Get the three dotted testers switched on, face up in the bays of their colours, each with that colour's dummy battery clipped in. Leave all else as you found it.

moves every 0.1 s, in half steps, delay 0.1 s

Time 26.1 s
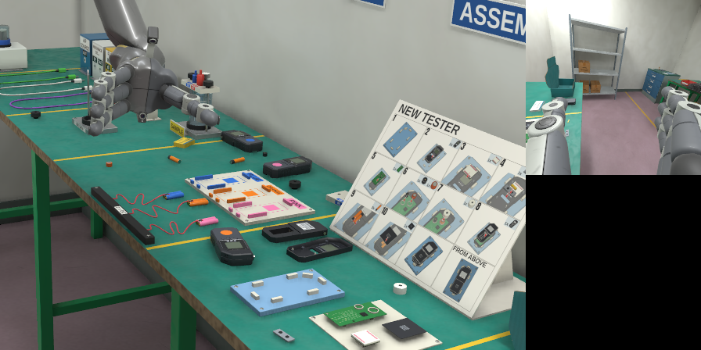C519 R462597588523509403403492477152t500408676i530590678m500590678r470590678e399508678

hold
Ri500503499r500503499
Ri500513494r500513494
Ri500520490r500520490
Ri500528483r500528483
Ri500522485r500522485
Ri500512491r500512491
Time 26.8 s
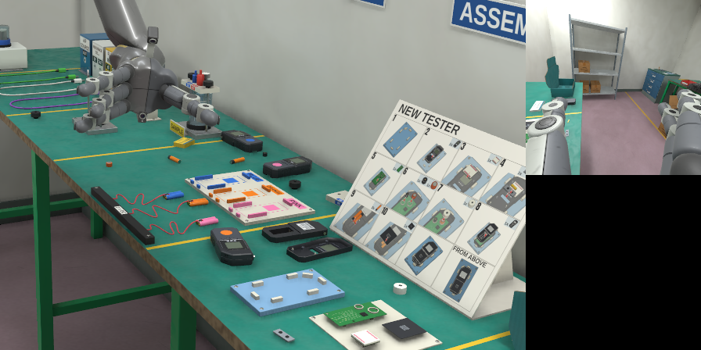C519 R462597588523509403403492477152t500407676i530615665m500590678r470615665e399508679

Ri500506495r500506495
Ri500503497r500503497
hold
Ri500502498r500502498 B500500503
Ri500504496r500504496 B501500512
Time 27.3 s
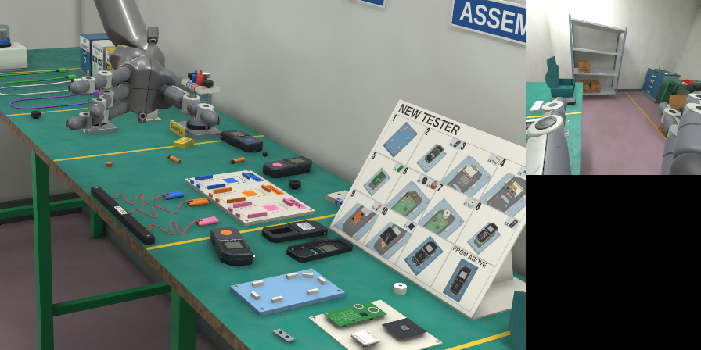C519 R462597588523509403403492477152t500407676i530622660m500590678r470622660e399508679

B501500525
Ri500504496r500504496 B502500536
R500500504 B502500546
Ri500504496r500504496 B503500556
Ri500503497r500503497 B503500564
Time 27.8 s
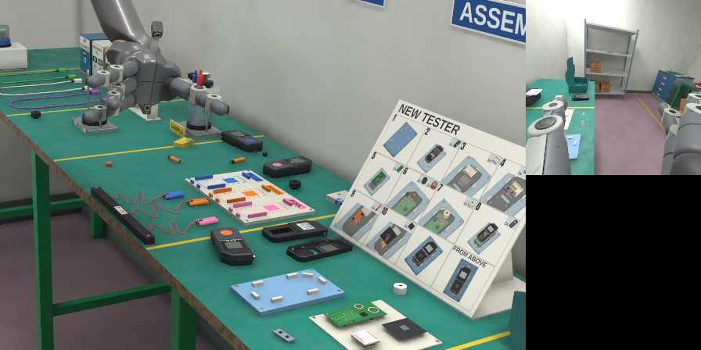C519 R467597610537509408408492462152t500407676i530622659m500590678r470622659e390508689

B503500569
B503500573
Ri500503497r500503497 B504500575
B504500575
R500500500 B503500574
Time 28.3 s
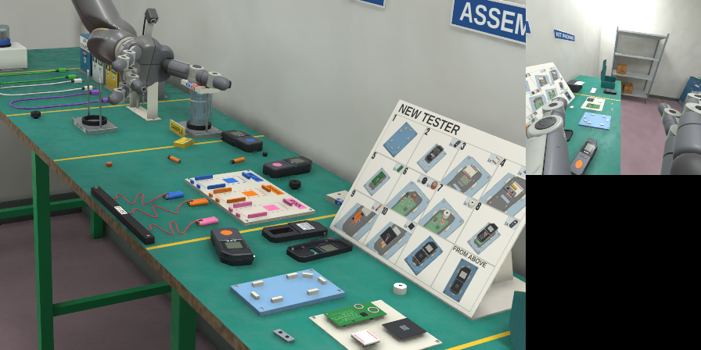C519 R467597645559509420420492440152t500407676i530621660m500590678r470621660e375508701

Ri500503497r500503497 B503500571
B503500565
B503500557
Ri500503497r500503497 B503500548
B502500538
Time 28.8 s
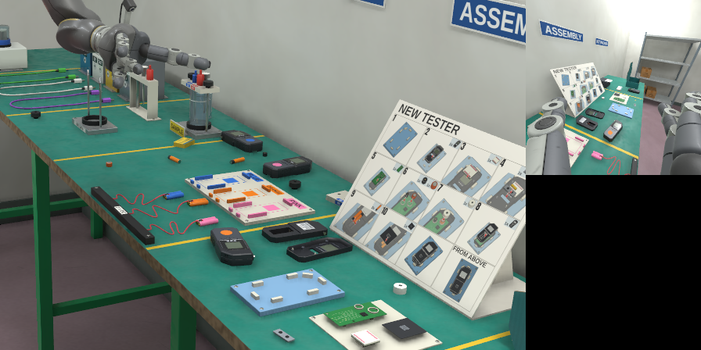C519 R457597681578509438439492421152t500407676i530619662m500590678r470619662e352508712

Ri500503497r500503497 B501500528
R502500498i500506495r500506495 B501500516
R502500496 B503500505
Ri500505496r500505496 B511500499
Ri500503497r500503497 B524500499
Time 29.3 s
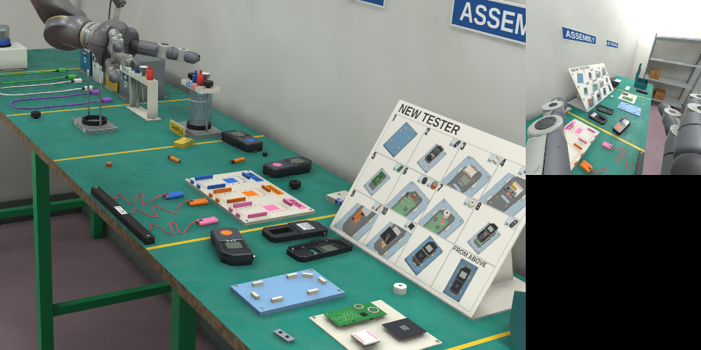C519 R455597689581509443443492418152t500407676i530623659m500590678r470623659e347508713

B537500500
B548500501
B555500501
B558500501
B558500501
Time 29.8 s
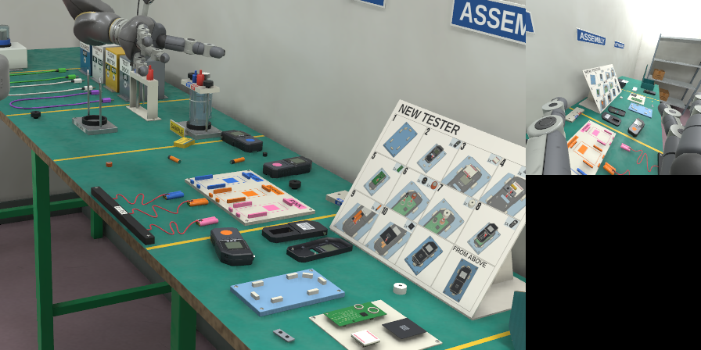C519 R469597709582509443443492418152t500407676i530625657m500590678r470625657e360508731

B554500500
B546500500
B536500500
B523500500
B509500500
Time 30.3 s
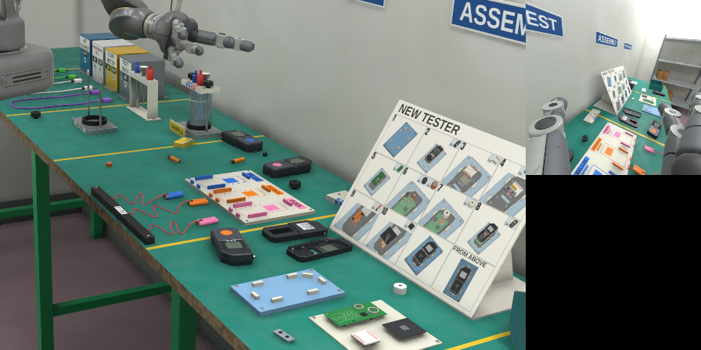C519 R484598731581509443443492418152t500407676i530625657m500590678r470625657e376508755

B501500494
B500500482
B501500468
R506502501 B501500456
B502500447
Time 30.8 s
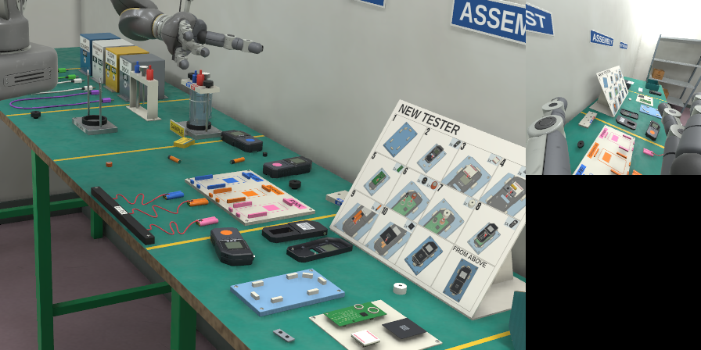C519 R488597723577509437438492422152t500407676i530625657m500590678r470625657e381508755

R500498496 B502500439
B502500432
R500500498 B502500427
B502500425
B502500426
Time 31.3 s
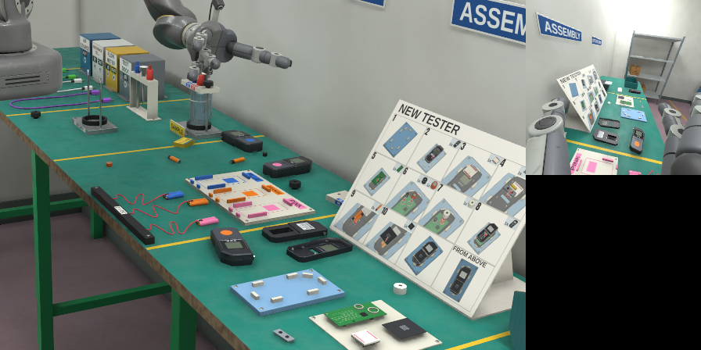C519 R499597689559509420420492440152t500407676i530625657m500590678r470625657e403508749

B502500428
B502500432
R500500500 B502500438
B502500447
R500500502 B501500457
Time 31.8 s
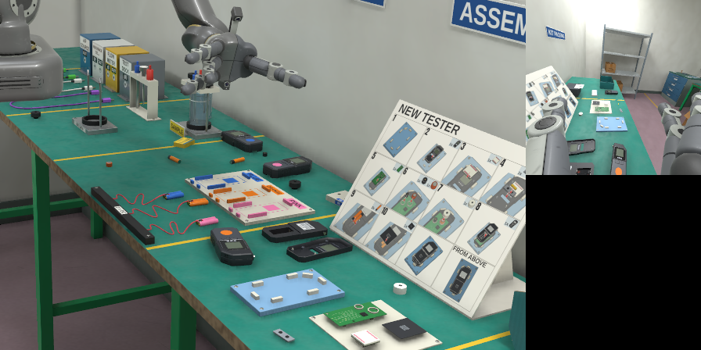C519 R501597654536509407408492463152t500407676i530625657m500590678r470625657e424507736

B501500467
B501500479
R500500502
R500500504
hold
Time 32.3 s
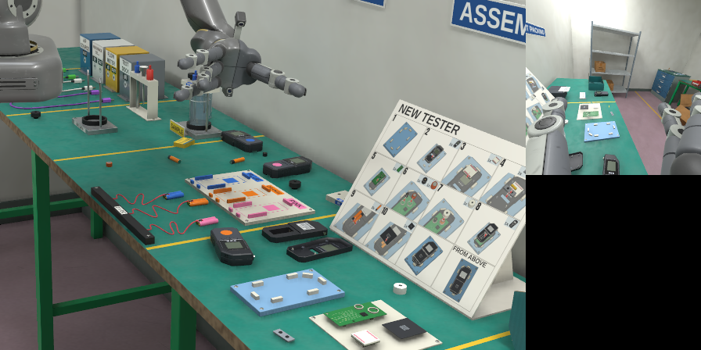C519 R500597643528509405405492471152t500407676i530625657m500590678r470625657e432508729

hold
hold
hold
hold
R499502506503500494500
R501504514509502487500t500504500m500496500
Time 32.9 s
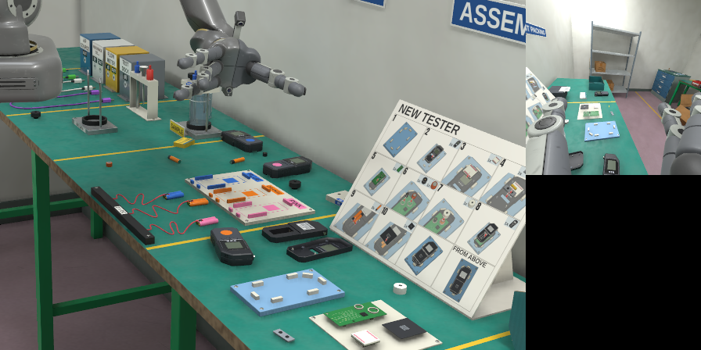C519 R500597643528509405405493471152t500407676i530625657m500590678r470625657e431508730

R499510532521506472500t500512500m500488500
R499516550531508455500
R500518562536512443500t500510499m500490499
R499520570541518438500t500508499m500490499
R499522570543522438500t500507500m500489500
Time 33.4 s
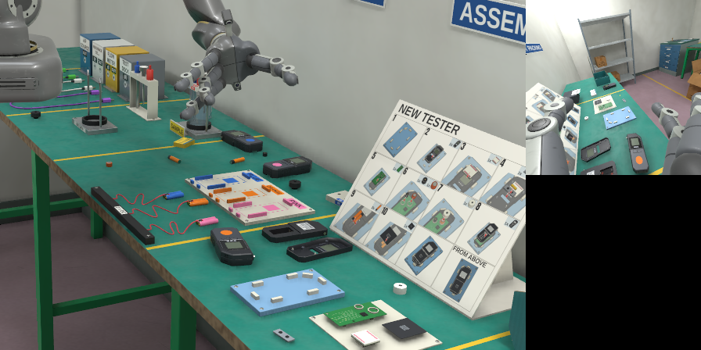C519 R500601656527523406409537482132t500421676i530625657m500576678r470625657e427502727

R499522568542524440500t500507500m500488500
R499522568542526440500t500507500m500487500
R499520570540530442500t500507500m500488500
R499520570540532444500t500508500m500488500
R501522568540536444500t500508499m500488500
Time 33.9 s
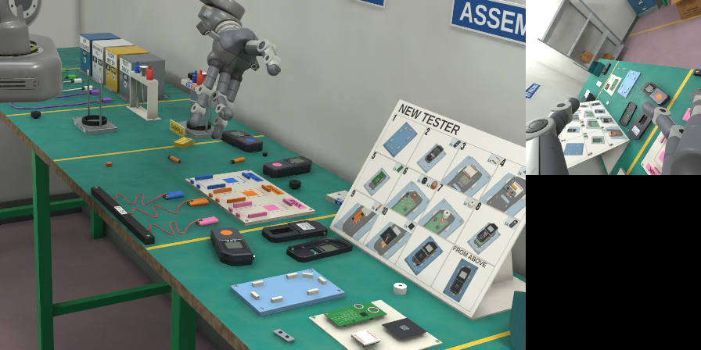C519 R499607674524542412441578521106t500430676i530625657m500559678r470625657e425499726

R501522568540540446500t500509500m500495500
R499522568538542448500t500509500m500495500
R499520568537544450500t500510500m500497500
R499520568537546450500t500510500
R501522568535550451500t500510500
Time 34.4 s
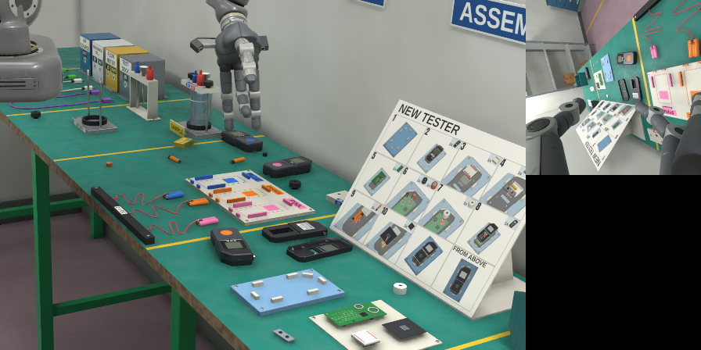C519 R499614696519563424509576565082t500443676i530625657m500548678r470625657e423498726

R499522568535552455500t500501500i500499501m500494500r500499501
R499522568535554457500t500506499i500495505m500485498r500495505
R499522566534556459500t500501500i500501500m500498500r500501500
R499522566534560461500t500503500i500501499m500505501r500501499
R501522566532562465500
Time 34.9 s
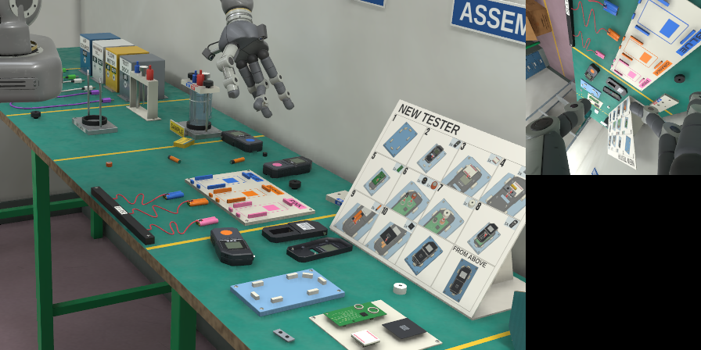C519 R499621715513578439570536561067t500450676i530624658m500540677r470624658e423501728

R501522566530562467500i500501499m500505500r500501499
R499522566529564469500i500503497r500503497
R499522566529566471500
R499522566529568475500
R499522564526568479500
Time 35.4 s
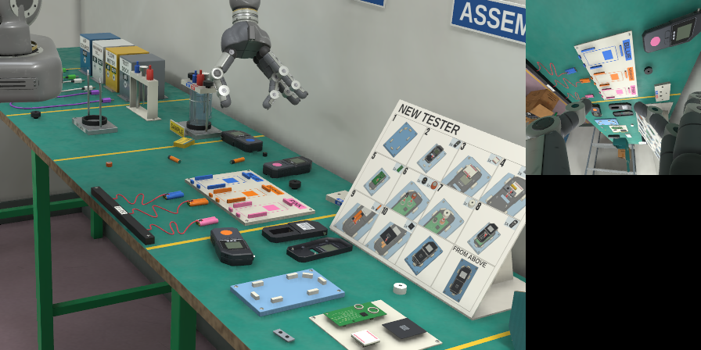C519 R499628735506590456599498510073t500451676i530622659m500547678r470622659e425505732

R500520562524566480500
R498520558522564484500
R498520556521562488500
R501520552519558490500
R501518550517556492500
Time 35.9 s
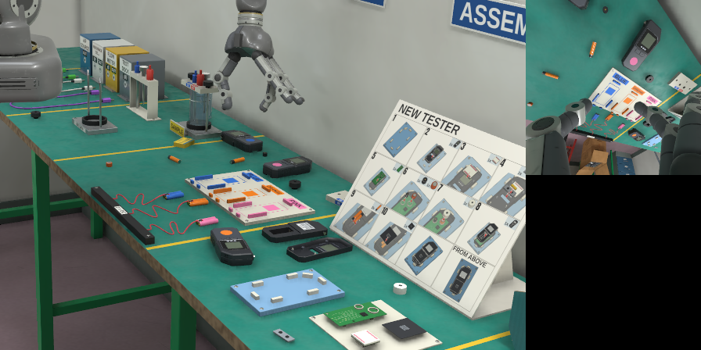C519 R498633750499596473587487453073t500451676i530622659m500547678r470622659e426509735

R499516548517554494500
R497518546515552495500
R499516544512550497500
R500514542512548499500
R500514540512546501500
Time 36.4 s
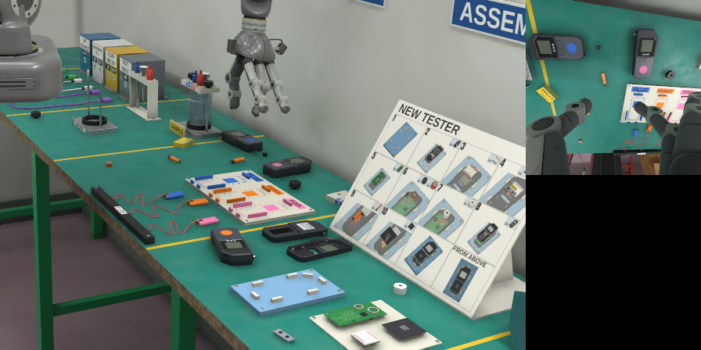C519 R498638764494599488551492414073t500451676i530622659m500547678r470622659e428514739

R500514538510544501500
R498516536510542503500
R498514536510540503500
R500512534508540505500
R500512536508540505500
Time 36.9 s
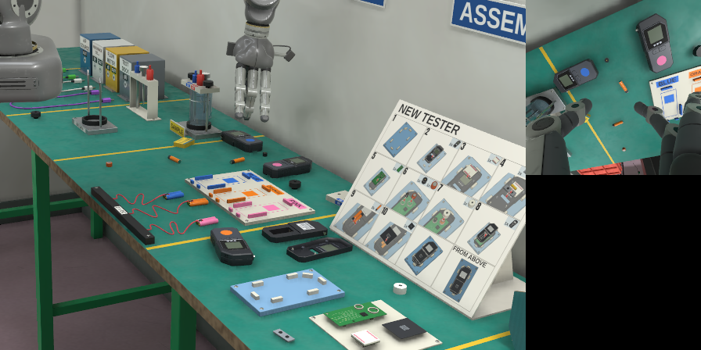C519 R498643776489599501506502400073t500451676i530622659m500547678r470622659e430521742

R498514534508538505500
R499512532507536507500
R499510532507536507500
R499512532505536507500
R498512534505536509500
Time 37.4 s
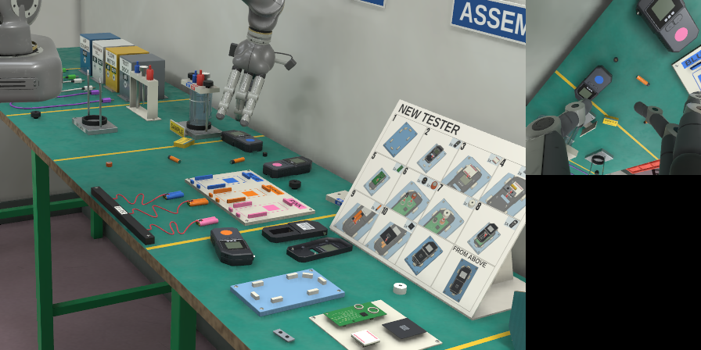C519 R497646785486598511473507404073t500451676i530622659m500547678r470622659e431525743

R499512532507536511500
R501512530505534511500
R501512530505534511500
R499512532505534511500
R499512532505534511500
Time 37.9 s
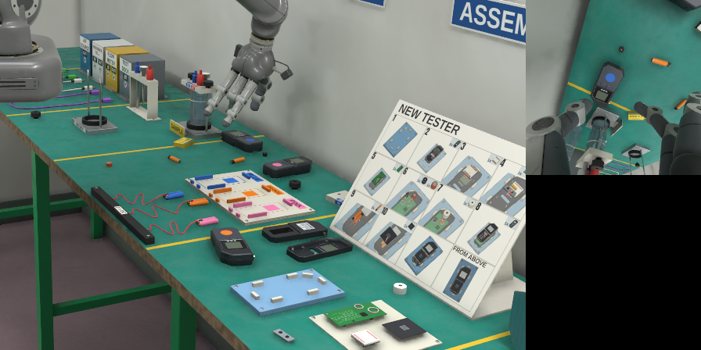C519 R497649795482596521441506419073t500451676i530622659m500547678r470622659e433531745

R499512530505534513500
R499512528503532512500
R502508522503524508500
R501506514503514506500
R499502506502508502500
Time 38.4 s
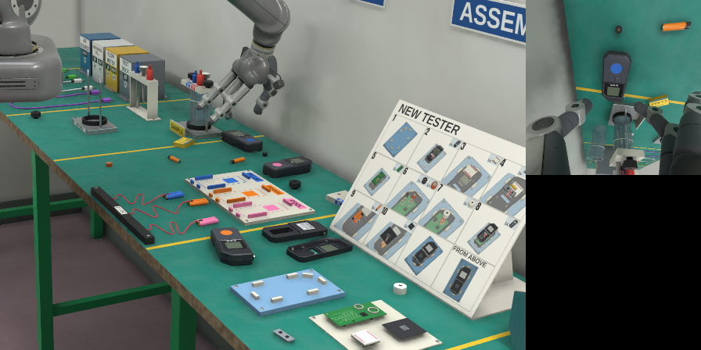C519 R497652803479593529419501441073t500451676i530622659m500547678r470622659e434537747

R500500502
R500498502500500500500
hold
hold
hold
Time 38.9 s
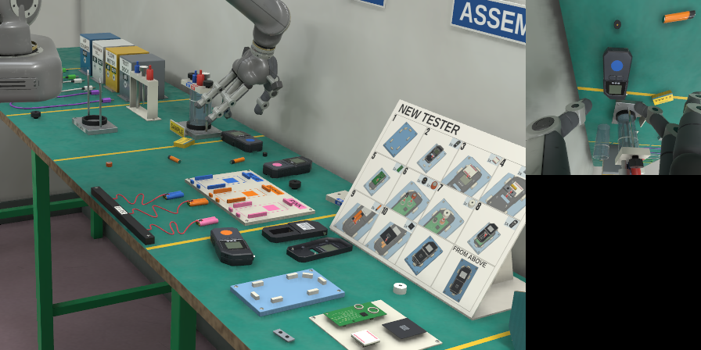C519 R497653804479593531417500444073t500451676i530622659m500547678r470622659e435537747

R496512502i500502498m500499500r500503498
R491528505t500503500i500501499m500495500r500501499
R487548509i500503497m500497500r500502498e497530514
R483562512t500503500i500502498m500496500r500499500
R482562514i500504497m500499500r500501499
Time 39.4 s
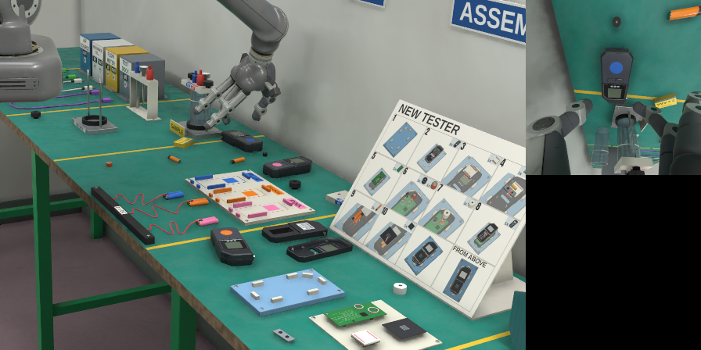C519 R495658805479593531417500444068t500452676i530621660m500544678r470623658e434541748

R488550515i500505496
R493532511i500504496
R493520505t500504500i500501499m500496500
R496508504502500500500t500505500m500495500
Rt500505500i500502498m500495500
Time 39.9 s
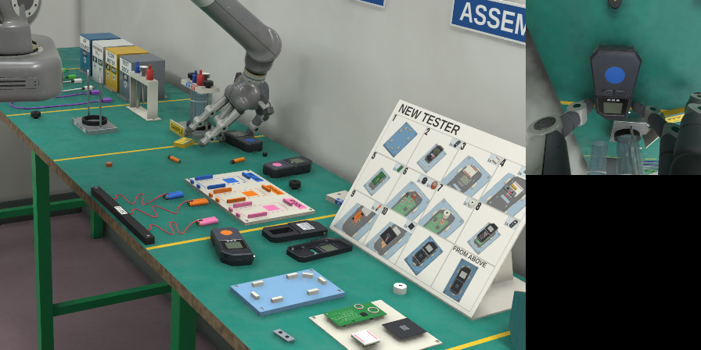C519 R492671808479593531417500444063t500455676i530623659m500542678r470625657e435550751

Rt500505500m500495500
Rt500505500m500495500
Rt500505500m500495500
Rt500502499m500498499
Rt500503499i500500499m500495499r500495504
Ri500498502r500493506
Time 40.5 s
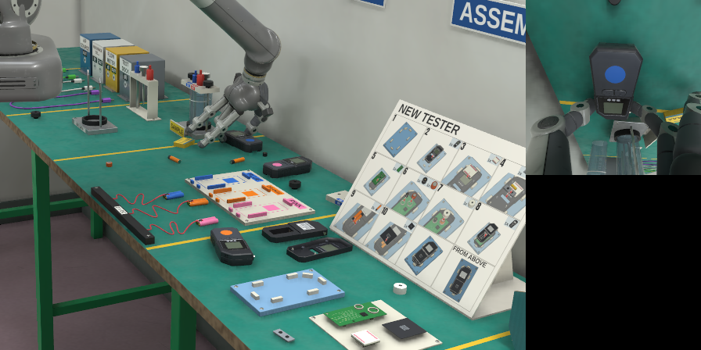C519 R492671808479593531417500444055t500459676i530622660m500537678r470625657e435549750

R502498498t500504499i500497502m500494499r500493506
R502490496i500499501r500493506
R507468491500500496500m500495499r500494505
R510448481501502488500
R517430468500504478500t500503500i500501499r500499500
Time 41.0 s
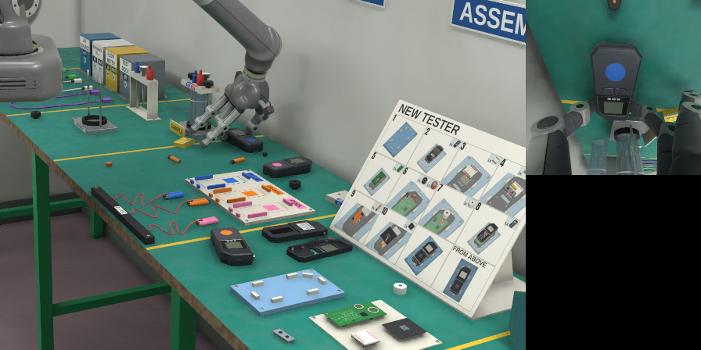C519 R493666807481593532417503444054t500460676i530617664m500537678r470614666e433542750

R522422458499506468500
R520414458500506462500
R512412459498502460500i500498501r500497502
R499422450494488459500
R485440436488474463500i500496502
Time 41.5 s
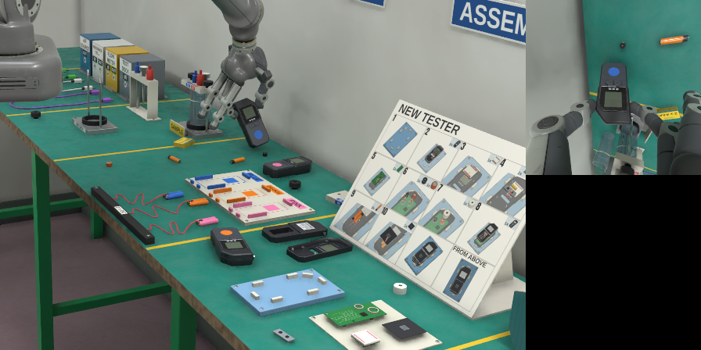C519 R498646797510594532420527447054t500459676i530616664m500537678r470613666e419520748

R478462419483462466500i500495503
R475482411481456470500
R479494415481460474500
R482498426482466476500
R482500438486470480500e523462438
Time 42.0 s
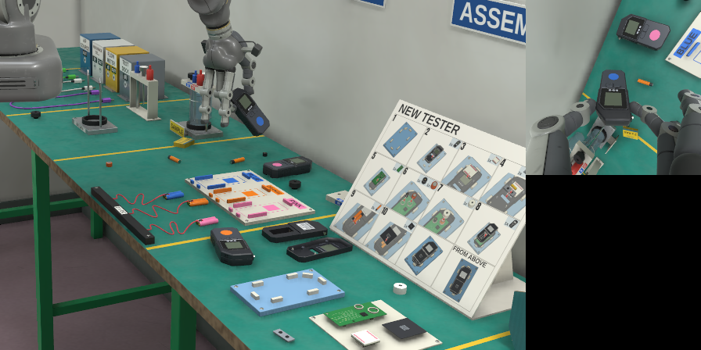C519 R493637776530592527454539420054t500459676i530611667m500537678r470610668e412499734

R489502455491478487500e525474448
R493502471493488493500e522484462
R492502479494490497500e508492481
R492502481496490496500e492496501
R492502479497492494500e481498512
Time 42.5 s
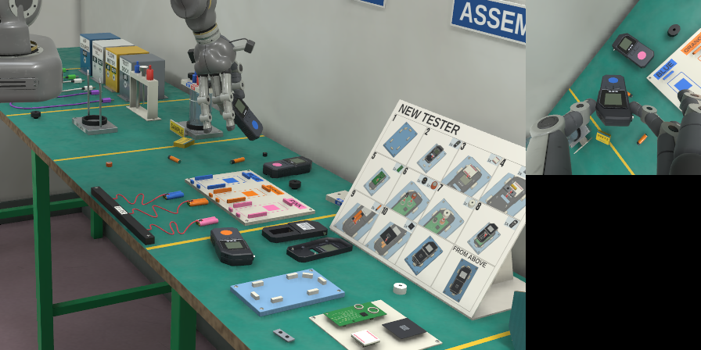C519 R490637764535590525475535410054t500459676i530610668m500537678r470610668e418492721

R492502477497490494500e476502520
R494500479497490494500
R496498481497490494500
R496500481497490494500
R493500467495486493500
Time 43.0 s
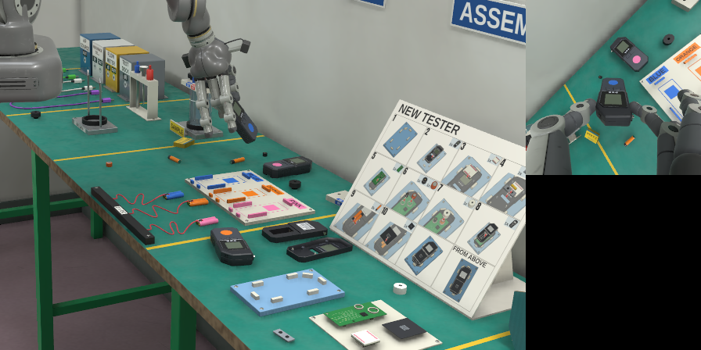C519 R488637758538589526486533407054t500459676i530610668m500537678r470610668e410493727

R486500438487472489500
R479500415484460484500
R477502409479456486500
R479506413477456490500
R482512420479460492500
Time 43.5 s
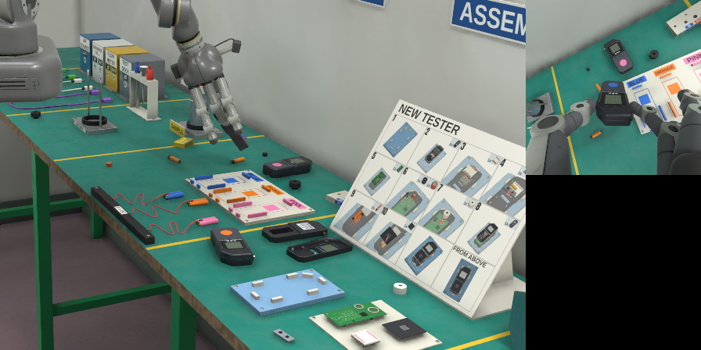C519 R484637741540588526516522404054t500459676i530610668m500537678r470610668e403494732

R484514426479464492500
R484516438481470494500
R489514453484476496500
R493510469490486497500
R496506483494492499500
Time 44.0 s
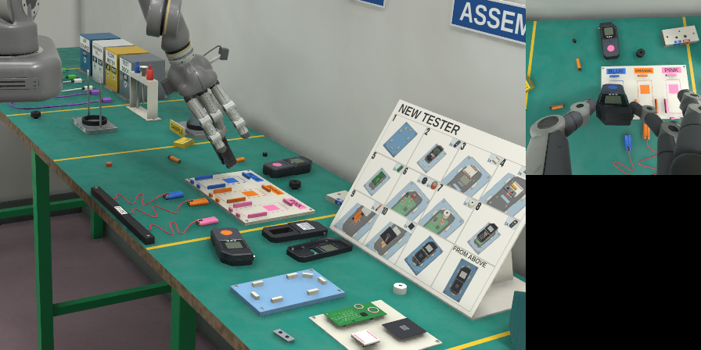C519 R480641721538590523548502413054t500459676i530610668m500537678r470610668e406498736

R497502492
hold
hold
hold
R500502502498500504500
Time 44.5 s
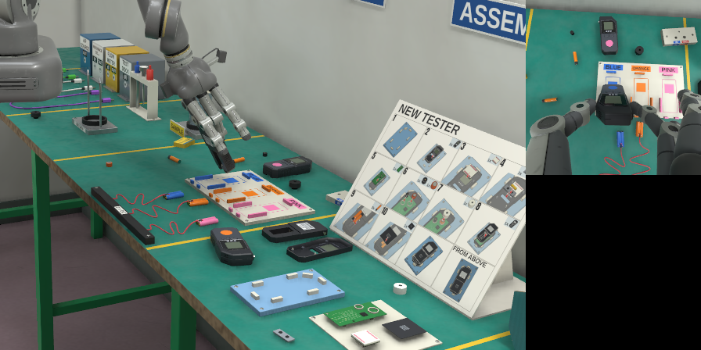C519 R479642720537590522550500414054t500459676i530610668m500537678r470610668e406498736

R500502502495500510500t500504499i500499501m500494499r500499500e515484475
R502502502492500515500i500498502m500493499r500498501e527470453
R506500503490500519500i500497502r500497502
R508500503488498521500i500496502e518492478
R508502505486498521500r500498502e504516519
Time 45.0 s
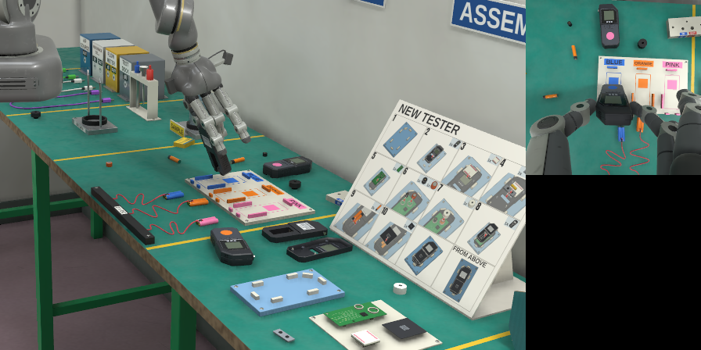C519 R479643720528595517550501414054t500460676i530609669m500537678r470608669e411494728

R506504505485500525500e495540552
R506504505485500527500e494552562
R506504503483500528500
R508506503478500534500r500501499e526556541
R508508503478500536500e541560532
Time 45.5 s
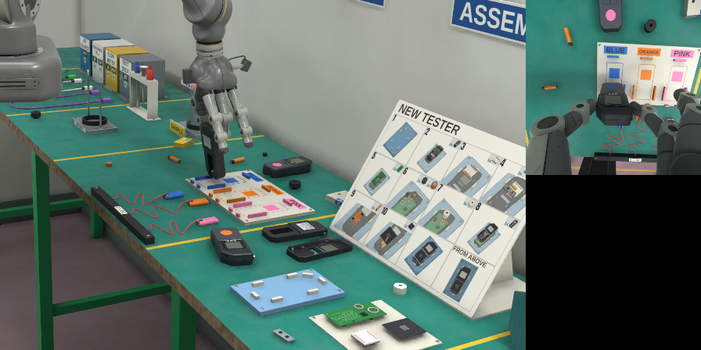C519 R481644721501600501551500414054t500459676i530606670m500536678r470606671e413507741

R508512503480500534500
R512514505485500527500i500500501r500498501
R521518510493498513500
R530522517500498502500
R540520524505500494500
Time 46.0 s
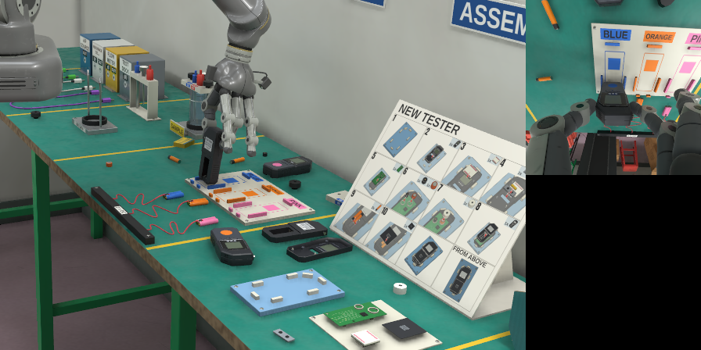C519 R484647723479597487551500414054t500459676i530606671m500536678r470606671e422519746

R542526524507500487500i500501499
R538536522512500479500
R524542517517500474500
R511546507519500470500i500499500
R500548500517500472500
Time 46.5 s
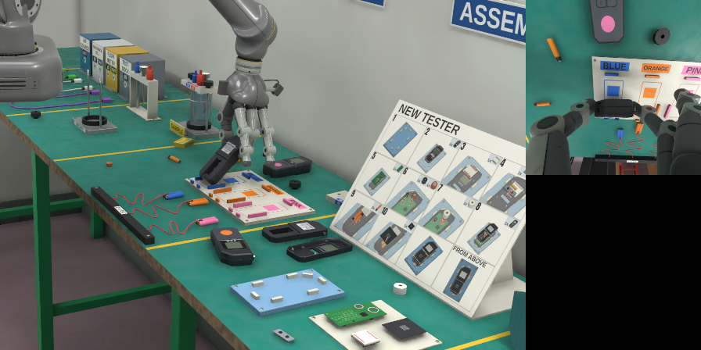C519 R494656729492600496551500414054t500459676i530607670m500536678r470605671e426523746

R491544493515500475500e506484484
R489538493510500481500e510488485
R491530493505502486500
R495522493
R496514498
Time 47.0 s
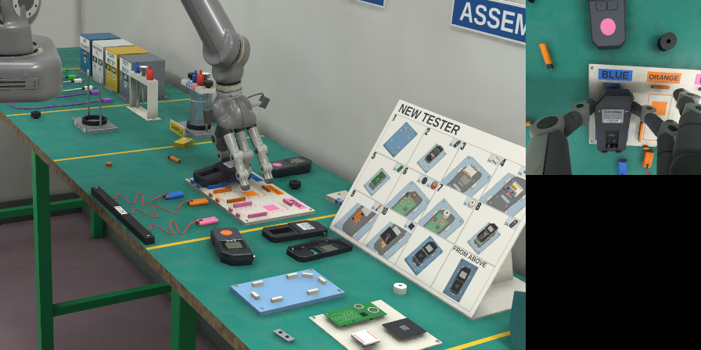C519 R493668728512599507551500414054t500459676i530605671m500536678r470605671e429520742

R498506498t500502500m500497500
Rt500499500m500500501
Rt500498500m500502500
Rt500497500m500503500
Rt500496500m500505500
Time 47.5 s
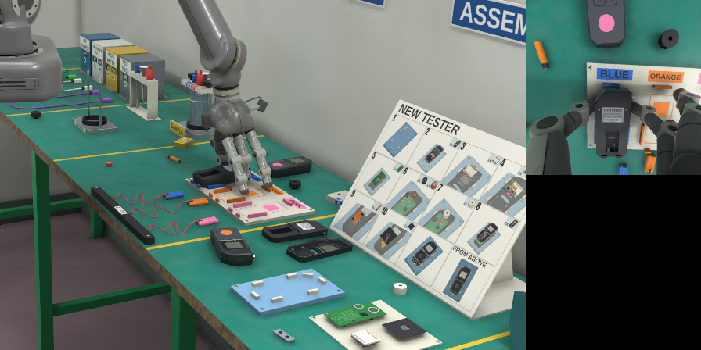C519 R493669728512599507551500414055t500458676i530605671m500536678r470605671e429521742

hold
R500502500t500497500m500505500
hold
Rt500500499m500505501
Rt500501500
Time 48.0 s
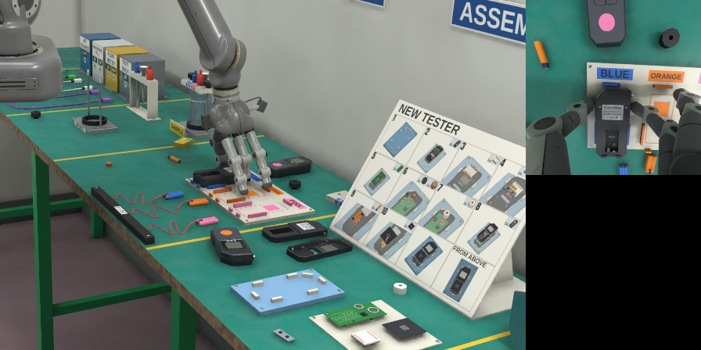C519 R493669728512599507551500414063t500454676i530605671m500540677r470605671e429521742

R500498498t500501500m500505501
R500492498
R500480498
R500464500t500499500i500509494m500500499r500509494
R500460500i500513491r500514490
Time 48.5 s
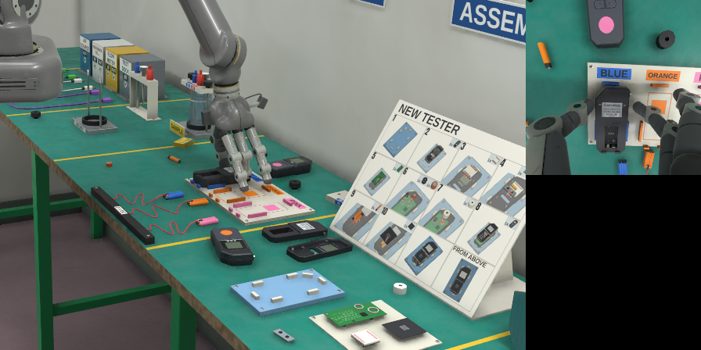C519 R493666728512599507550500414067t500455676i530605671m500545678r470605671e428519742

R500472502i500515490m500499500r500515489
R502486500i500511492r500511492
R500494500i500507495r500507495
hold
Ri500503497r500501499
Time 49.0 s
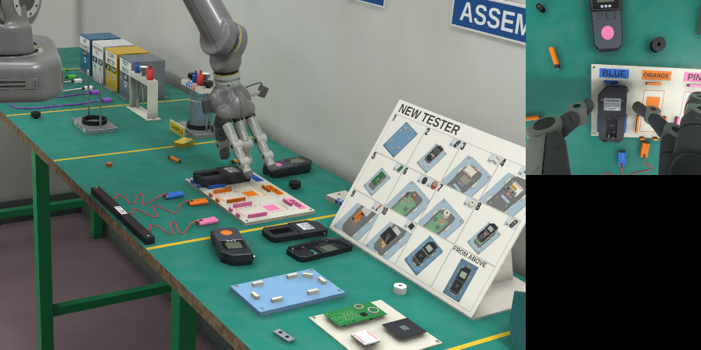C519 R493660728512599507551500414066t500454676i530623659m500544678r470624658e425515741

Rr500501499
Ri500501499r500502498
hold
Rt500497501m500502500
Rt500487504m500513503
Rt500469504m500529503
Rt500459500m500540500
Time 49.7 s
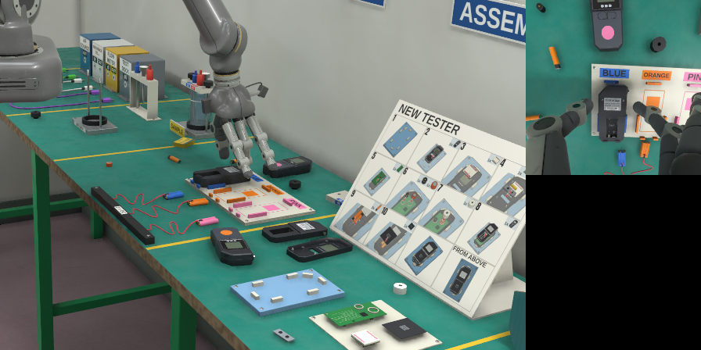C519 R493660728512599507551500414081t500447678i530625657m500551680r470623659e425515741

Rt500466497m500529498
Rt500480496m500519496
hold
Rt500495499m500505499
Rt500497499
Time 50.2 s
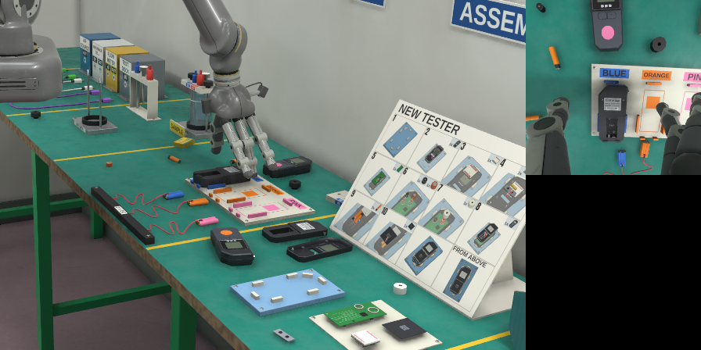C519 R493660728512599507551500414152t500410677i530625657m500588678r470623659e425515741

R498500498t500499499
R496500496m500499500
R489500491498498500500t500508500m500491500r500502498
R480498482496498502500t500512500m500488500
R472498475496498502500t500511500m500489500
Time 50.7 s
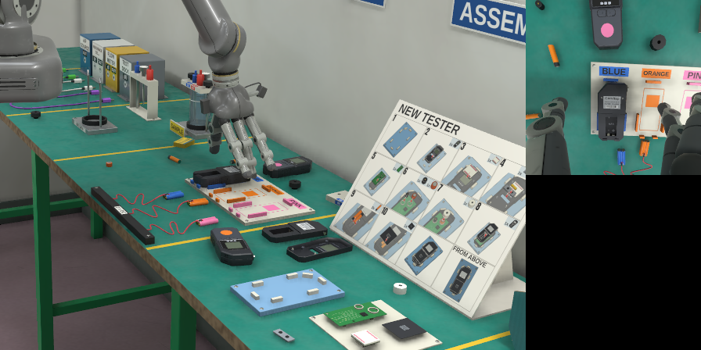C519 R491660727512599506551499414152t500410676i530625657m500588679r470623659e425514740

R469498473496496504500t500509499m500490499
R469498471496496504500t500507499m500490499
R469500471494498503500t500507499m500489499
R467500470494498503500t500506500m500488500e490496503
R469498473496496504500t500507500m500487500e490494503
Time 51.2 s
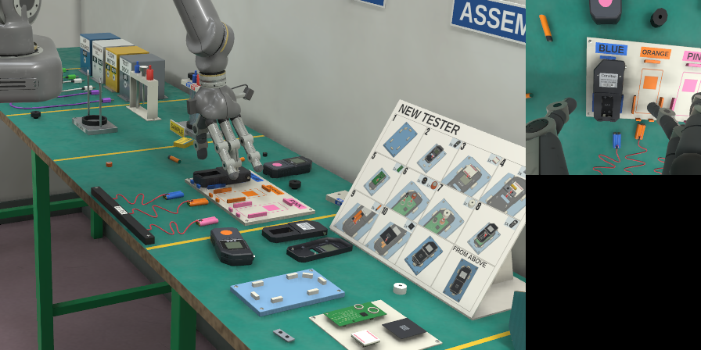C519 R483660719509600502553497415121t500425676i530625657m500569678r470622660e423511739

R469498473496498504500t500508500m500487500e492492499
R469500471494498503500t500509500m500487500
R469500471494496503500t500509500m500487498
R471500473496498504500t500509500m500488492
R472506475496498504500t500509500m500487486
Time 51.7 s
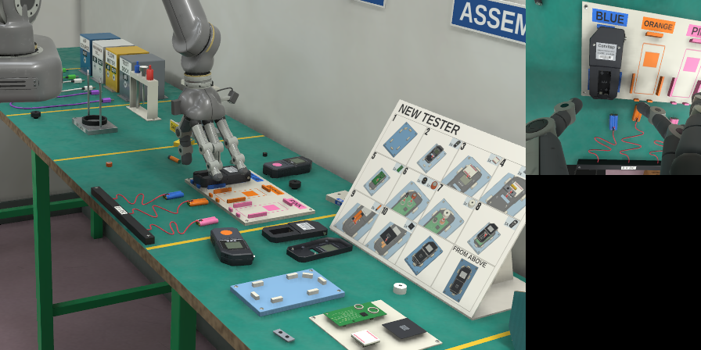C519 R474660711506600497556494417091t500435676i530625657m500549677r470622660e421509738

R472512475t500510500m500488485
R474518475t500510500m500489490
R474520475t500510498m500491495
R476520477498500502500t500511492m500498499
R474520479t500512487m500496500
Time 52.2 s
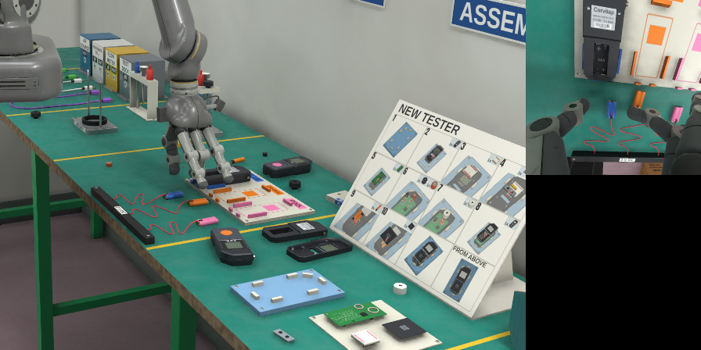C519 R466664704505600496557494418056t500450675i530625657m500529660r470622660e425509736

R478516482t500512484
R485510486t500512488
R493506491t500509494m500499500
Rt500507498
R498502500t500496504i500498502m500495498r500502498
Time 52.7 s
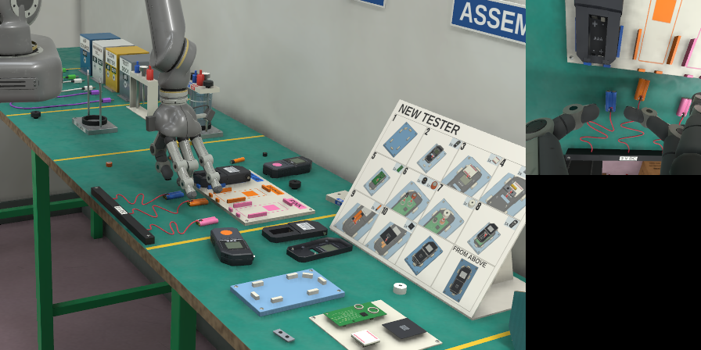C519 R462667700504600495557493418036t500467658i530625657m500526660r470622660e427510735

Rt500494503i500499500m500500499r500503497
Rt500502500i500500499
Ri500501499m500502501r500505496
Rm500501501
Rr500503497
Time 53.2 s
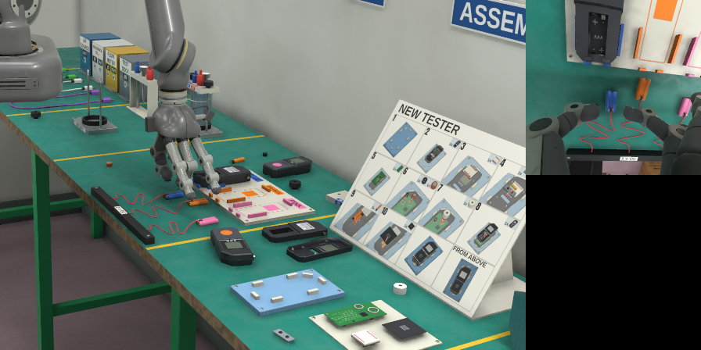C519 R462667700504600495557493418034t500468659i530624657m500526659r470622659e427510735

R500506498
R500516498
R500528500t500501499i500499501m500497499r500499501
R500536500498498500500t500501500i500501500m500499500r500500501
R498534500
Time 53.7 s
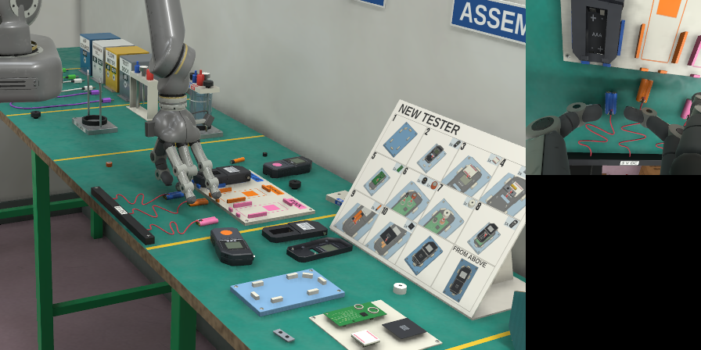C519 R462672700504600495557493418031t500471658i530624657m500525660r470625657e430515737

R498522500500500500500m500501500
R500510500m500501500
Rt500504500m500495500r500501499
Rt500504501m500495500
Rm500495500
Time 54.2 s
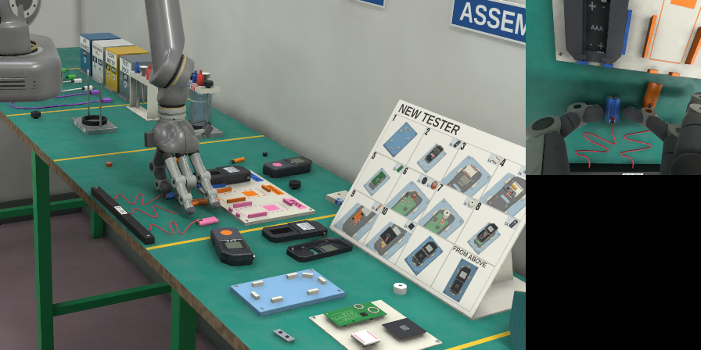C519 R461676700504600495558493419027t500473657i530624657m500524660r470623658e432518738

Rt500503501m500495500
Rt500503501m500495500
Rm500495500
Rt500503501m500495500
Rt500503501m500499500
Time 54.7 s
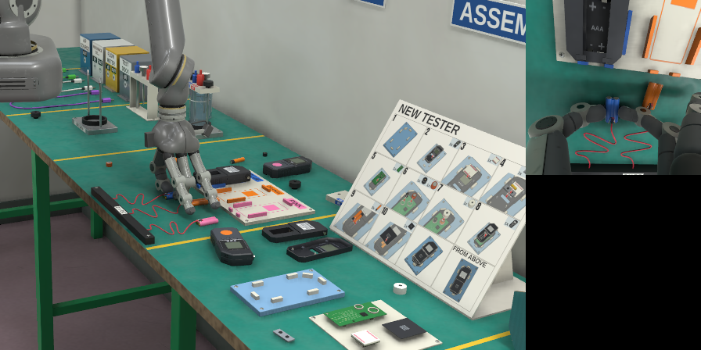C519 R461676700504600495558493419016t500477657i530624657m500516660r470623659e432518738

Rt500499500i500499500m500498499r500501499
Rt500501500i500496503m500497498r500497502
R502502496i500494505r500495504
R502496498t500502500i500496503m500496498r500495504
R504484500i500498501r500498502
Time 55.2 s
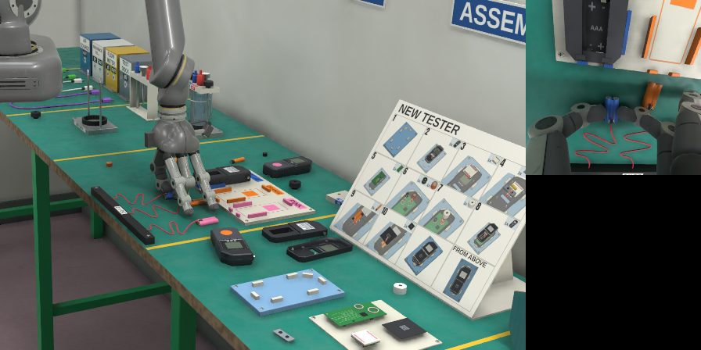C519 R461675700504600494558493419014t500477657i530615666m500515659r470615665e432518738

R509464509500502500500t500503499m500497499e481464488
R516448518i500502498r500501499e467456489
R529452531500504500500i500504497
R540466542498506500500m500496499r500499501
R549484553498506502500r500497502
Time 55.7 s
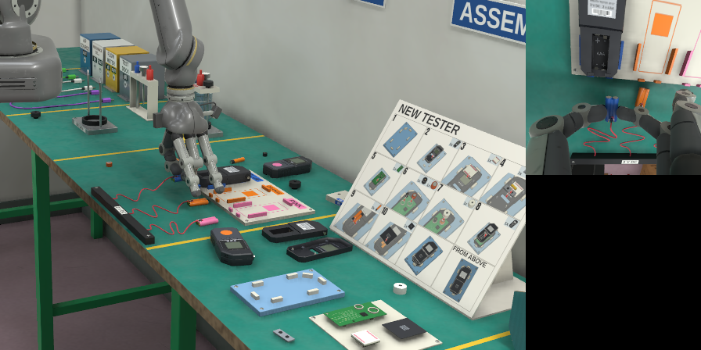C519 R468664707504600494555493417014t500478657i530610669m500515660r470614666e423510738

R554498558500504502500
R551502554500504500500t500503499r500499501
R540502542r500498501
R525502527
R514502516r500500499
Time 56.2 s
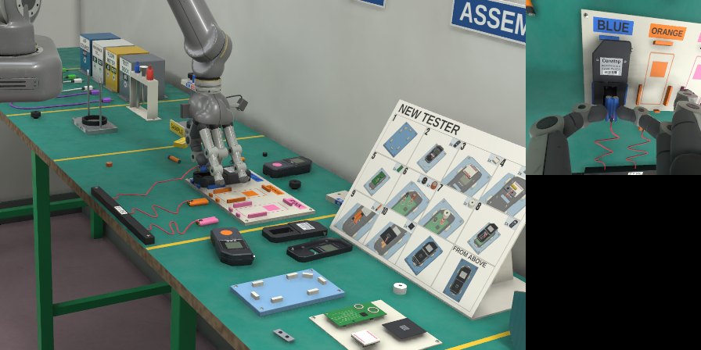C519 R479664719503600493553493415013t500478658i530610669m500515660r470610669e421517745

R505502507r500498501
R502500502r500496502
hold
hold
hold
R498504500
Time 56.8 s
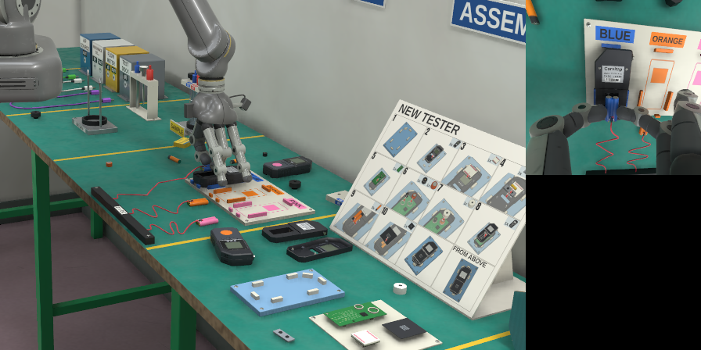C519 R480665720503600494553493415013t500478658i530610669m500515660r470606670e421518746

R498506500502502500500
R498512498
R500514498
R500512498
R500508500t500502499i500503498m500497499
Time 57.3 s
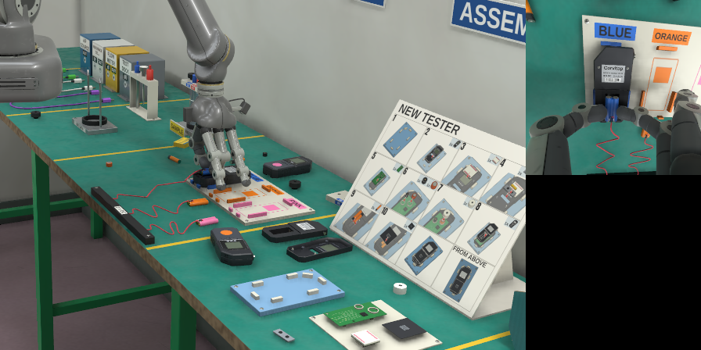C519 R480667720503600494552494415013t500478658i530610669m500515660r470606670e422519745

Rt500501500i500501499m500499500
Rt500499500i500501500m500501500
Rt500497500i500499501m500502500
Rt500496500m500504499
Rt500494501m500505500
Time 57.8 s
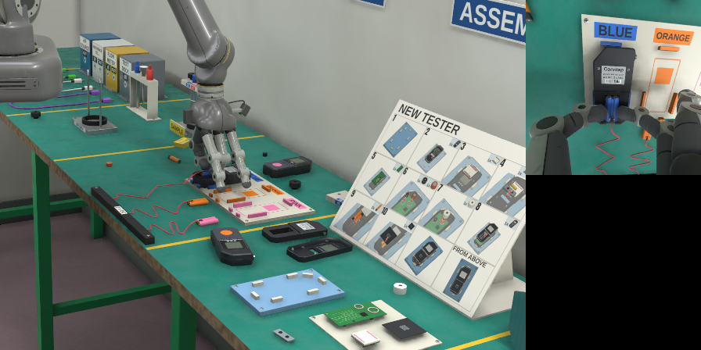C519 R480668720503600494552494415015t500478657i530611668m500516661r470606670e423520745

Rt500493502i500507495m500507500r500509494
Rt500493502i500509493r500513491
Ri500511491r500513491
Ri500508493r500510493
Ri500506495r500507495
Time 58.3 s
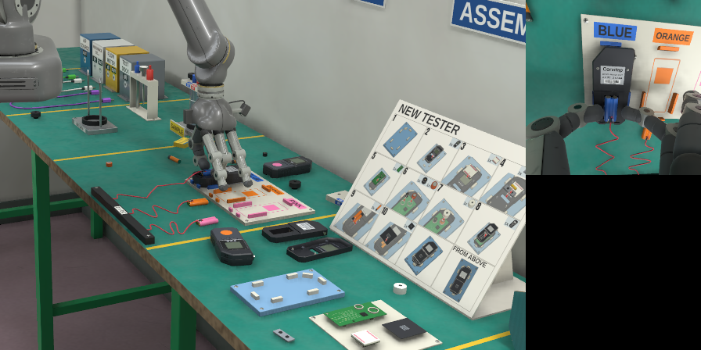C519 R480668720503600495552494415028t500472657i530620661m500523660r470619662e423519745

R500498500t500497502
R500492500i500502498
R498476500r500501499
R498462500t500503500r500502498
R500466500t500505499i500503497
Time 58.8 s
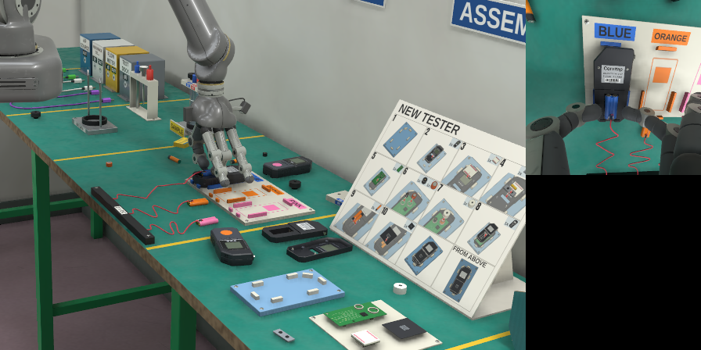C519 R480664720503600495552494415031t500469659i530622659m500524660r470623659e420516744

R500478500
hold
R500496500r500503497
Ri500504496
hold
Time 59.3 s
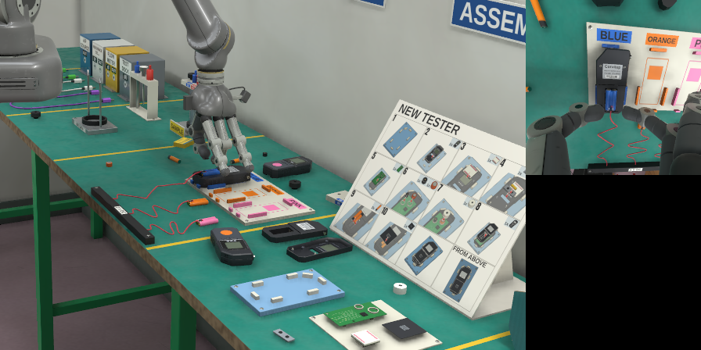C519 R480660720503600494552493415027t500474658i530622660m500524660r470623659e419514744

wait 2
Rt500492508m500508507
Rt500473519m500528518
Rt500448520m500551519
Rt500446511m500556509
hold
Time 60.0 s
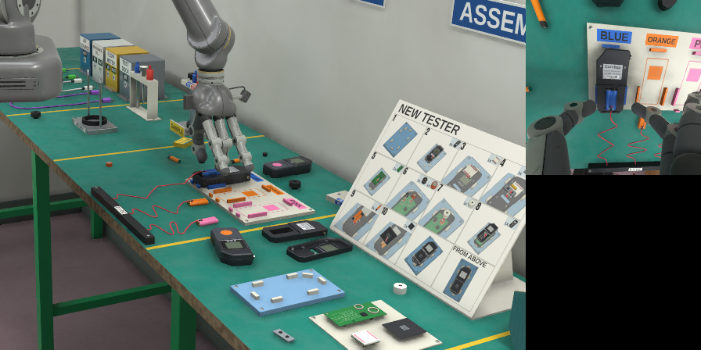C519 R480660720503600494552493415099t500440679i530622660m500562681r470622659e419514744

Rt500478496m500519497
Rt500489497
hold
R500500498t500502499i500503497m500496500r500502498
R502500496t500511500m500488500
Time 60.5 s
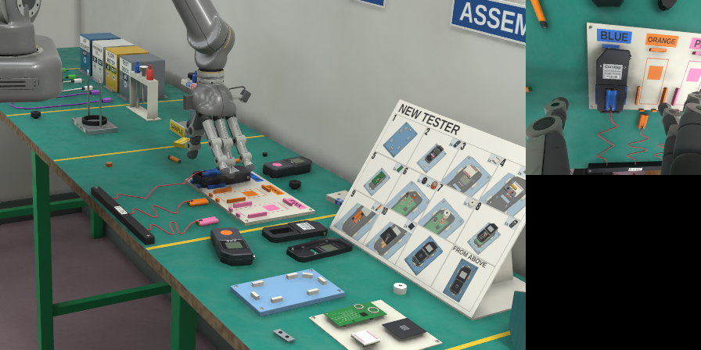C519 R480660720503600494552493415152t500408676i530622660m500591678r470622659e419514744

R502500496e502502500
R505500492502502500500t500510499m500490499e504502498
R505498490t500508499m500490499
R505498488502500500500t500507500m500489500
R507498489t500506500m500488500
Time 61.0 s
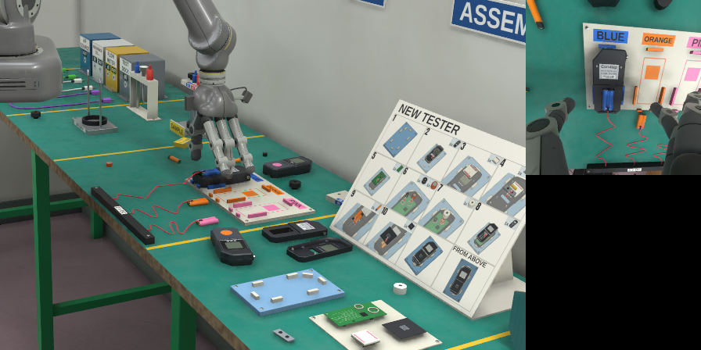C519 R481660719503600495551494414129t500422676i530621660m500574678r470621660e420514743

R507500489502500502500t500507500m500488500
R507500491t500507499m500488500
R505498488502500500500t500508499m500488500
R505498488502500500500t500508499m500488500
R505498488t500508500m500489500
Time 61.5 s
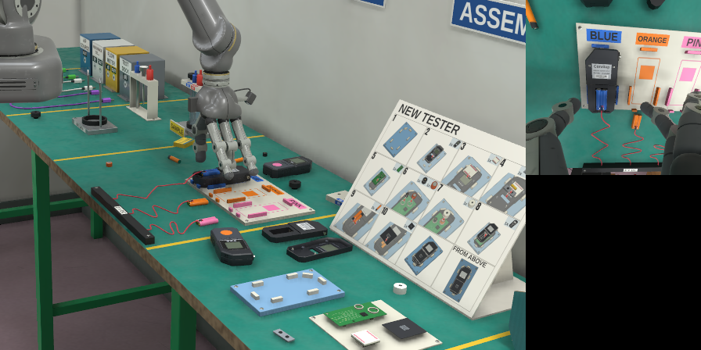C519 R483659715502600497551496414098t500433676i530621660m500554678r470621660e424513740

R507498491t500509500m500495500
R507498491502500500500t500510500m500496500
R507498489t500510500
R505500486502500502500t500510500
R505500488502502502500t500501500m500496500
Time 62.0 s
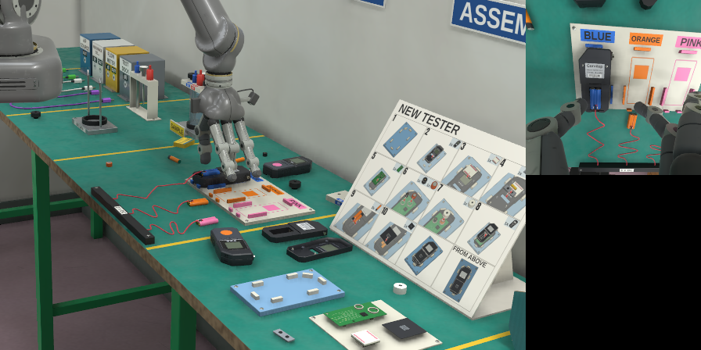C519 R484659712502600498551498414077t500446676i530621660m500546678r470621660e427513738

R507498491t500506500i500501499m500487498r500501499
R507498491502500500500t500501500i500504497m500498500r500503497
R505502490t500509499i500502498m500492499r500501499
R505506490502500502500t500502500i500504496m500507501r500505496
R503516494
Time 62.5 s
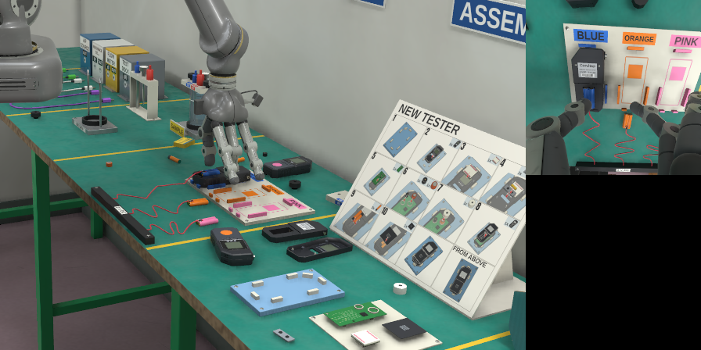C519 R486659710501600500551499414065t500451676i530622659m500539677r470620661e429513736

R500524498500500500500
R500524500
R500520500
R500524498m500501500
R500528500
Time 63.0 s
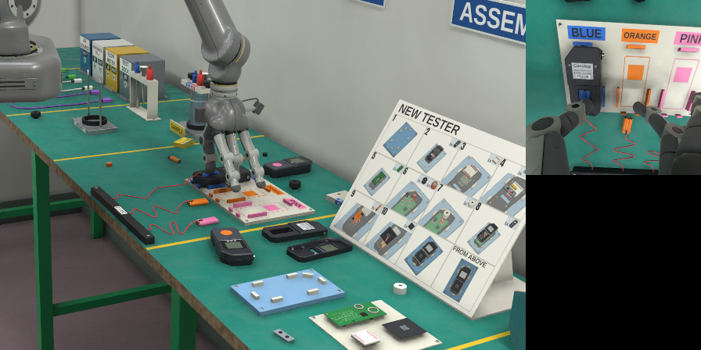C519 R486664709500600501551501414070t500452675i530624657m500545678r470625657e434516735

R500526500t500501501
R500526500
hold
Rt500501502
hold
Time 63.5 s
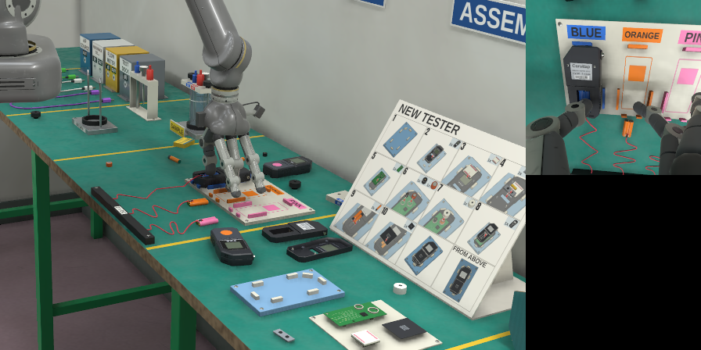C519 R486665709499600505551505414070t500452675i530624657m500545678r470625657e436516733

hold
R498516502t500501502
R500508502m500499500
R500496504t500504500i500499501m500494499r500498502
R503482510t500505499i500495505m500492499r500495504
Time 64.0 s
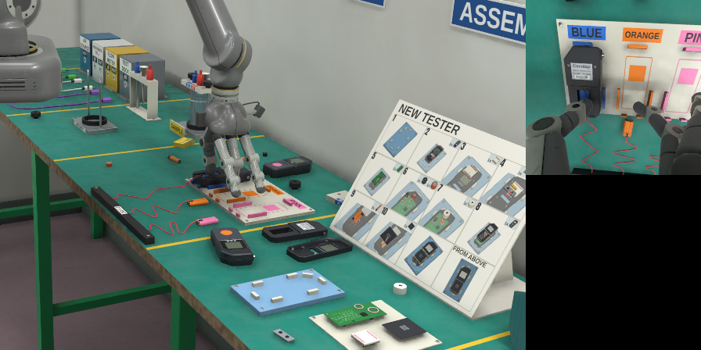C519 R486665709499600504551504414070t500452676i530624657m500545678r470625657e435516733

R508476523t500506499i500493506m500491499r500494505
R512480535t500499500i500501499m500503501r500501499
R519490546t500498500
R522498555e483522532
R522502557t500499500r500502498
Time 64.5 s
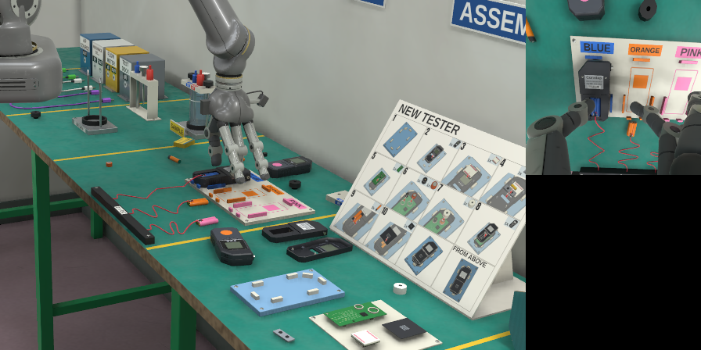C519 R489660717500600500551500414062t500455676i530622659m500541678r470623659e429516739

R521502552
R514502538
R508502521
R503500508
hold
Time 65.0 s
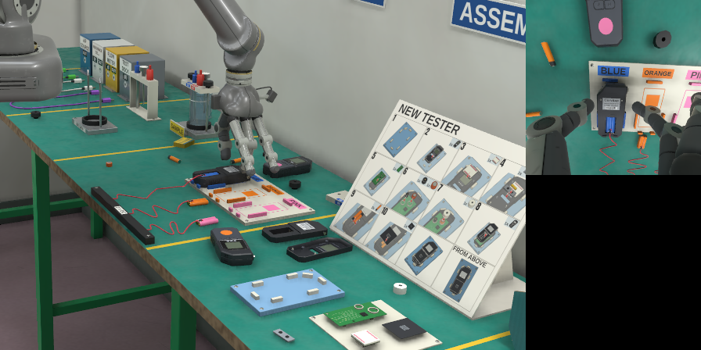C519 R494661729500600500551500414065t500455676i530624657m500543678r470625657e426521744

R502500500
hold
hold
hold
R498506500
R498516500t500501500m500498499
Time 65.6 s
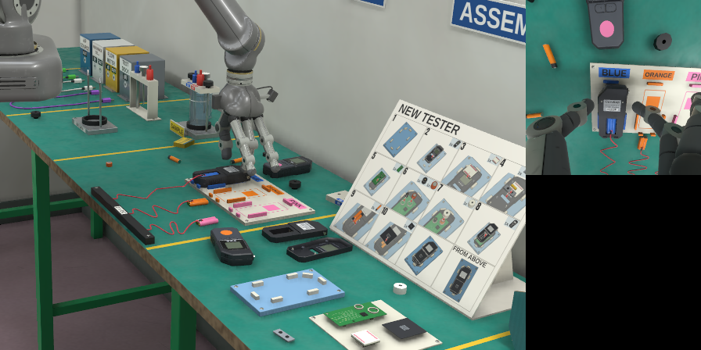C519 R494661729500600500551500414065t500455676i530624657m500543678r470625657e426521744

R500530498m500499500
R500540498500498500500
R500532498
R500518500t500504500m500496500
Rt500505500m500495500
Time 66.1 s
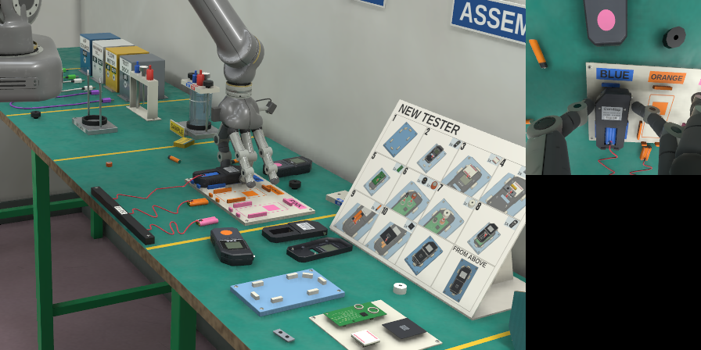C519 R494668729500600500551500414064t500455676i530624657m500542678r470625657e430526745

Rm500495500
Rt500505500m500495500
Rt500505500m500495500
Rt500501500m500499500
Rt500502500i500496503m500495499r500496504
Ri500493506r500493506
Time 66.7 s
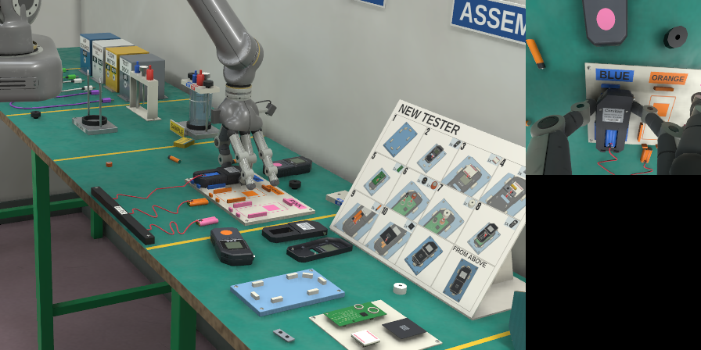C519 R494669729500600500551500414055t500460676i530624657m500538678r470625657e430526745

R500500500t500503500i500493506m500494499r500493506
R500494500i500493505r500495504
R496482498i500493505r500495504
R491460493500502500500
R481440488
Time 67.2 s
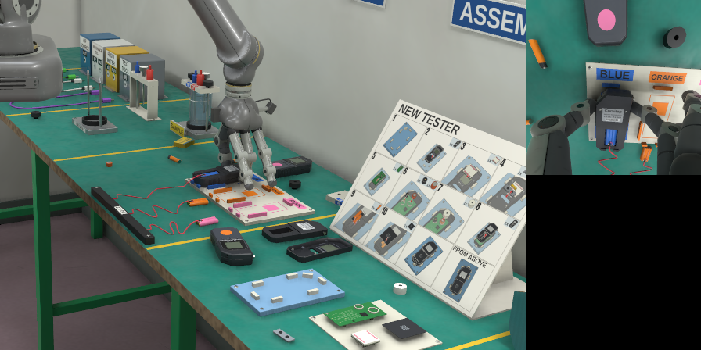C519 R493666729500600500551500414054t500460676i530613666m500537678r470616664e428522744

R468432481t500503499i500498502r500498501e459444488
R455436473e453442483
R443446466r500498501e456442477
R436458459i500499500r500497502e460444476
R428476456
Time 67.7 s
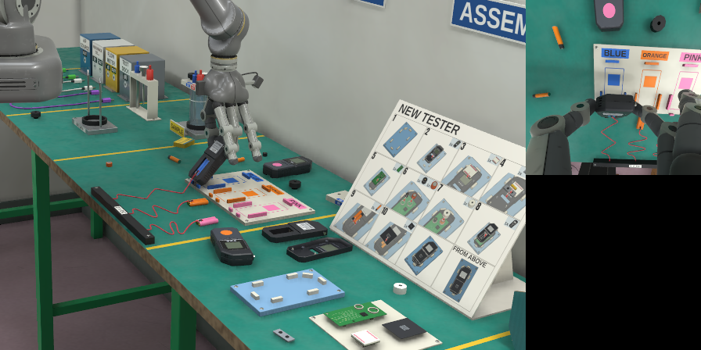C519 R482649722501600501551500414054t500460676i530611668m500537678r470612666e416506738

R426492456
R434502459
R447504466500498502500
R476488483500492502500
R504470500500480500500
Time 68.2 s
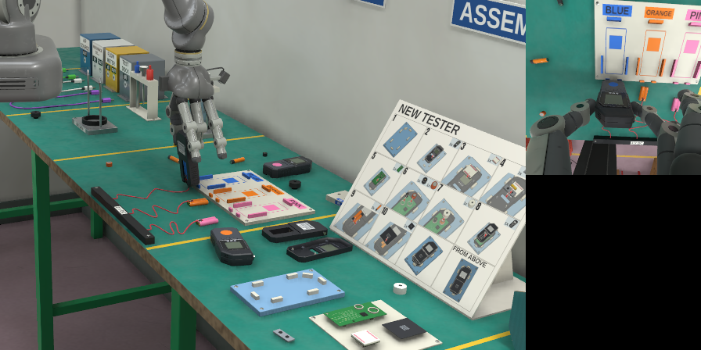C519 R465648712500600501551500414054t500460676i530610667m500537678r470610668e412498732

R515474510498452500500
R517490510498424502500
R517498510500410502500e523490470
R517500508500404500500e523490468
R515498510500404500500e524488466
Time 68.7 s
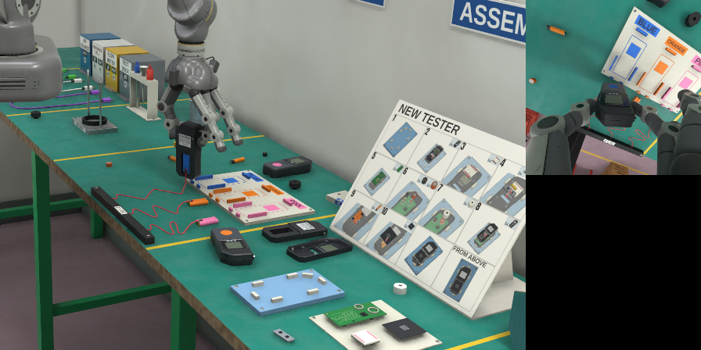C519 R468643713500600500588500453054t500460676i530611667m500537678r470610668e413493726

R513498509500404500500e526490466
R515500510500402500500e525492468
R515500510500402500500e525494468
R513500509500404500500e523494468
R513500509500404500500e523496470
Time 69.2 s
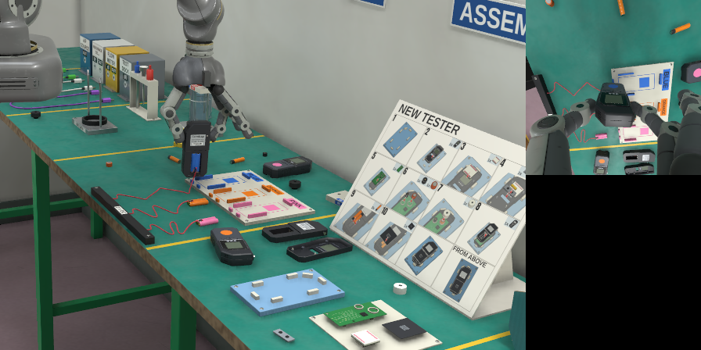C519 R472643716500600500589500545054t500460676i530611667m500537678r470610668e420490717

R515500510502404500500e523498470
R515498510502404500500
R513498507500402500500
R513500507500404500500
R513500507500408500500
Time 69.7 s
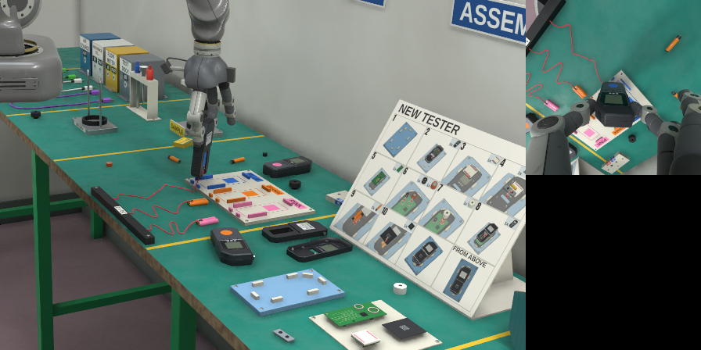C519 R476643719500600500516500599054t500460676i530611667m500537678r470610668e426490708

R511500507500416500500
R508500505500442500500
R504500502500468500500
R502500502500484500500
R500500500500494500500
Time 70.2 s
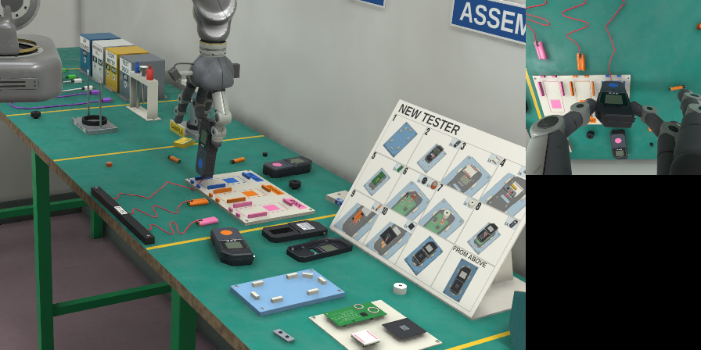C519 R479643720500600499452500588054t500460676i530611667m500537678r470610668e431490703

hold
hold
hold
R502506502498498504500t500504499i500499501r500499501
R506514505495498508500i500497502m500494499r500497501
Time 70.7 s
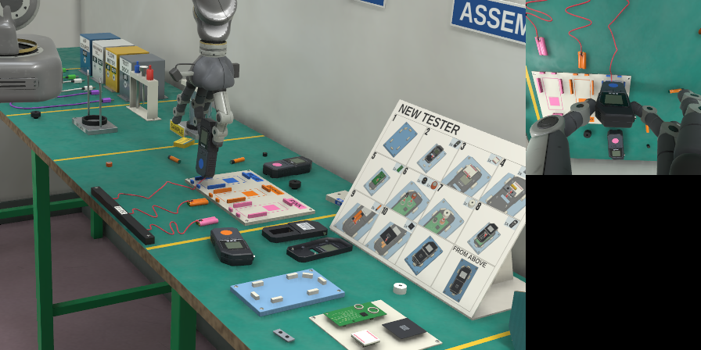C519 R479644720499600499449500586054t500460676i530611667m500537678r470610668e431490702

R513524509495498510500i500496503r500497502e526528525
R519528512497498510500r500497502
R530524519i500497502
R542520524500500498500
R541524526505500490500
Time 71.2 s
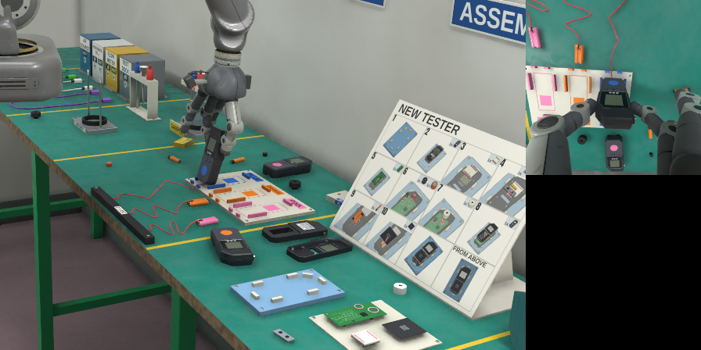C519 R485650724493600496448500585054t500460676i530606670m500537678r470607670e438497707

R536534524510500485500
R525542513510500483500
R512548503510500481500
R496548498510500483500
R491540493509500487500
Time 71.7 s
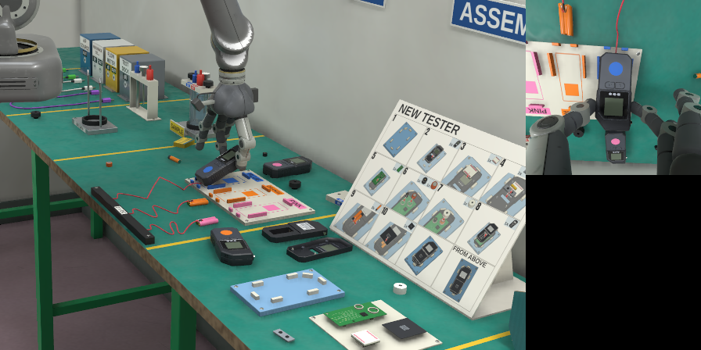C519 R492662728507600504448500585054t500460676i530606671m500537678r470606671e446505708

R491534493507500491500
R494528495
R494520497
R496510498t500503500m500495500r500499500
R496504496t500501500m500499500
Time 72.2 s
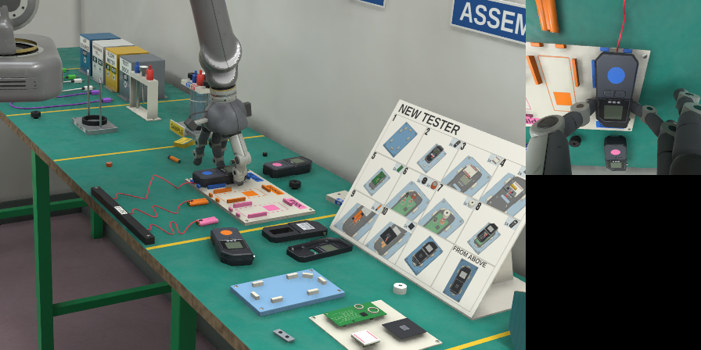C519 R491669728512599507448500585054t500460676i530606671m500537678r470606671e449508707

Rt500499500m500501500r500501500
Rt500498500m500502500r500501500
Rt500496500m500503500
Rt500496500m500504500
Rt500496500m500504500
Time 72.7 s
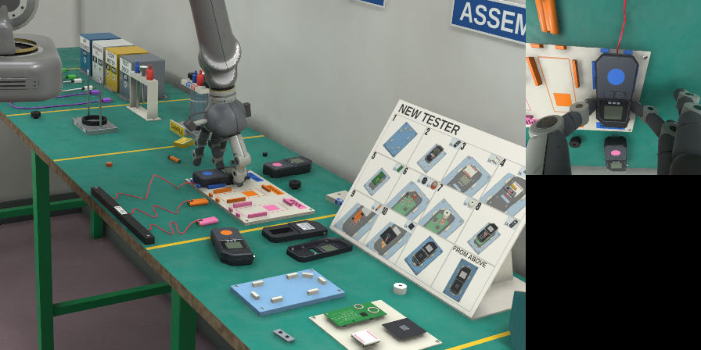C519 R491669727512599507448500585059t500457676i530606671m500539678r470606671e450509707

Rm500504500
Rt500497500m500504500
Rt500497500
R500500500t500497500m500503500
R500496500
R500486500500500498500m500502501
R498470500t500501500i500508495m500500501r500508495
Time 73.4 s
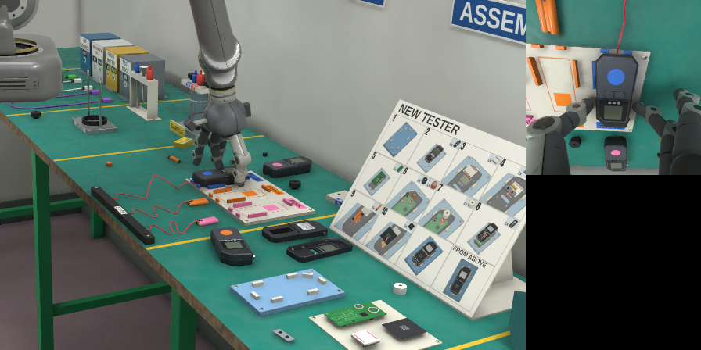C519 R491668727512599507448500585068t500453675i530606671m500544678r470606671e449508707

R498460498i500513491m500499500r500513491
R500466498i500514490
R500478500i500511492r500510492
R500490502i500507494r500505495
Rr500505496
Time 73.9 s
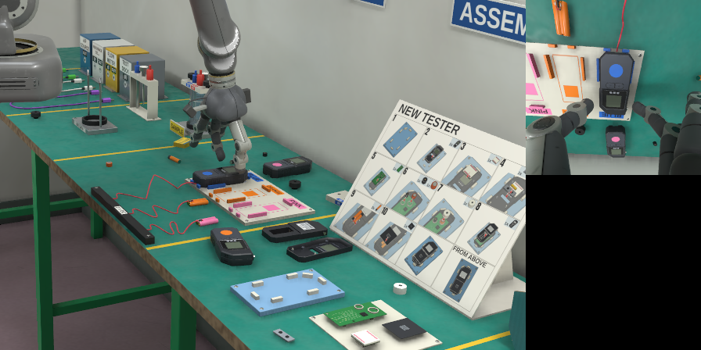C519 R490660727512599508448500585066t500454675i530622659m500543678r470621661e444502705

R500500500i500503497r500505496
Rr500505496
hold
Ri500505496r500501499
R498500500t500498500m500502500r500501499
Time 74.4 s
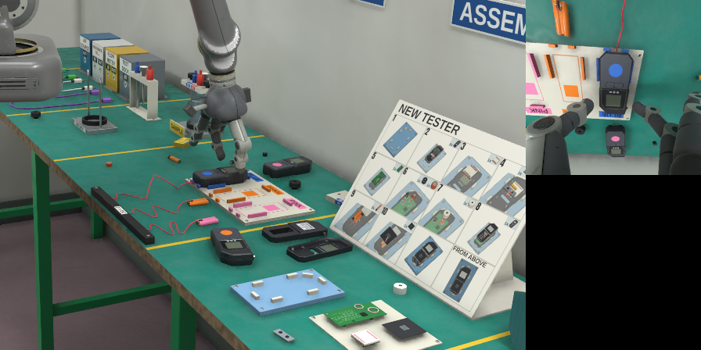C519 R490660727512599507448500585066t500454675i530622659m500543678r470624658e444502705

R492498503506500497500i500502498
R481494508513500493500
R473492509519500488500
R465490512526498485500
R458490516530498483500
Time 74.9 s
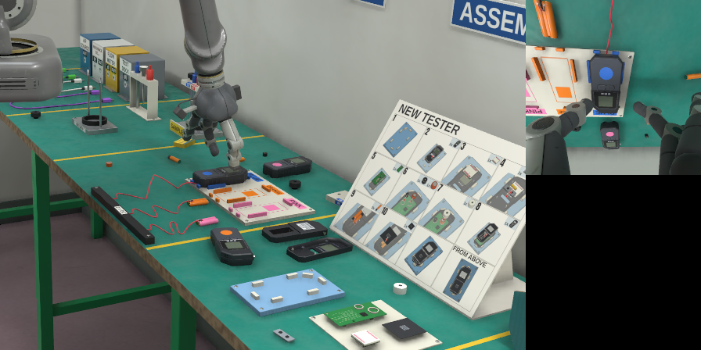C519 R485659730520596521447493585069t500453675i530625657m500545678r470623659e447499693

R456488520532498481500e530510409
R458494520530498483500e532522427
R468506517523498488500e536534445
R483516508515500493500e534536467
R494520503508500497500e526530487
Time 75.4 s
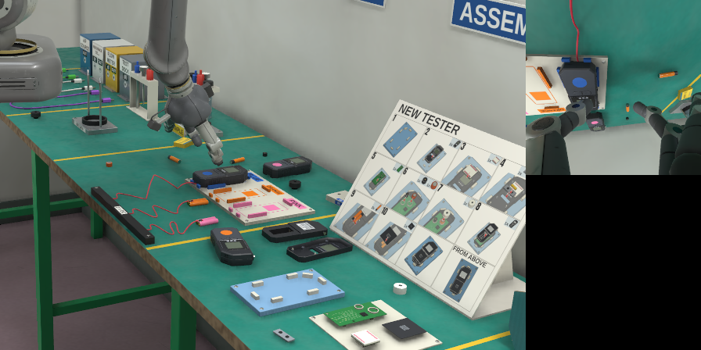C519 R476658735532586540445482582069t500452675i530625657m500545678r470623659e453503678

R498518502e519522496
R498516500
R498508500
R498502500t500499501
R498488500
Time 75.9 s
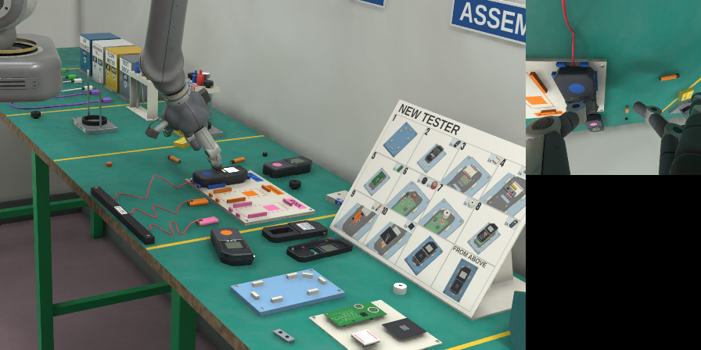C519 R476660735533585542444482581069t500453675i530625657m500545678r470623659e457507677

R498472500t500499501
R500466500
R500474500
R502488500
R502494500
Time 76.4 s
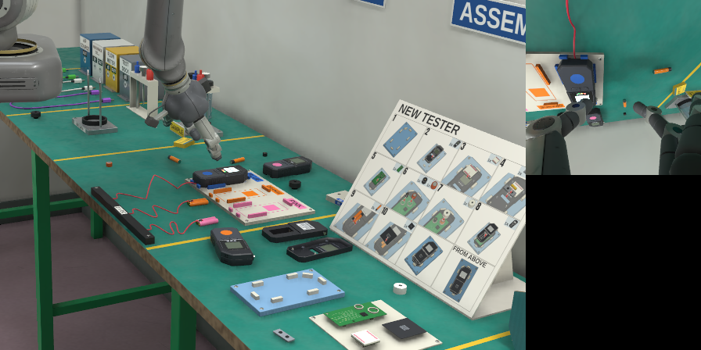C519 R475654735532585542445481581070t500452676i530625657m500545678r470623659e452502676

hold
hold
hold
R501500490496498500500
R504500476488492497500t500499500m500502500
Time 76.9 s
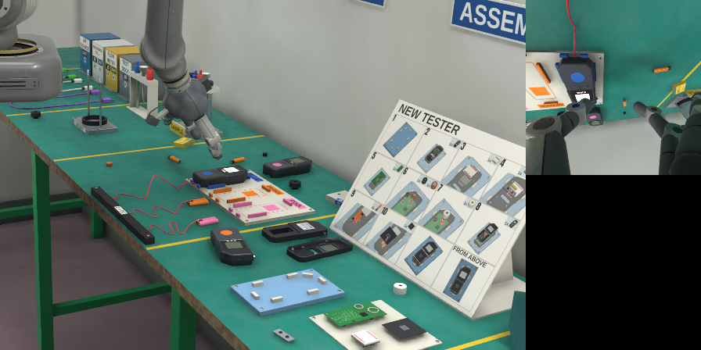C519 R476654734532585542444481581070t500452676i530625657m500545678r470623659e451501676

R512500445475484491500
R519500414461476488500m500501500
R527496394455470487500
R534490387455466485500e460472540
R534484387457466485500e466478533
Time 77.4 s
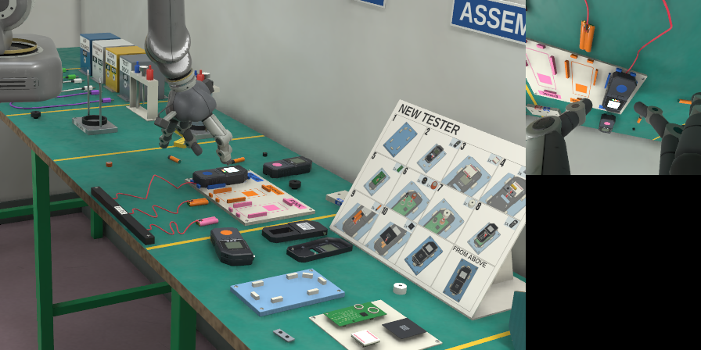C519 R482653710535592520425514565072t500451676i530625657m500546678r470623659e441493685

R529484390461470486500e473484527
R525484394463470490500
R519488393464470494500
R515494393462470500500
R513502391459468508500
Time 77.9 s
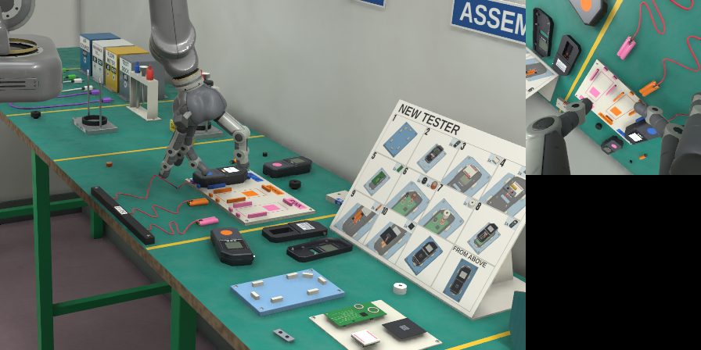C519 R487650683538592502413535535072t500451676i530625657m500546678r470623659e437490688

R513506395456470516500
R515510395454472519500
R516512401454472521500
R515514409455476524500
R517514417457478526500
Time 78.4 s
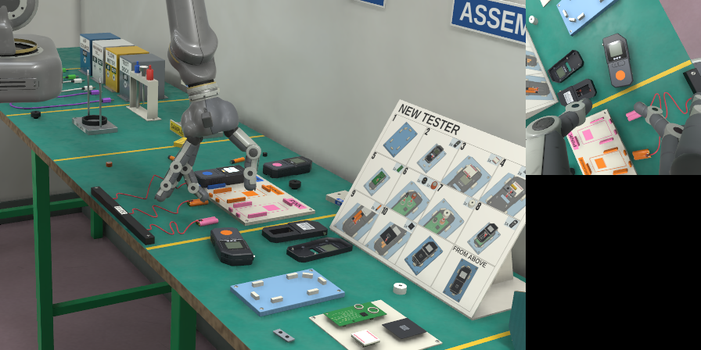C519 R491653652524593471403523491072t500451676i530625657m500546678r470623659e444499700

R518516423461480526500e538558540
R517516437467486525500e538552522
R513514451474490519500e531544515
R507510471483494512500
R502506484489496507500
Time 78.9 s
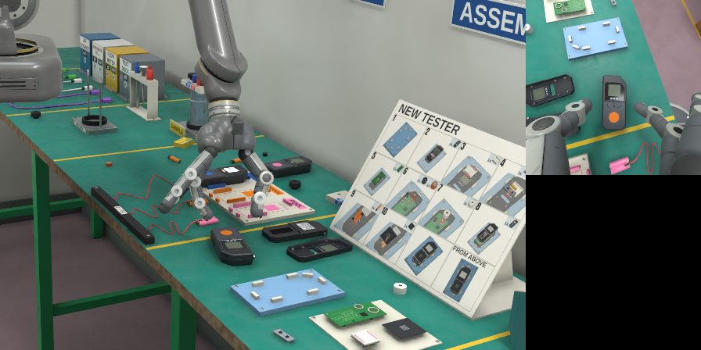C519 R495656636511586450403498475072t500451676i530625657m500546678r470623659e452511705

R501502492
hold
hold
hold
R501510494t500501500m500499500
R502520484t500503500m500497500
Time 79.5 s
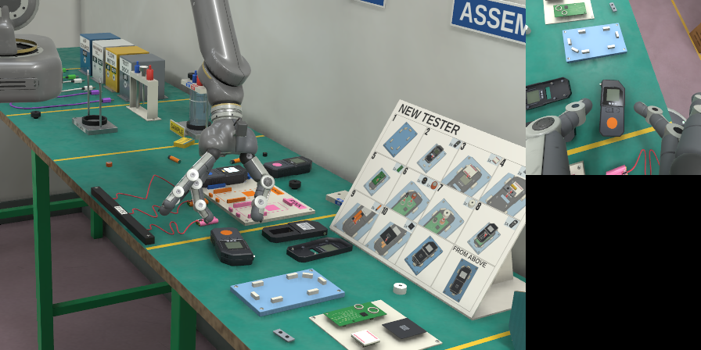C519 R495656635511585448403497474072t500451676i530625657m500546678r470623659e453513706

R505536472i500498502m500495500r500500499
R507548467i500500499m500498500r500502498
R507550469t500503500i500498502m500496500r500501499
R505540474t500501500i500501499m500501500r500503497
R502526482m500501500r500505496
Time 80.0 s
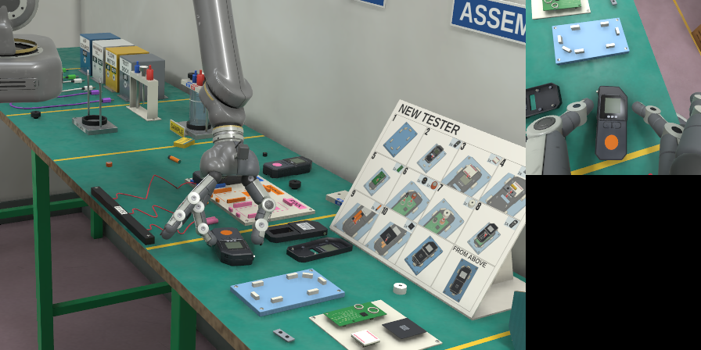C519 R496668627510585448403496475065t500454676i530624658m500542678r470621660e461525704

R503516490t500504500m500496500r500504496
R500508496t500505500
Rt500505500m500495500
Rt500505500m500495500
Rt500505500m500495500
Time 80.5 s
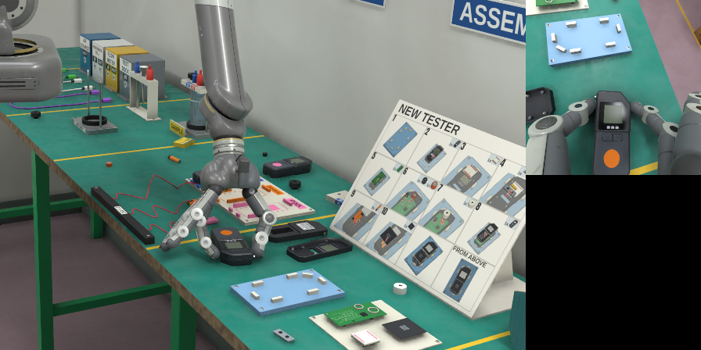C519 R497671625511585448403497474059t500457676i530622660m500539678r470624657e463527705

Rt500505500m500501500
Rt500501500m500499500
Rt500503499i500501499m500495499r500496504
Ri500498501r500494505
R498498500i500497502r500493506
R498490502t500504499i500498501r500493506
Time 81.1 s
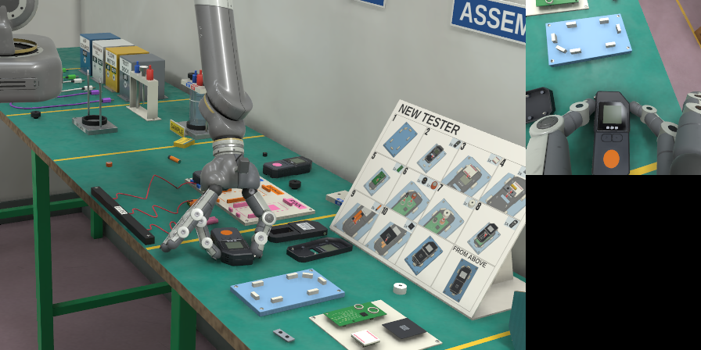C519 R497671625512585448403497474055t500458676i530620661m500536678r470622659e463528705

R495472510502498498500i500501499r500492506
R492452519507498493500r500495504
R486434535514496485500i500504497r500499501
R481424544520492478500t500503500r500499501
R481418544529490473500r500500499
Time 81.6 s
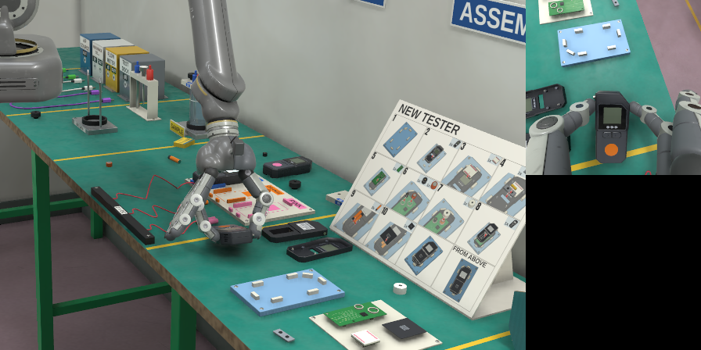C519 R495661629517587453404504473054t500459676i530613667m500536678r470614666e456517706

R484416539535494471500r500502498e431394445
R490428539539506476500r500501499
R495444548540518482500r500497502
R499462566542530486500
R499476582543540490500
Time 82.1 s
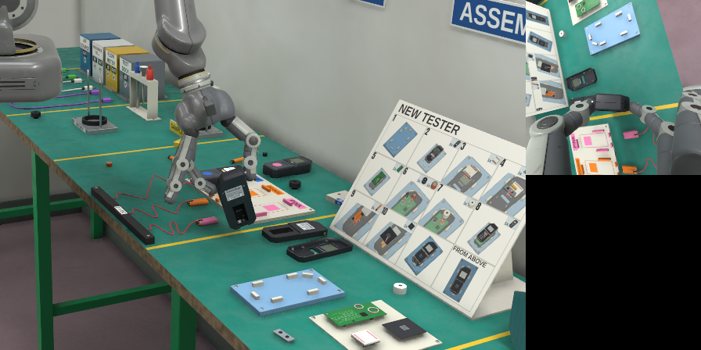C519 R492640645539590483408537486054t500459676i530615665m500536678r470613666e434488688

R498488592545544495500
R498494596547548497500
R498498598547548497500
R498500596545548497500
R496506594544546499500
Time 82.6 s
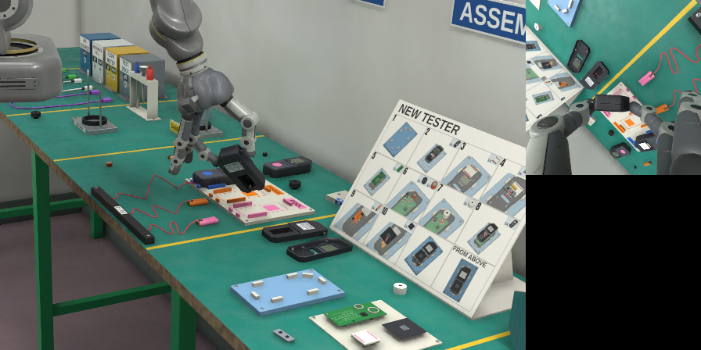C519 R491637671542591503417537542054t500459676i530615665m500536678r470611668e427482679

R497510590544542499500
R497514582542538500500
R499516572540534504500
R500516562536528504500
R499516550530522503500
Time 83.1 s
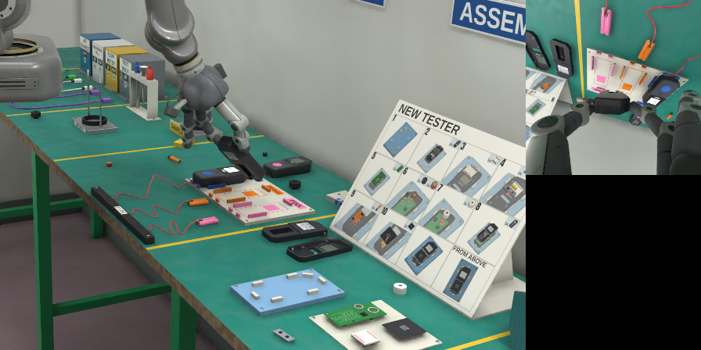C519 R491640694546586521441512580054t500459676i530615665m500536678r470611668e433486677

R498514534520514504500
R500508518512508503500
R501502508
hold
R500502502502500500500
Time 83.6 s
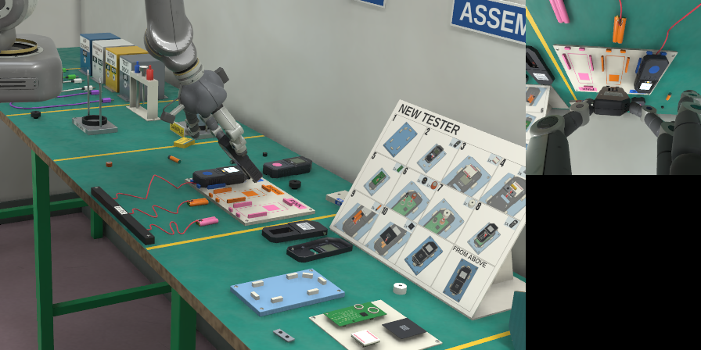C519 R491642700546584527449500586054t500459676i530615665m500536678r470611668e436488675

hold
hold
hold
R500498500498500504500
R500498500493500511500
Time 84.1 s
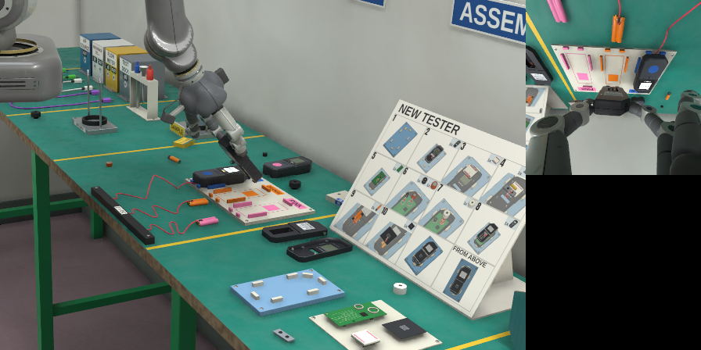C519 R491642701546584528449499586054t500459676i530615665m500536678r470611668e436488675

R504500504488500521500
R506500505483500530500
R508500503478500534500
R508498501478500534500
R508500505478500536500e530524481
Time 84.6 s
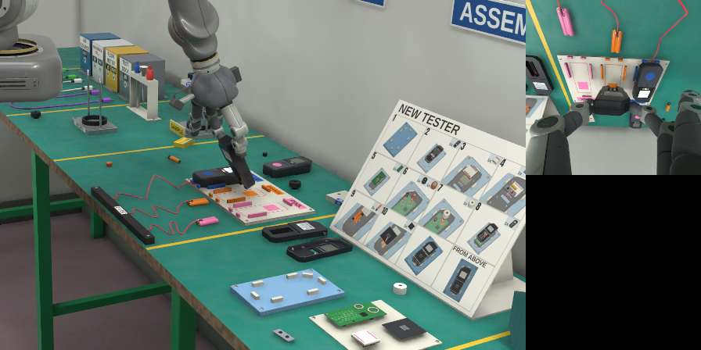C519 R491643701527595516449500586054t500459676i530615665m500536678r470611668e435487672

R508502505478500536500e540532500
R507504509478500538500e547538513
R507504507478500538500e552546522
R505504507480500536500e553550530
R506506505480500534500
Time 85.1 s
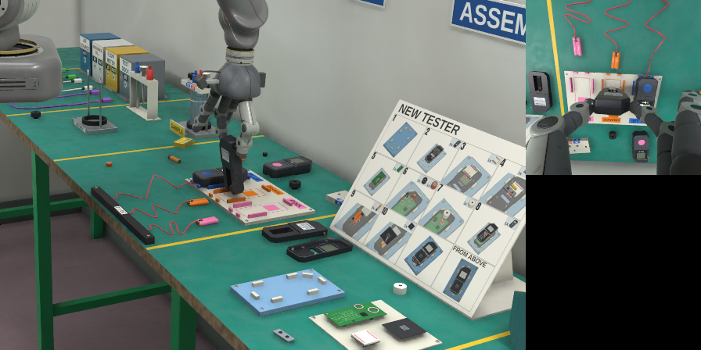C519 R493643702490599494449500586054t500459676i530615665m500536678r470611668e449499673

R511514507483500526500
R519520512491500513500
R530520517
R540518524500502498500
R543524527507500493500
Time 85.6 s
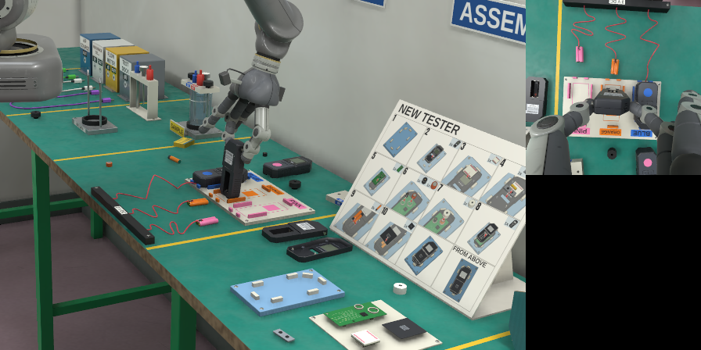C519 R498647705474595485449500586054t500459676i530615665m500536678r470611668e459511680

R542532522511500487500
R533540511518502484500
R524546504522502482500
R508550497524502482500
R497548494522502484500
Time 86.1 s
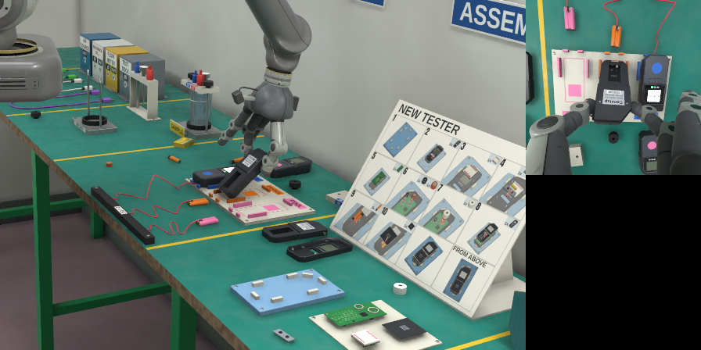C519 R508658709486599498450494586054t500459676i530615665m500536678r470611668e463516673

R488542495517500488500
R488534497511500489500
R492522497507500493500
R496512500
R498506500t500501500i500501499m500498500
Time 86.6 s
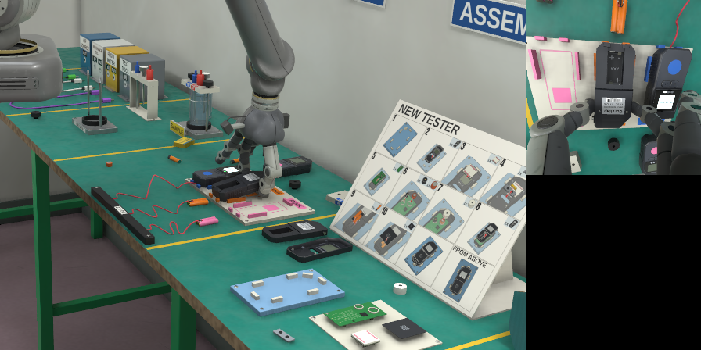C519 R506667709494599509450489586054t500459676i530615665m500536678r470611668e464518668

Rt500499500i500501500m500501500
Rt500498500m500502500
Rt500496500i500501499m500503500
Rt500495500m500504500
Ri500499501m500503500
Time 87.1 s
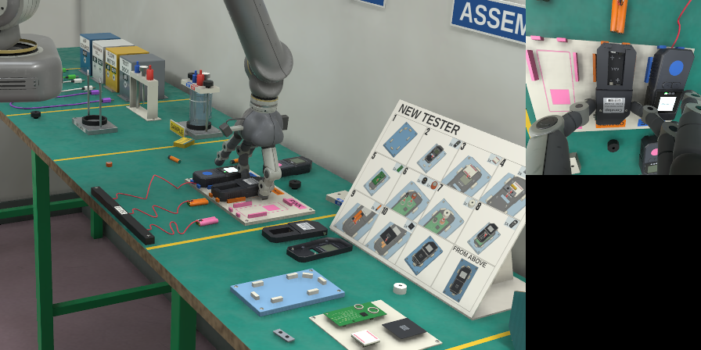C519 R505668709495599510449489586058t500458676i530615665m500539678r470611668e464518668

Rt500496500
Ri500499501
R500498500t500496500i500501500
R500492500
R500480500t500500501i500504497m500502500r500505497
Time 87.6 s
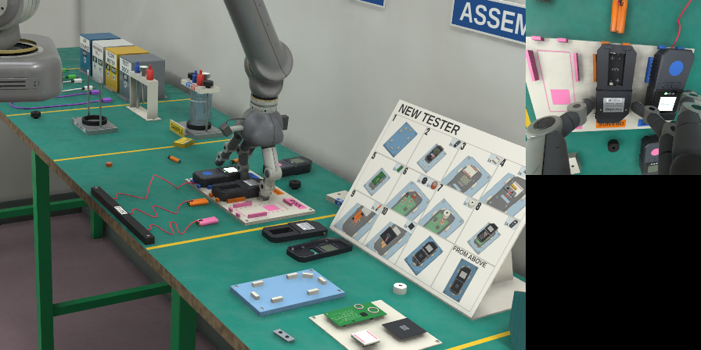C519 R505667709495599510449489586065t500453676i530615666m500541678r470611668e463518668

R500468500t500502500i500507495r500509493
R500468500r500510492
R500478500i500506495r500508493
R500488500i500505495r500506495
R500494500i500504496
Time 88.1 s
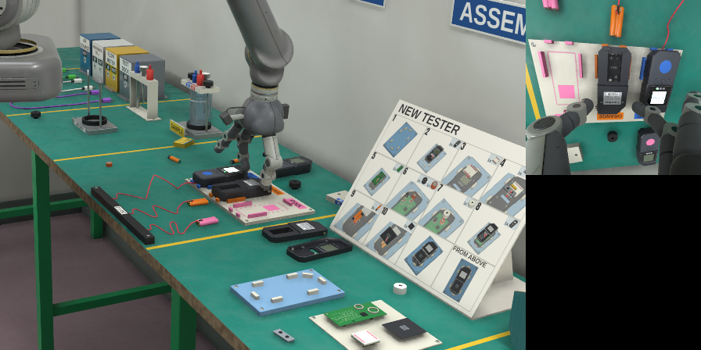C519 R506661709495599510449489586066t500454676i530621660m500543678r470622659e461513667

Ri500504497
Rr500501499
hold
hold
Rm500501500
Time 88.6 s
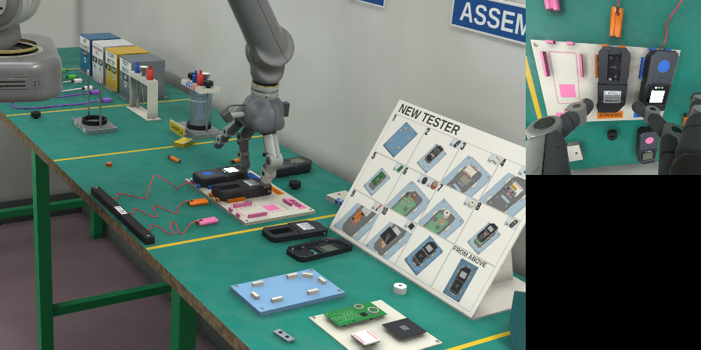C519 R506660709495599510449489586066t500454676i530624657m500543678r470624657e460513666

Rt500491503m500510502
Rt500475505m500524504
Rt500465502m500539501
Rt500465498m500537498
Rt500474496m500524496
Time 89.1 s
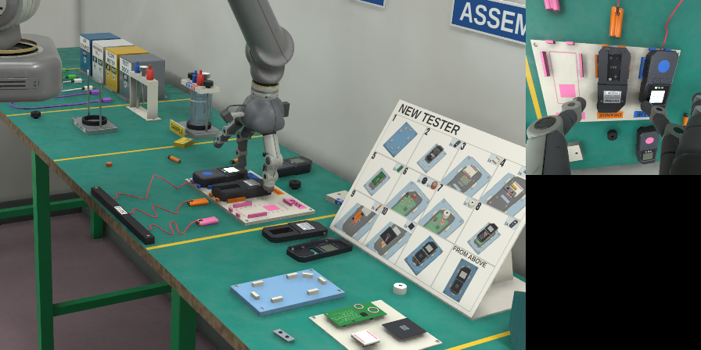C519 R506660709495599510449489586123t500428680i530625657m500574682r470624657e461513666

Rt500486497
Rt500493498
hold
hold
R500496500
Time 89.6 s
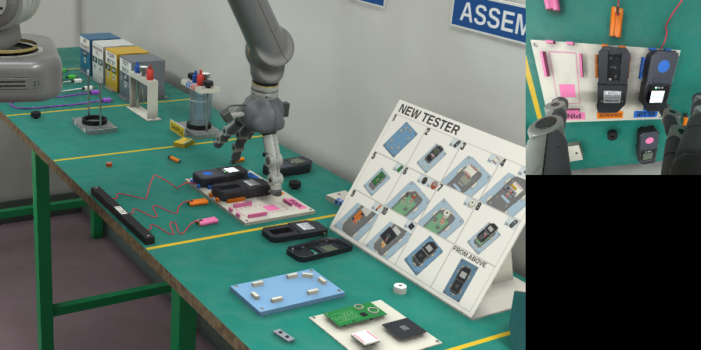C519 R506660709495599510449489586152t500408676i530625657m500590678r470624657e461513666

R498490500500506500500t500506500m500494500
R494482497498522502500t500512500m500488500
R488480495496542504500m500489500
R483488492494564503500t500509499m500489500
R479496490492582503500t500508499m500489499
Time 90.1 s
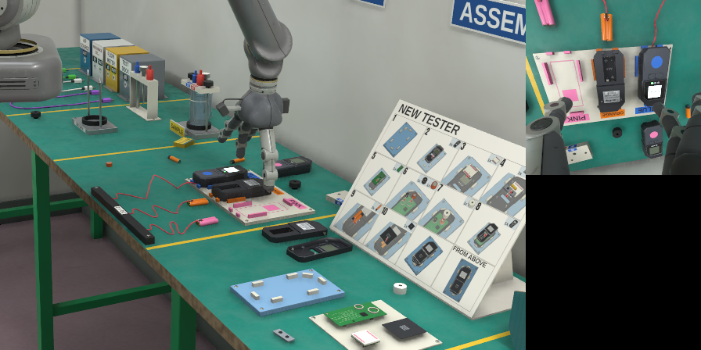C519 R504657708495599509465490593138t500418677i530625657m500579678r470624657e458509668

R477500490491588505500t500507500m500489500
R477500488491590505500t500507500m500489500
R477498486492592503500t500507500m500488500
R477498488492592501500t500507500m500488500
R477500488494590499500t500508499m500488500
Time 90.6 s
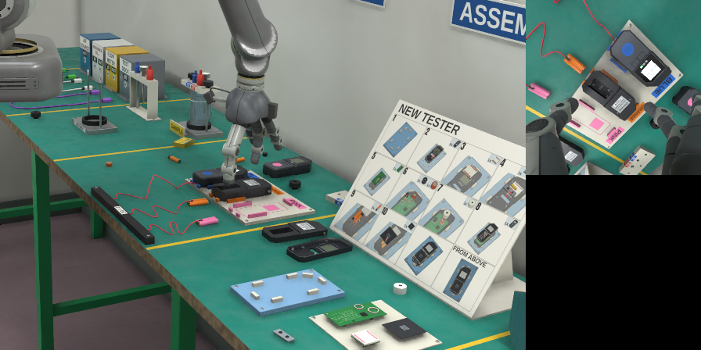C519 R498656705497600505548497588111t500428677i530625656m500563678r470624657e453503680

R477500488494590499500t500508499m500488500
R475500487494590499500t500509499m500488495
R475500487494590499500t500509500m500488490
R477500488496588500500t500510500m500487483
R477500488496586498500t500510500m500489487
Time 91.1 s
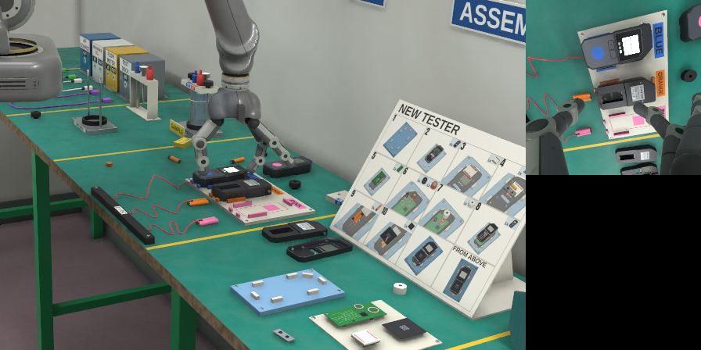C519 R491656701500600500600500510077t500440676i530625656m500541671r470624657e446499695

R477500488494586495500t500510499m500490492
R477500488496584496500t500512493m500497498
R475504487498574496500t500512488m500495499
R477510486496562496500t500513484
R477518488496548498500t500512488
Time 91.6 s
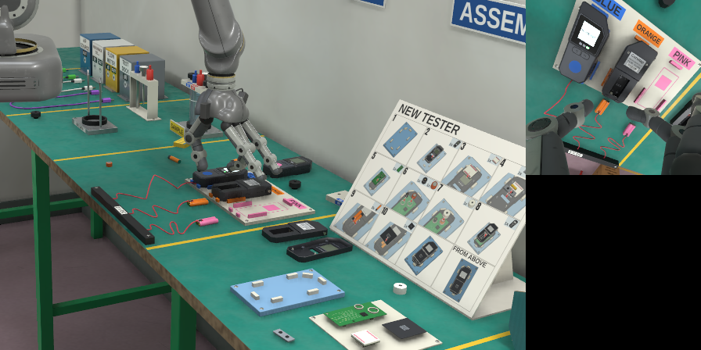C519 R485657697502600497581496442051t500456670i530625656m500530660r470624657e442498703

R477522490498534498500t500509493m500498500
R477526488500526498500t500506497
R475526485500522498500t500496504i500499501m500497499
R477526488500520498500t500492504m500499500
R479522490500520498500t500502500
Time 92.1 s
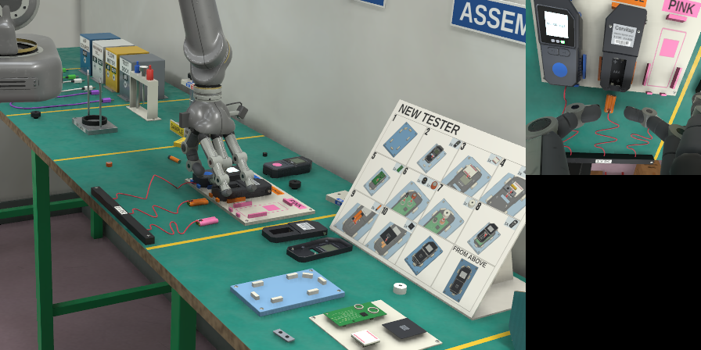C519 R478664693503600494554494416036t500467659i530625657m500526660r470624657e444502705

R483516492500514500500t500506498m500501501
R490510495498508500500i500501500m500501500
hold
R500502500500502500500
hold
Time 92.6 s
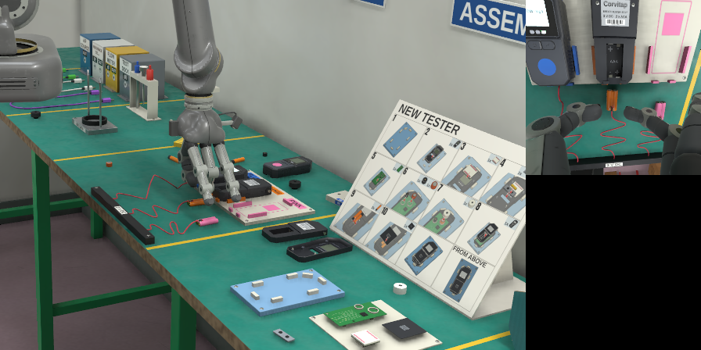C519 R475667692503600493546493411033t500470658i530625656m500526660r470624657e446503705

hold
hold
R500510500
R500520498500498498500t500499499
R498532496t500501499i500499500m500497499r500498502
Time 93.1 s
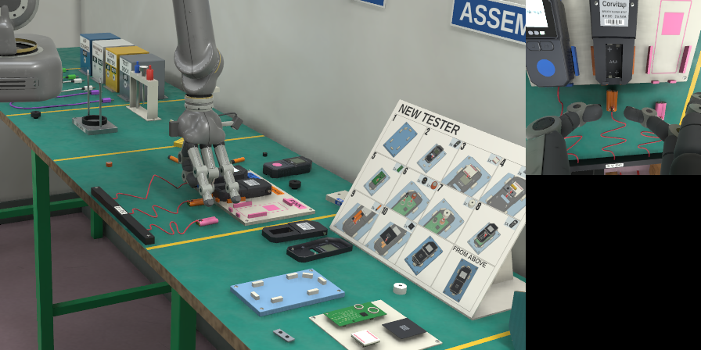C519 R475668692503600494545493411032t500471658i530624658m500527660r470624657e447504705

R498538496t500501500i500501499m500499500r500501500
R500530500t500501499i500500499m500497499r500499501
R502516500t500501500i500505496m500501500r500500499
R500506500r500501499
Rt500500501i500503497m500502501r500503497
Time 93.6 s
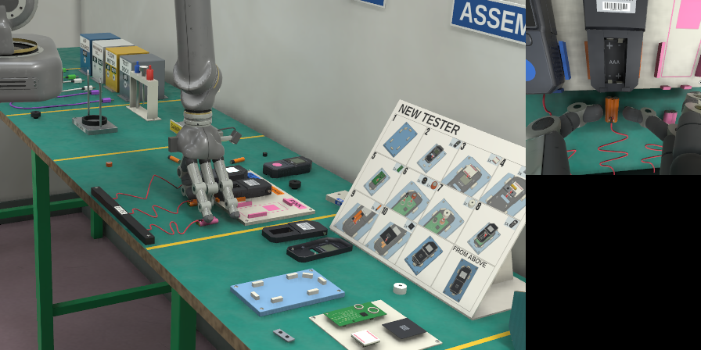C519 R475676692504600494546493412029t500472657i530620661m500525659r470622660e453510702

Ri500503497m500501501r500503497
Rt500503501i500502498m500497501r500503497
R500502498500500500500t500504501m500495500
Rt500504501m500495500
Rt500503501m500495500
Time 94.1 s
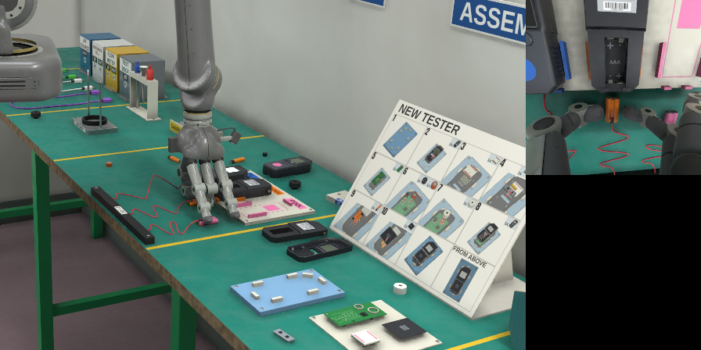C519 R475676692504600494546493412027t500474657i530621660m500524660r470621661e453510701

Rt500503501m500495500
Rm500495500
Rt500503500m500495500
Rt500504500m500495500
Rt500499500m500499499
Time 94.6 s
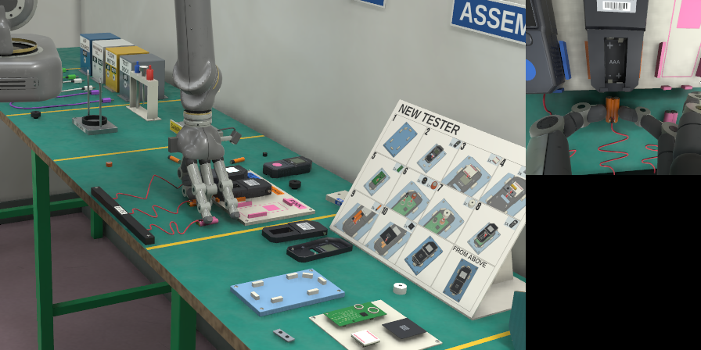C519 R475676692504600494546493412016t500477658i530621660m500517660r470621661e453510701

Rt500501499i500500499m500497497r500501499
Ri500497502r500498502
R500498500t500502499i500496503m500496498r500496503
R500490500i500498502m500497500r500496503
R504476502
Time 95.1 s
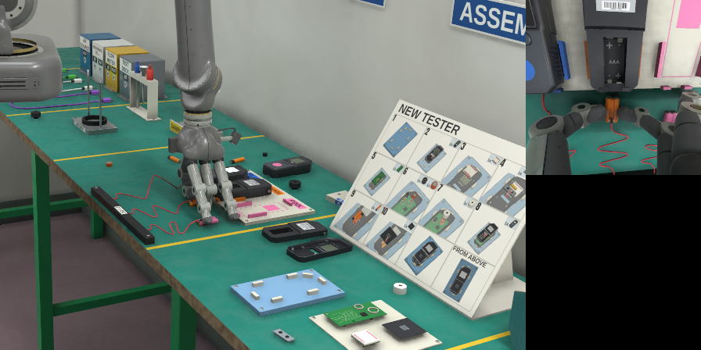C519 R475675691504600494546493412014t500478657i530614666m500515659r470617663e453509701

R508464505500498500500t500502500i500501499r500495504
R517460510t500503500m500497499r500495504
R527464515500498500500r500497502
R536474522500496500500t500503499i500497502m500496498r500501499
R542482524
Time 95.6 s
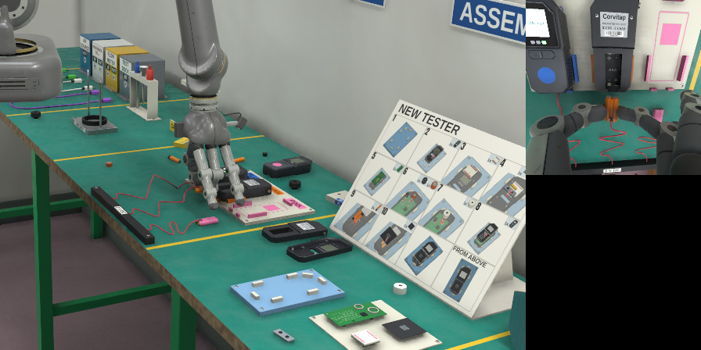C519 R479667694504600494547493412013t500478658i530614666m500515660r470612668e446504705

R547492527500496500500i500496503r500504497
R547500527
R534502518498498500500
R519502510i500500499
R508502505
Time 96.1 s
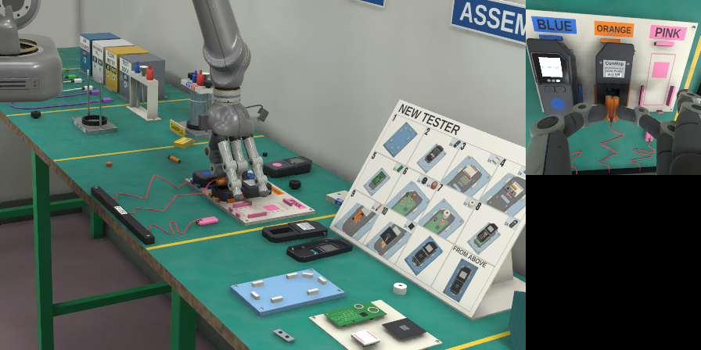C519 R491665700504600494550493414013t500478658i530610669m500515660r470610669e445508714

R504500502i500499500
R502500500i500496502
hold
hold
R500502498
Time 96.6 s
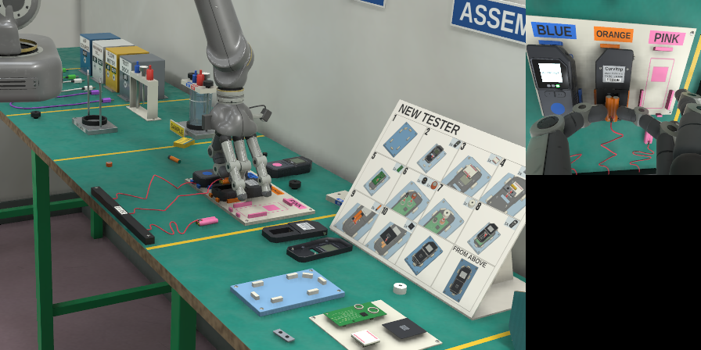C519 R492665701504600494550493414013t500478658i530606670m500515660r470610669e445508714

R500506498502500500500
R500512498
R500516498500502502500
R498512500
R498506500500500500500m500497499r500502498
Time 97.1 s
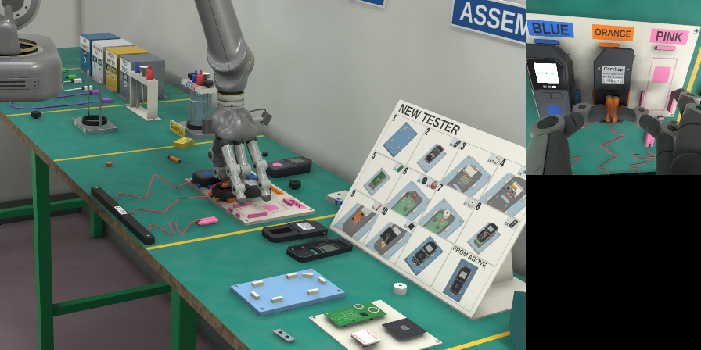C519 R492667700503600494550493413013t500478658i530606670m500515660r470610669e447510713

R500504498t500501500m500499500r500501499
Rt500499501m500501500r500501500
Rt500497501m500502500
Rt500495501m500503500
Rt500494501m500504500r500501499
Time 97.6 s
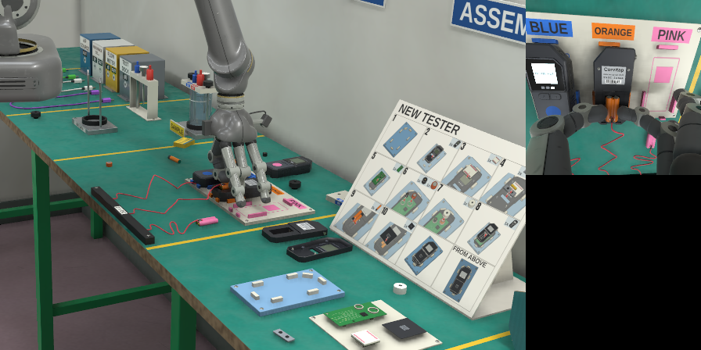C519 R492668700503600495550494413015t500478657i530606670m500517660r470609669e447510713

Rt500493502i500509494m500507500r500508495
Rt500493502i500512492r500511492
Rt500493502i500515490r500511491
Ri500511492m500501500r500508493
Rt500495502i500507495r500505496
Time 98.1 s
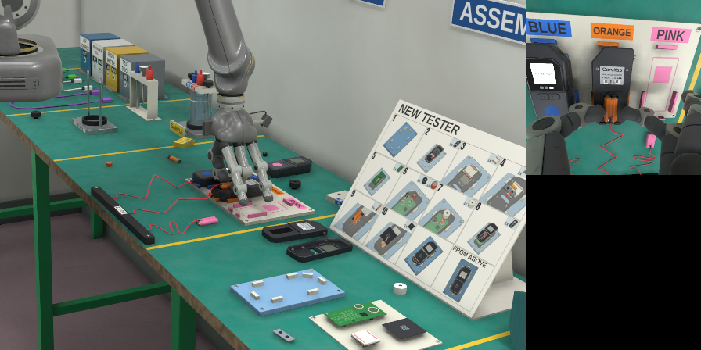C519 R492668700503600495550494413027t500474657i530617663m500523660r470619662e448510713

R498498502
R498492502t500496503i500502498
R500476502
R500462500t500503500
R498466500t500505499r500500499
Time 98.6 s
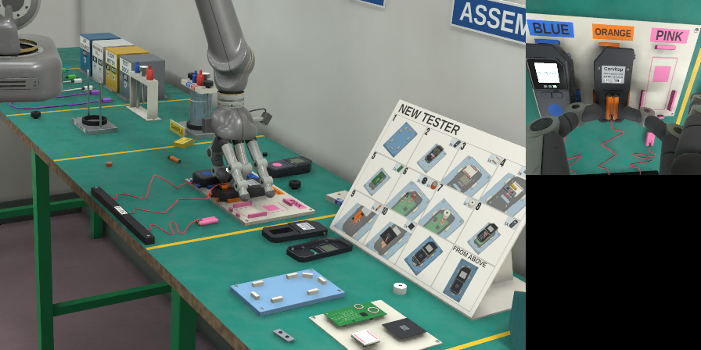C519 R492664700503600494549494413032t500469659i530624657m500524660r470624657e444507713

R500480500
R502490498r500501499
hold
hold
hold
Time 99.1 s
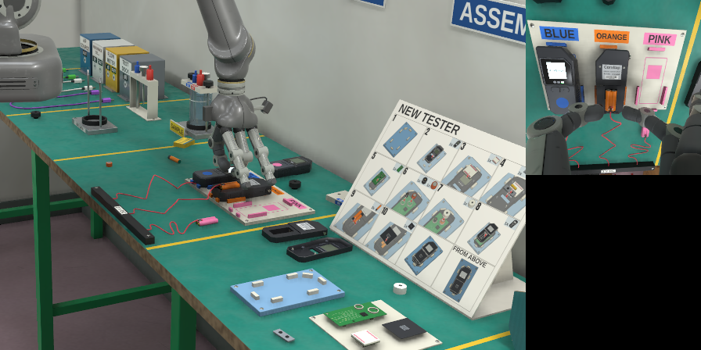C519 R492660700503600494549493413027t500473658i530624657m500524660r470625656e442505713

hold
Rt500498502m500503502
Rt500486513m500517513
Rt500461521m500541520
Rt500448517m500551516
Rt500449506m500544505
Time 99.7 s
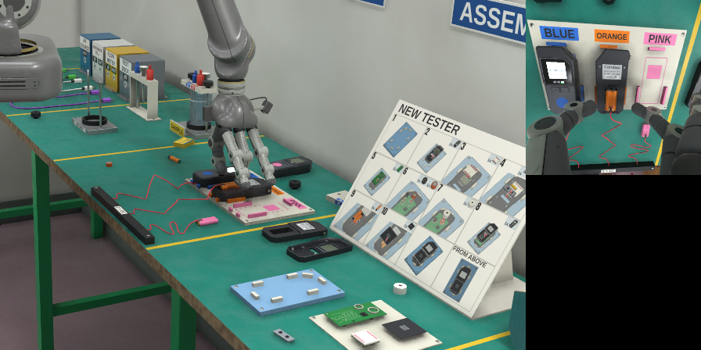C519 R492660700503600494549493413077t500451676i530624657m500551678r470625657e442505713

Rt500469498
Rt500483496m500515497
hold
Rt500496499
Rt500506499m500491499
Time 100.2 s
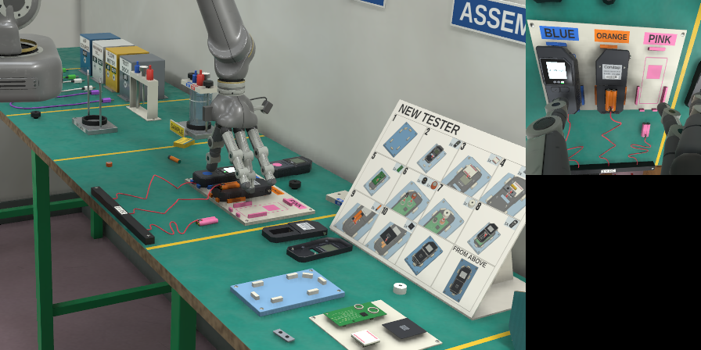C519 R492660700503600494549493413152t500409676i530624657m500590678r470625657e442505713

R502500498t500511500m500488500
R503498492502500500500t500510499m500489499
R505498488t500509499m500489499
R507498487502500502500t500508500m500489500
R507500489502500502500t500507500m500488500
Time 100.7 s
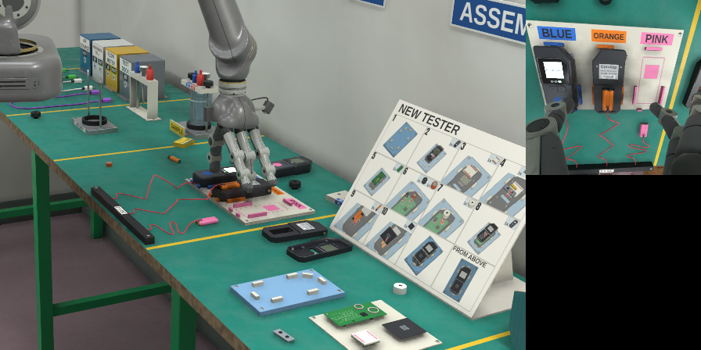C519 R493660698503600496550495413125t500422676i530624657m500571678r470625657e444504711

R507500489t500507499m500487500
R505498488502500500500t500507499m500488500
R505498488t500508499m500488500
R505498488502500502500t500508500m500487500
R505498488t500509500m500489500
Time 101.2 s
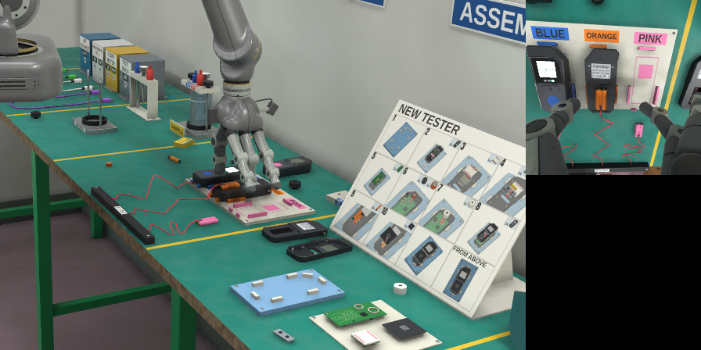C519 R494659695502600497550496413099t500432676i530624657m500555678r470625657e445504708

R505498488502500500500t500510500m500495500
R507500487502500500500t500510500m500497500
R507500487t500510500
R507498489502500502500t500510500
R505498488t500499500m500498500
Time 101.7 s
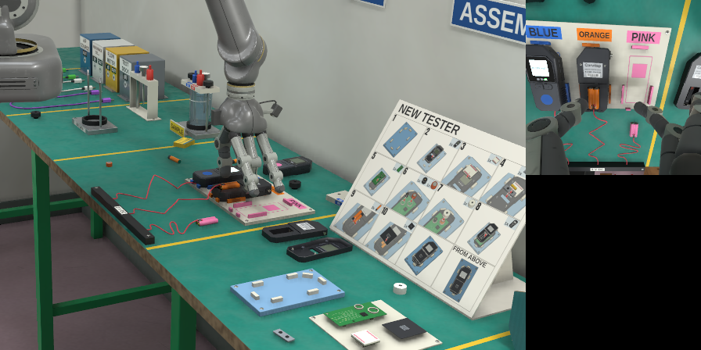C519 R496659692500600499550499413077t500446676i530624657m500546678r470625657e447505704

R505498488502500500500t500503500i500498502m500490499r500497502
R505500488502500500500t500503500i500500499m500499500r500499500
R505506490t500505500i500500499m500502500r500501499
R503518494t500501500i500501499m500504501
R502524498t500503500m500503500
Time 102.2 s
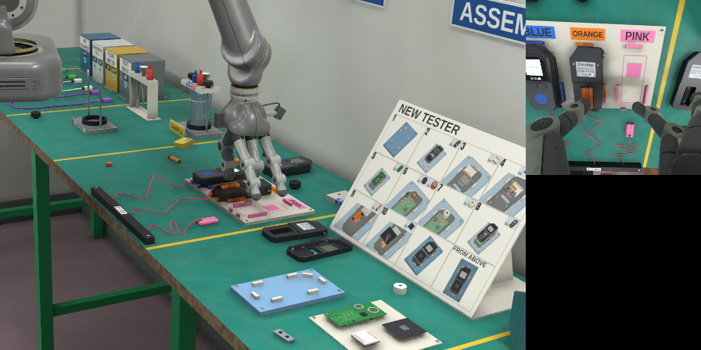C519 R498660689500600500550500413071t500449676i530623657m500544678r470624657e449505701

R500524500m500501500
R500522500t500503500
R500526498500502500500
R500530498t500503501
R500526500
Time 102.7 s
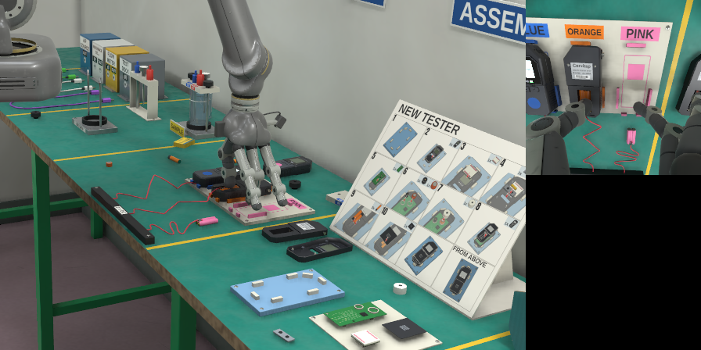C519 R498664689499600502549502413070t500452675i530624657m500545678r470625656e453508699

R500526500
hold
hold
hold
R498520502t500502502
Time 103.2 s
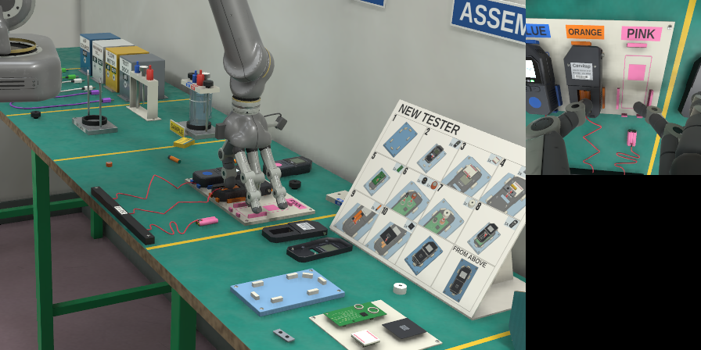C519 R498665689498600505550505413070t500452675i530624657m500545678r470625656e454509696

R498514502
R500502502t500502501m500497500r500499501
R501488506t500506500i500496503m500490499r500496504
R506478517t500511498i500493506m500484497r500493506
R511476529t500500499i500501499m500501500r500501500
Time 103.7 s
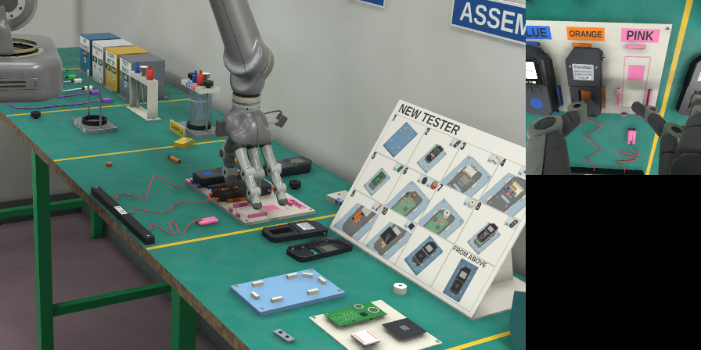C519 R498663690499600502549502413061t500455676i530622659m500540677r470623658e452508699

R516484542t500497500
R521494552
R524500555
R522502555
R518502544
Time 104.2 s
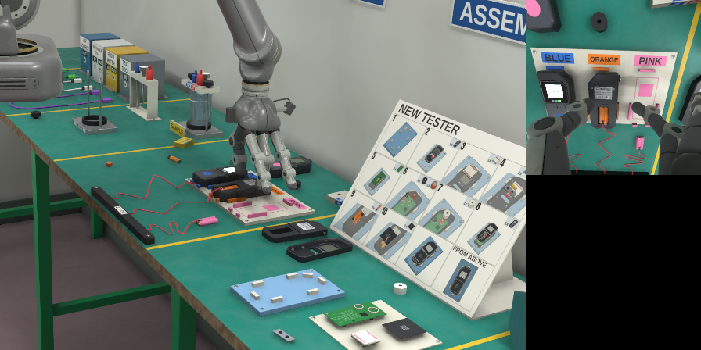C519 R503660703500600500549500413065t500455676i530624657m500543678r470624657e449509709

R511500529
R507500515
hold
R502500500
hold
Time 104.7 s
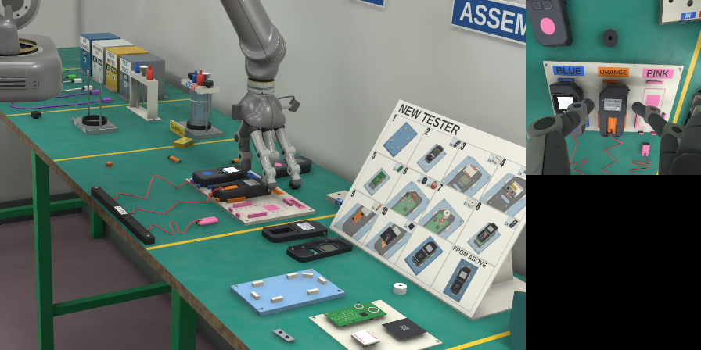C519 R506660709500600500549500413065t500455676i530624657m500543678r470624657e448511713

hold
hold
R500508498
R500518498500498500500t500501500m500499500
R500530500
R500538500
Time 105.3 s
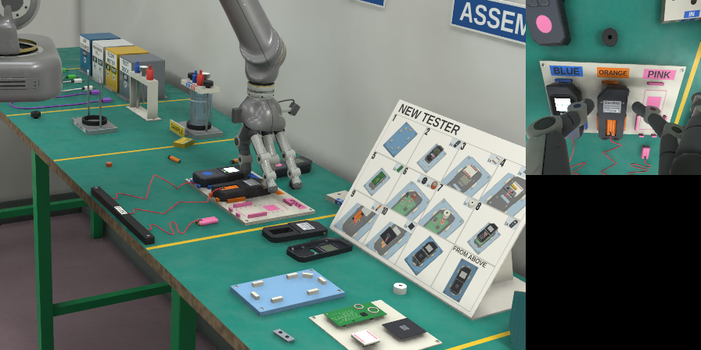C519 R506664709500600500550500413064t500455676i530624657m500543678r470624657e450514713

R498532500
R500518500t500504500m500496500
Rt500505500m500495500
R500502498t500505500
Rt500505500m500495500
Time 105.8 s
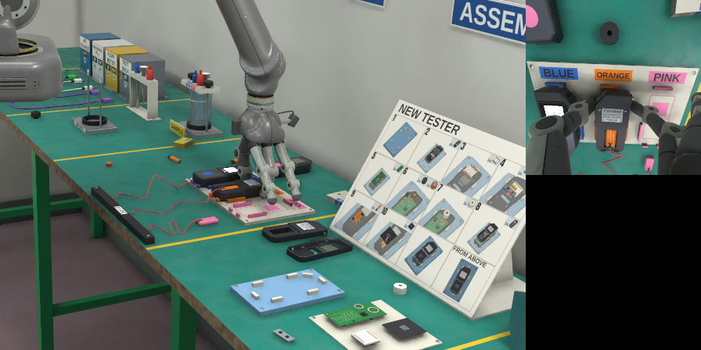C519 R506669709500600500550500413058t500458676i530624657m500539678r470624657e452517713

Rt500501500m500495500
Rt500501500m500498500
R498498500t500503499i500496504m500496499r500495504
R498492500i500494505r500493506
R496482498500498500500t500504499i500493506m500496499r500493506
R491462493i500495504r500494505
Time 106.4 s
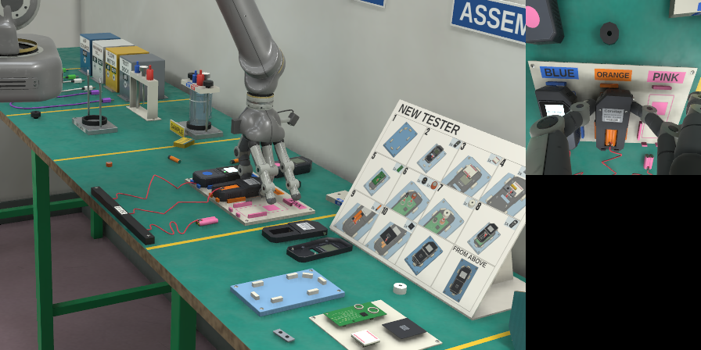C519 R506668708500600500550500413054t500460676i530620661m500537678r470620661e452516713

R481442488500498500500i500494504r500493505
R468432481
R454434475t500503500i500495503r500496503
R443446466
R436458461
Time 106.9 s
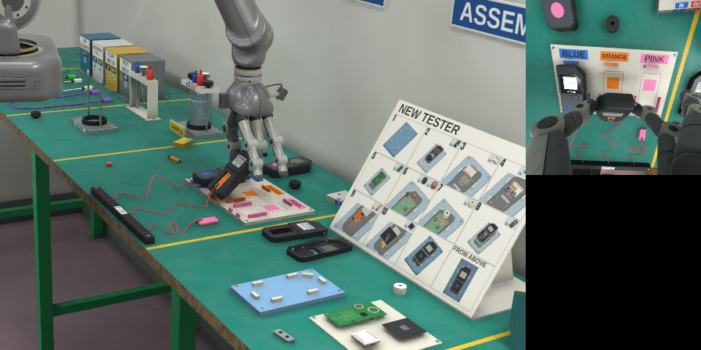C519 R497652704501600500551500414054t500460676i530612666m500537678r470612667e443503710

R428476456
R426492456
R434502461
R447504468498498502500
R475486485498492502500
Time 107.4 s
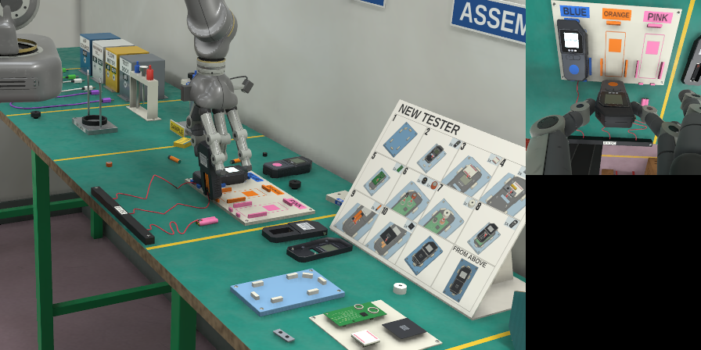C519 R477647692500600500552500414054t500459676i530612667m500537678r470611668e433490700

R502470502500480500500
R515474510500452500500
R517488510500424502500
R517498510500410502500
R517500510500406500500
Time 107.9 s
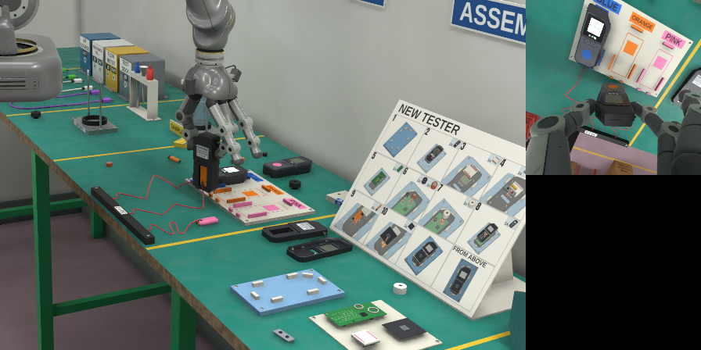C519 R479643693500600500584500445054t500460676i530612667m500537678r470611668e430488697

R515500510500404500500
R515500510500402500500
R515500510500402500500
R513500509500404500500
R513500509502404500500
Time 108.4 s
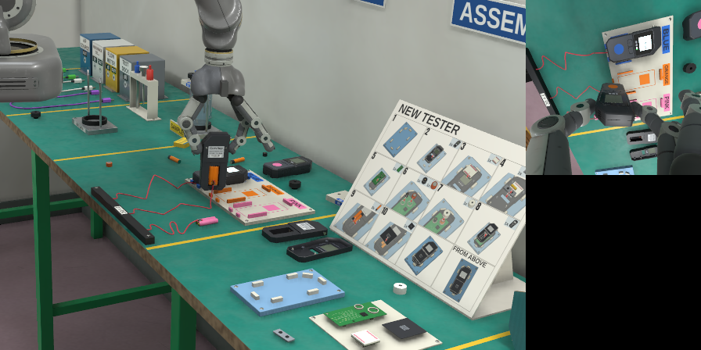C519 R484643696500600500593500536054t500460676i530612667m500537678r470611668e434488689

R515500510502404500500
R515500508500404500500
R513500509500404500500
R513500509500404500500
R513500507500404500500
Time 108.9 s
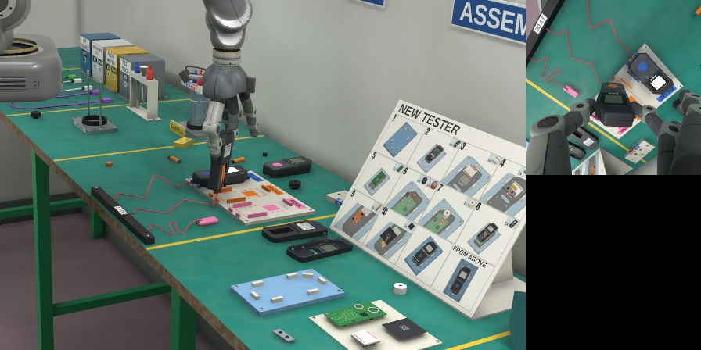C519 R487643699500600500525500597054t500460676i530612667m500537678r470611668e438490681

R513500507502408498500
R511500507502416500500e510508479
R508500505500440500500e507506489
R506500505500466500500
R502498502500484500500
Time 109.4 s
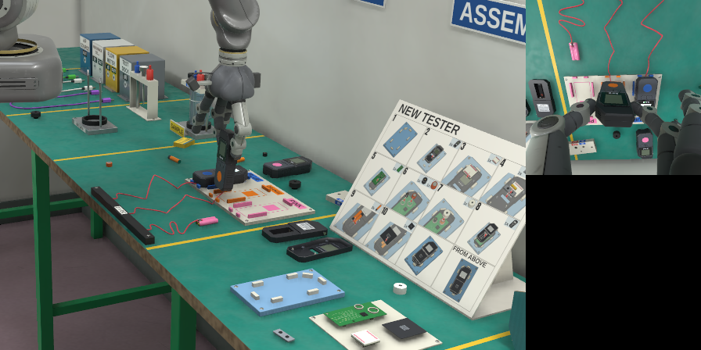C519 R491643700500600500451500587054t500460676i530612667m500537678r470611668e442492674

R500498500
hold
R500500500500500500500
hold
hold
R502504502498500504500
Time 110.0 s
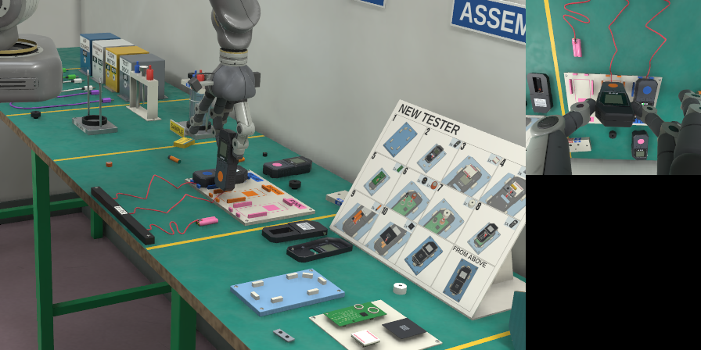C519 R491643700500600500449500586054t500460676i530612667m500537678r470611668e442492673

R506512505495498508500
R511522509493498511500
R515530512491500513500
R526526517
R538520524500500500500
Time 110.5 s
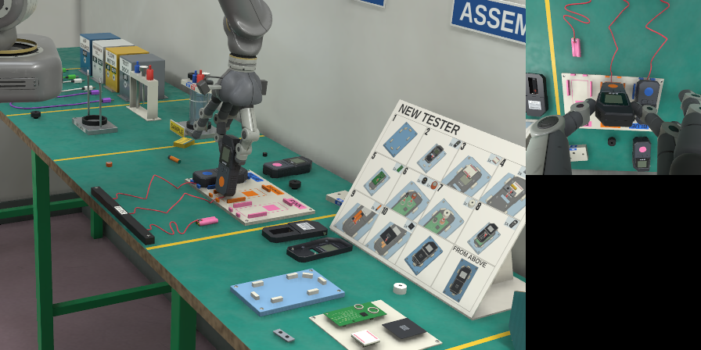C519 R493648702492600495449500586054t500460676i530612667m500537678r470611668e449499677

R542520524504500496500
R540528520506500497500
R533538513512500497500
R522544504516500498500
R509546495517502496500
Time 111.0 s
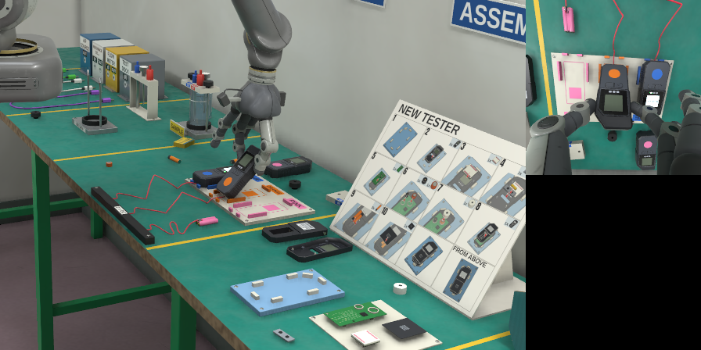C519 R504657708492600501449495586054t500460676i530612667m500537678r470611668e459510675

R497544494515502495500
R490536495508500497500
R492528495504500498500
R494518497
R496510498i500499501m500497500r500499500
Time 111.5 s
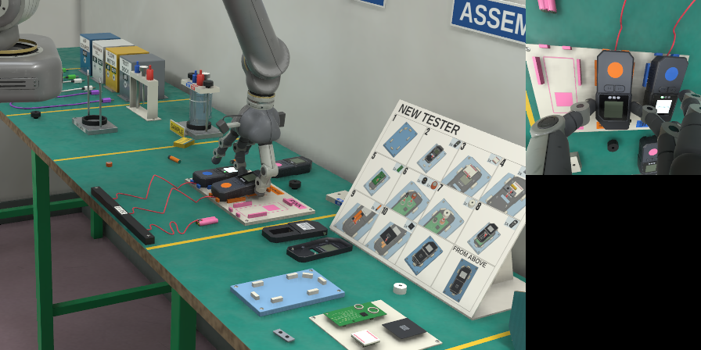C519 R503667707494599510449489585054t500460676i530612667m500537678r470611668e462516670

Rt500501500m500499500r500499500
Rt500499500i500501500m500501500r500501500
Rt500498500i500500499m500502500
Rt500496500m500503500
Rt500496500m500503500
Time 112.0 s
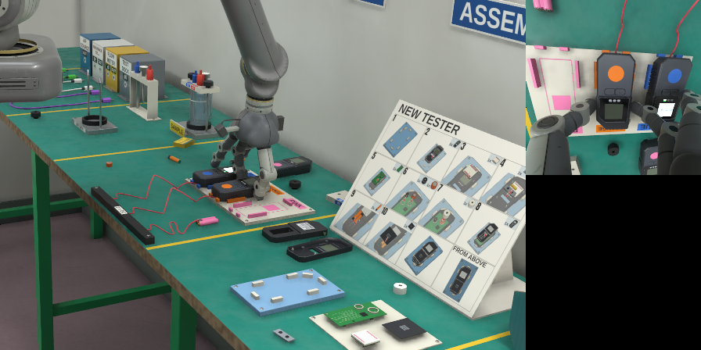C519 R503668707495599510449489585057t500459676i530612667m500539678r470613667e462516670

Rt500496500r500501499
Rt500496500i500501500m500502500r500502498
Rt500496500r500503498
R500496500r500503497
R500488500m500501500r500503497
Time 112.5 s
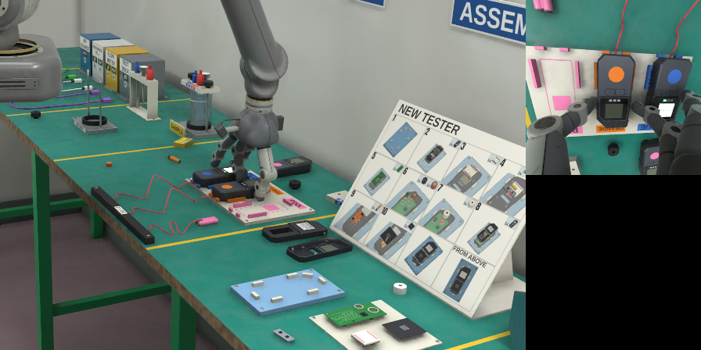C519 R503668707495599510449489585064t500454676i530612666m500542678r470610669e462516670

R500476500t500500501i500505497r500505496
R500466500t500501500i500509494m500501500
R500470500i500509493r500515488
R500482500i500507494m500501500
R500492500
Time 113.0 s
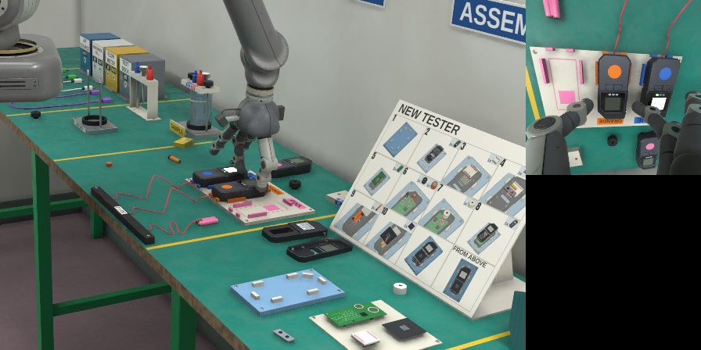C519 R503661707495599510449489585066t500454676i530620661m500543678r470616665e459511669

R500496502r500507493
Ri500502499r500505496
R500500500r500505496
hold
Rr500501499
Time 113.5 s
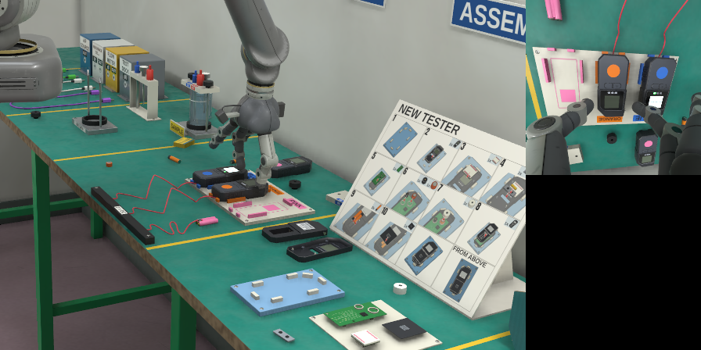C519 R503660707494599510449489585066t500454676i530625657m500543678r470624657e459511669

R498500500502500498500t500498500m500502500r500501499
R490496503505500494500
R481494508511500487500m500502500
R470492513518502478500
R460490514525502472500
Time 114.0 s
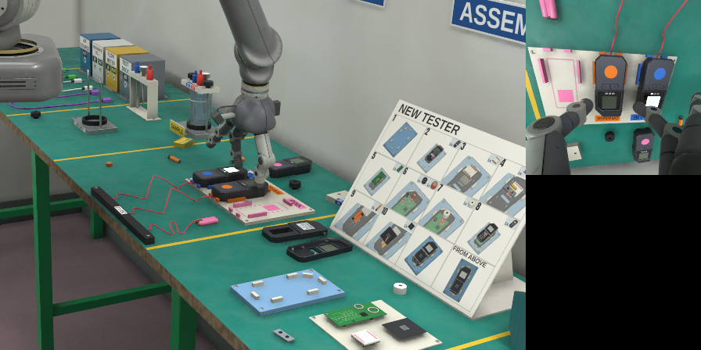C519 R501660708499599514449488585069t500453676i530625657m500545678r470623658e457508667

R458488516527502473500
R460490516525502472500
R462494514523502474500
R466498515521500476500
R477506510516500484500
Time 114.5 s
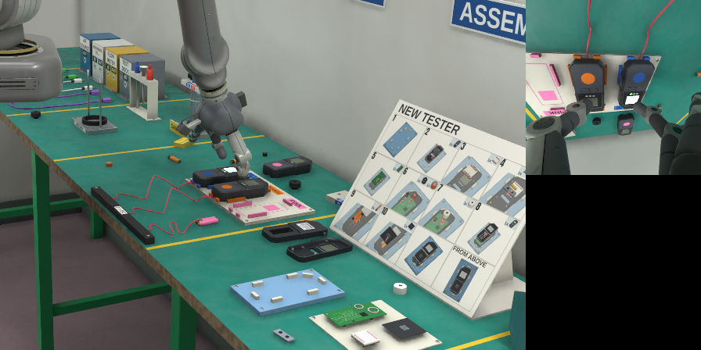C519 R490657713526589537446482582069t500452676i530625657m500545678r470623658e452503658

R485516505511500491500
R494520503507500495500
R498518502
R498514500
R500510500
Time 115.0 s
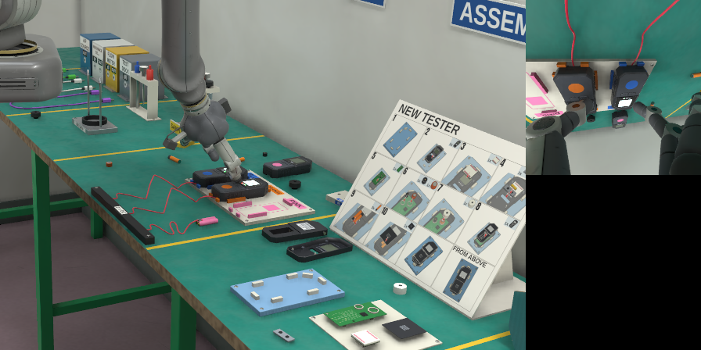C519 R487660715533584543445480581069t500453676i530625657m500545678r470623658e455508656

R500504500
R498496500
R498482500
R500468500
R500470500
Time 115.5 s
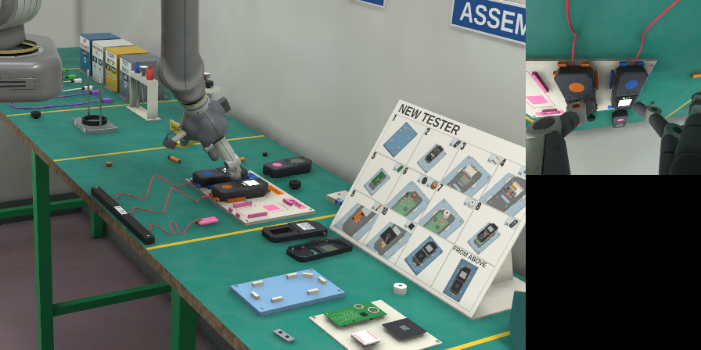C519 R487659715533584543445481581069t500453676i530625657m500545678r470623658e454506656

R500480502
R502490500
hold
R500498500
hold
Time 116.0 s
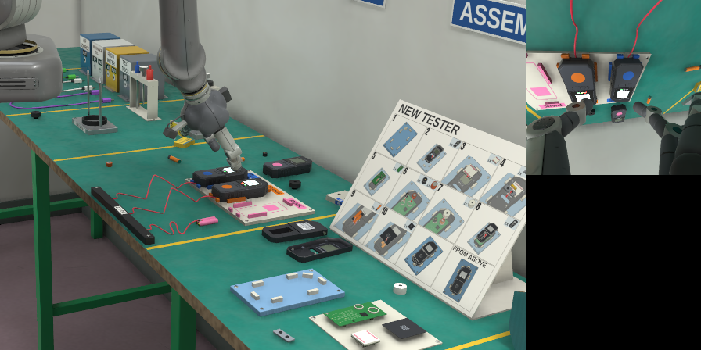C519 R487654715533584543445480581069t500452676i530625657m500545678r470623658e450502655

hold
hold
R505500507498500498500
R514502516496500496500t500499500m500502500e506502523
R532502536495500493500e511502551
R551504552493500489500m500501500e513502584
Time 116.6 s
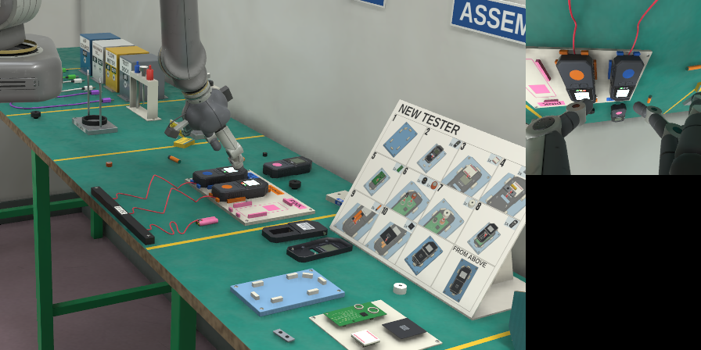C519 R490654717534584541445483581070t500452676i530625657m500546678r470623658e452503661

R564504565491500487500e514508596
R571504574491500489500
R573504574493498491500
R571506572
R567504567498496498500
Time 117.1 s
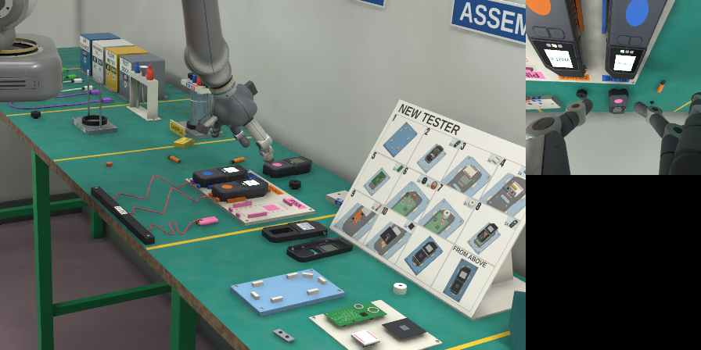C519 R507655734541583537442493581071t500452676i530625657m500546678r470623658e455506681

R562502561498496500500
R553502550498496502500
R544502543498496502500
R529500527500498502500
R515500514
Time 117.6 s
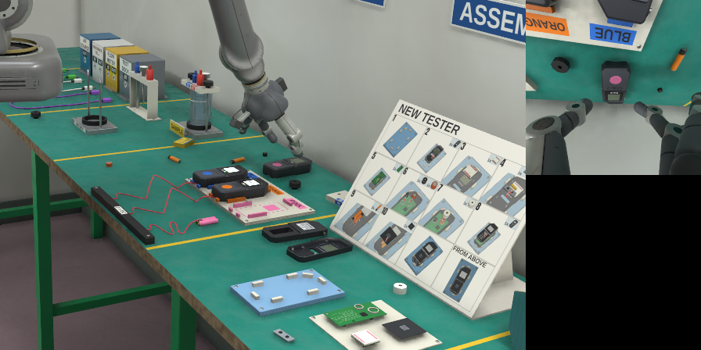C519 R523656750539584536440494579071t500452676i530625657m500546678r470623658e458513691

R506500505
R502500502
hold
hold
hold
R506508503m500499500
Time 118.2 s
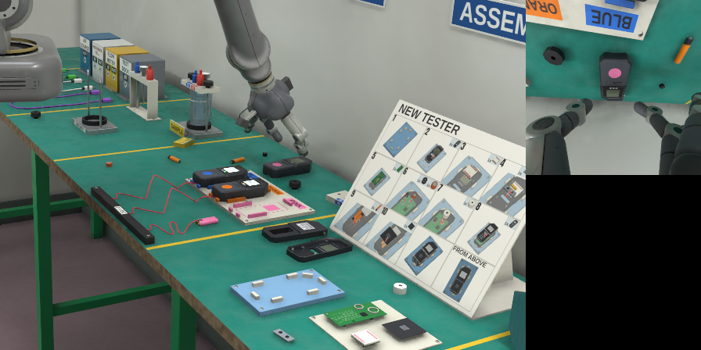C519 R525656752539585537439493579071t500452676i530625657m500546678r470623658e459514691

R511520509502498502500t500502500m500497500
R520536516504498502500t500503500i500498502m500495500r500500499
R526548519504500502500t500502500i500500499m500498500r500501499
R524548523t500503500i500499501m500496500r500501499
R518540520t500501500i500501499m500501500r500503497
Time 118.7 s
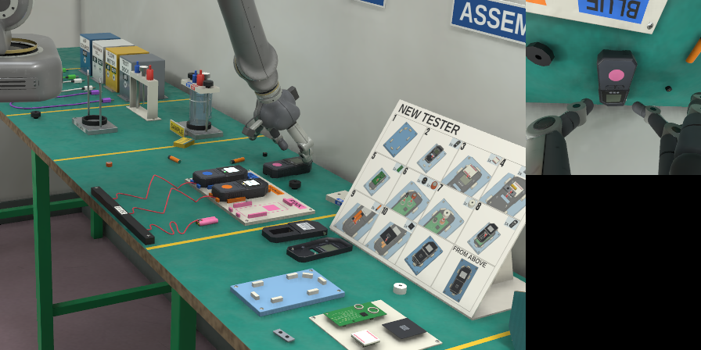C519 R529664755537584539439491579066t500454676i530624658m500543678r470621660e464522691

R511528513i500504497m500501500r500504496
R507516507t500504500i500502498m500496500r500504497
Rt500505500
R502506502502498502500t500505500m500495500
R500506502502498502500t500505500m500495500
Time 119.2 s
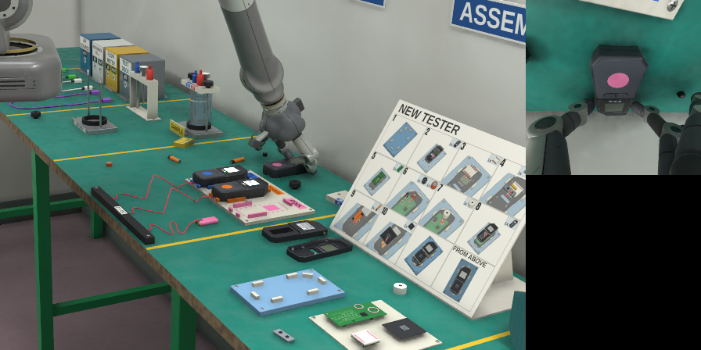C519 R532670758537584538439491579059t500457676i530624657m500539678r470624658e467529694

R498506502t500505500m500495500
Rt500505500m500501500
Rt500502500m500498500r500499501
Rt500503500i500495504m500496499r500494505
Ri500493506m500494499r500493506
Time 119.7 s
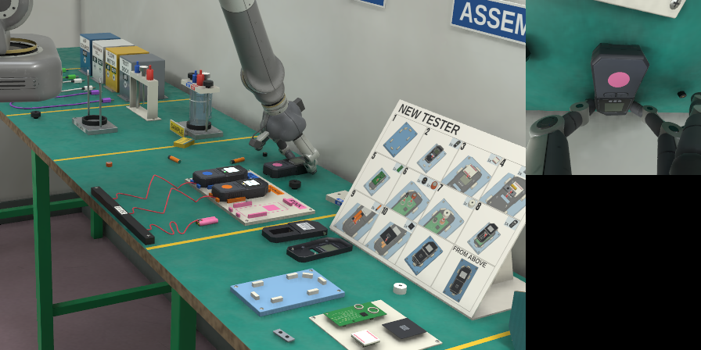C519 R533670758537584538439491578056t500459676i530624657m500538678r470624657e467529694

R496502502i500492506r500492506
R494494499i500492506r500493505
R488474495502500498500r500494504
R481450488501502494500t500504499i500495503r500495503
R466432476497504488500
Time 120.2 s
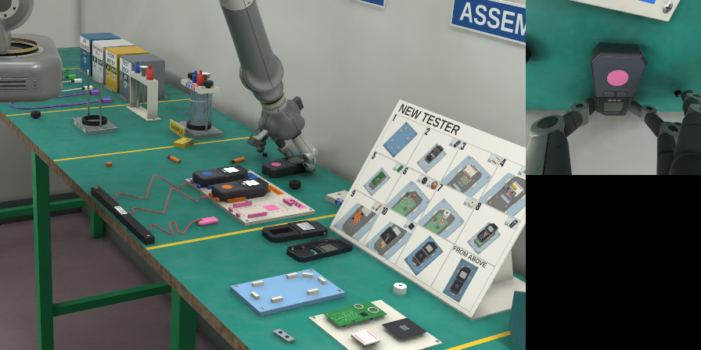C519 R531668758538584539438491578055t500459676i530614665m500536678r470614665e466527693

R455424469496506481500e439412526
R457418471496506479500e428414533
R466416474496510479500e422422538
R478426476503520494500
R487442470509532513500
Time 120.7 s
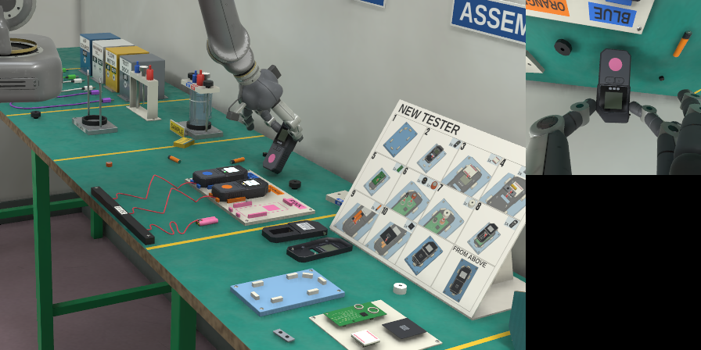C519 R521647751553577534443503582054t500459676i530610667m500537678r470611667e449505700

R492462457515546530500
R491478451520556540500
R491488449520560542500
R491494449518564542500
R491498449516566540500
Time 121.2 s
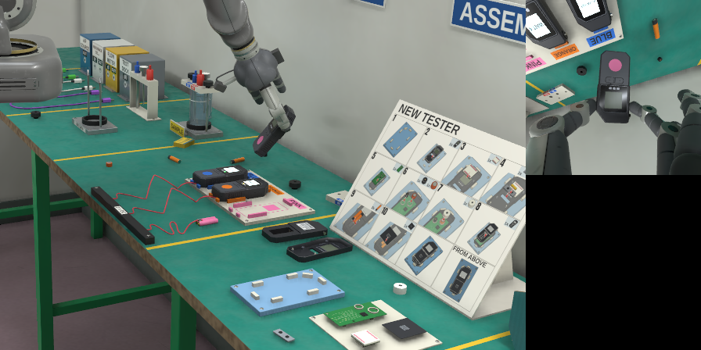C519 R518637738544586524487480597054t500459676i530610667m500537678r470611667e440495695

R491498451512566537500
R491498449508566537500
R491498449504568535500
R491500447502570534500
R491500447499570532500
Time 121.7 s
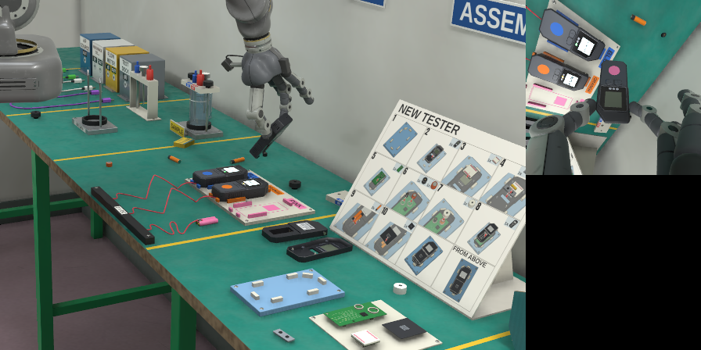C519 R514637722521597512561478576054t500459676i530610667m500537678r470611667e436495706

R490500445497572526500
R487500446500572518500e499514530
R486500444508572505500
R484500442515572492500
R482498442520566484500
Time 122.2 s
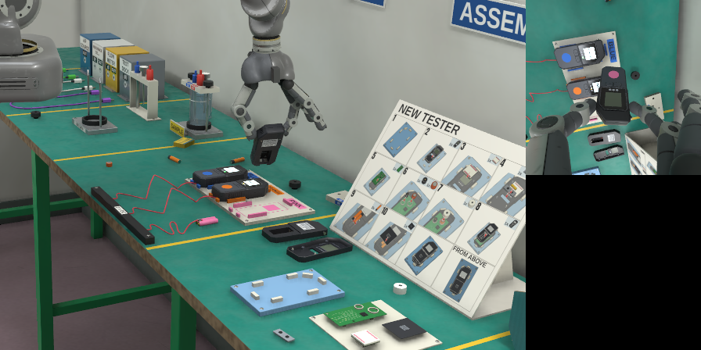C519 R511637707511599507598488516054t500459676i530610667m500537678r470611667e435496709

R483500448524560482500
R486502458522550486500
R489500469517536490500
R492500477515526492500
R492502479513524493500
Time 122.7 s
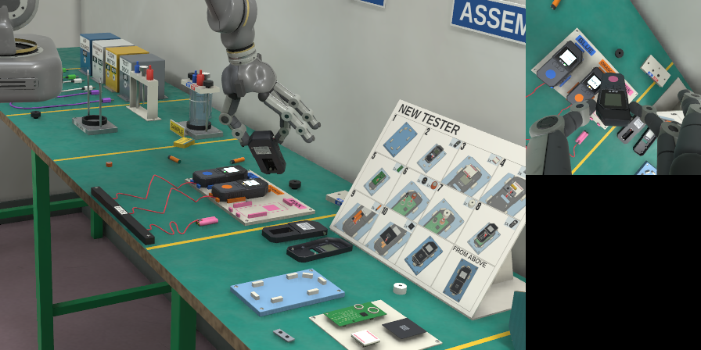C519 R508637696528595515592478468054t500459676i530611667m500537678r470611667e434489694

R492502479515526493500e501492454
R490504477517528494500e501496468
R491506473521530496500e507502491
R491508473523532496500e511508509
R493510471523532494500e514512505
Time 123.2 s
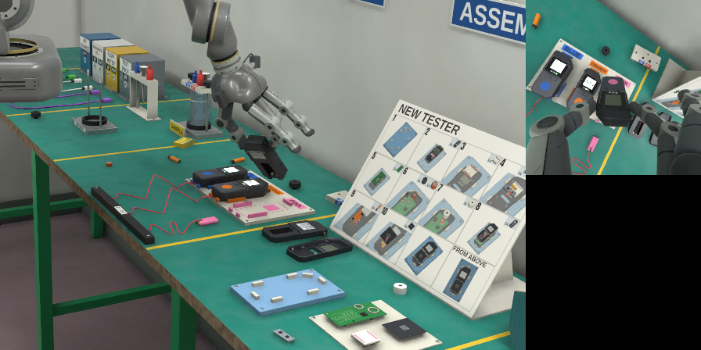C519 R505638689539590522577481439054t500459676i530611667m500537678r470611667e435488685

R491512467527534495500
R490516463533538495500
R491516467528532497500
R494510479518520500500
R497504492510510501500
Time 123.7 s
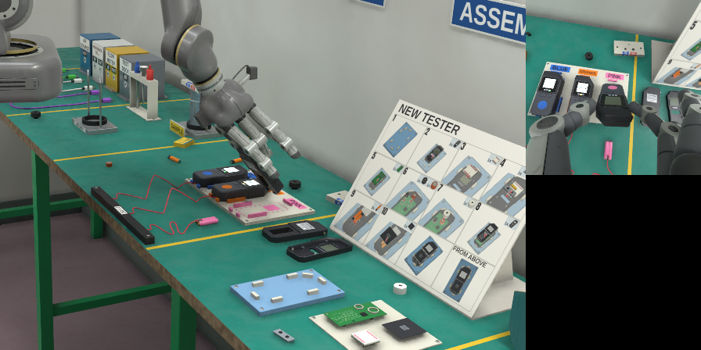C519 R503642681549582529555496417054t500459676i530611667m500537678r470611667e441492681

R498500498
hold
hold
R500500502498500504500
R502500502495500510500
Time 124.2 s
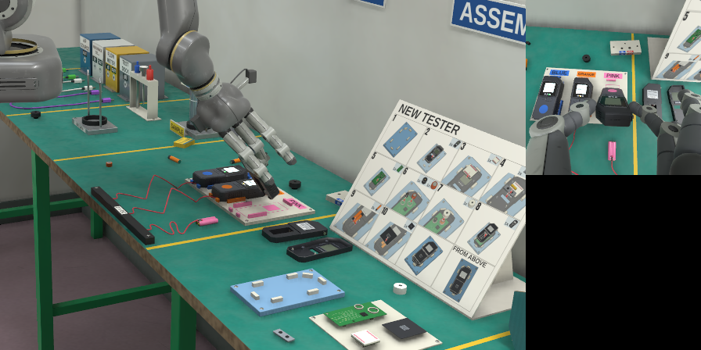C519 R503642680550581530551500414054t500459676i530611667m500537678r470611667e442493680

R504500502490500515500e487488493
R504502502488500519500
R504500502488500521500
R504500502488500519500
R506500501490500517500
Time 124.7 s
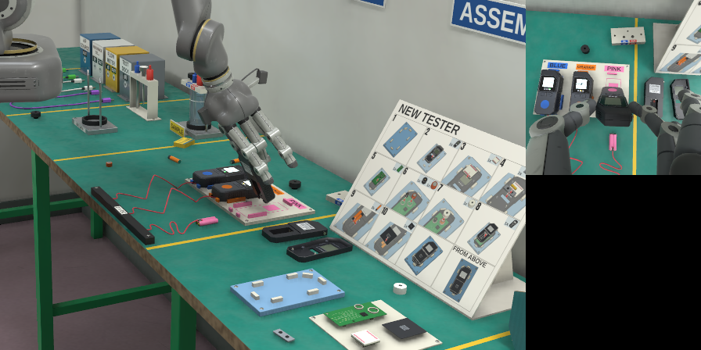C519 R503643681538590523551500414054t500459676i530611667m500537678r470611667e439490678

R506500503490500517500
R504502502490500517500
R502502504490502517500
R504502504488502519500
R506504503483500524500
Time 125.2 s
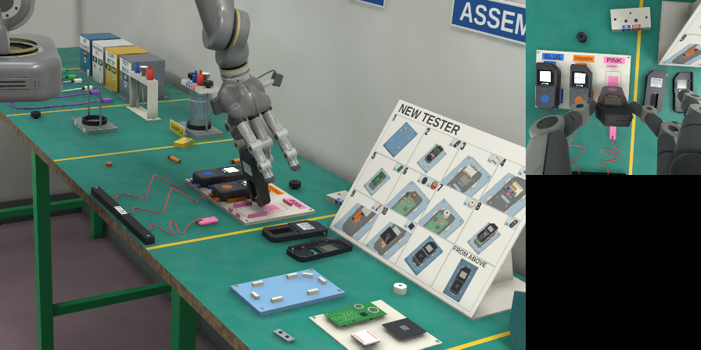C519 R504643681523596514551500414054t500459676i530611667m500537678r470611667e440492688

R506506503481500530500
R508506505478500536500
R510506505478500536500
R510512505481500530500
R511518507486500521500
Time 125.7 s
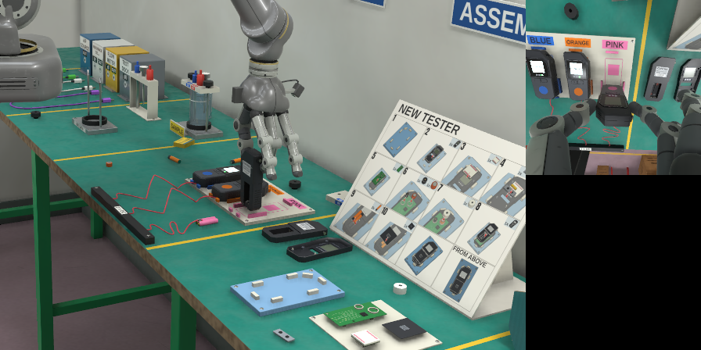C519 R506645682492600495551500414054t500459676i530611667m500537678r470611667e446509714

R525520515
R536520522
R540526524502500496500
R539532526503498490500
R530538523501498486500
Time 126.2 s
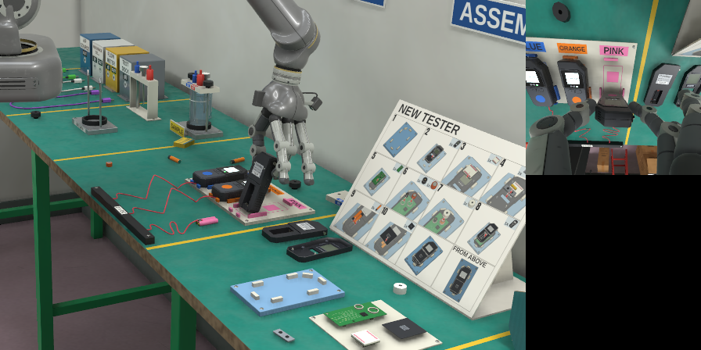C519 R513650686486599491551499414054t500459675i530611667m500537678r470611667e451518717

R520544520500500482500
R507550513500500480500e496514520
R494550503500500480500e494508516
R488544495500500484500e500502504
R489534493499500488500e505500494
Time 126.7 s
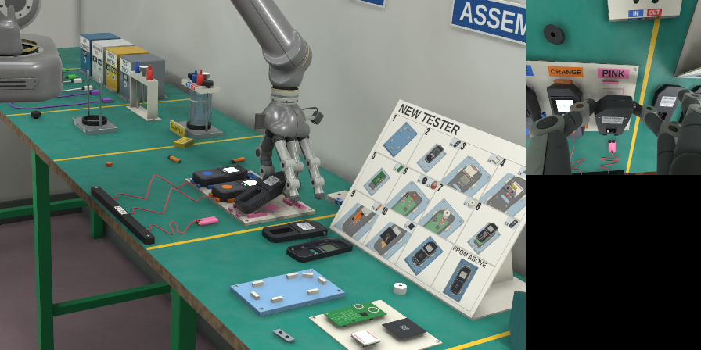C519 R518662690501600490551491414054t500459675i530611667m500537678r470611667e452523721

R493522493e505500492
R496512496t500502500m500497500e505502494
Rt500501500m500499500e502502496
R498502498t500499500m500501500
Rt500498500m500502500
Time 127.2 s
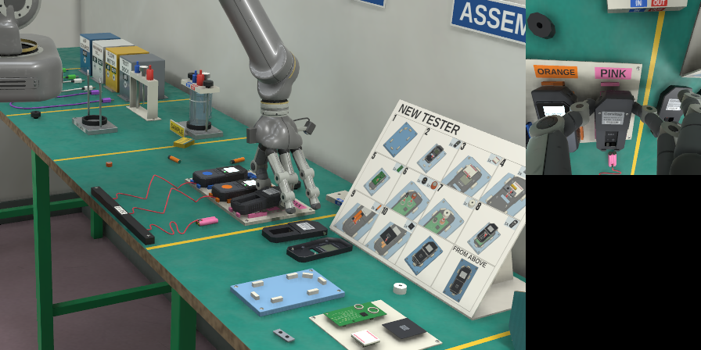C519 R516668689506599490550488414055t500459676i530611667m500537678r470611667e453524719

Rt500496500m500503500
Rt500496500m500503500
Rt500496500
Rt500496500m500502500
Rt500496500
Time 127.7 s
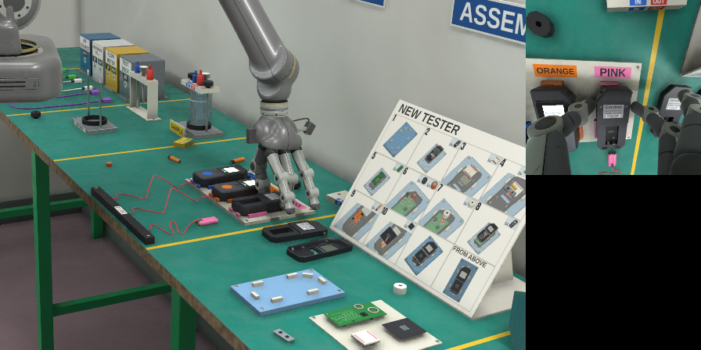C519 R516668689506599490550489414061t500457675i530611667m500541678r470611667e453524719

Rt500496500
Rt500496500
R500496502
R500490502
R500476500t500499501
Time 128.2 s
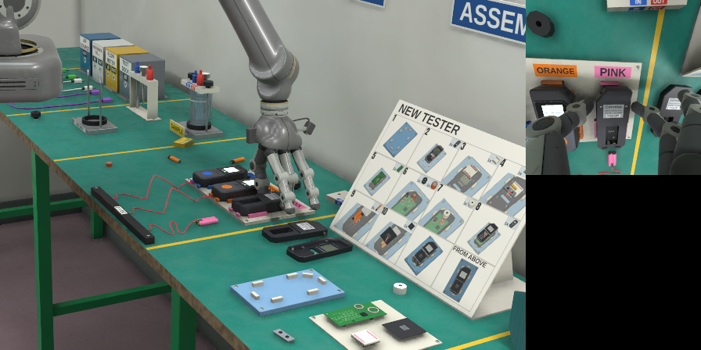C519 R516667689506599490550489414066t500453675i530611667m500541678r470611667e452523719

R500466500t500502501i500505497m500502500r500505497
R500470500i500509494r500509494
R500480498t500502500i500510493r500510493
R500490500i500508494r500508494
Ri500506495r500506495
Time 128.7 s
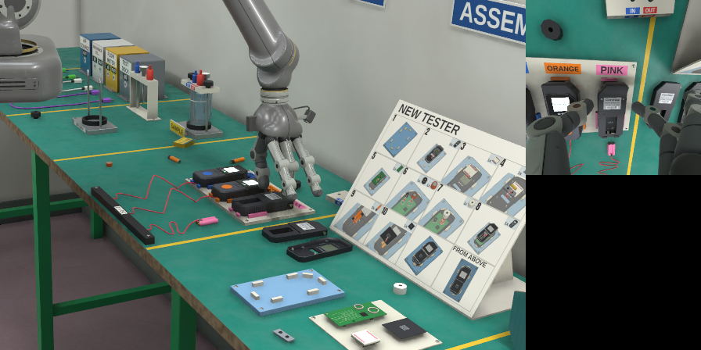C519 R516660689506599490550488414066t500454676i530620661m500543678r470620661e450519719

R500500500
hold
hold
Rm500501500
Rt500493502m500507502
Rt500479505m500522504
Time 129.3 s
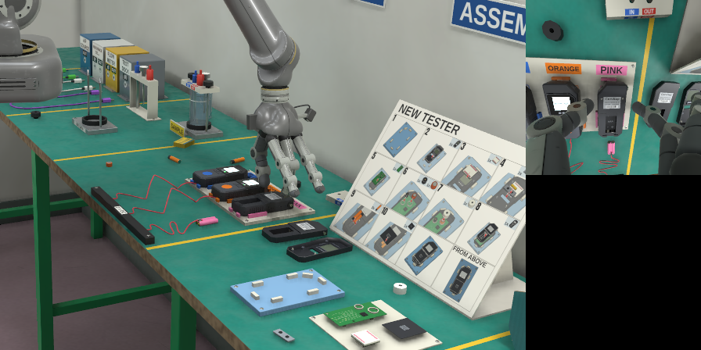C519 R516660689506599490550488414066t500454676i530624657m500543678r470624657e450519719

Rt500462502m500532502
Rt500462499m500538498
Rt500469495m500527496
Rt500476495m500515497
Rt500475492
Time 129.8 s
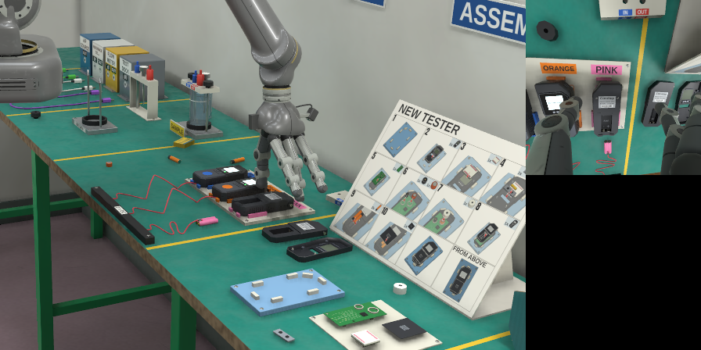C519 R517660687507599490550488414134t500431683i530624657m500589679r470624657e450518719

R490506515t500472490
Rt500469489
Rt500473490m500496500
R486508515t500472489
R483508512t500482492
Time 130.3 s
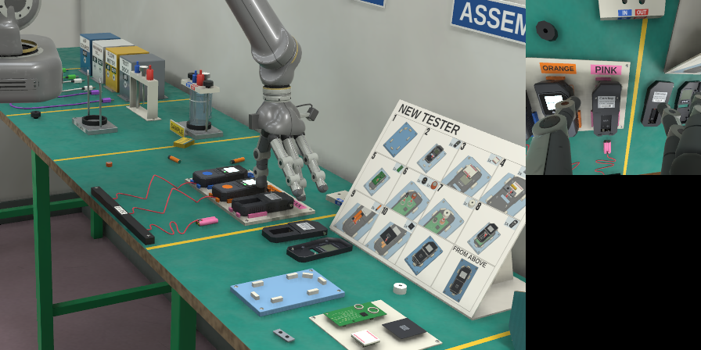C519 R517659687507599489550487414136t500429682i530624657m500588679r470624657e450518719

R472506503502498502500t500494494m500491499
R460506494t500498496m500489500
R457504484504498502500t500501497m500489500
R462500474502498502500t500506499m500489500
R465498470502498502500t500507500m500489500
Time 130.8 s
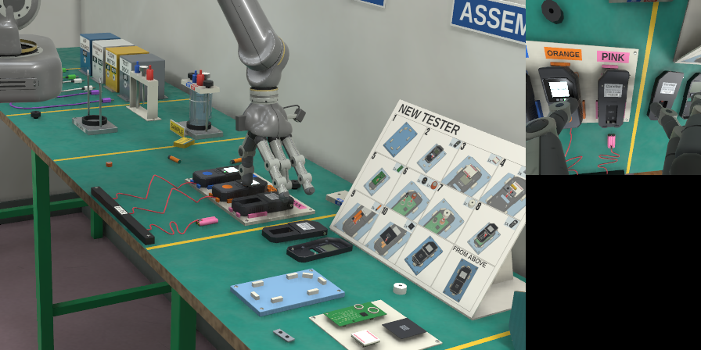C519 R510660685506599491551489415123t500428676i530624657m500574678r470624657e449515716

R464498474t500506500m500489500
R464498474t500505500m500489500
R466498476502498502500t500505500m500489500
R466500478t500506500m500489500
R466500476t500508500m500488500
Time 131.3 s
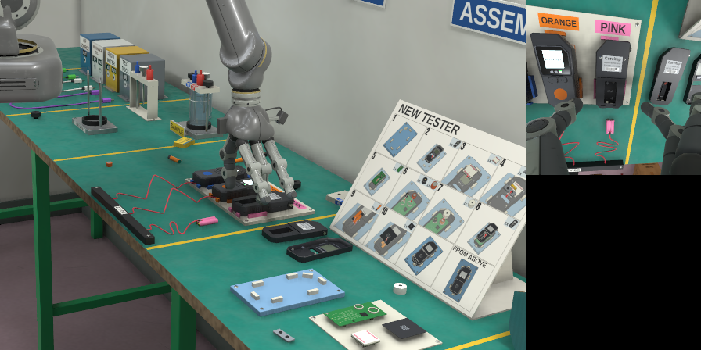C519 R500660678505600493553491415099t500435676i530624657m500557678r470624657e448509709

R466500478502498502500t500508500m500488496
R468502479t500508500m500488491
R468508477t500508499m500488484
R470514479t500508500m500489486
R472518481t500510495m500490491
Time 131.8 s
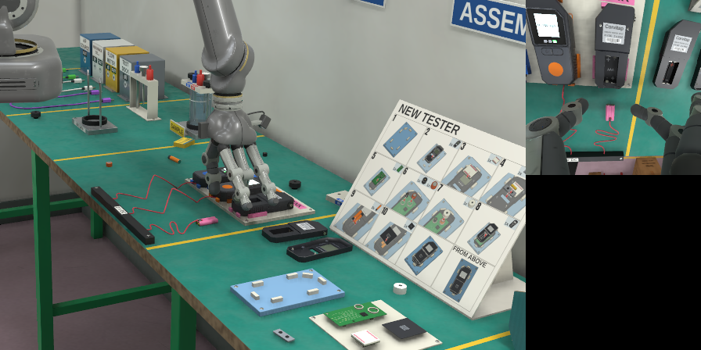C519 R491661672504600494554492416068t500446676i530624657m500537666r470624657e449505702

R472520481t500512489m500491497
R474518481502500500500t500512485m500497499
R476516483t500512486m500497500
R481512486t500510491m500498500
R487510491t500507496
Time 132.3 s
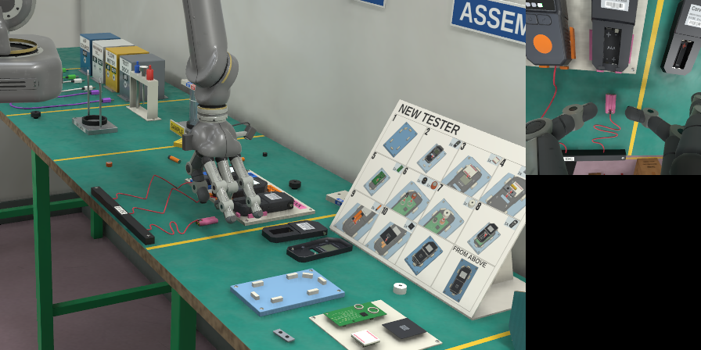C519 R484666667504600495554493416041t500464660i530624657m500528660r470624657e452505692

Rt500505499
R498502498t500495504i500499501m500495498r500499501
Rt500494503i500501500m500500499r500501500
Rt500502500m500500499
Rt500505498m500502501
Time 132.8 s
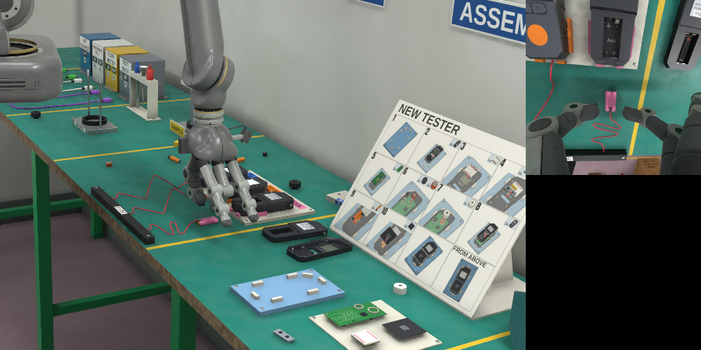C519 R482667666504600495554493416036t500465660i530625657m500525659r470625657e453505689

Rt500506498
hold
R498510500
R498520500t500499500
R498532500t500501499i500499500m500497499r500499500
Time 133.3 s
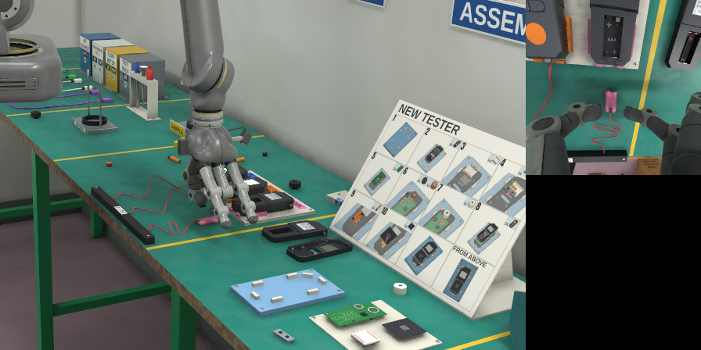C519 R482669666504600494554493416032t500471658i530624658m500526660r470624658e453506688

R498538500t500501500i500501499m500499500r500501499
R498530500i500502498m500501500r500502498
R498518500i500505496m500501500r500505496
R500506500500500500500
R500502500i500502498r500502498
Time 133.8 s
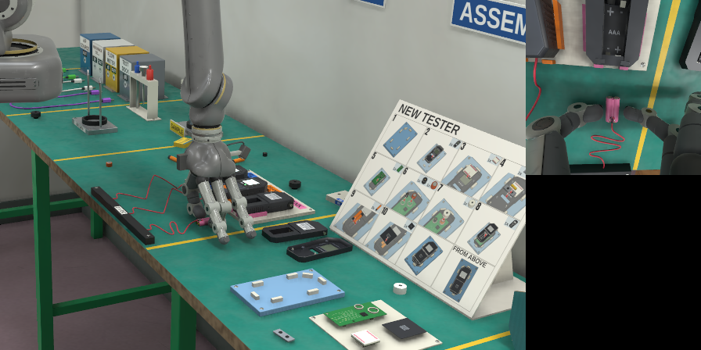C519 R482676666504600495554493416031t500472657i530624658m500526660r470624658e458511683

hold
Rt500503501m500496500
Rt500504501m500495500
hold
Rt500503500m500495500
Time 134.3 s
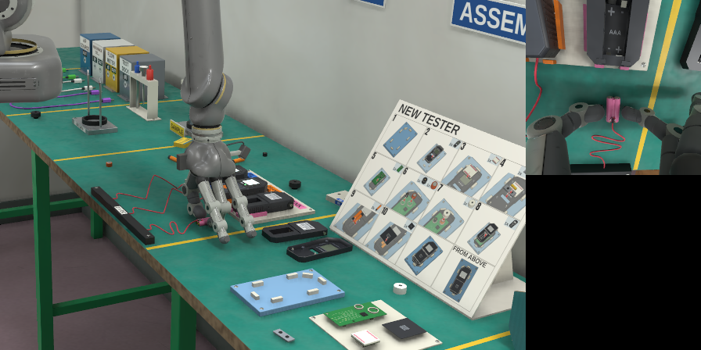C519 R482676666504600495554494416024t500475657i530625657m500522660r470625657e458511683

Rt500503500m500495500
Rm500495500
Rt500503500m500495500
Rt500503501m500495500
Rt500499500i500499501m500499499r500499501
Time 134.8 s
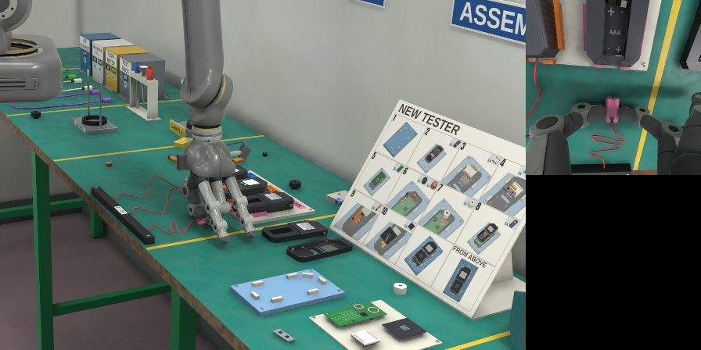C519 R482676666504600495554494416016t500478657i530625657m500516660r470625657e458511683

Rt500501500i500494505m500497498r500494505
Ri500493506r500493506
R502496500t500502500i500492506m500496499r500492506
R504486500i500492506m500496499r500492506
R510468505t500503499i500492506r500492506
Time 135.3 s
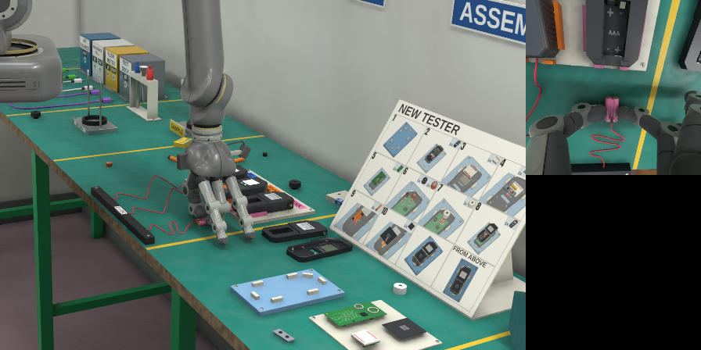C519 R482674666504600495554493416014t500478658i530616664m500515660r470616664e458510685

R517452512t500503499i500492505r500492505
R528452523498502500500i500494504m500496499r500494504e468484579
R543464531498504500500t500503499i500496503r500495503
R556482540i500497502m500496498r500497502
R562496541500502502500
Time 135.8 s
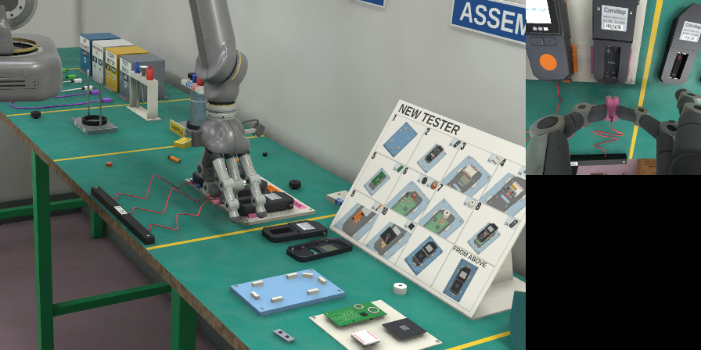C519 R490664671504600494552493415013t500478658i530608670m500515661r470607670e451506699

R558502538500502500500i500499500
R549502535
R532502523
R519502512
R508502505
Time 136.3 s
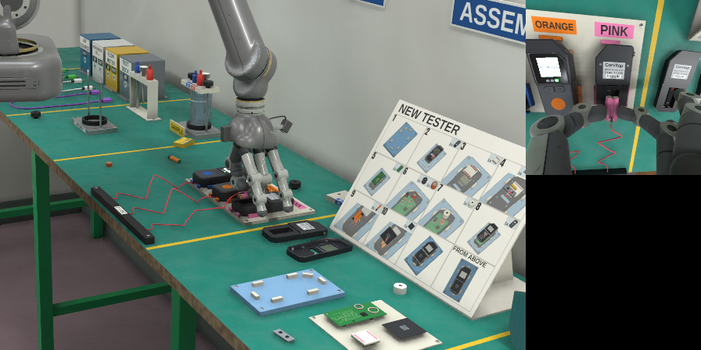C519 R503665680503600494551493414013t500478658i530606670m500515660r470606671e452514711

R504500500
hold
hold
hold
R500502500500502500500
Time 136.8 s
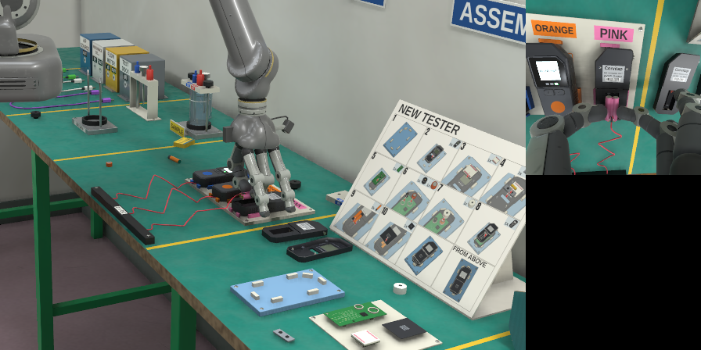C519 R504665681504600494551493414013t500478658i530606670m500515660r470606671e452514711

R500506498
R498512498
R498514498
R498512500500502500500
R500508500i500499500m500497499
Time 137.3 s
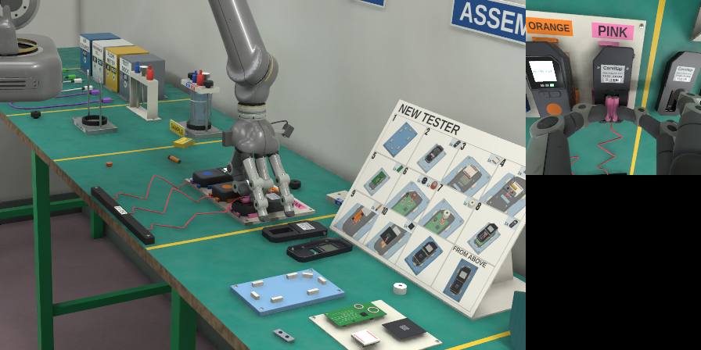C519 R503668680504600494550493414013t500478658i530606670m500515660r470606671e453516710

Rt500501500i500499500m500499500
Rt500499500i500501500m500501500
Rt500497501i500501500m500502500
Rt500496501m500504500
Rt500494501m500505500
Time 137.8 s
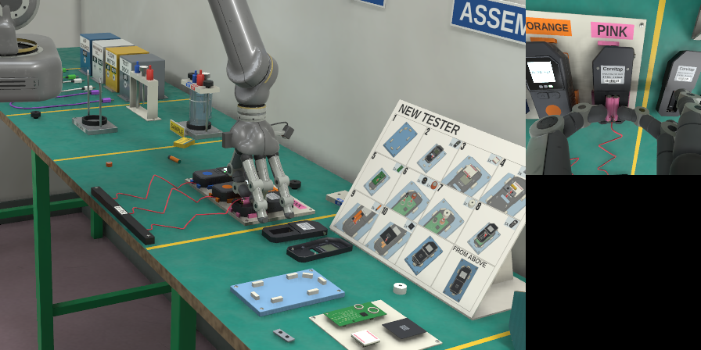C519 R503668680504600494550493413016t500478657i530606670m500517661r470606671e454516710

Rt500492502i500509494m500507500r500509494
Ri500513491r500514490
Rt500493502i500514490r500515489
Ri500510492r500511492
Ri500506495m500500499r500506495
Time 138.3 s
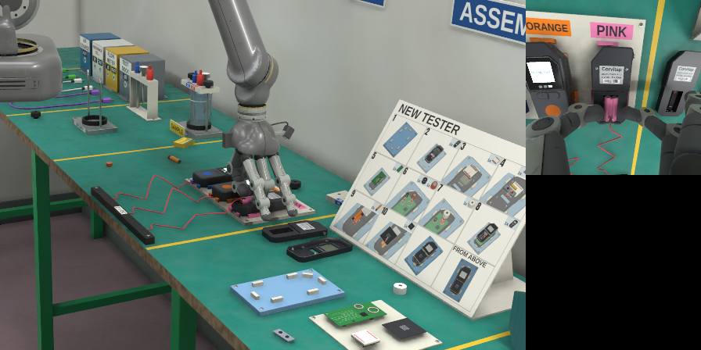C519 R504668680504600494550493413028t500472657i530620661m500524661r470620661e454516710

R498498502r500503497
R498492502i500502498
R500476500
R500462500t500503500r500501499
R500466500t500505499
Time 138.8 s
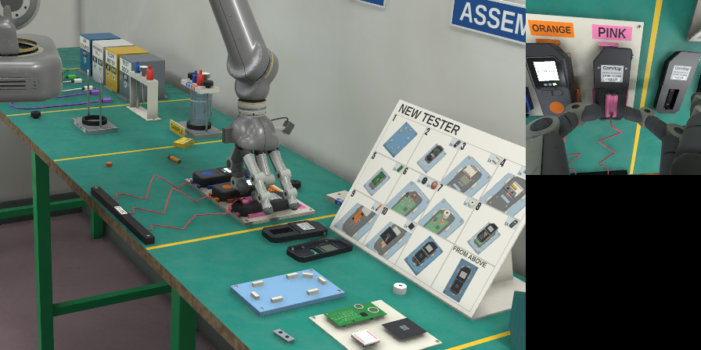C519 R503663680504600494550493413031t500469659i530624657m500523660r470624657e451513711

R500480498
R500492500
R500496500
R500498500
hold
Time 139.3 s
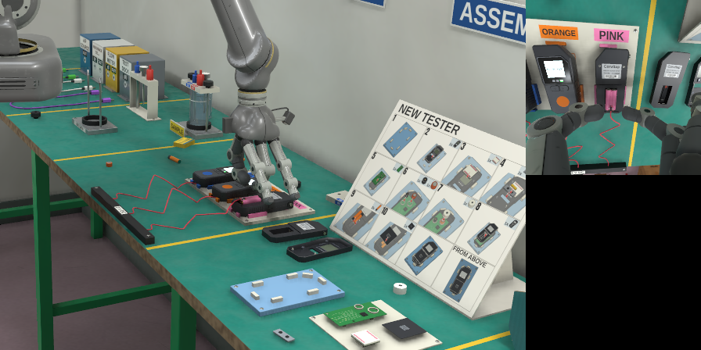C519 R503660680504600494550493413027t500473658i530624657m500523660r470624657e449511711

hold
Rt500498503m500503503
Rt500485513m500517513
Rt500460521m500541520
Rt500444516m500551516
Rt500450506m500544506
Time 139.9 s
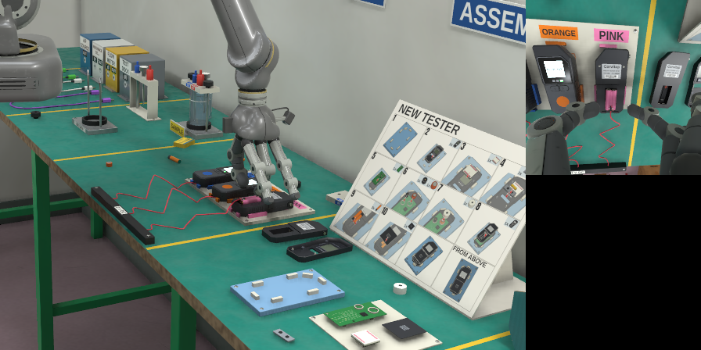C519 R503660680504600494550493413078t500450676i530624657m500551678r470624657e449511711

hold
Rt500485496m500515497
hold
hold
R502500498t500507499m500492499
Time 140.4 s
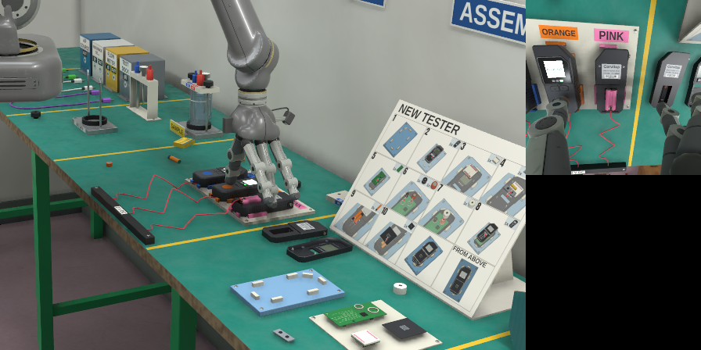C519 R503660680504600494550493413152t500409677i530624657m500589679r470624657e449511711

R502500496t500511500m500489500
R505498492502500502500t500510499m500489499
R505498490t500509499m500489499
R505498488502500500500t500508499m500489499
R505500488502500500500t500507500m500488500
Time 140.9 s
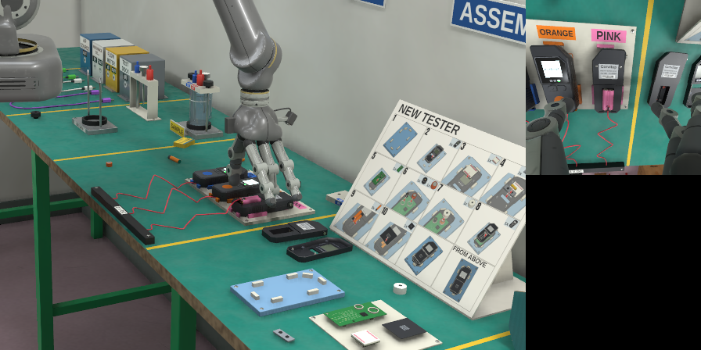C519 R504660679503600494550494413132t500420676i530624657m500576678r470624657e450511710

R507498489t500507500m500487500
R507500491502498502500t500507500m500487501
R505498490t500508499m500487500
R505498488502500500500t500508499m500488500
R507498489t500508500m500489500
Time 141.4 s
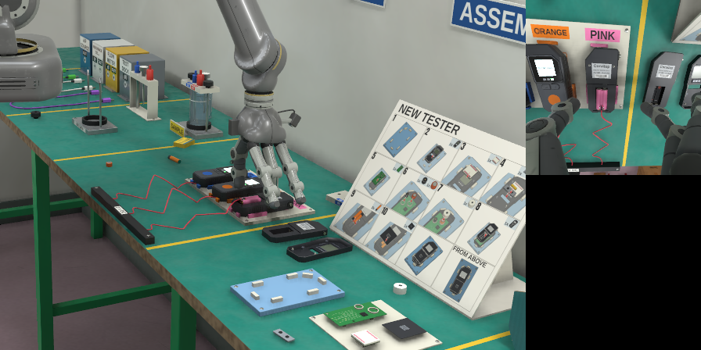C519 R506660676502600496551496414102t500431676i530624657m500556678r470624657e452512707

R507500491502500500500t500509500m500495500
R505500490502500502500t500510500m500496500
R505498488502500502500t500511500
R505498488502500500500t500510500
R505498488502500500500t500499500m500498500
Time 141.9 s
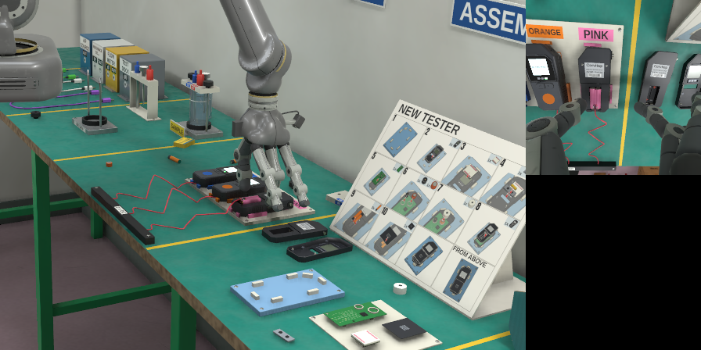C519 R508659673501600498550498414080t500443676i530624657m500546678r470624657e454512704

R507498489502500500500t500503500i500498502m500491499r500498502
R507500491t500503500i500501500m500500501r500501500
R505504490502500502500t500505500m500502500
R503506490t500501500m500503500
R503514494t500503500m500502500
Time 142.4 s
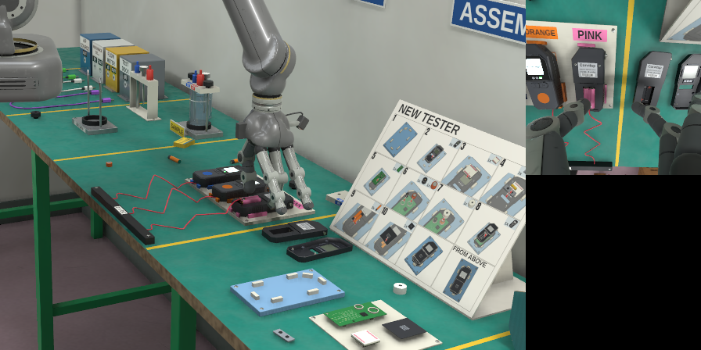C519 R509659670500600500550500414071t500450676i530624657m500544678r470625656e456513700

R502522498
R500524500
R498522500
R500524500t500502500
R500530500
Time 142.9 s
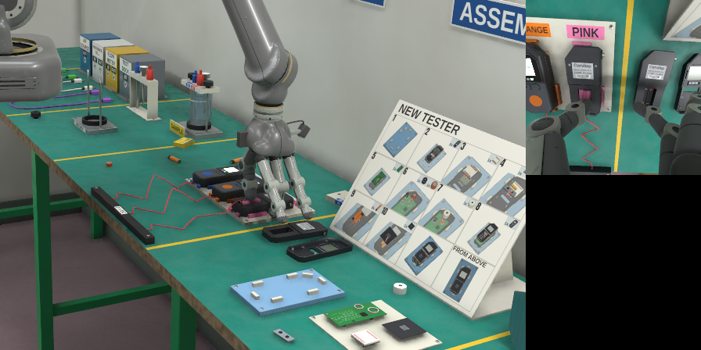C519 R510663669500600501551501414071t500451676i530623658m500545678r470625657e458516699

R500528500
R500526500
R500526500
Rt500502502
hold
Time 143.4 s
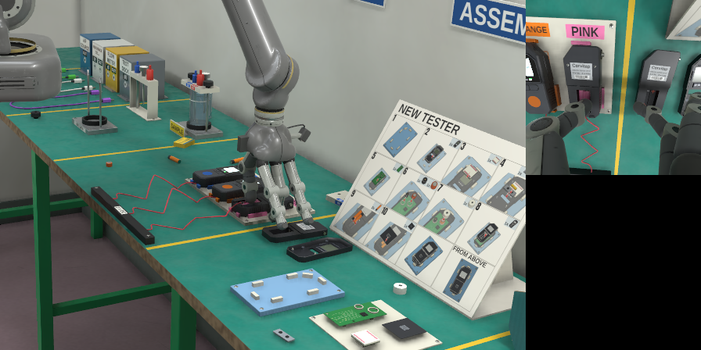C519 R510665669499600504551504414071t500451675i530623658m500545678r470625657e460517697

Rt500503502
R498518502t500503502
R498510502t500504502m500498500
R500496504t500504500i500501499m500494499r500498501
R503482510t500508499i500498502m500487498r500495504
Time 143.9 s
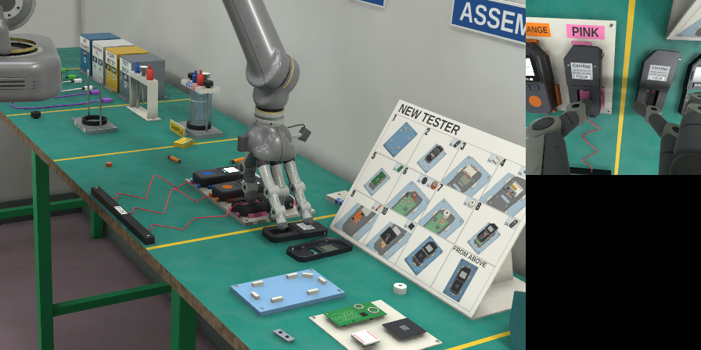C519 R510664669498600503551504414069t500452676i530623659m500544678r470625657e459516698

R510476523t500501500i500502498m500501500r500500499
R514480536t500499500m500504501r500502498
R519490548r500503498
R522496555i500503497
R522500557m500501500
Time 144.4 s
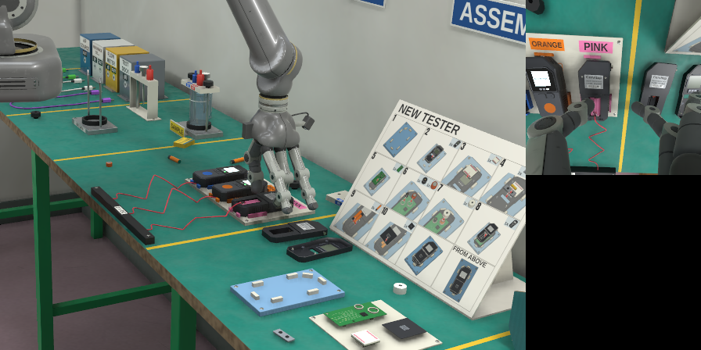C519 R513660679500600500551500414065t500455676i530622659m500543678r470625656e455516707

R521502552e494518534
R514502538i500504496e496514524
R508500521e499506512
R503500508e500502504
hold
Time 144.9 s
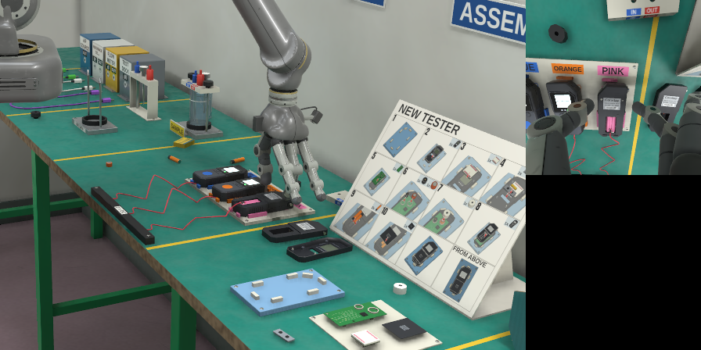C519 R517660689500600499551500414066t500455676i530622659m500543678r470625657e454519712

hold
hold
R500504500496500498500
R500512502491500493500t500501500i500503498m500498500
R500524504489500491500i500504496m500499500
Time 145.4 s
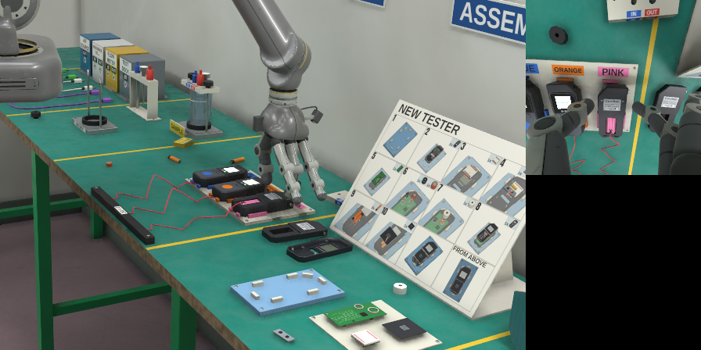C519 R517661689501600498550497414066t500455676i530622659m500543678r470625657e453520715

R500532504489500493500i500502498
R500528502492500495500
R500518500t500504500m500495500
R498508500t500505500
Rt500505500m500495500
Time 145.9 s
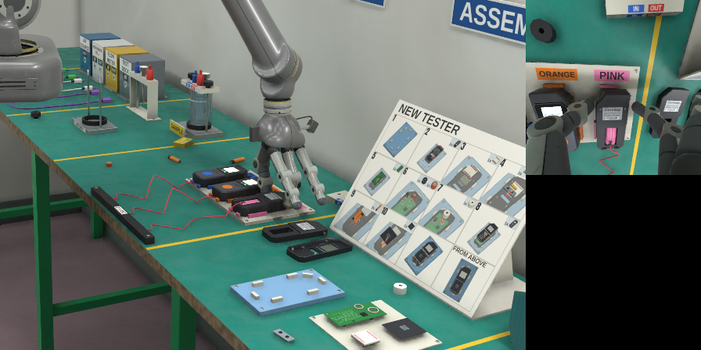C519 R518667689506599491550489414061t500456676i530625657m500541678r470625657e453524719

Rt500505500m500494500
R500500500t500501500m500494500
Rt500502500i500498502m500495499r500499501
Rt500503499i500494505r500496503
R500498498504500502500i500493506r500494505
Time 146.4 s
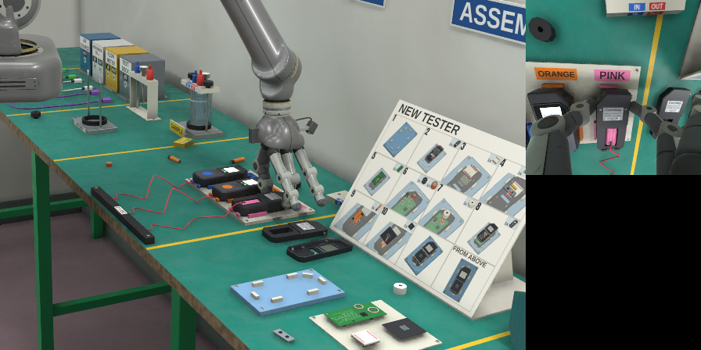C519 R518667689506599491550489414055t500459676i530624658m500537679r470624657e453524719

R498490498508500505500i500494505r500495504
R495472493511500507500i500494505r500493506
R487454489513498507500
R474442481510500505500
R462438476i500499500r500501499
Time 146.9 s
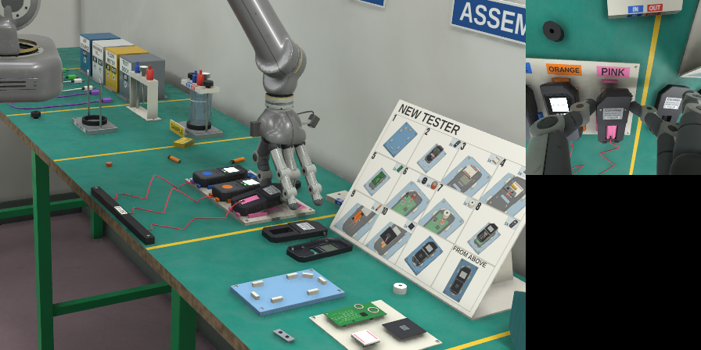C519 R515660688501600500551499414054t500459676i530615665m500537678r470615665e453515710

R451444471
R443452466
R438468461i500497502r500502498
R432482459
R430498459
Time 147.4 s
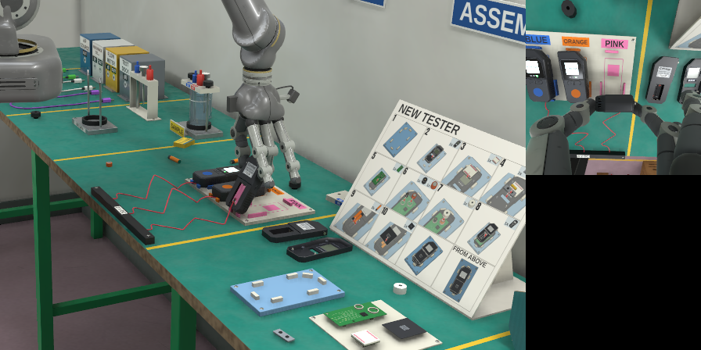C519 R500647679501600500551500414054t500459676i530613666m500537678r470613667e443500704

R434506461e490480479
R457496473500498502500e489486489
R485482490500494502500e484486494
R504476502500474502500
R513478507500452502500
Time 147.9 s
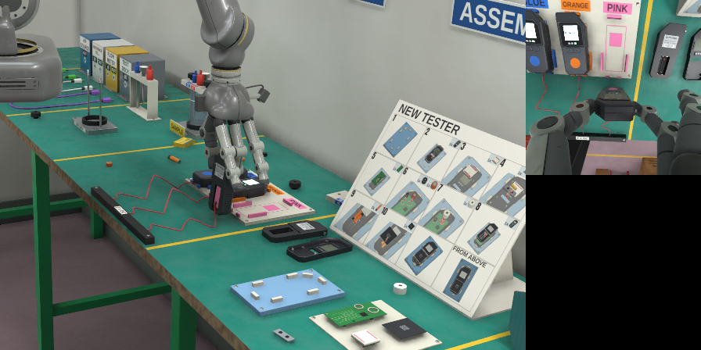C519 R489646672501600501553500415054t500459676i530611668m500537678r470611668e439495700

R515488510500430502500
R517496510500416500500
R515500510500412500500
R513500509500410500500
R513500509500410500500
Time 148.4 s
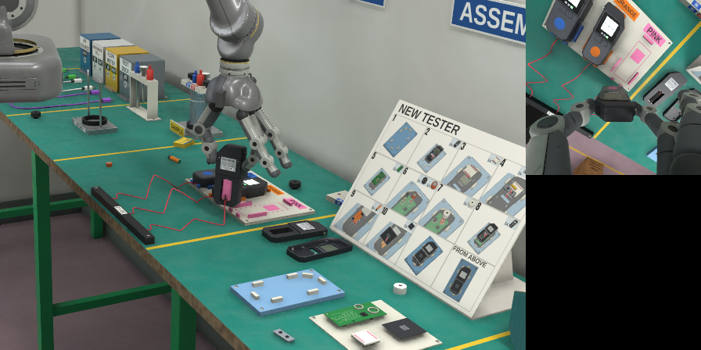C519 R492643674500600501594501467054t500459676i530611668m500537678r470611668e439493693

R513500507500410500500
R515498508500410500500
R515498510502412500500
R513500509502412500500
R513500507500410498500
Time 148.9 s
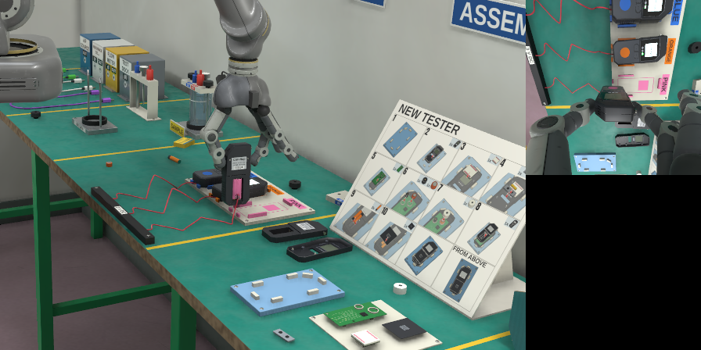C519 R497643677499600500581501559054t500459676i530611668m500537678r470611668e442493683

R511500507500410498500e506502479
R511500509500410500500
R511500509500412500500
R513500507500412500500
R513500507500412500500
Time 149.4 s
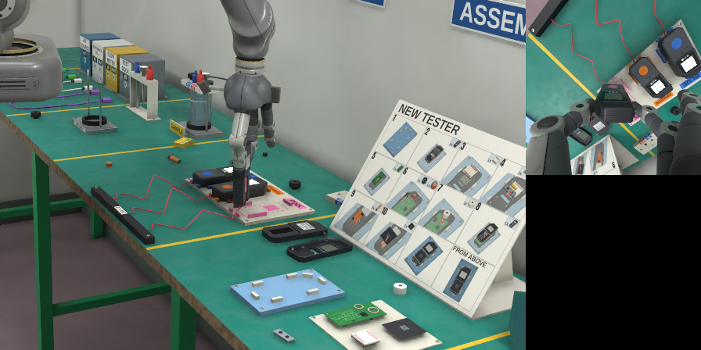C519 R500643679500600500506500600054t500459676i530611668m500537678r470611668e443494676

R511500507500416500500
R507500507500440500500
R504500502500466500500
R502498502502484500500
R502498500502494500500
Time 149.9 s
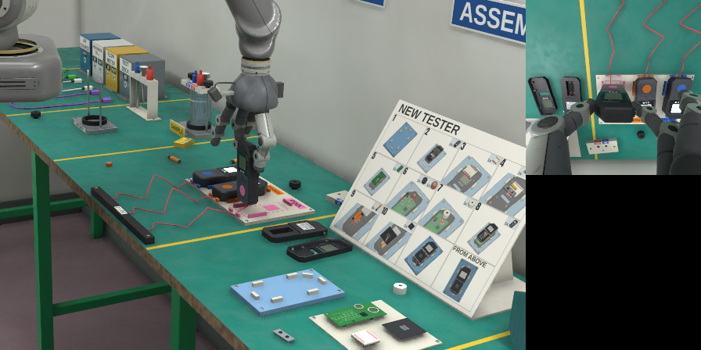C519 R502643681500600499452501588054t500459676i530611668m500537678r470611668e445495671

R500500500
hold
hold
hold
R502502500496500504500
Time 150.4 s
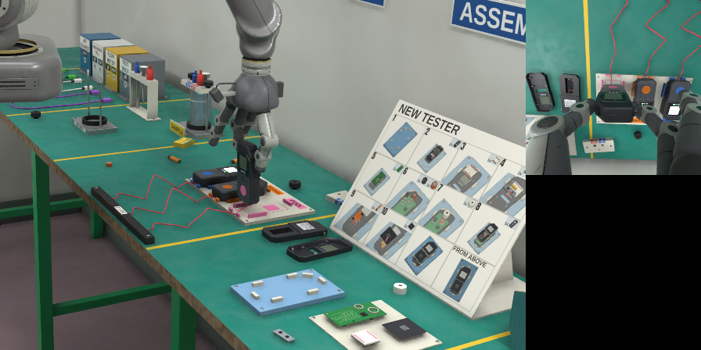C519 R502643681500600500449500586054t500459676i530611668m500537678r470611668e445495670

R506506503491500511500
R511514509486500523500
R515522512483500530500
R519526512486500523500
R523528514493498511500
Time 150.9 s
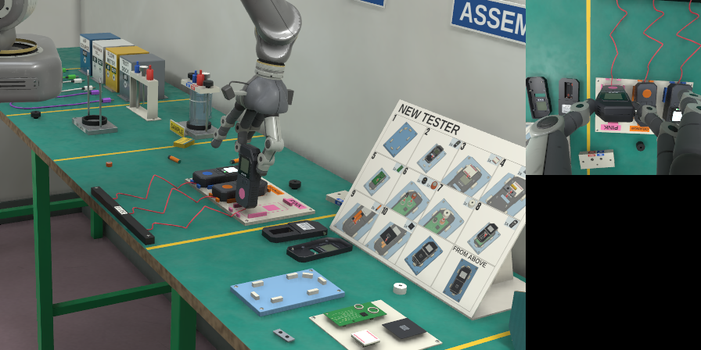C519 R505647683482598489449500586054t500459676i530611668m500537678r470611668e455506678

R532524519500500502500
R542522524505500494500
R542532520511500489500
R535540514518502486500
R520546502522502486500
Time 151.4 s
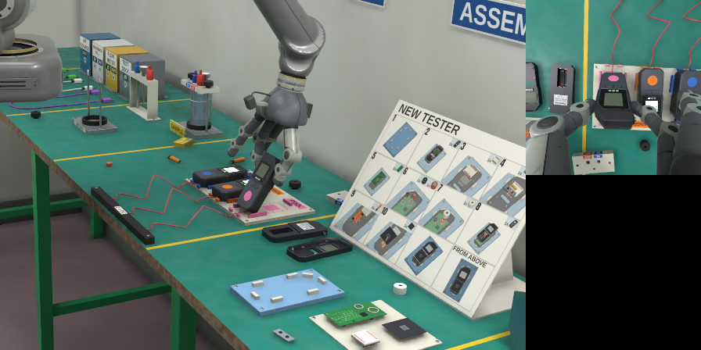C519 R514654688483598491449499586054t500459676i530611668m500537678r470611668e460513679

R503550494522500486500
R493544491519500488500
R487534493515502490500
R488524497
R494514499t500502500m500497499r500504497
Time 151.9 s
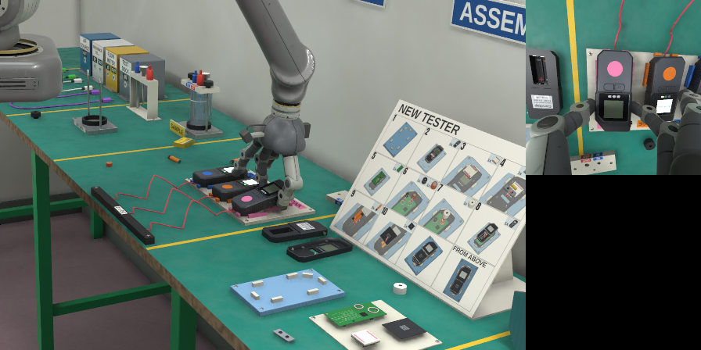C519 R515666687493599508449490586054t500459676i530611668m500537678r470611668e463517667

Rt500501500m500499500r500502499
R496500498t500499500m500501500r500501500
Rt500498500m500502500
Rt500496500m500503500
Rt500496500m500504500
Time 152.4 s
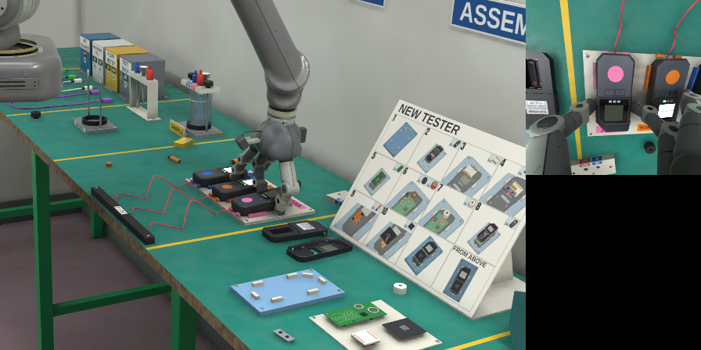C519 R514668687494599509450489586057t500458676i530611668m500539678r470612668e464518666

Rt500496500
Rt500496500
hold
R500496500t500497500
R500488500
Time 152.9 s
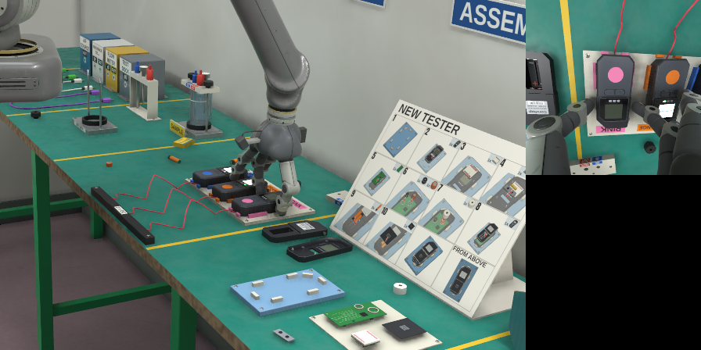C519 R514668687494599509450489586065t500454676i530611668m500542678r470611668e463518666

R500476500t500501500i500506496m500502500r500507495
R500466500i500510493e485476505
R500470500i500511492m500501500e487480505
R500482500i500508494r500505496e492486501
R500492500i500504496r500505496e496494500
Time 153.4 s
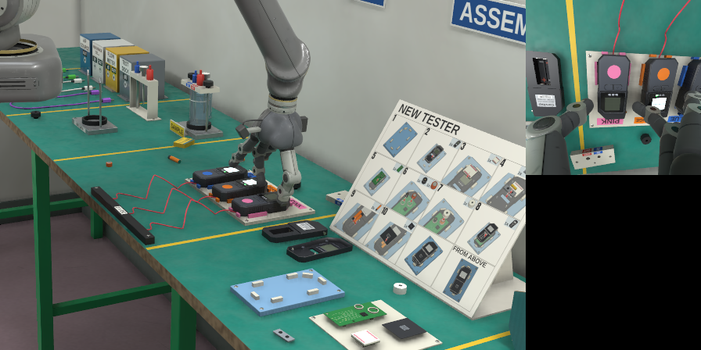C519 R514661687495599509450489586067t500454676i530620661m500543678r470615665e461514666

R500496500i500503497r500505496e498498500
Rr500505496e498498500
Rr500505495
Rr500504496
Rr500505496
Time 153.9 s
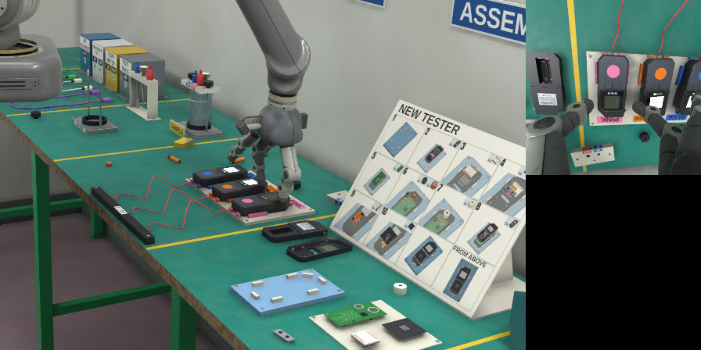C519 R514660687494599509450489586066t500454676i530624657m500543678r470621660e460513666

R498500500502500498500t500498500m500502500r500503497
R492496503505500492500r500504496
R483494506511500487500
R469492513520500480500t500499500
R460490516525502472500
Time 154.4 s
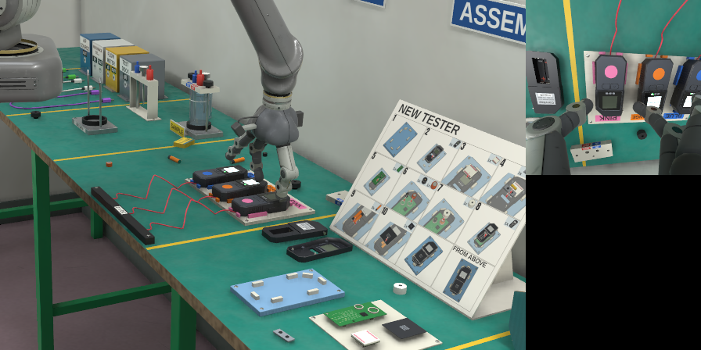C519 R512659689501599515449488585069t500452676i530624657m500545678r470624657e457509659

R458488516527502471500
R458490516525502472500
R462494514525502474500
R466498515523502476500
R477506510518500482500
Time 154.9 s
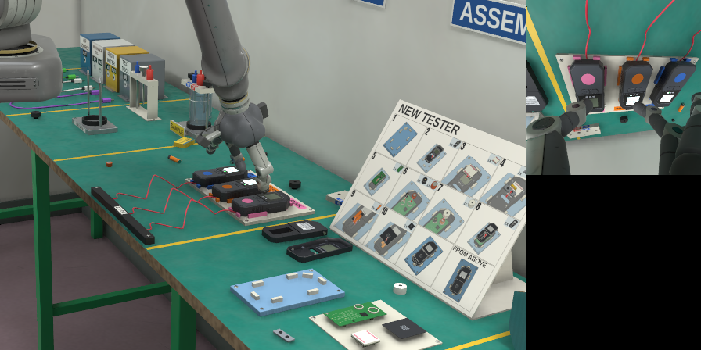C519 R502657693526589536447482583069t500452676i530624657m500545678r470625657e448510633

R487514507511500489500
R495518506507500495500
R498518504
R498514500
R498510500
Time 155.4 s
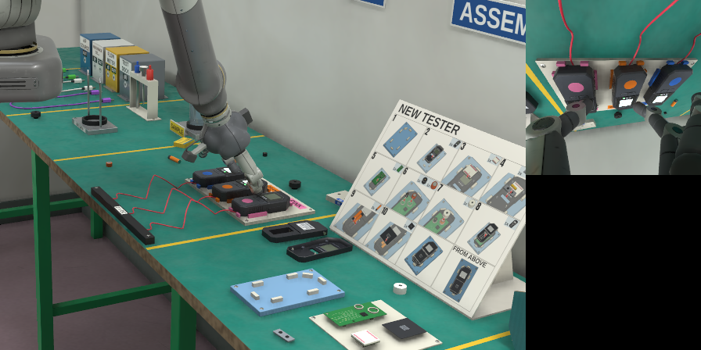C519 R499660695533584542445480581069t500453676i530624657m500545678r470625657e448517624

R498504502
R498496502t500498501
R498480500
R498468500
R500470500
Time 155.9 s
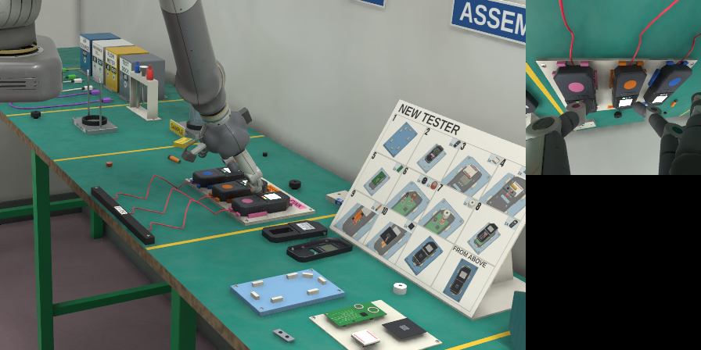C519 R499659695533584542445481581070t500452676i530624657m500545678r470625657e447515625

R502480500
R500490500t500501500
R500496500
hold
hold
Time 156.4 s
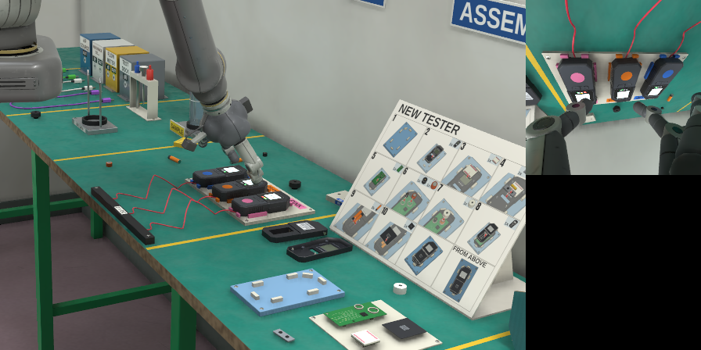C519 R499654695533584543445480581070t500452676i530624657m500545678r470625657e444511625

hold
R500494500
R498484500t500496500m500504500
R492468497496502500500t500488500m500513500
R486454495490502501500t500485500m500515500
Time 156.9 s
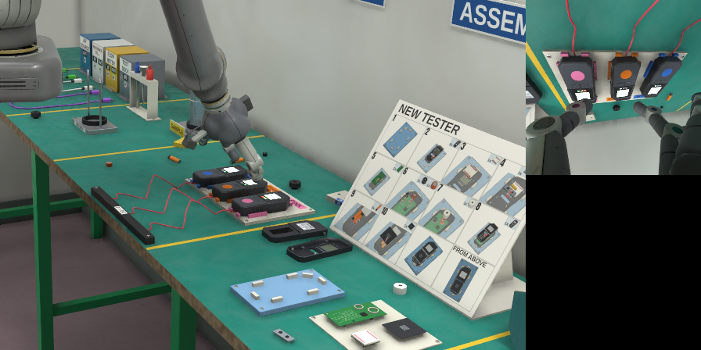C519 R499651695533585542446481582073t500451676i530624657m500547678r470625657e441507627

R477446492482502500500
R469448487478504500500
R469454487478504500500
R473464487478504500500
R475470487478504500500
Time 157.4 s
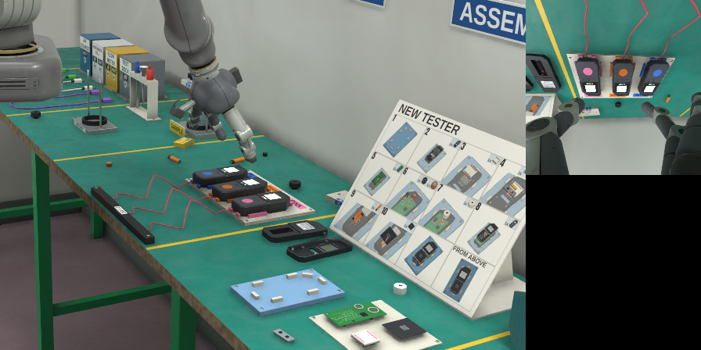C519 R492639692534590528448494585099t500438676i530624657m500560678r470625657e432489646

R477472490482504500500
R479476490486504501500
R485480490486502501500
R487482493488502501500
R486484495488502501500
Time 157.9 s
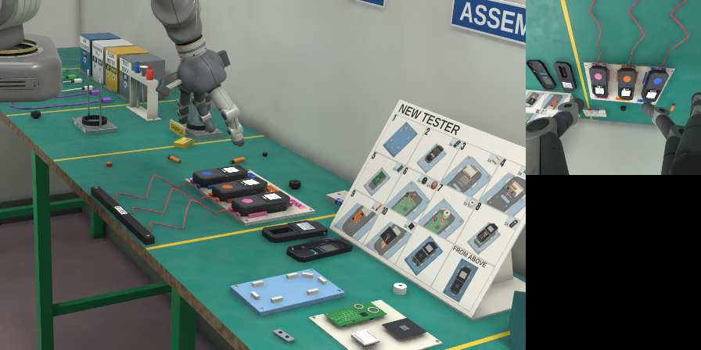C519 R486632688535593512450508586100t500437676i530624657m500560678r470625657e421479668

R489486493490502499500
R492490495494502499500
R496496498
hold
hold
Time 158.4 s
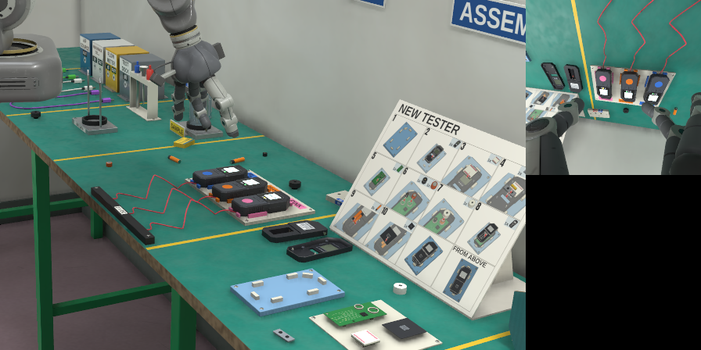C519 R484629687536593506452513587100t500437676i530624657m500560678r470625657e414476677

R500500500
hold
hold
hold
hold
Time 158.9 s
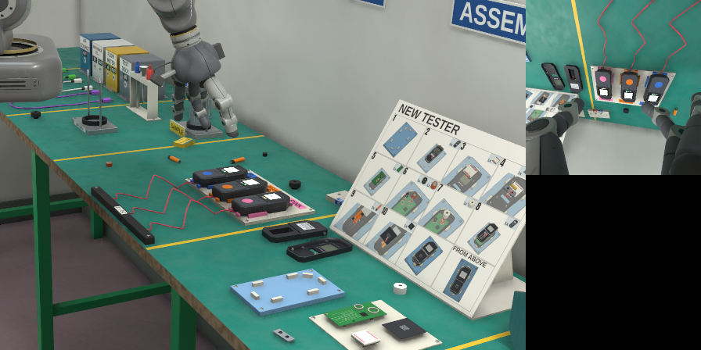C519 R484629687536593505452514587100t500437676i530624657m500560678r470625657e414476677

hold
hold
hold
hold
hold
hold
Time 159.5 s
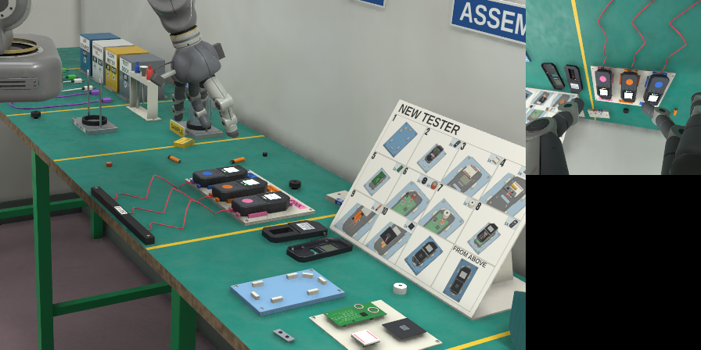C519 R484629687536593505452514586100t500437676i530624657m500560678r470625657e414476677

hold
hold
hold
hold
hold
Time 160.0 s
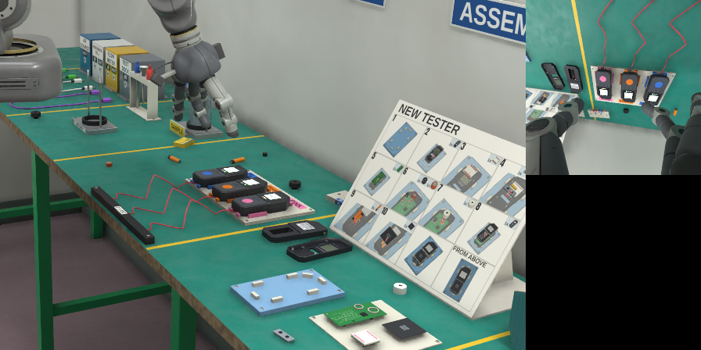C519 R484629687536593505452514586100t500437676i530624657m500560678r470625657e414476677

done
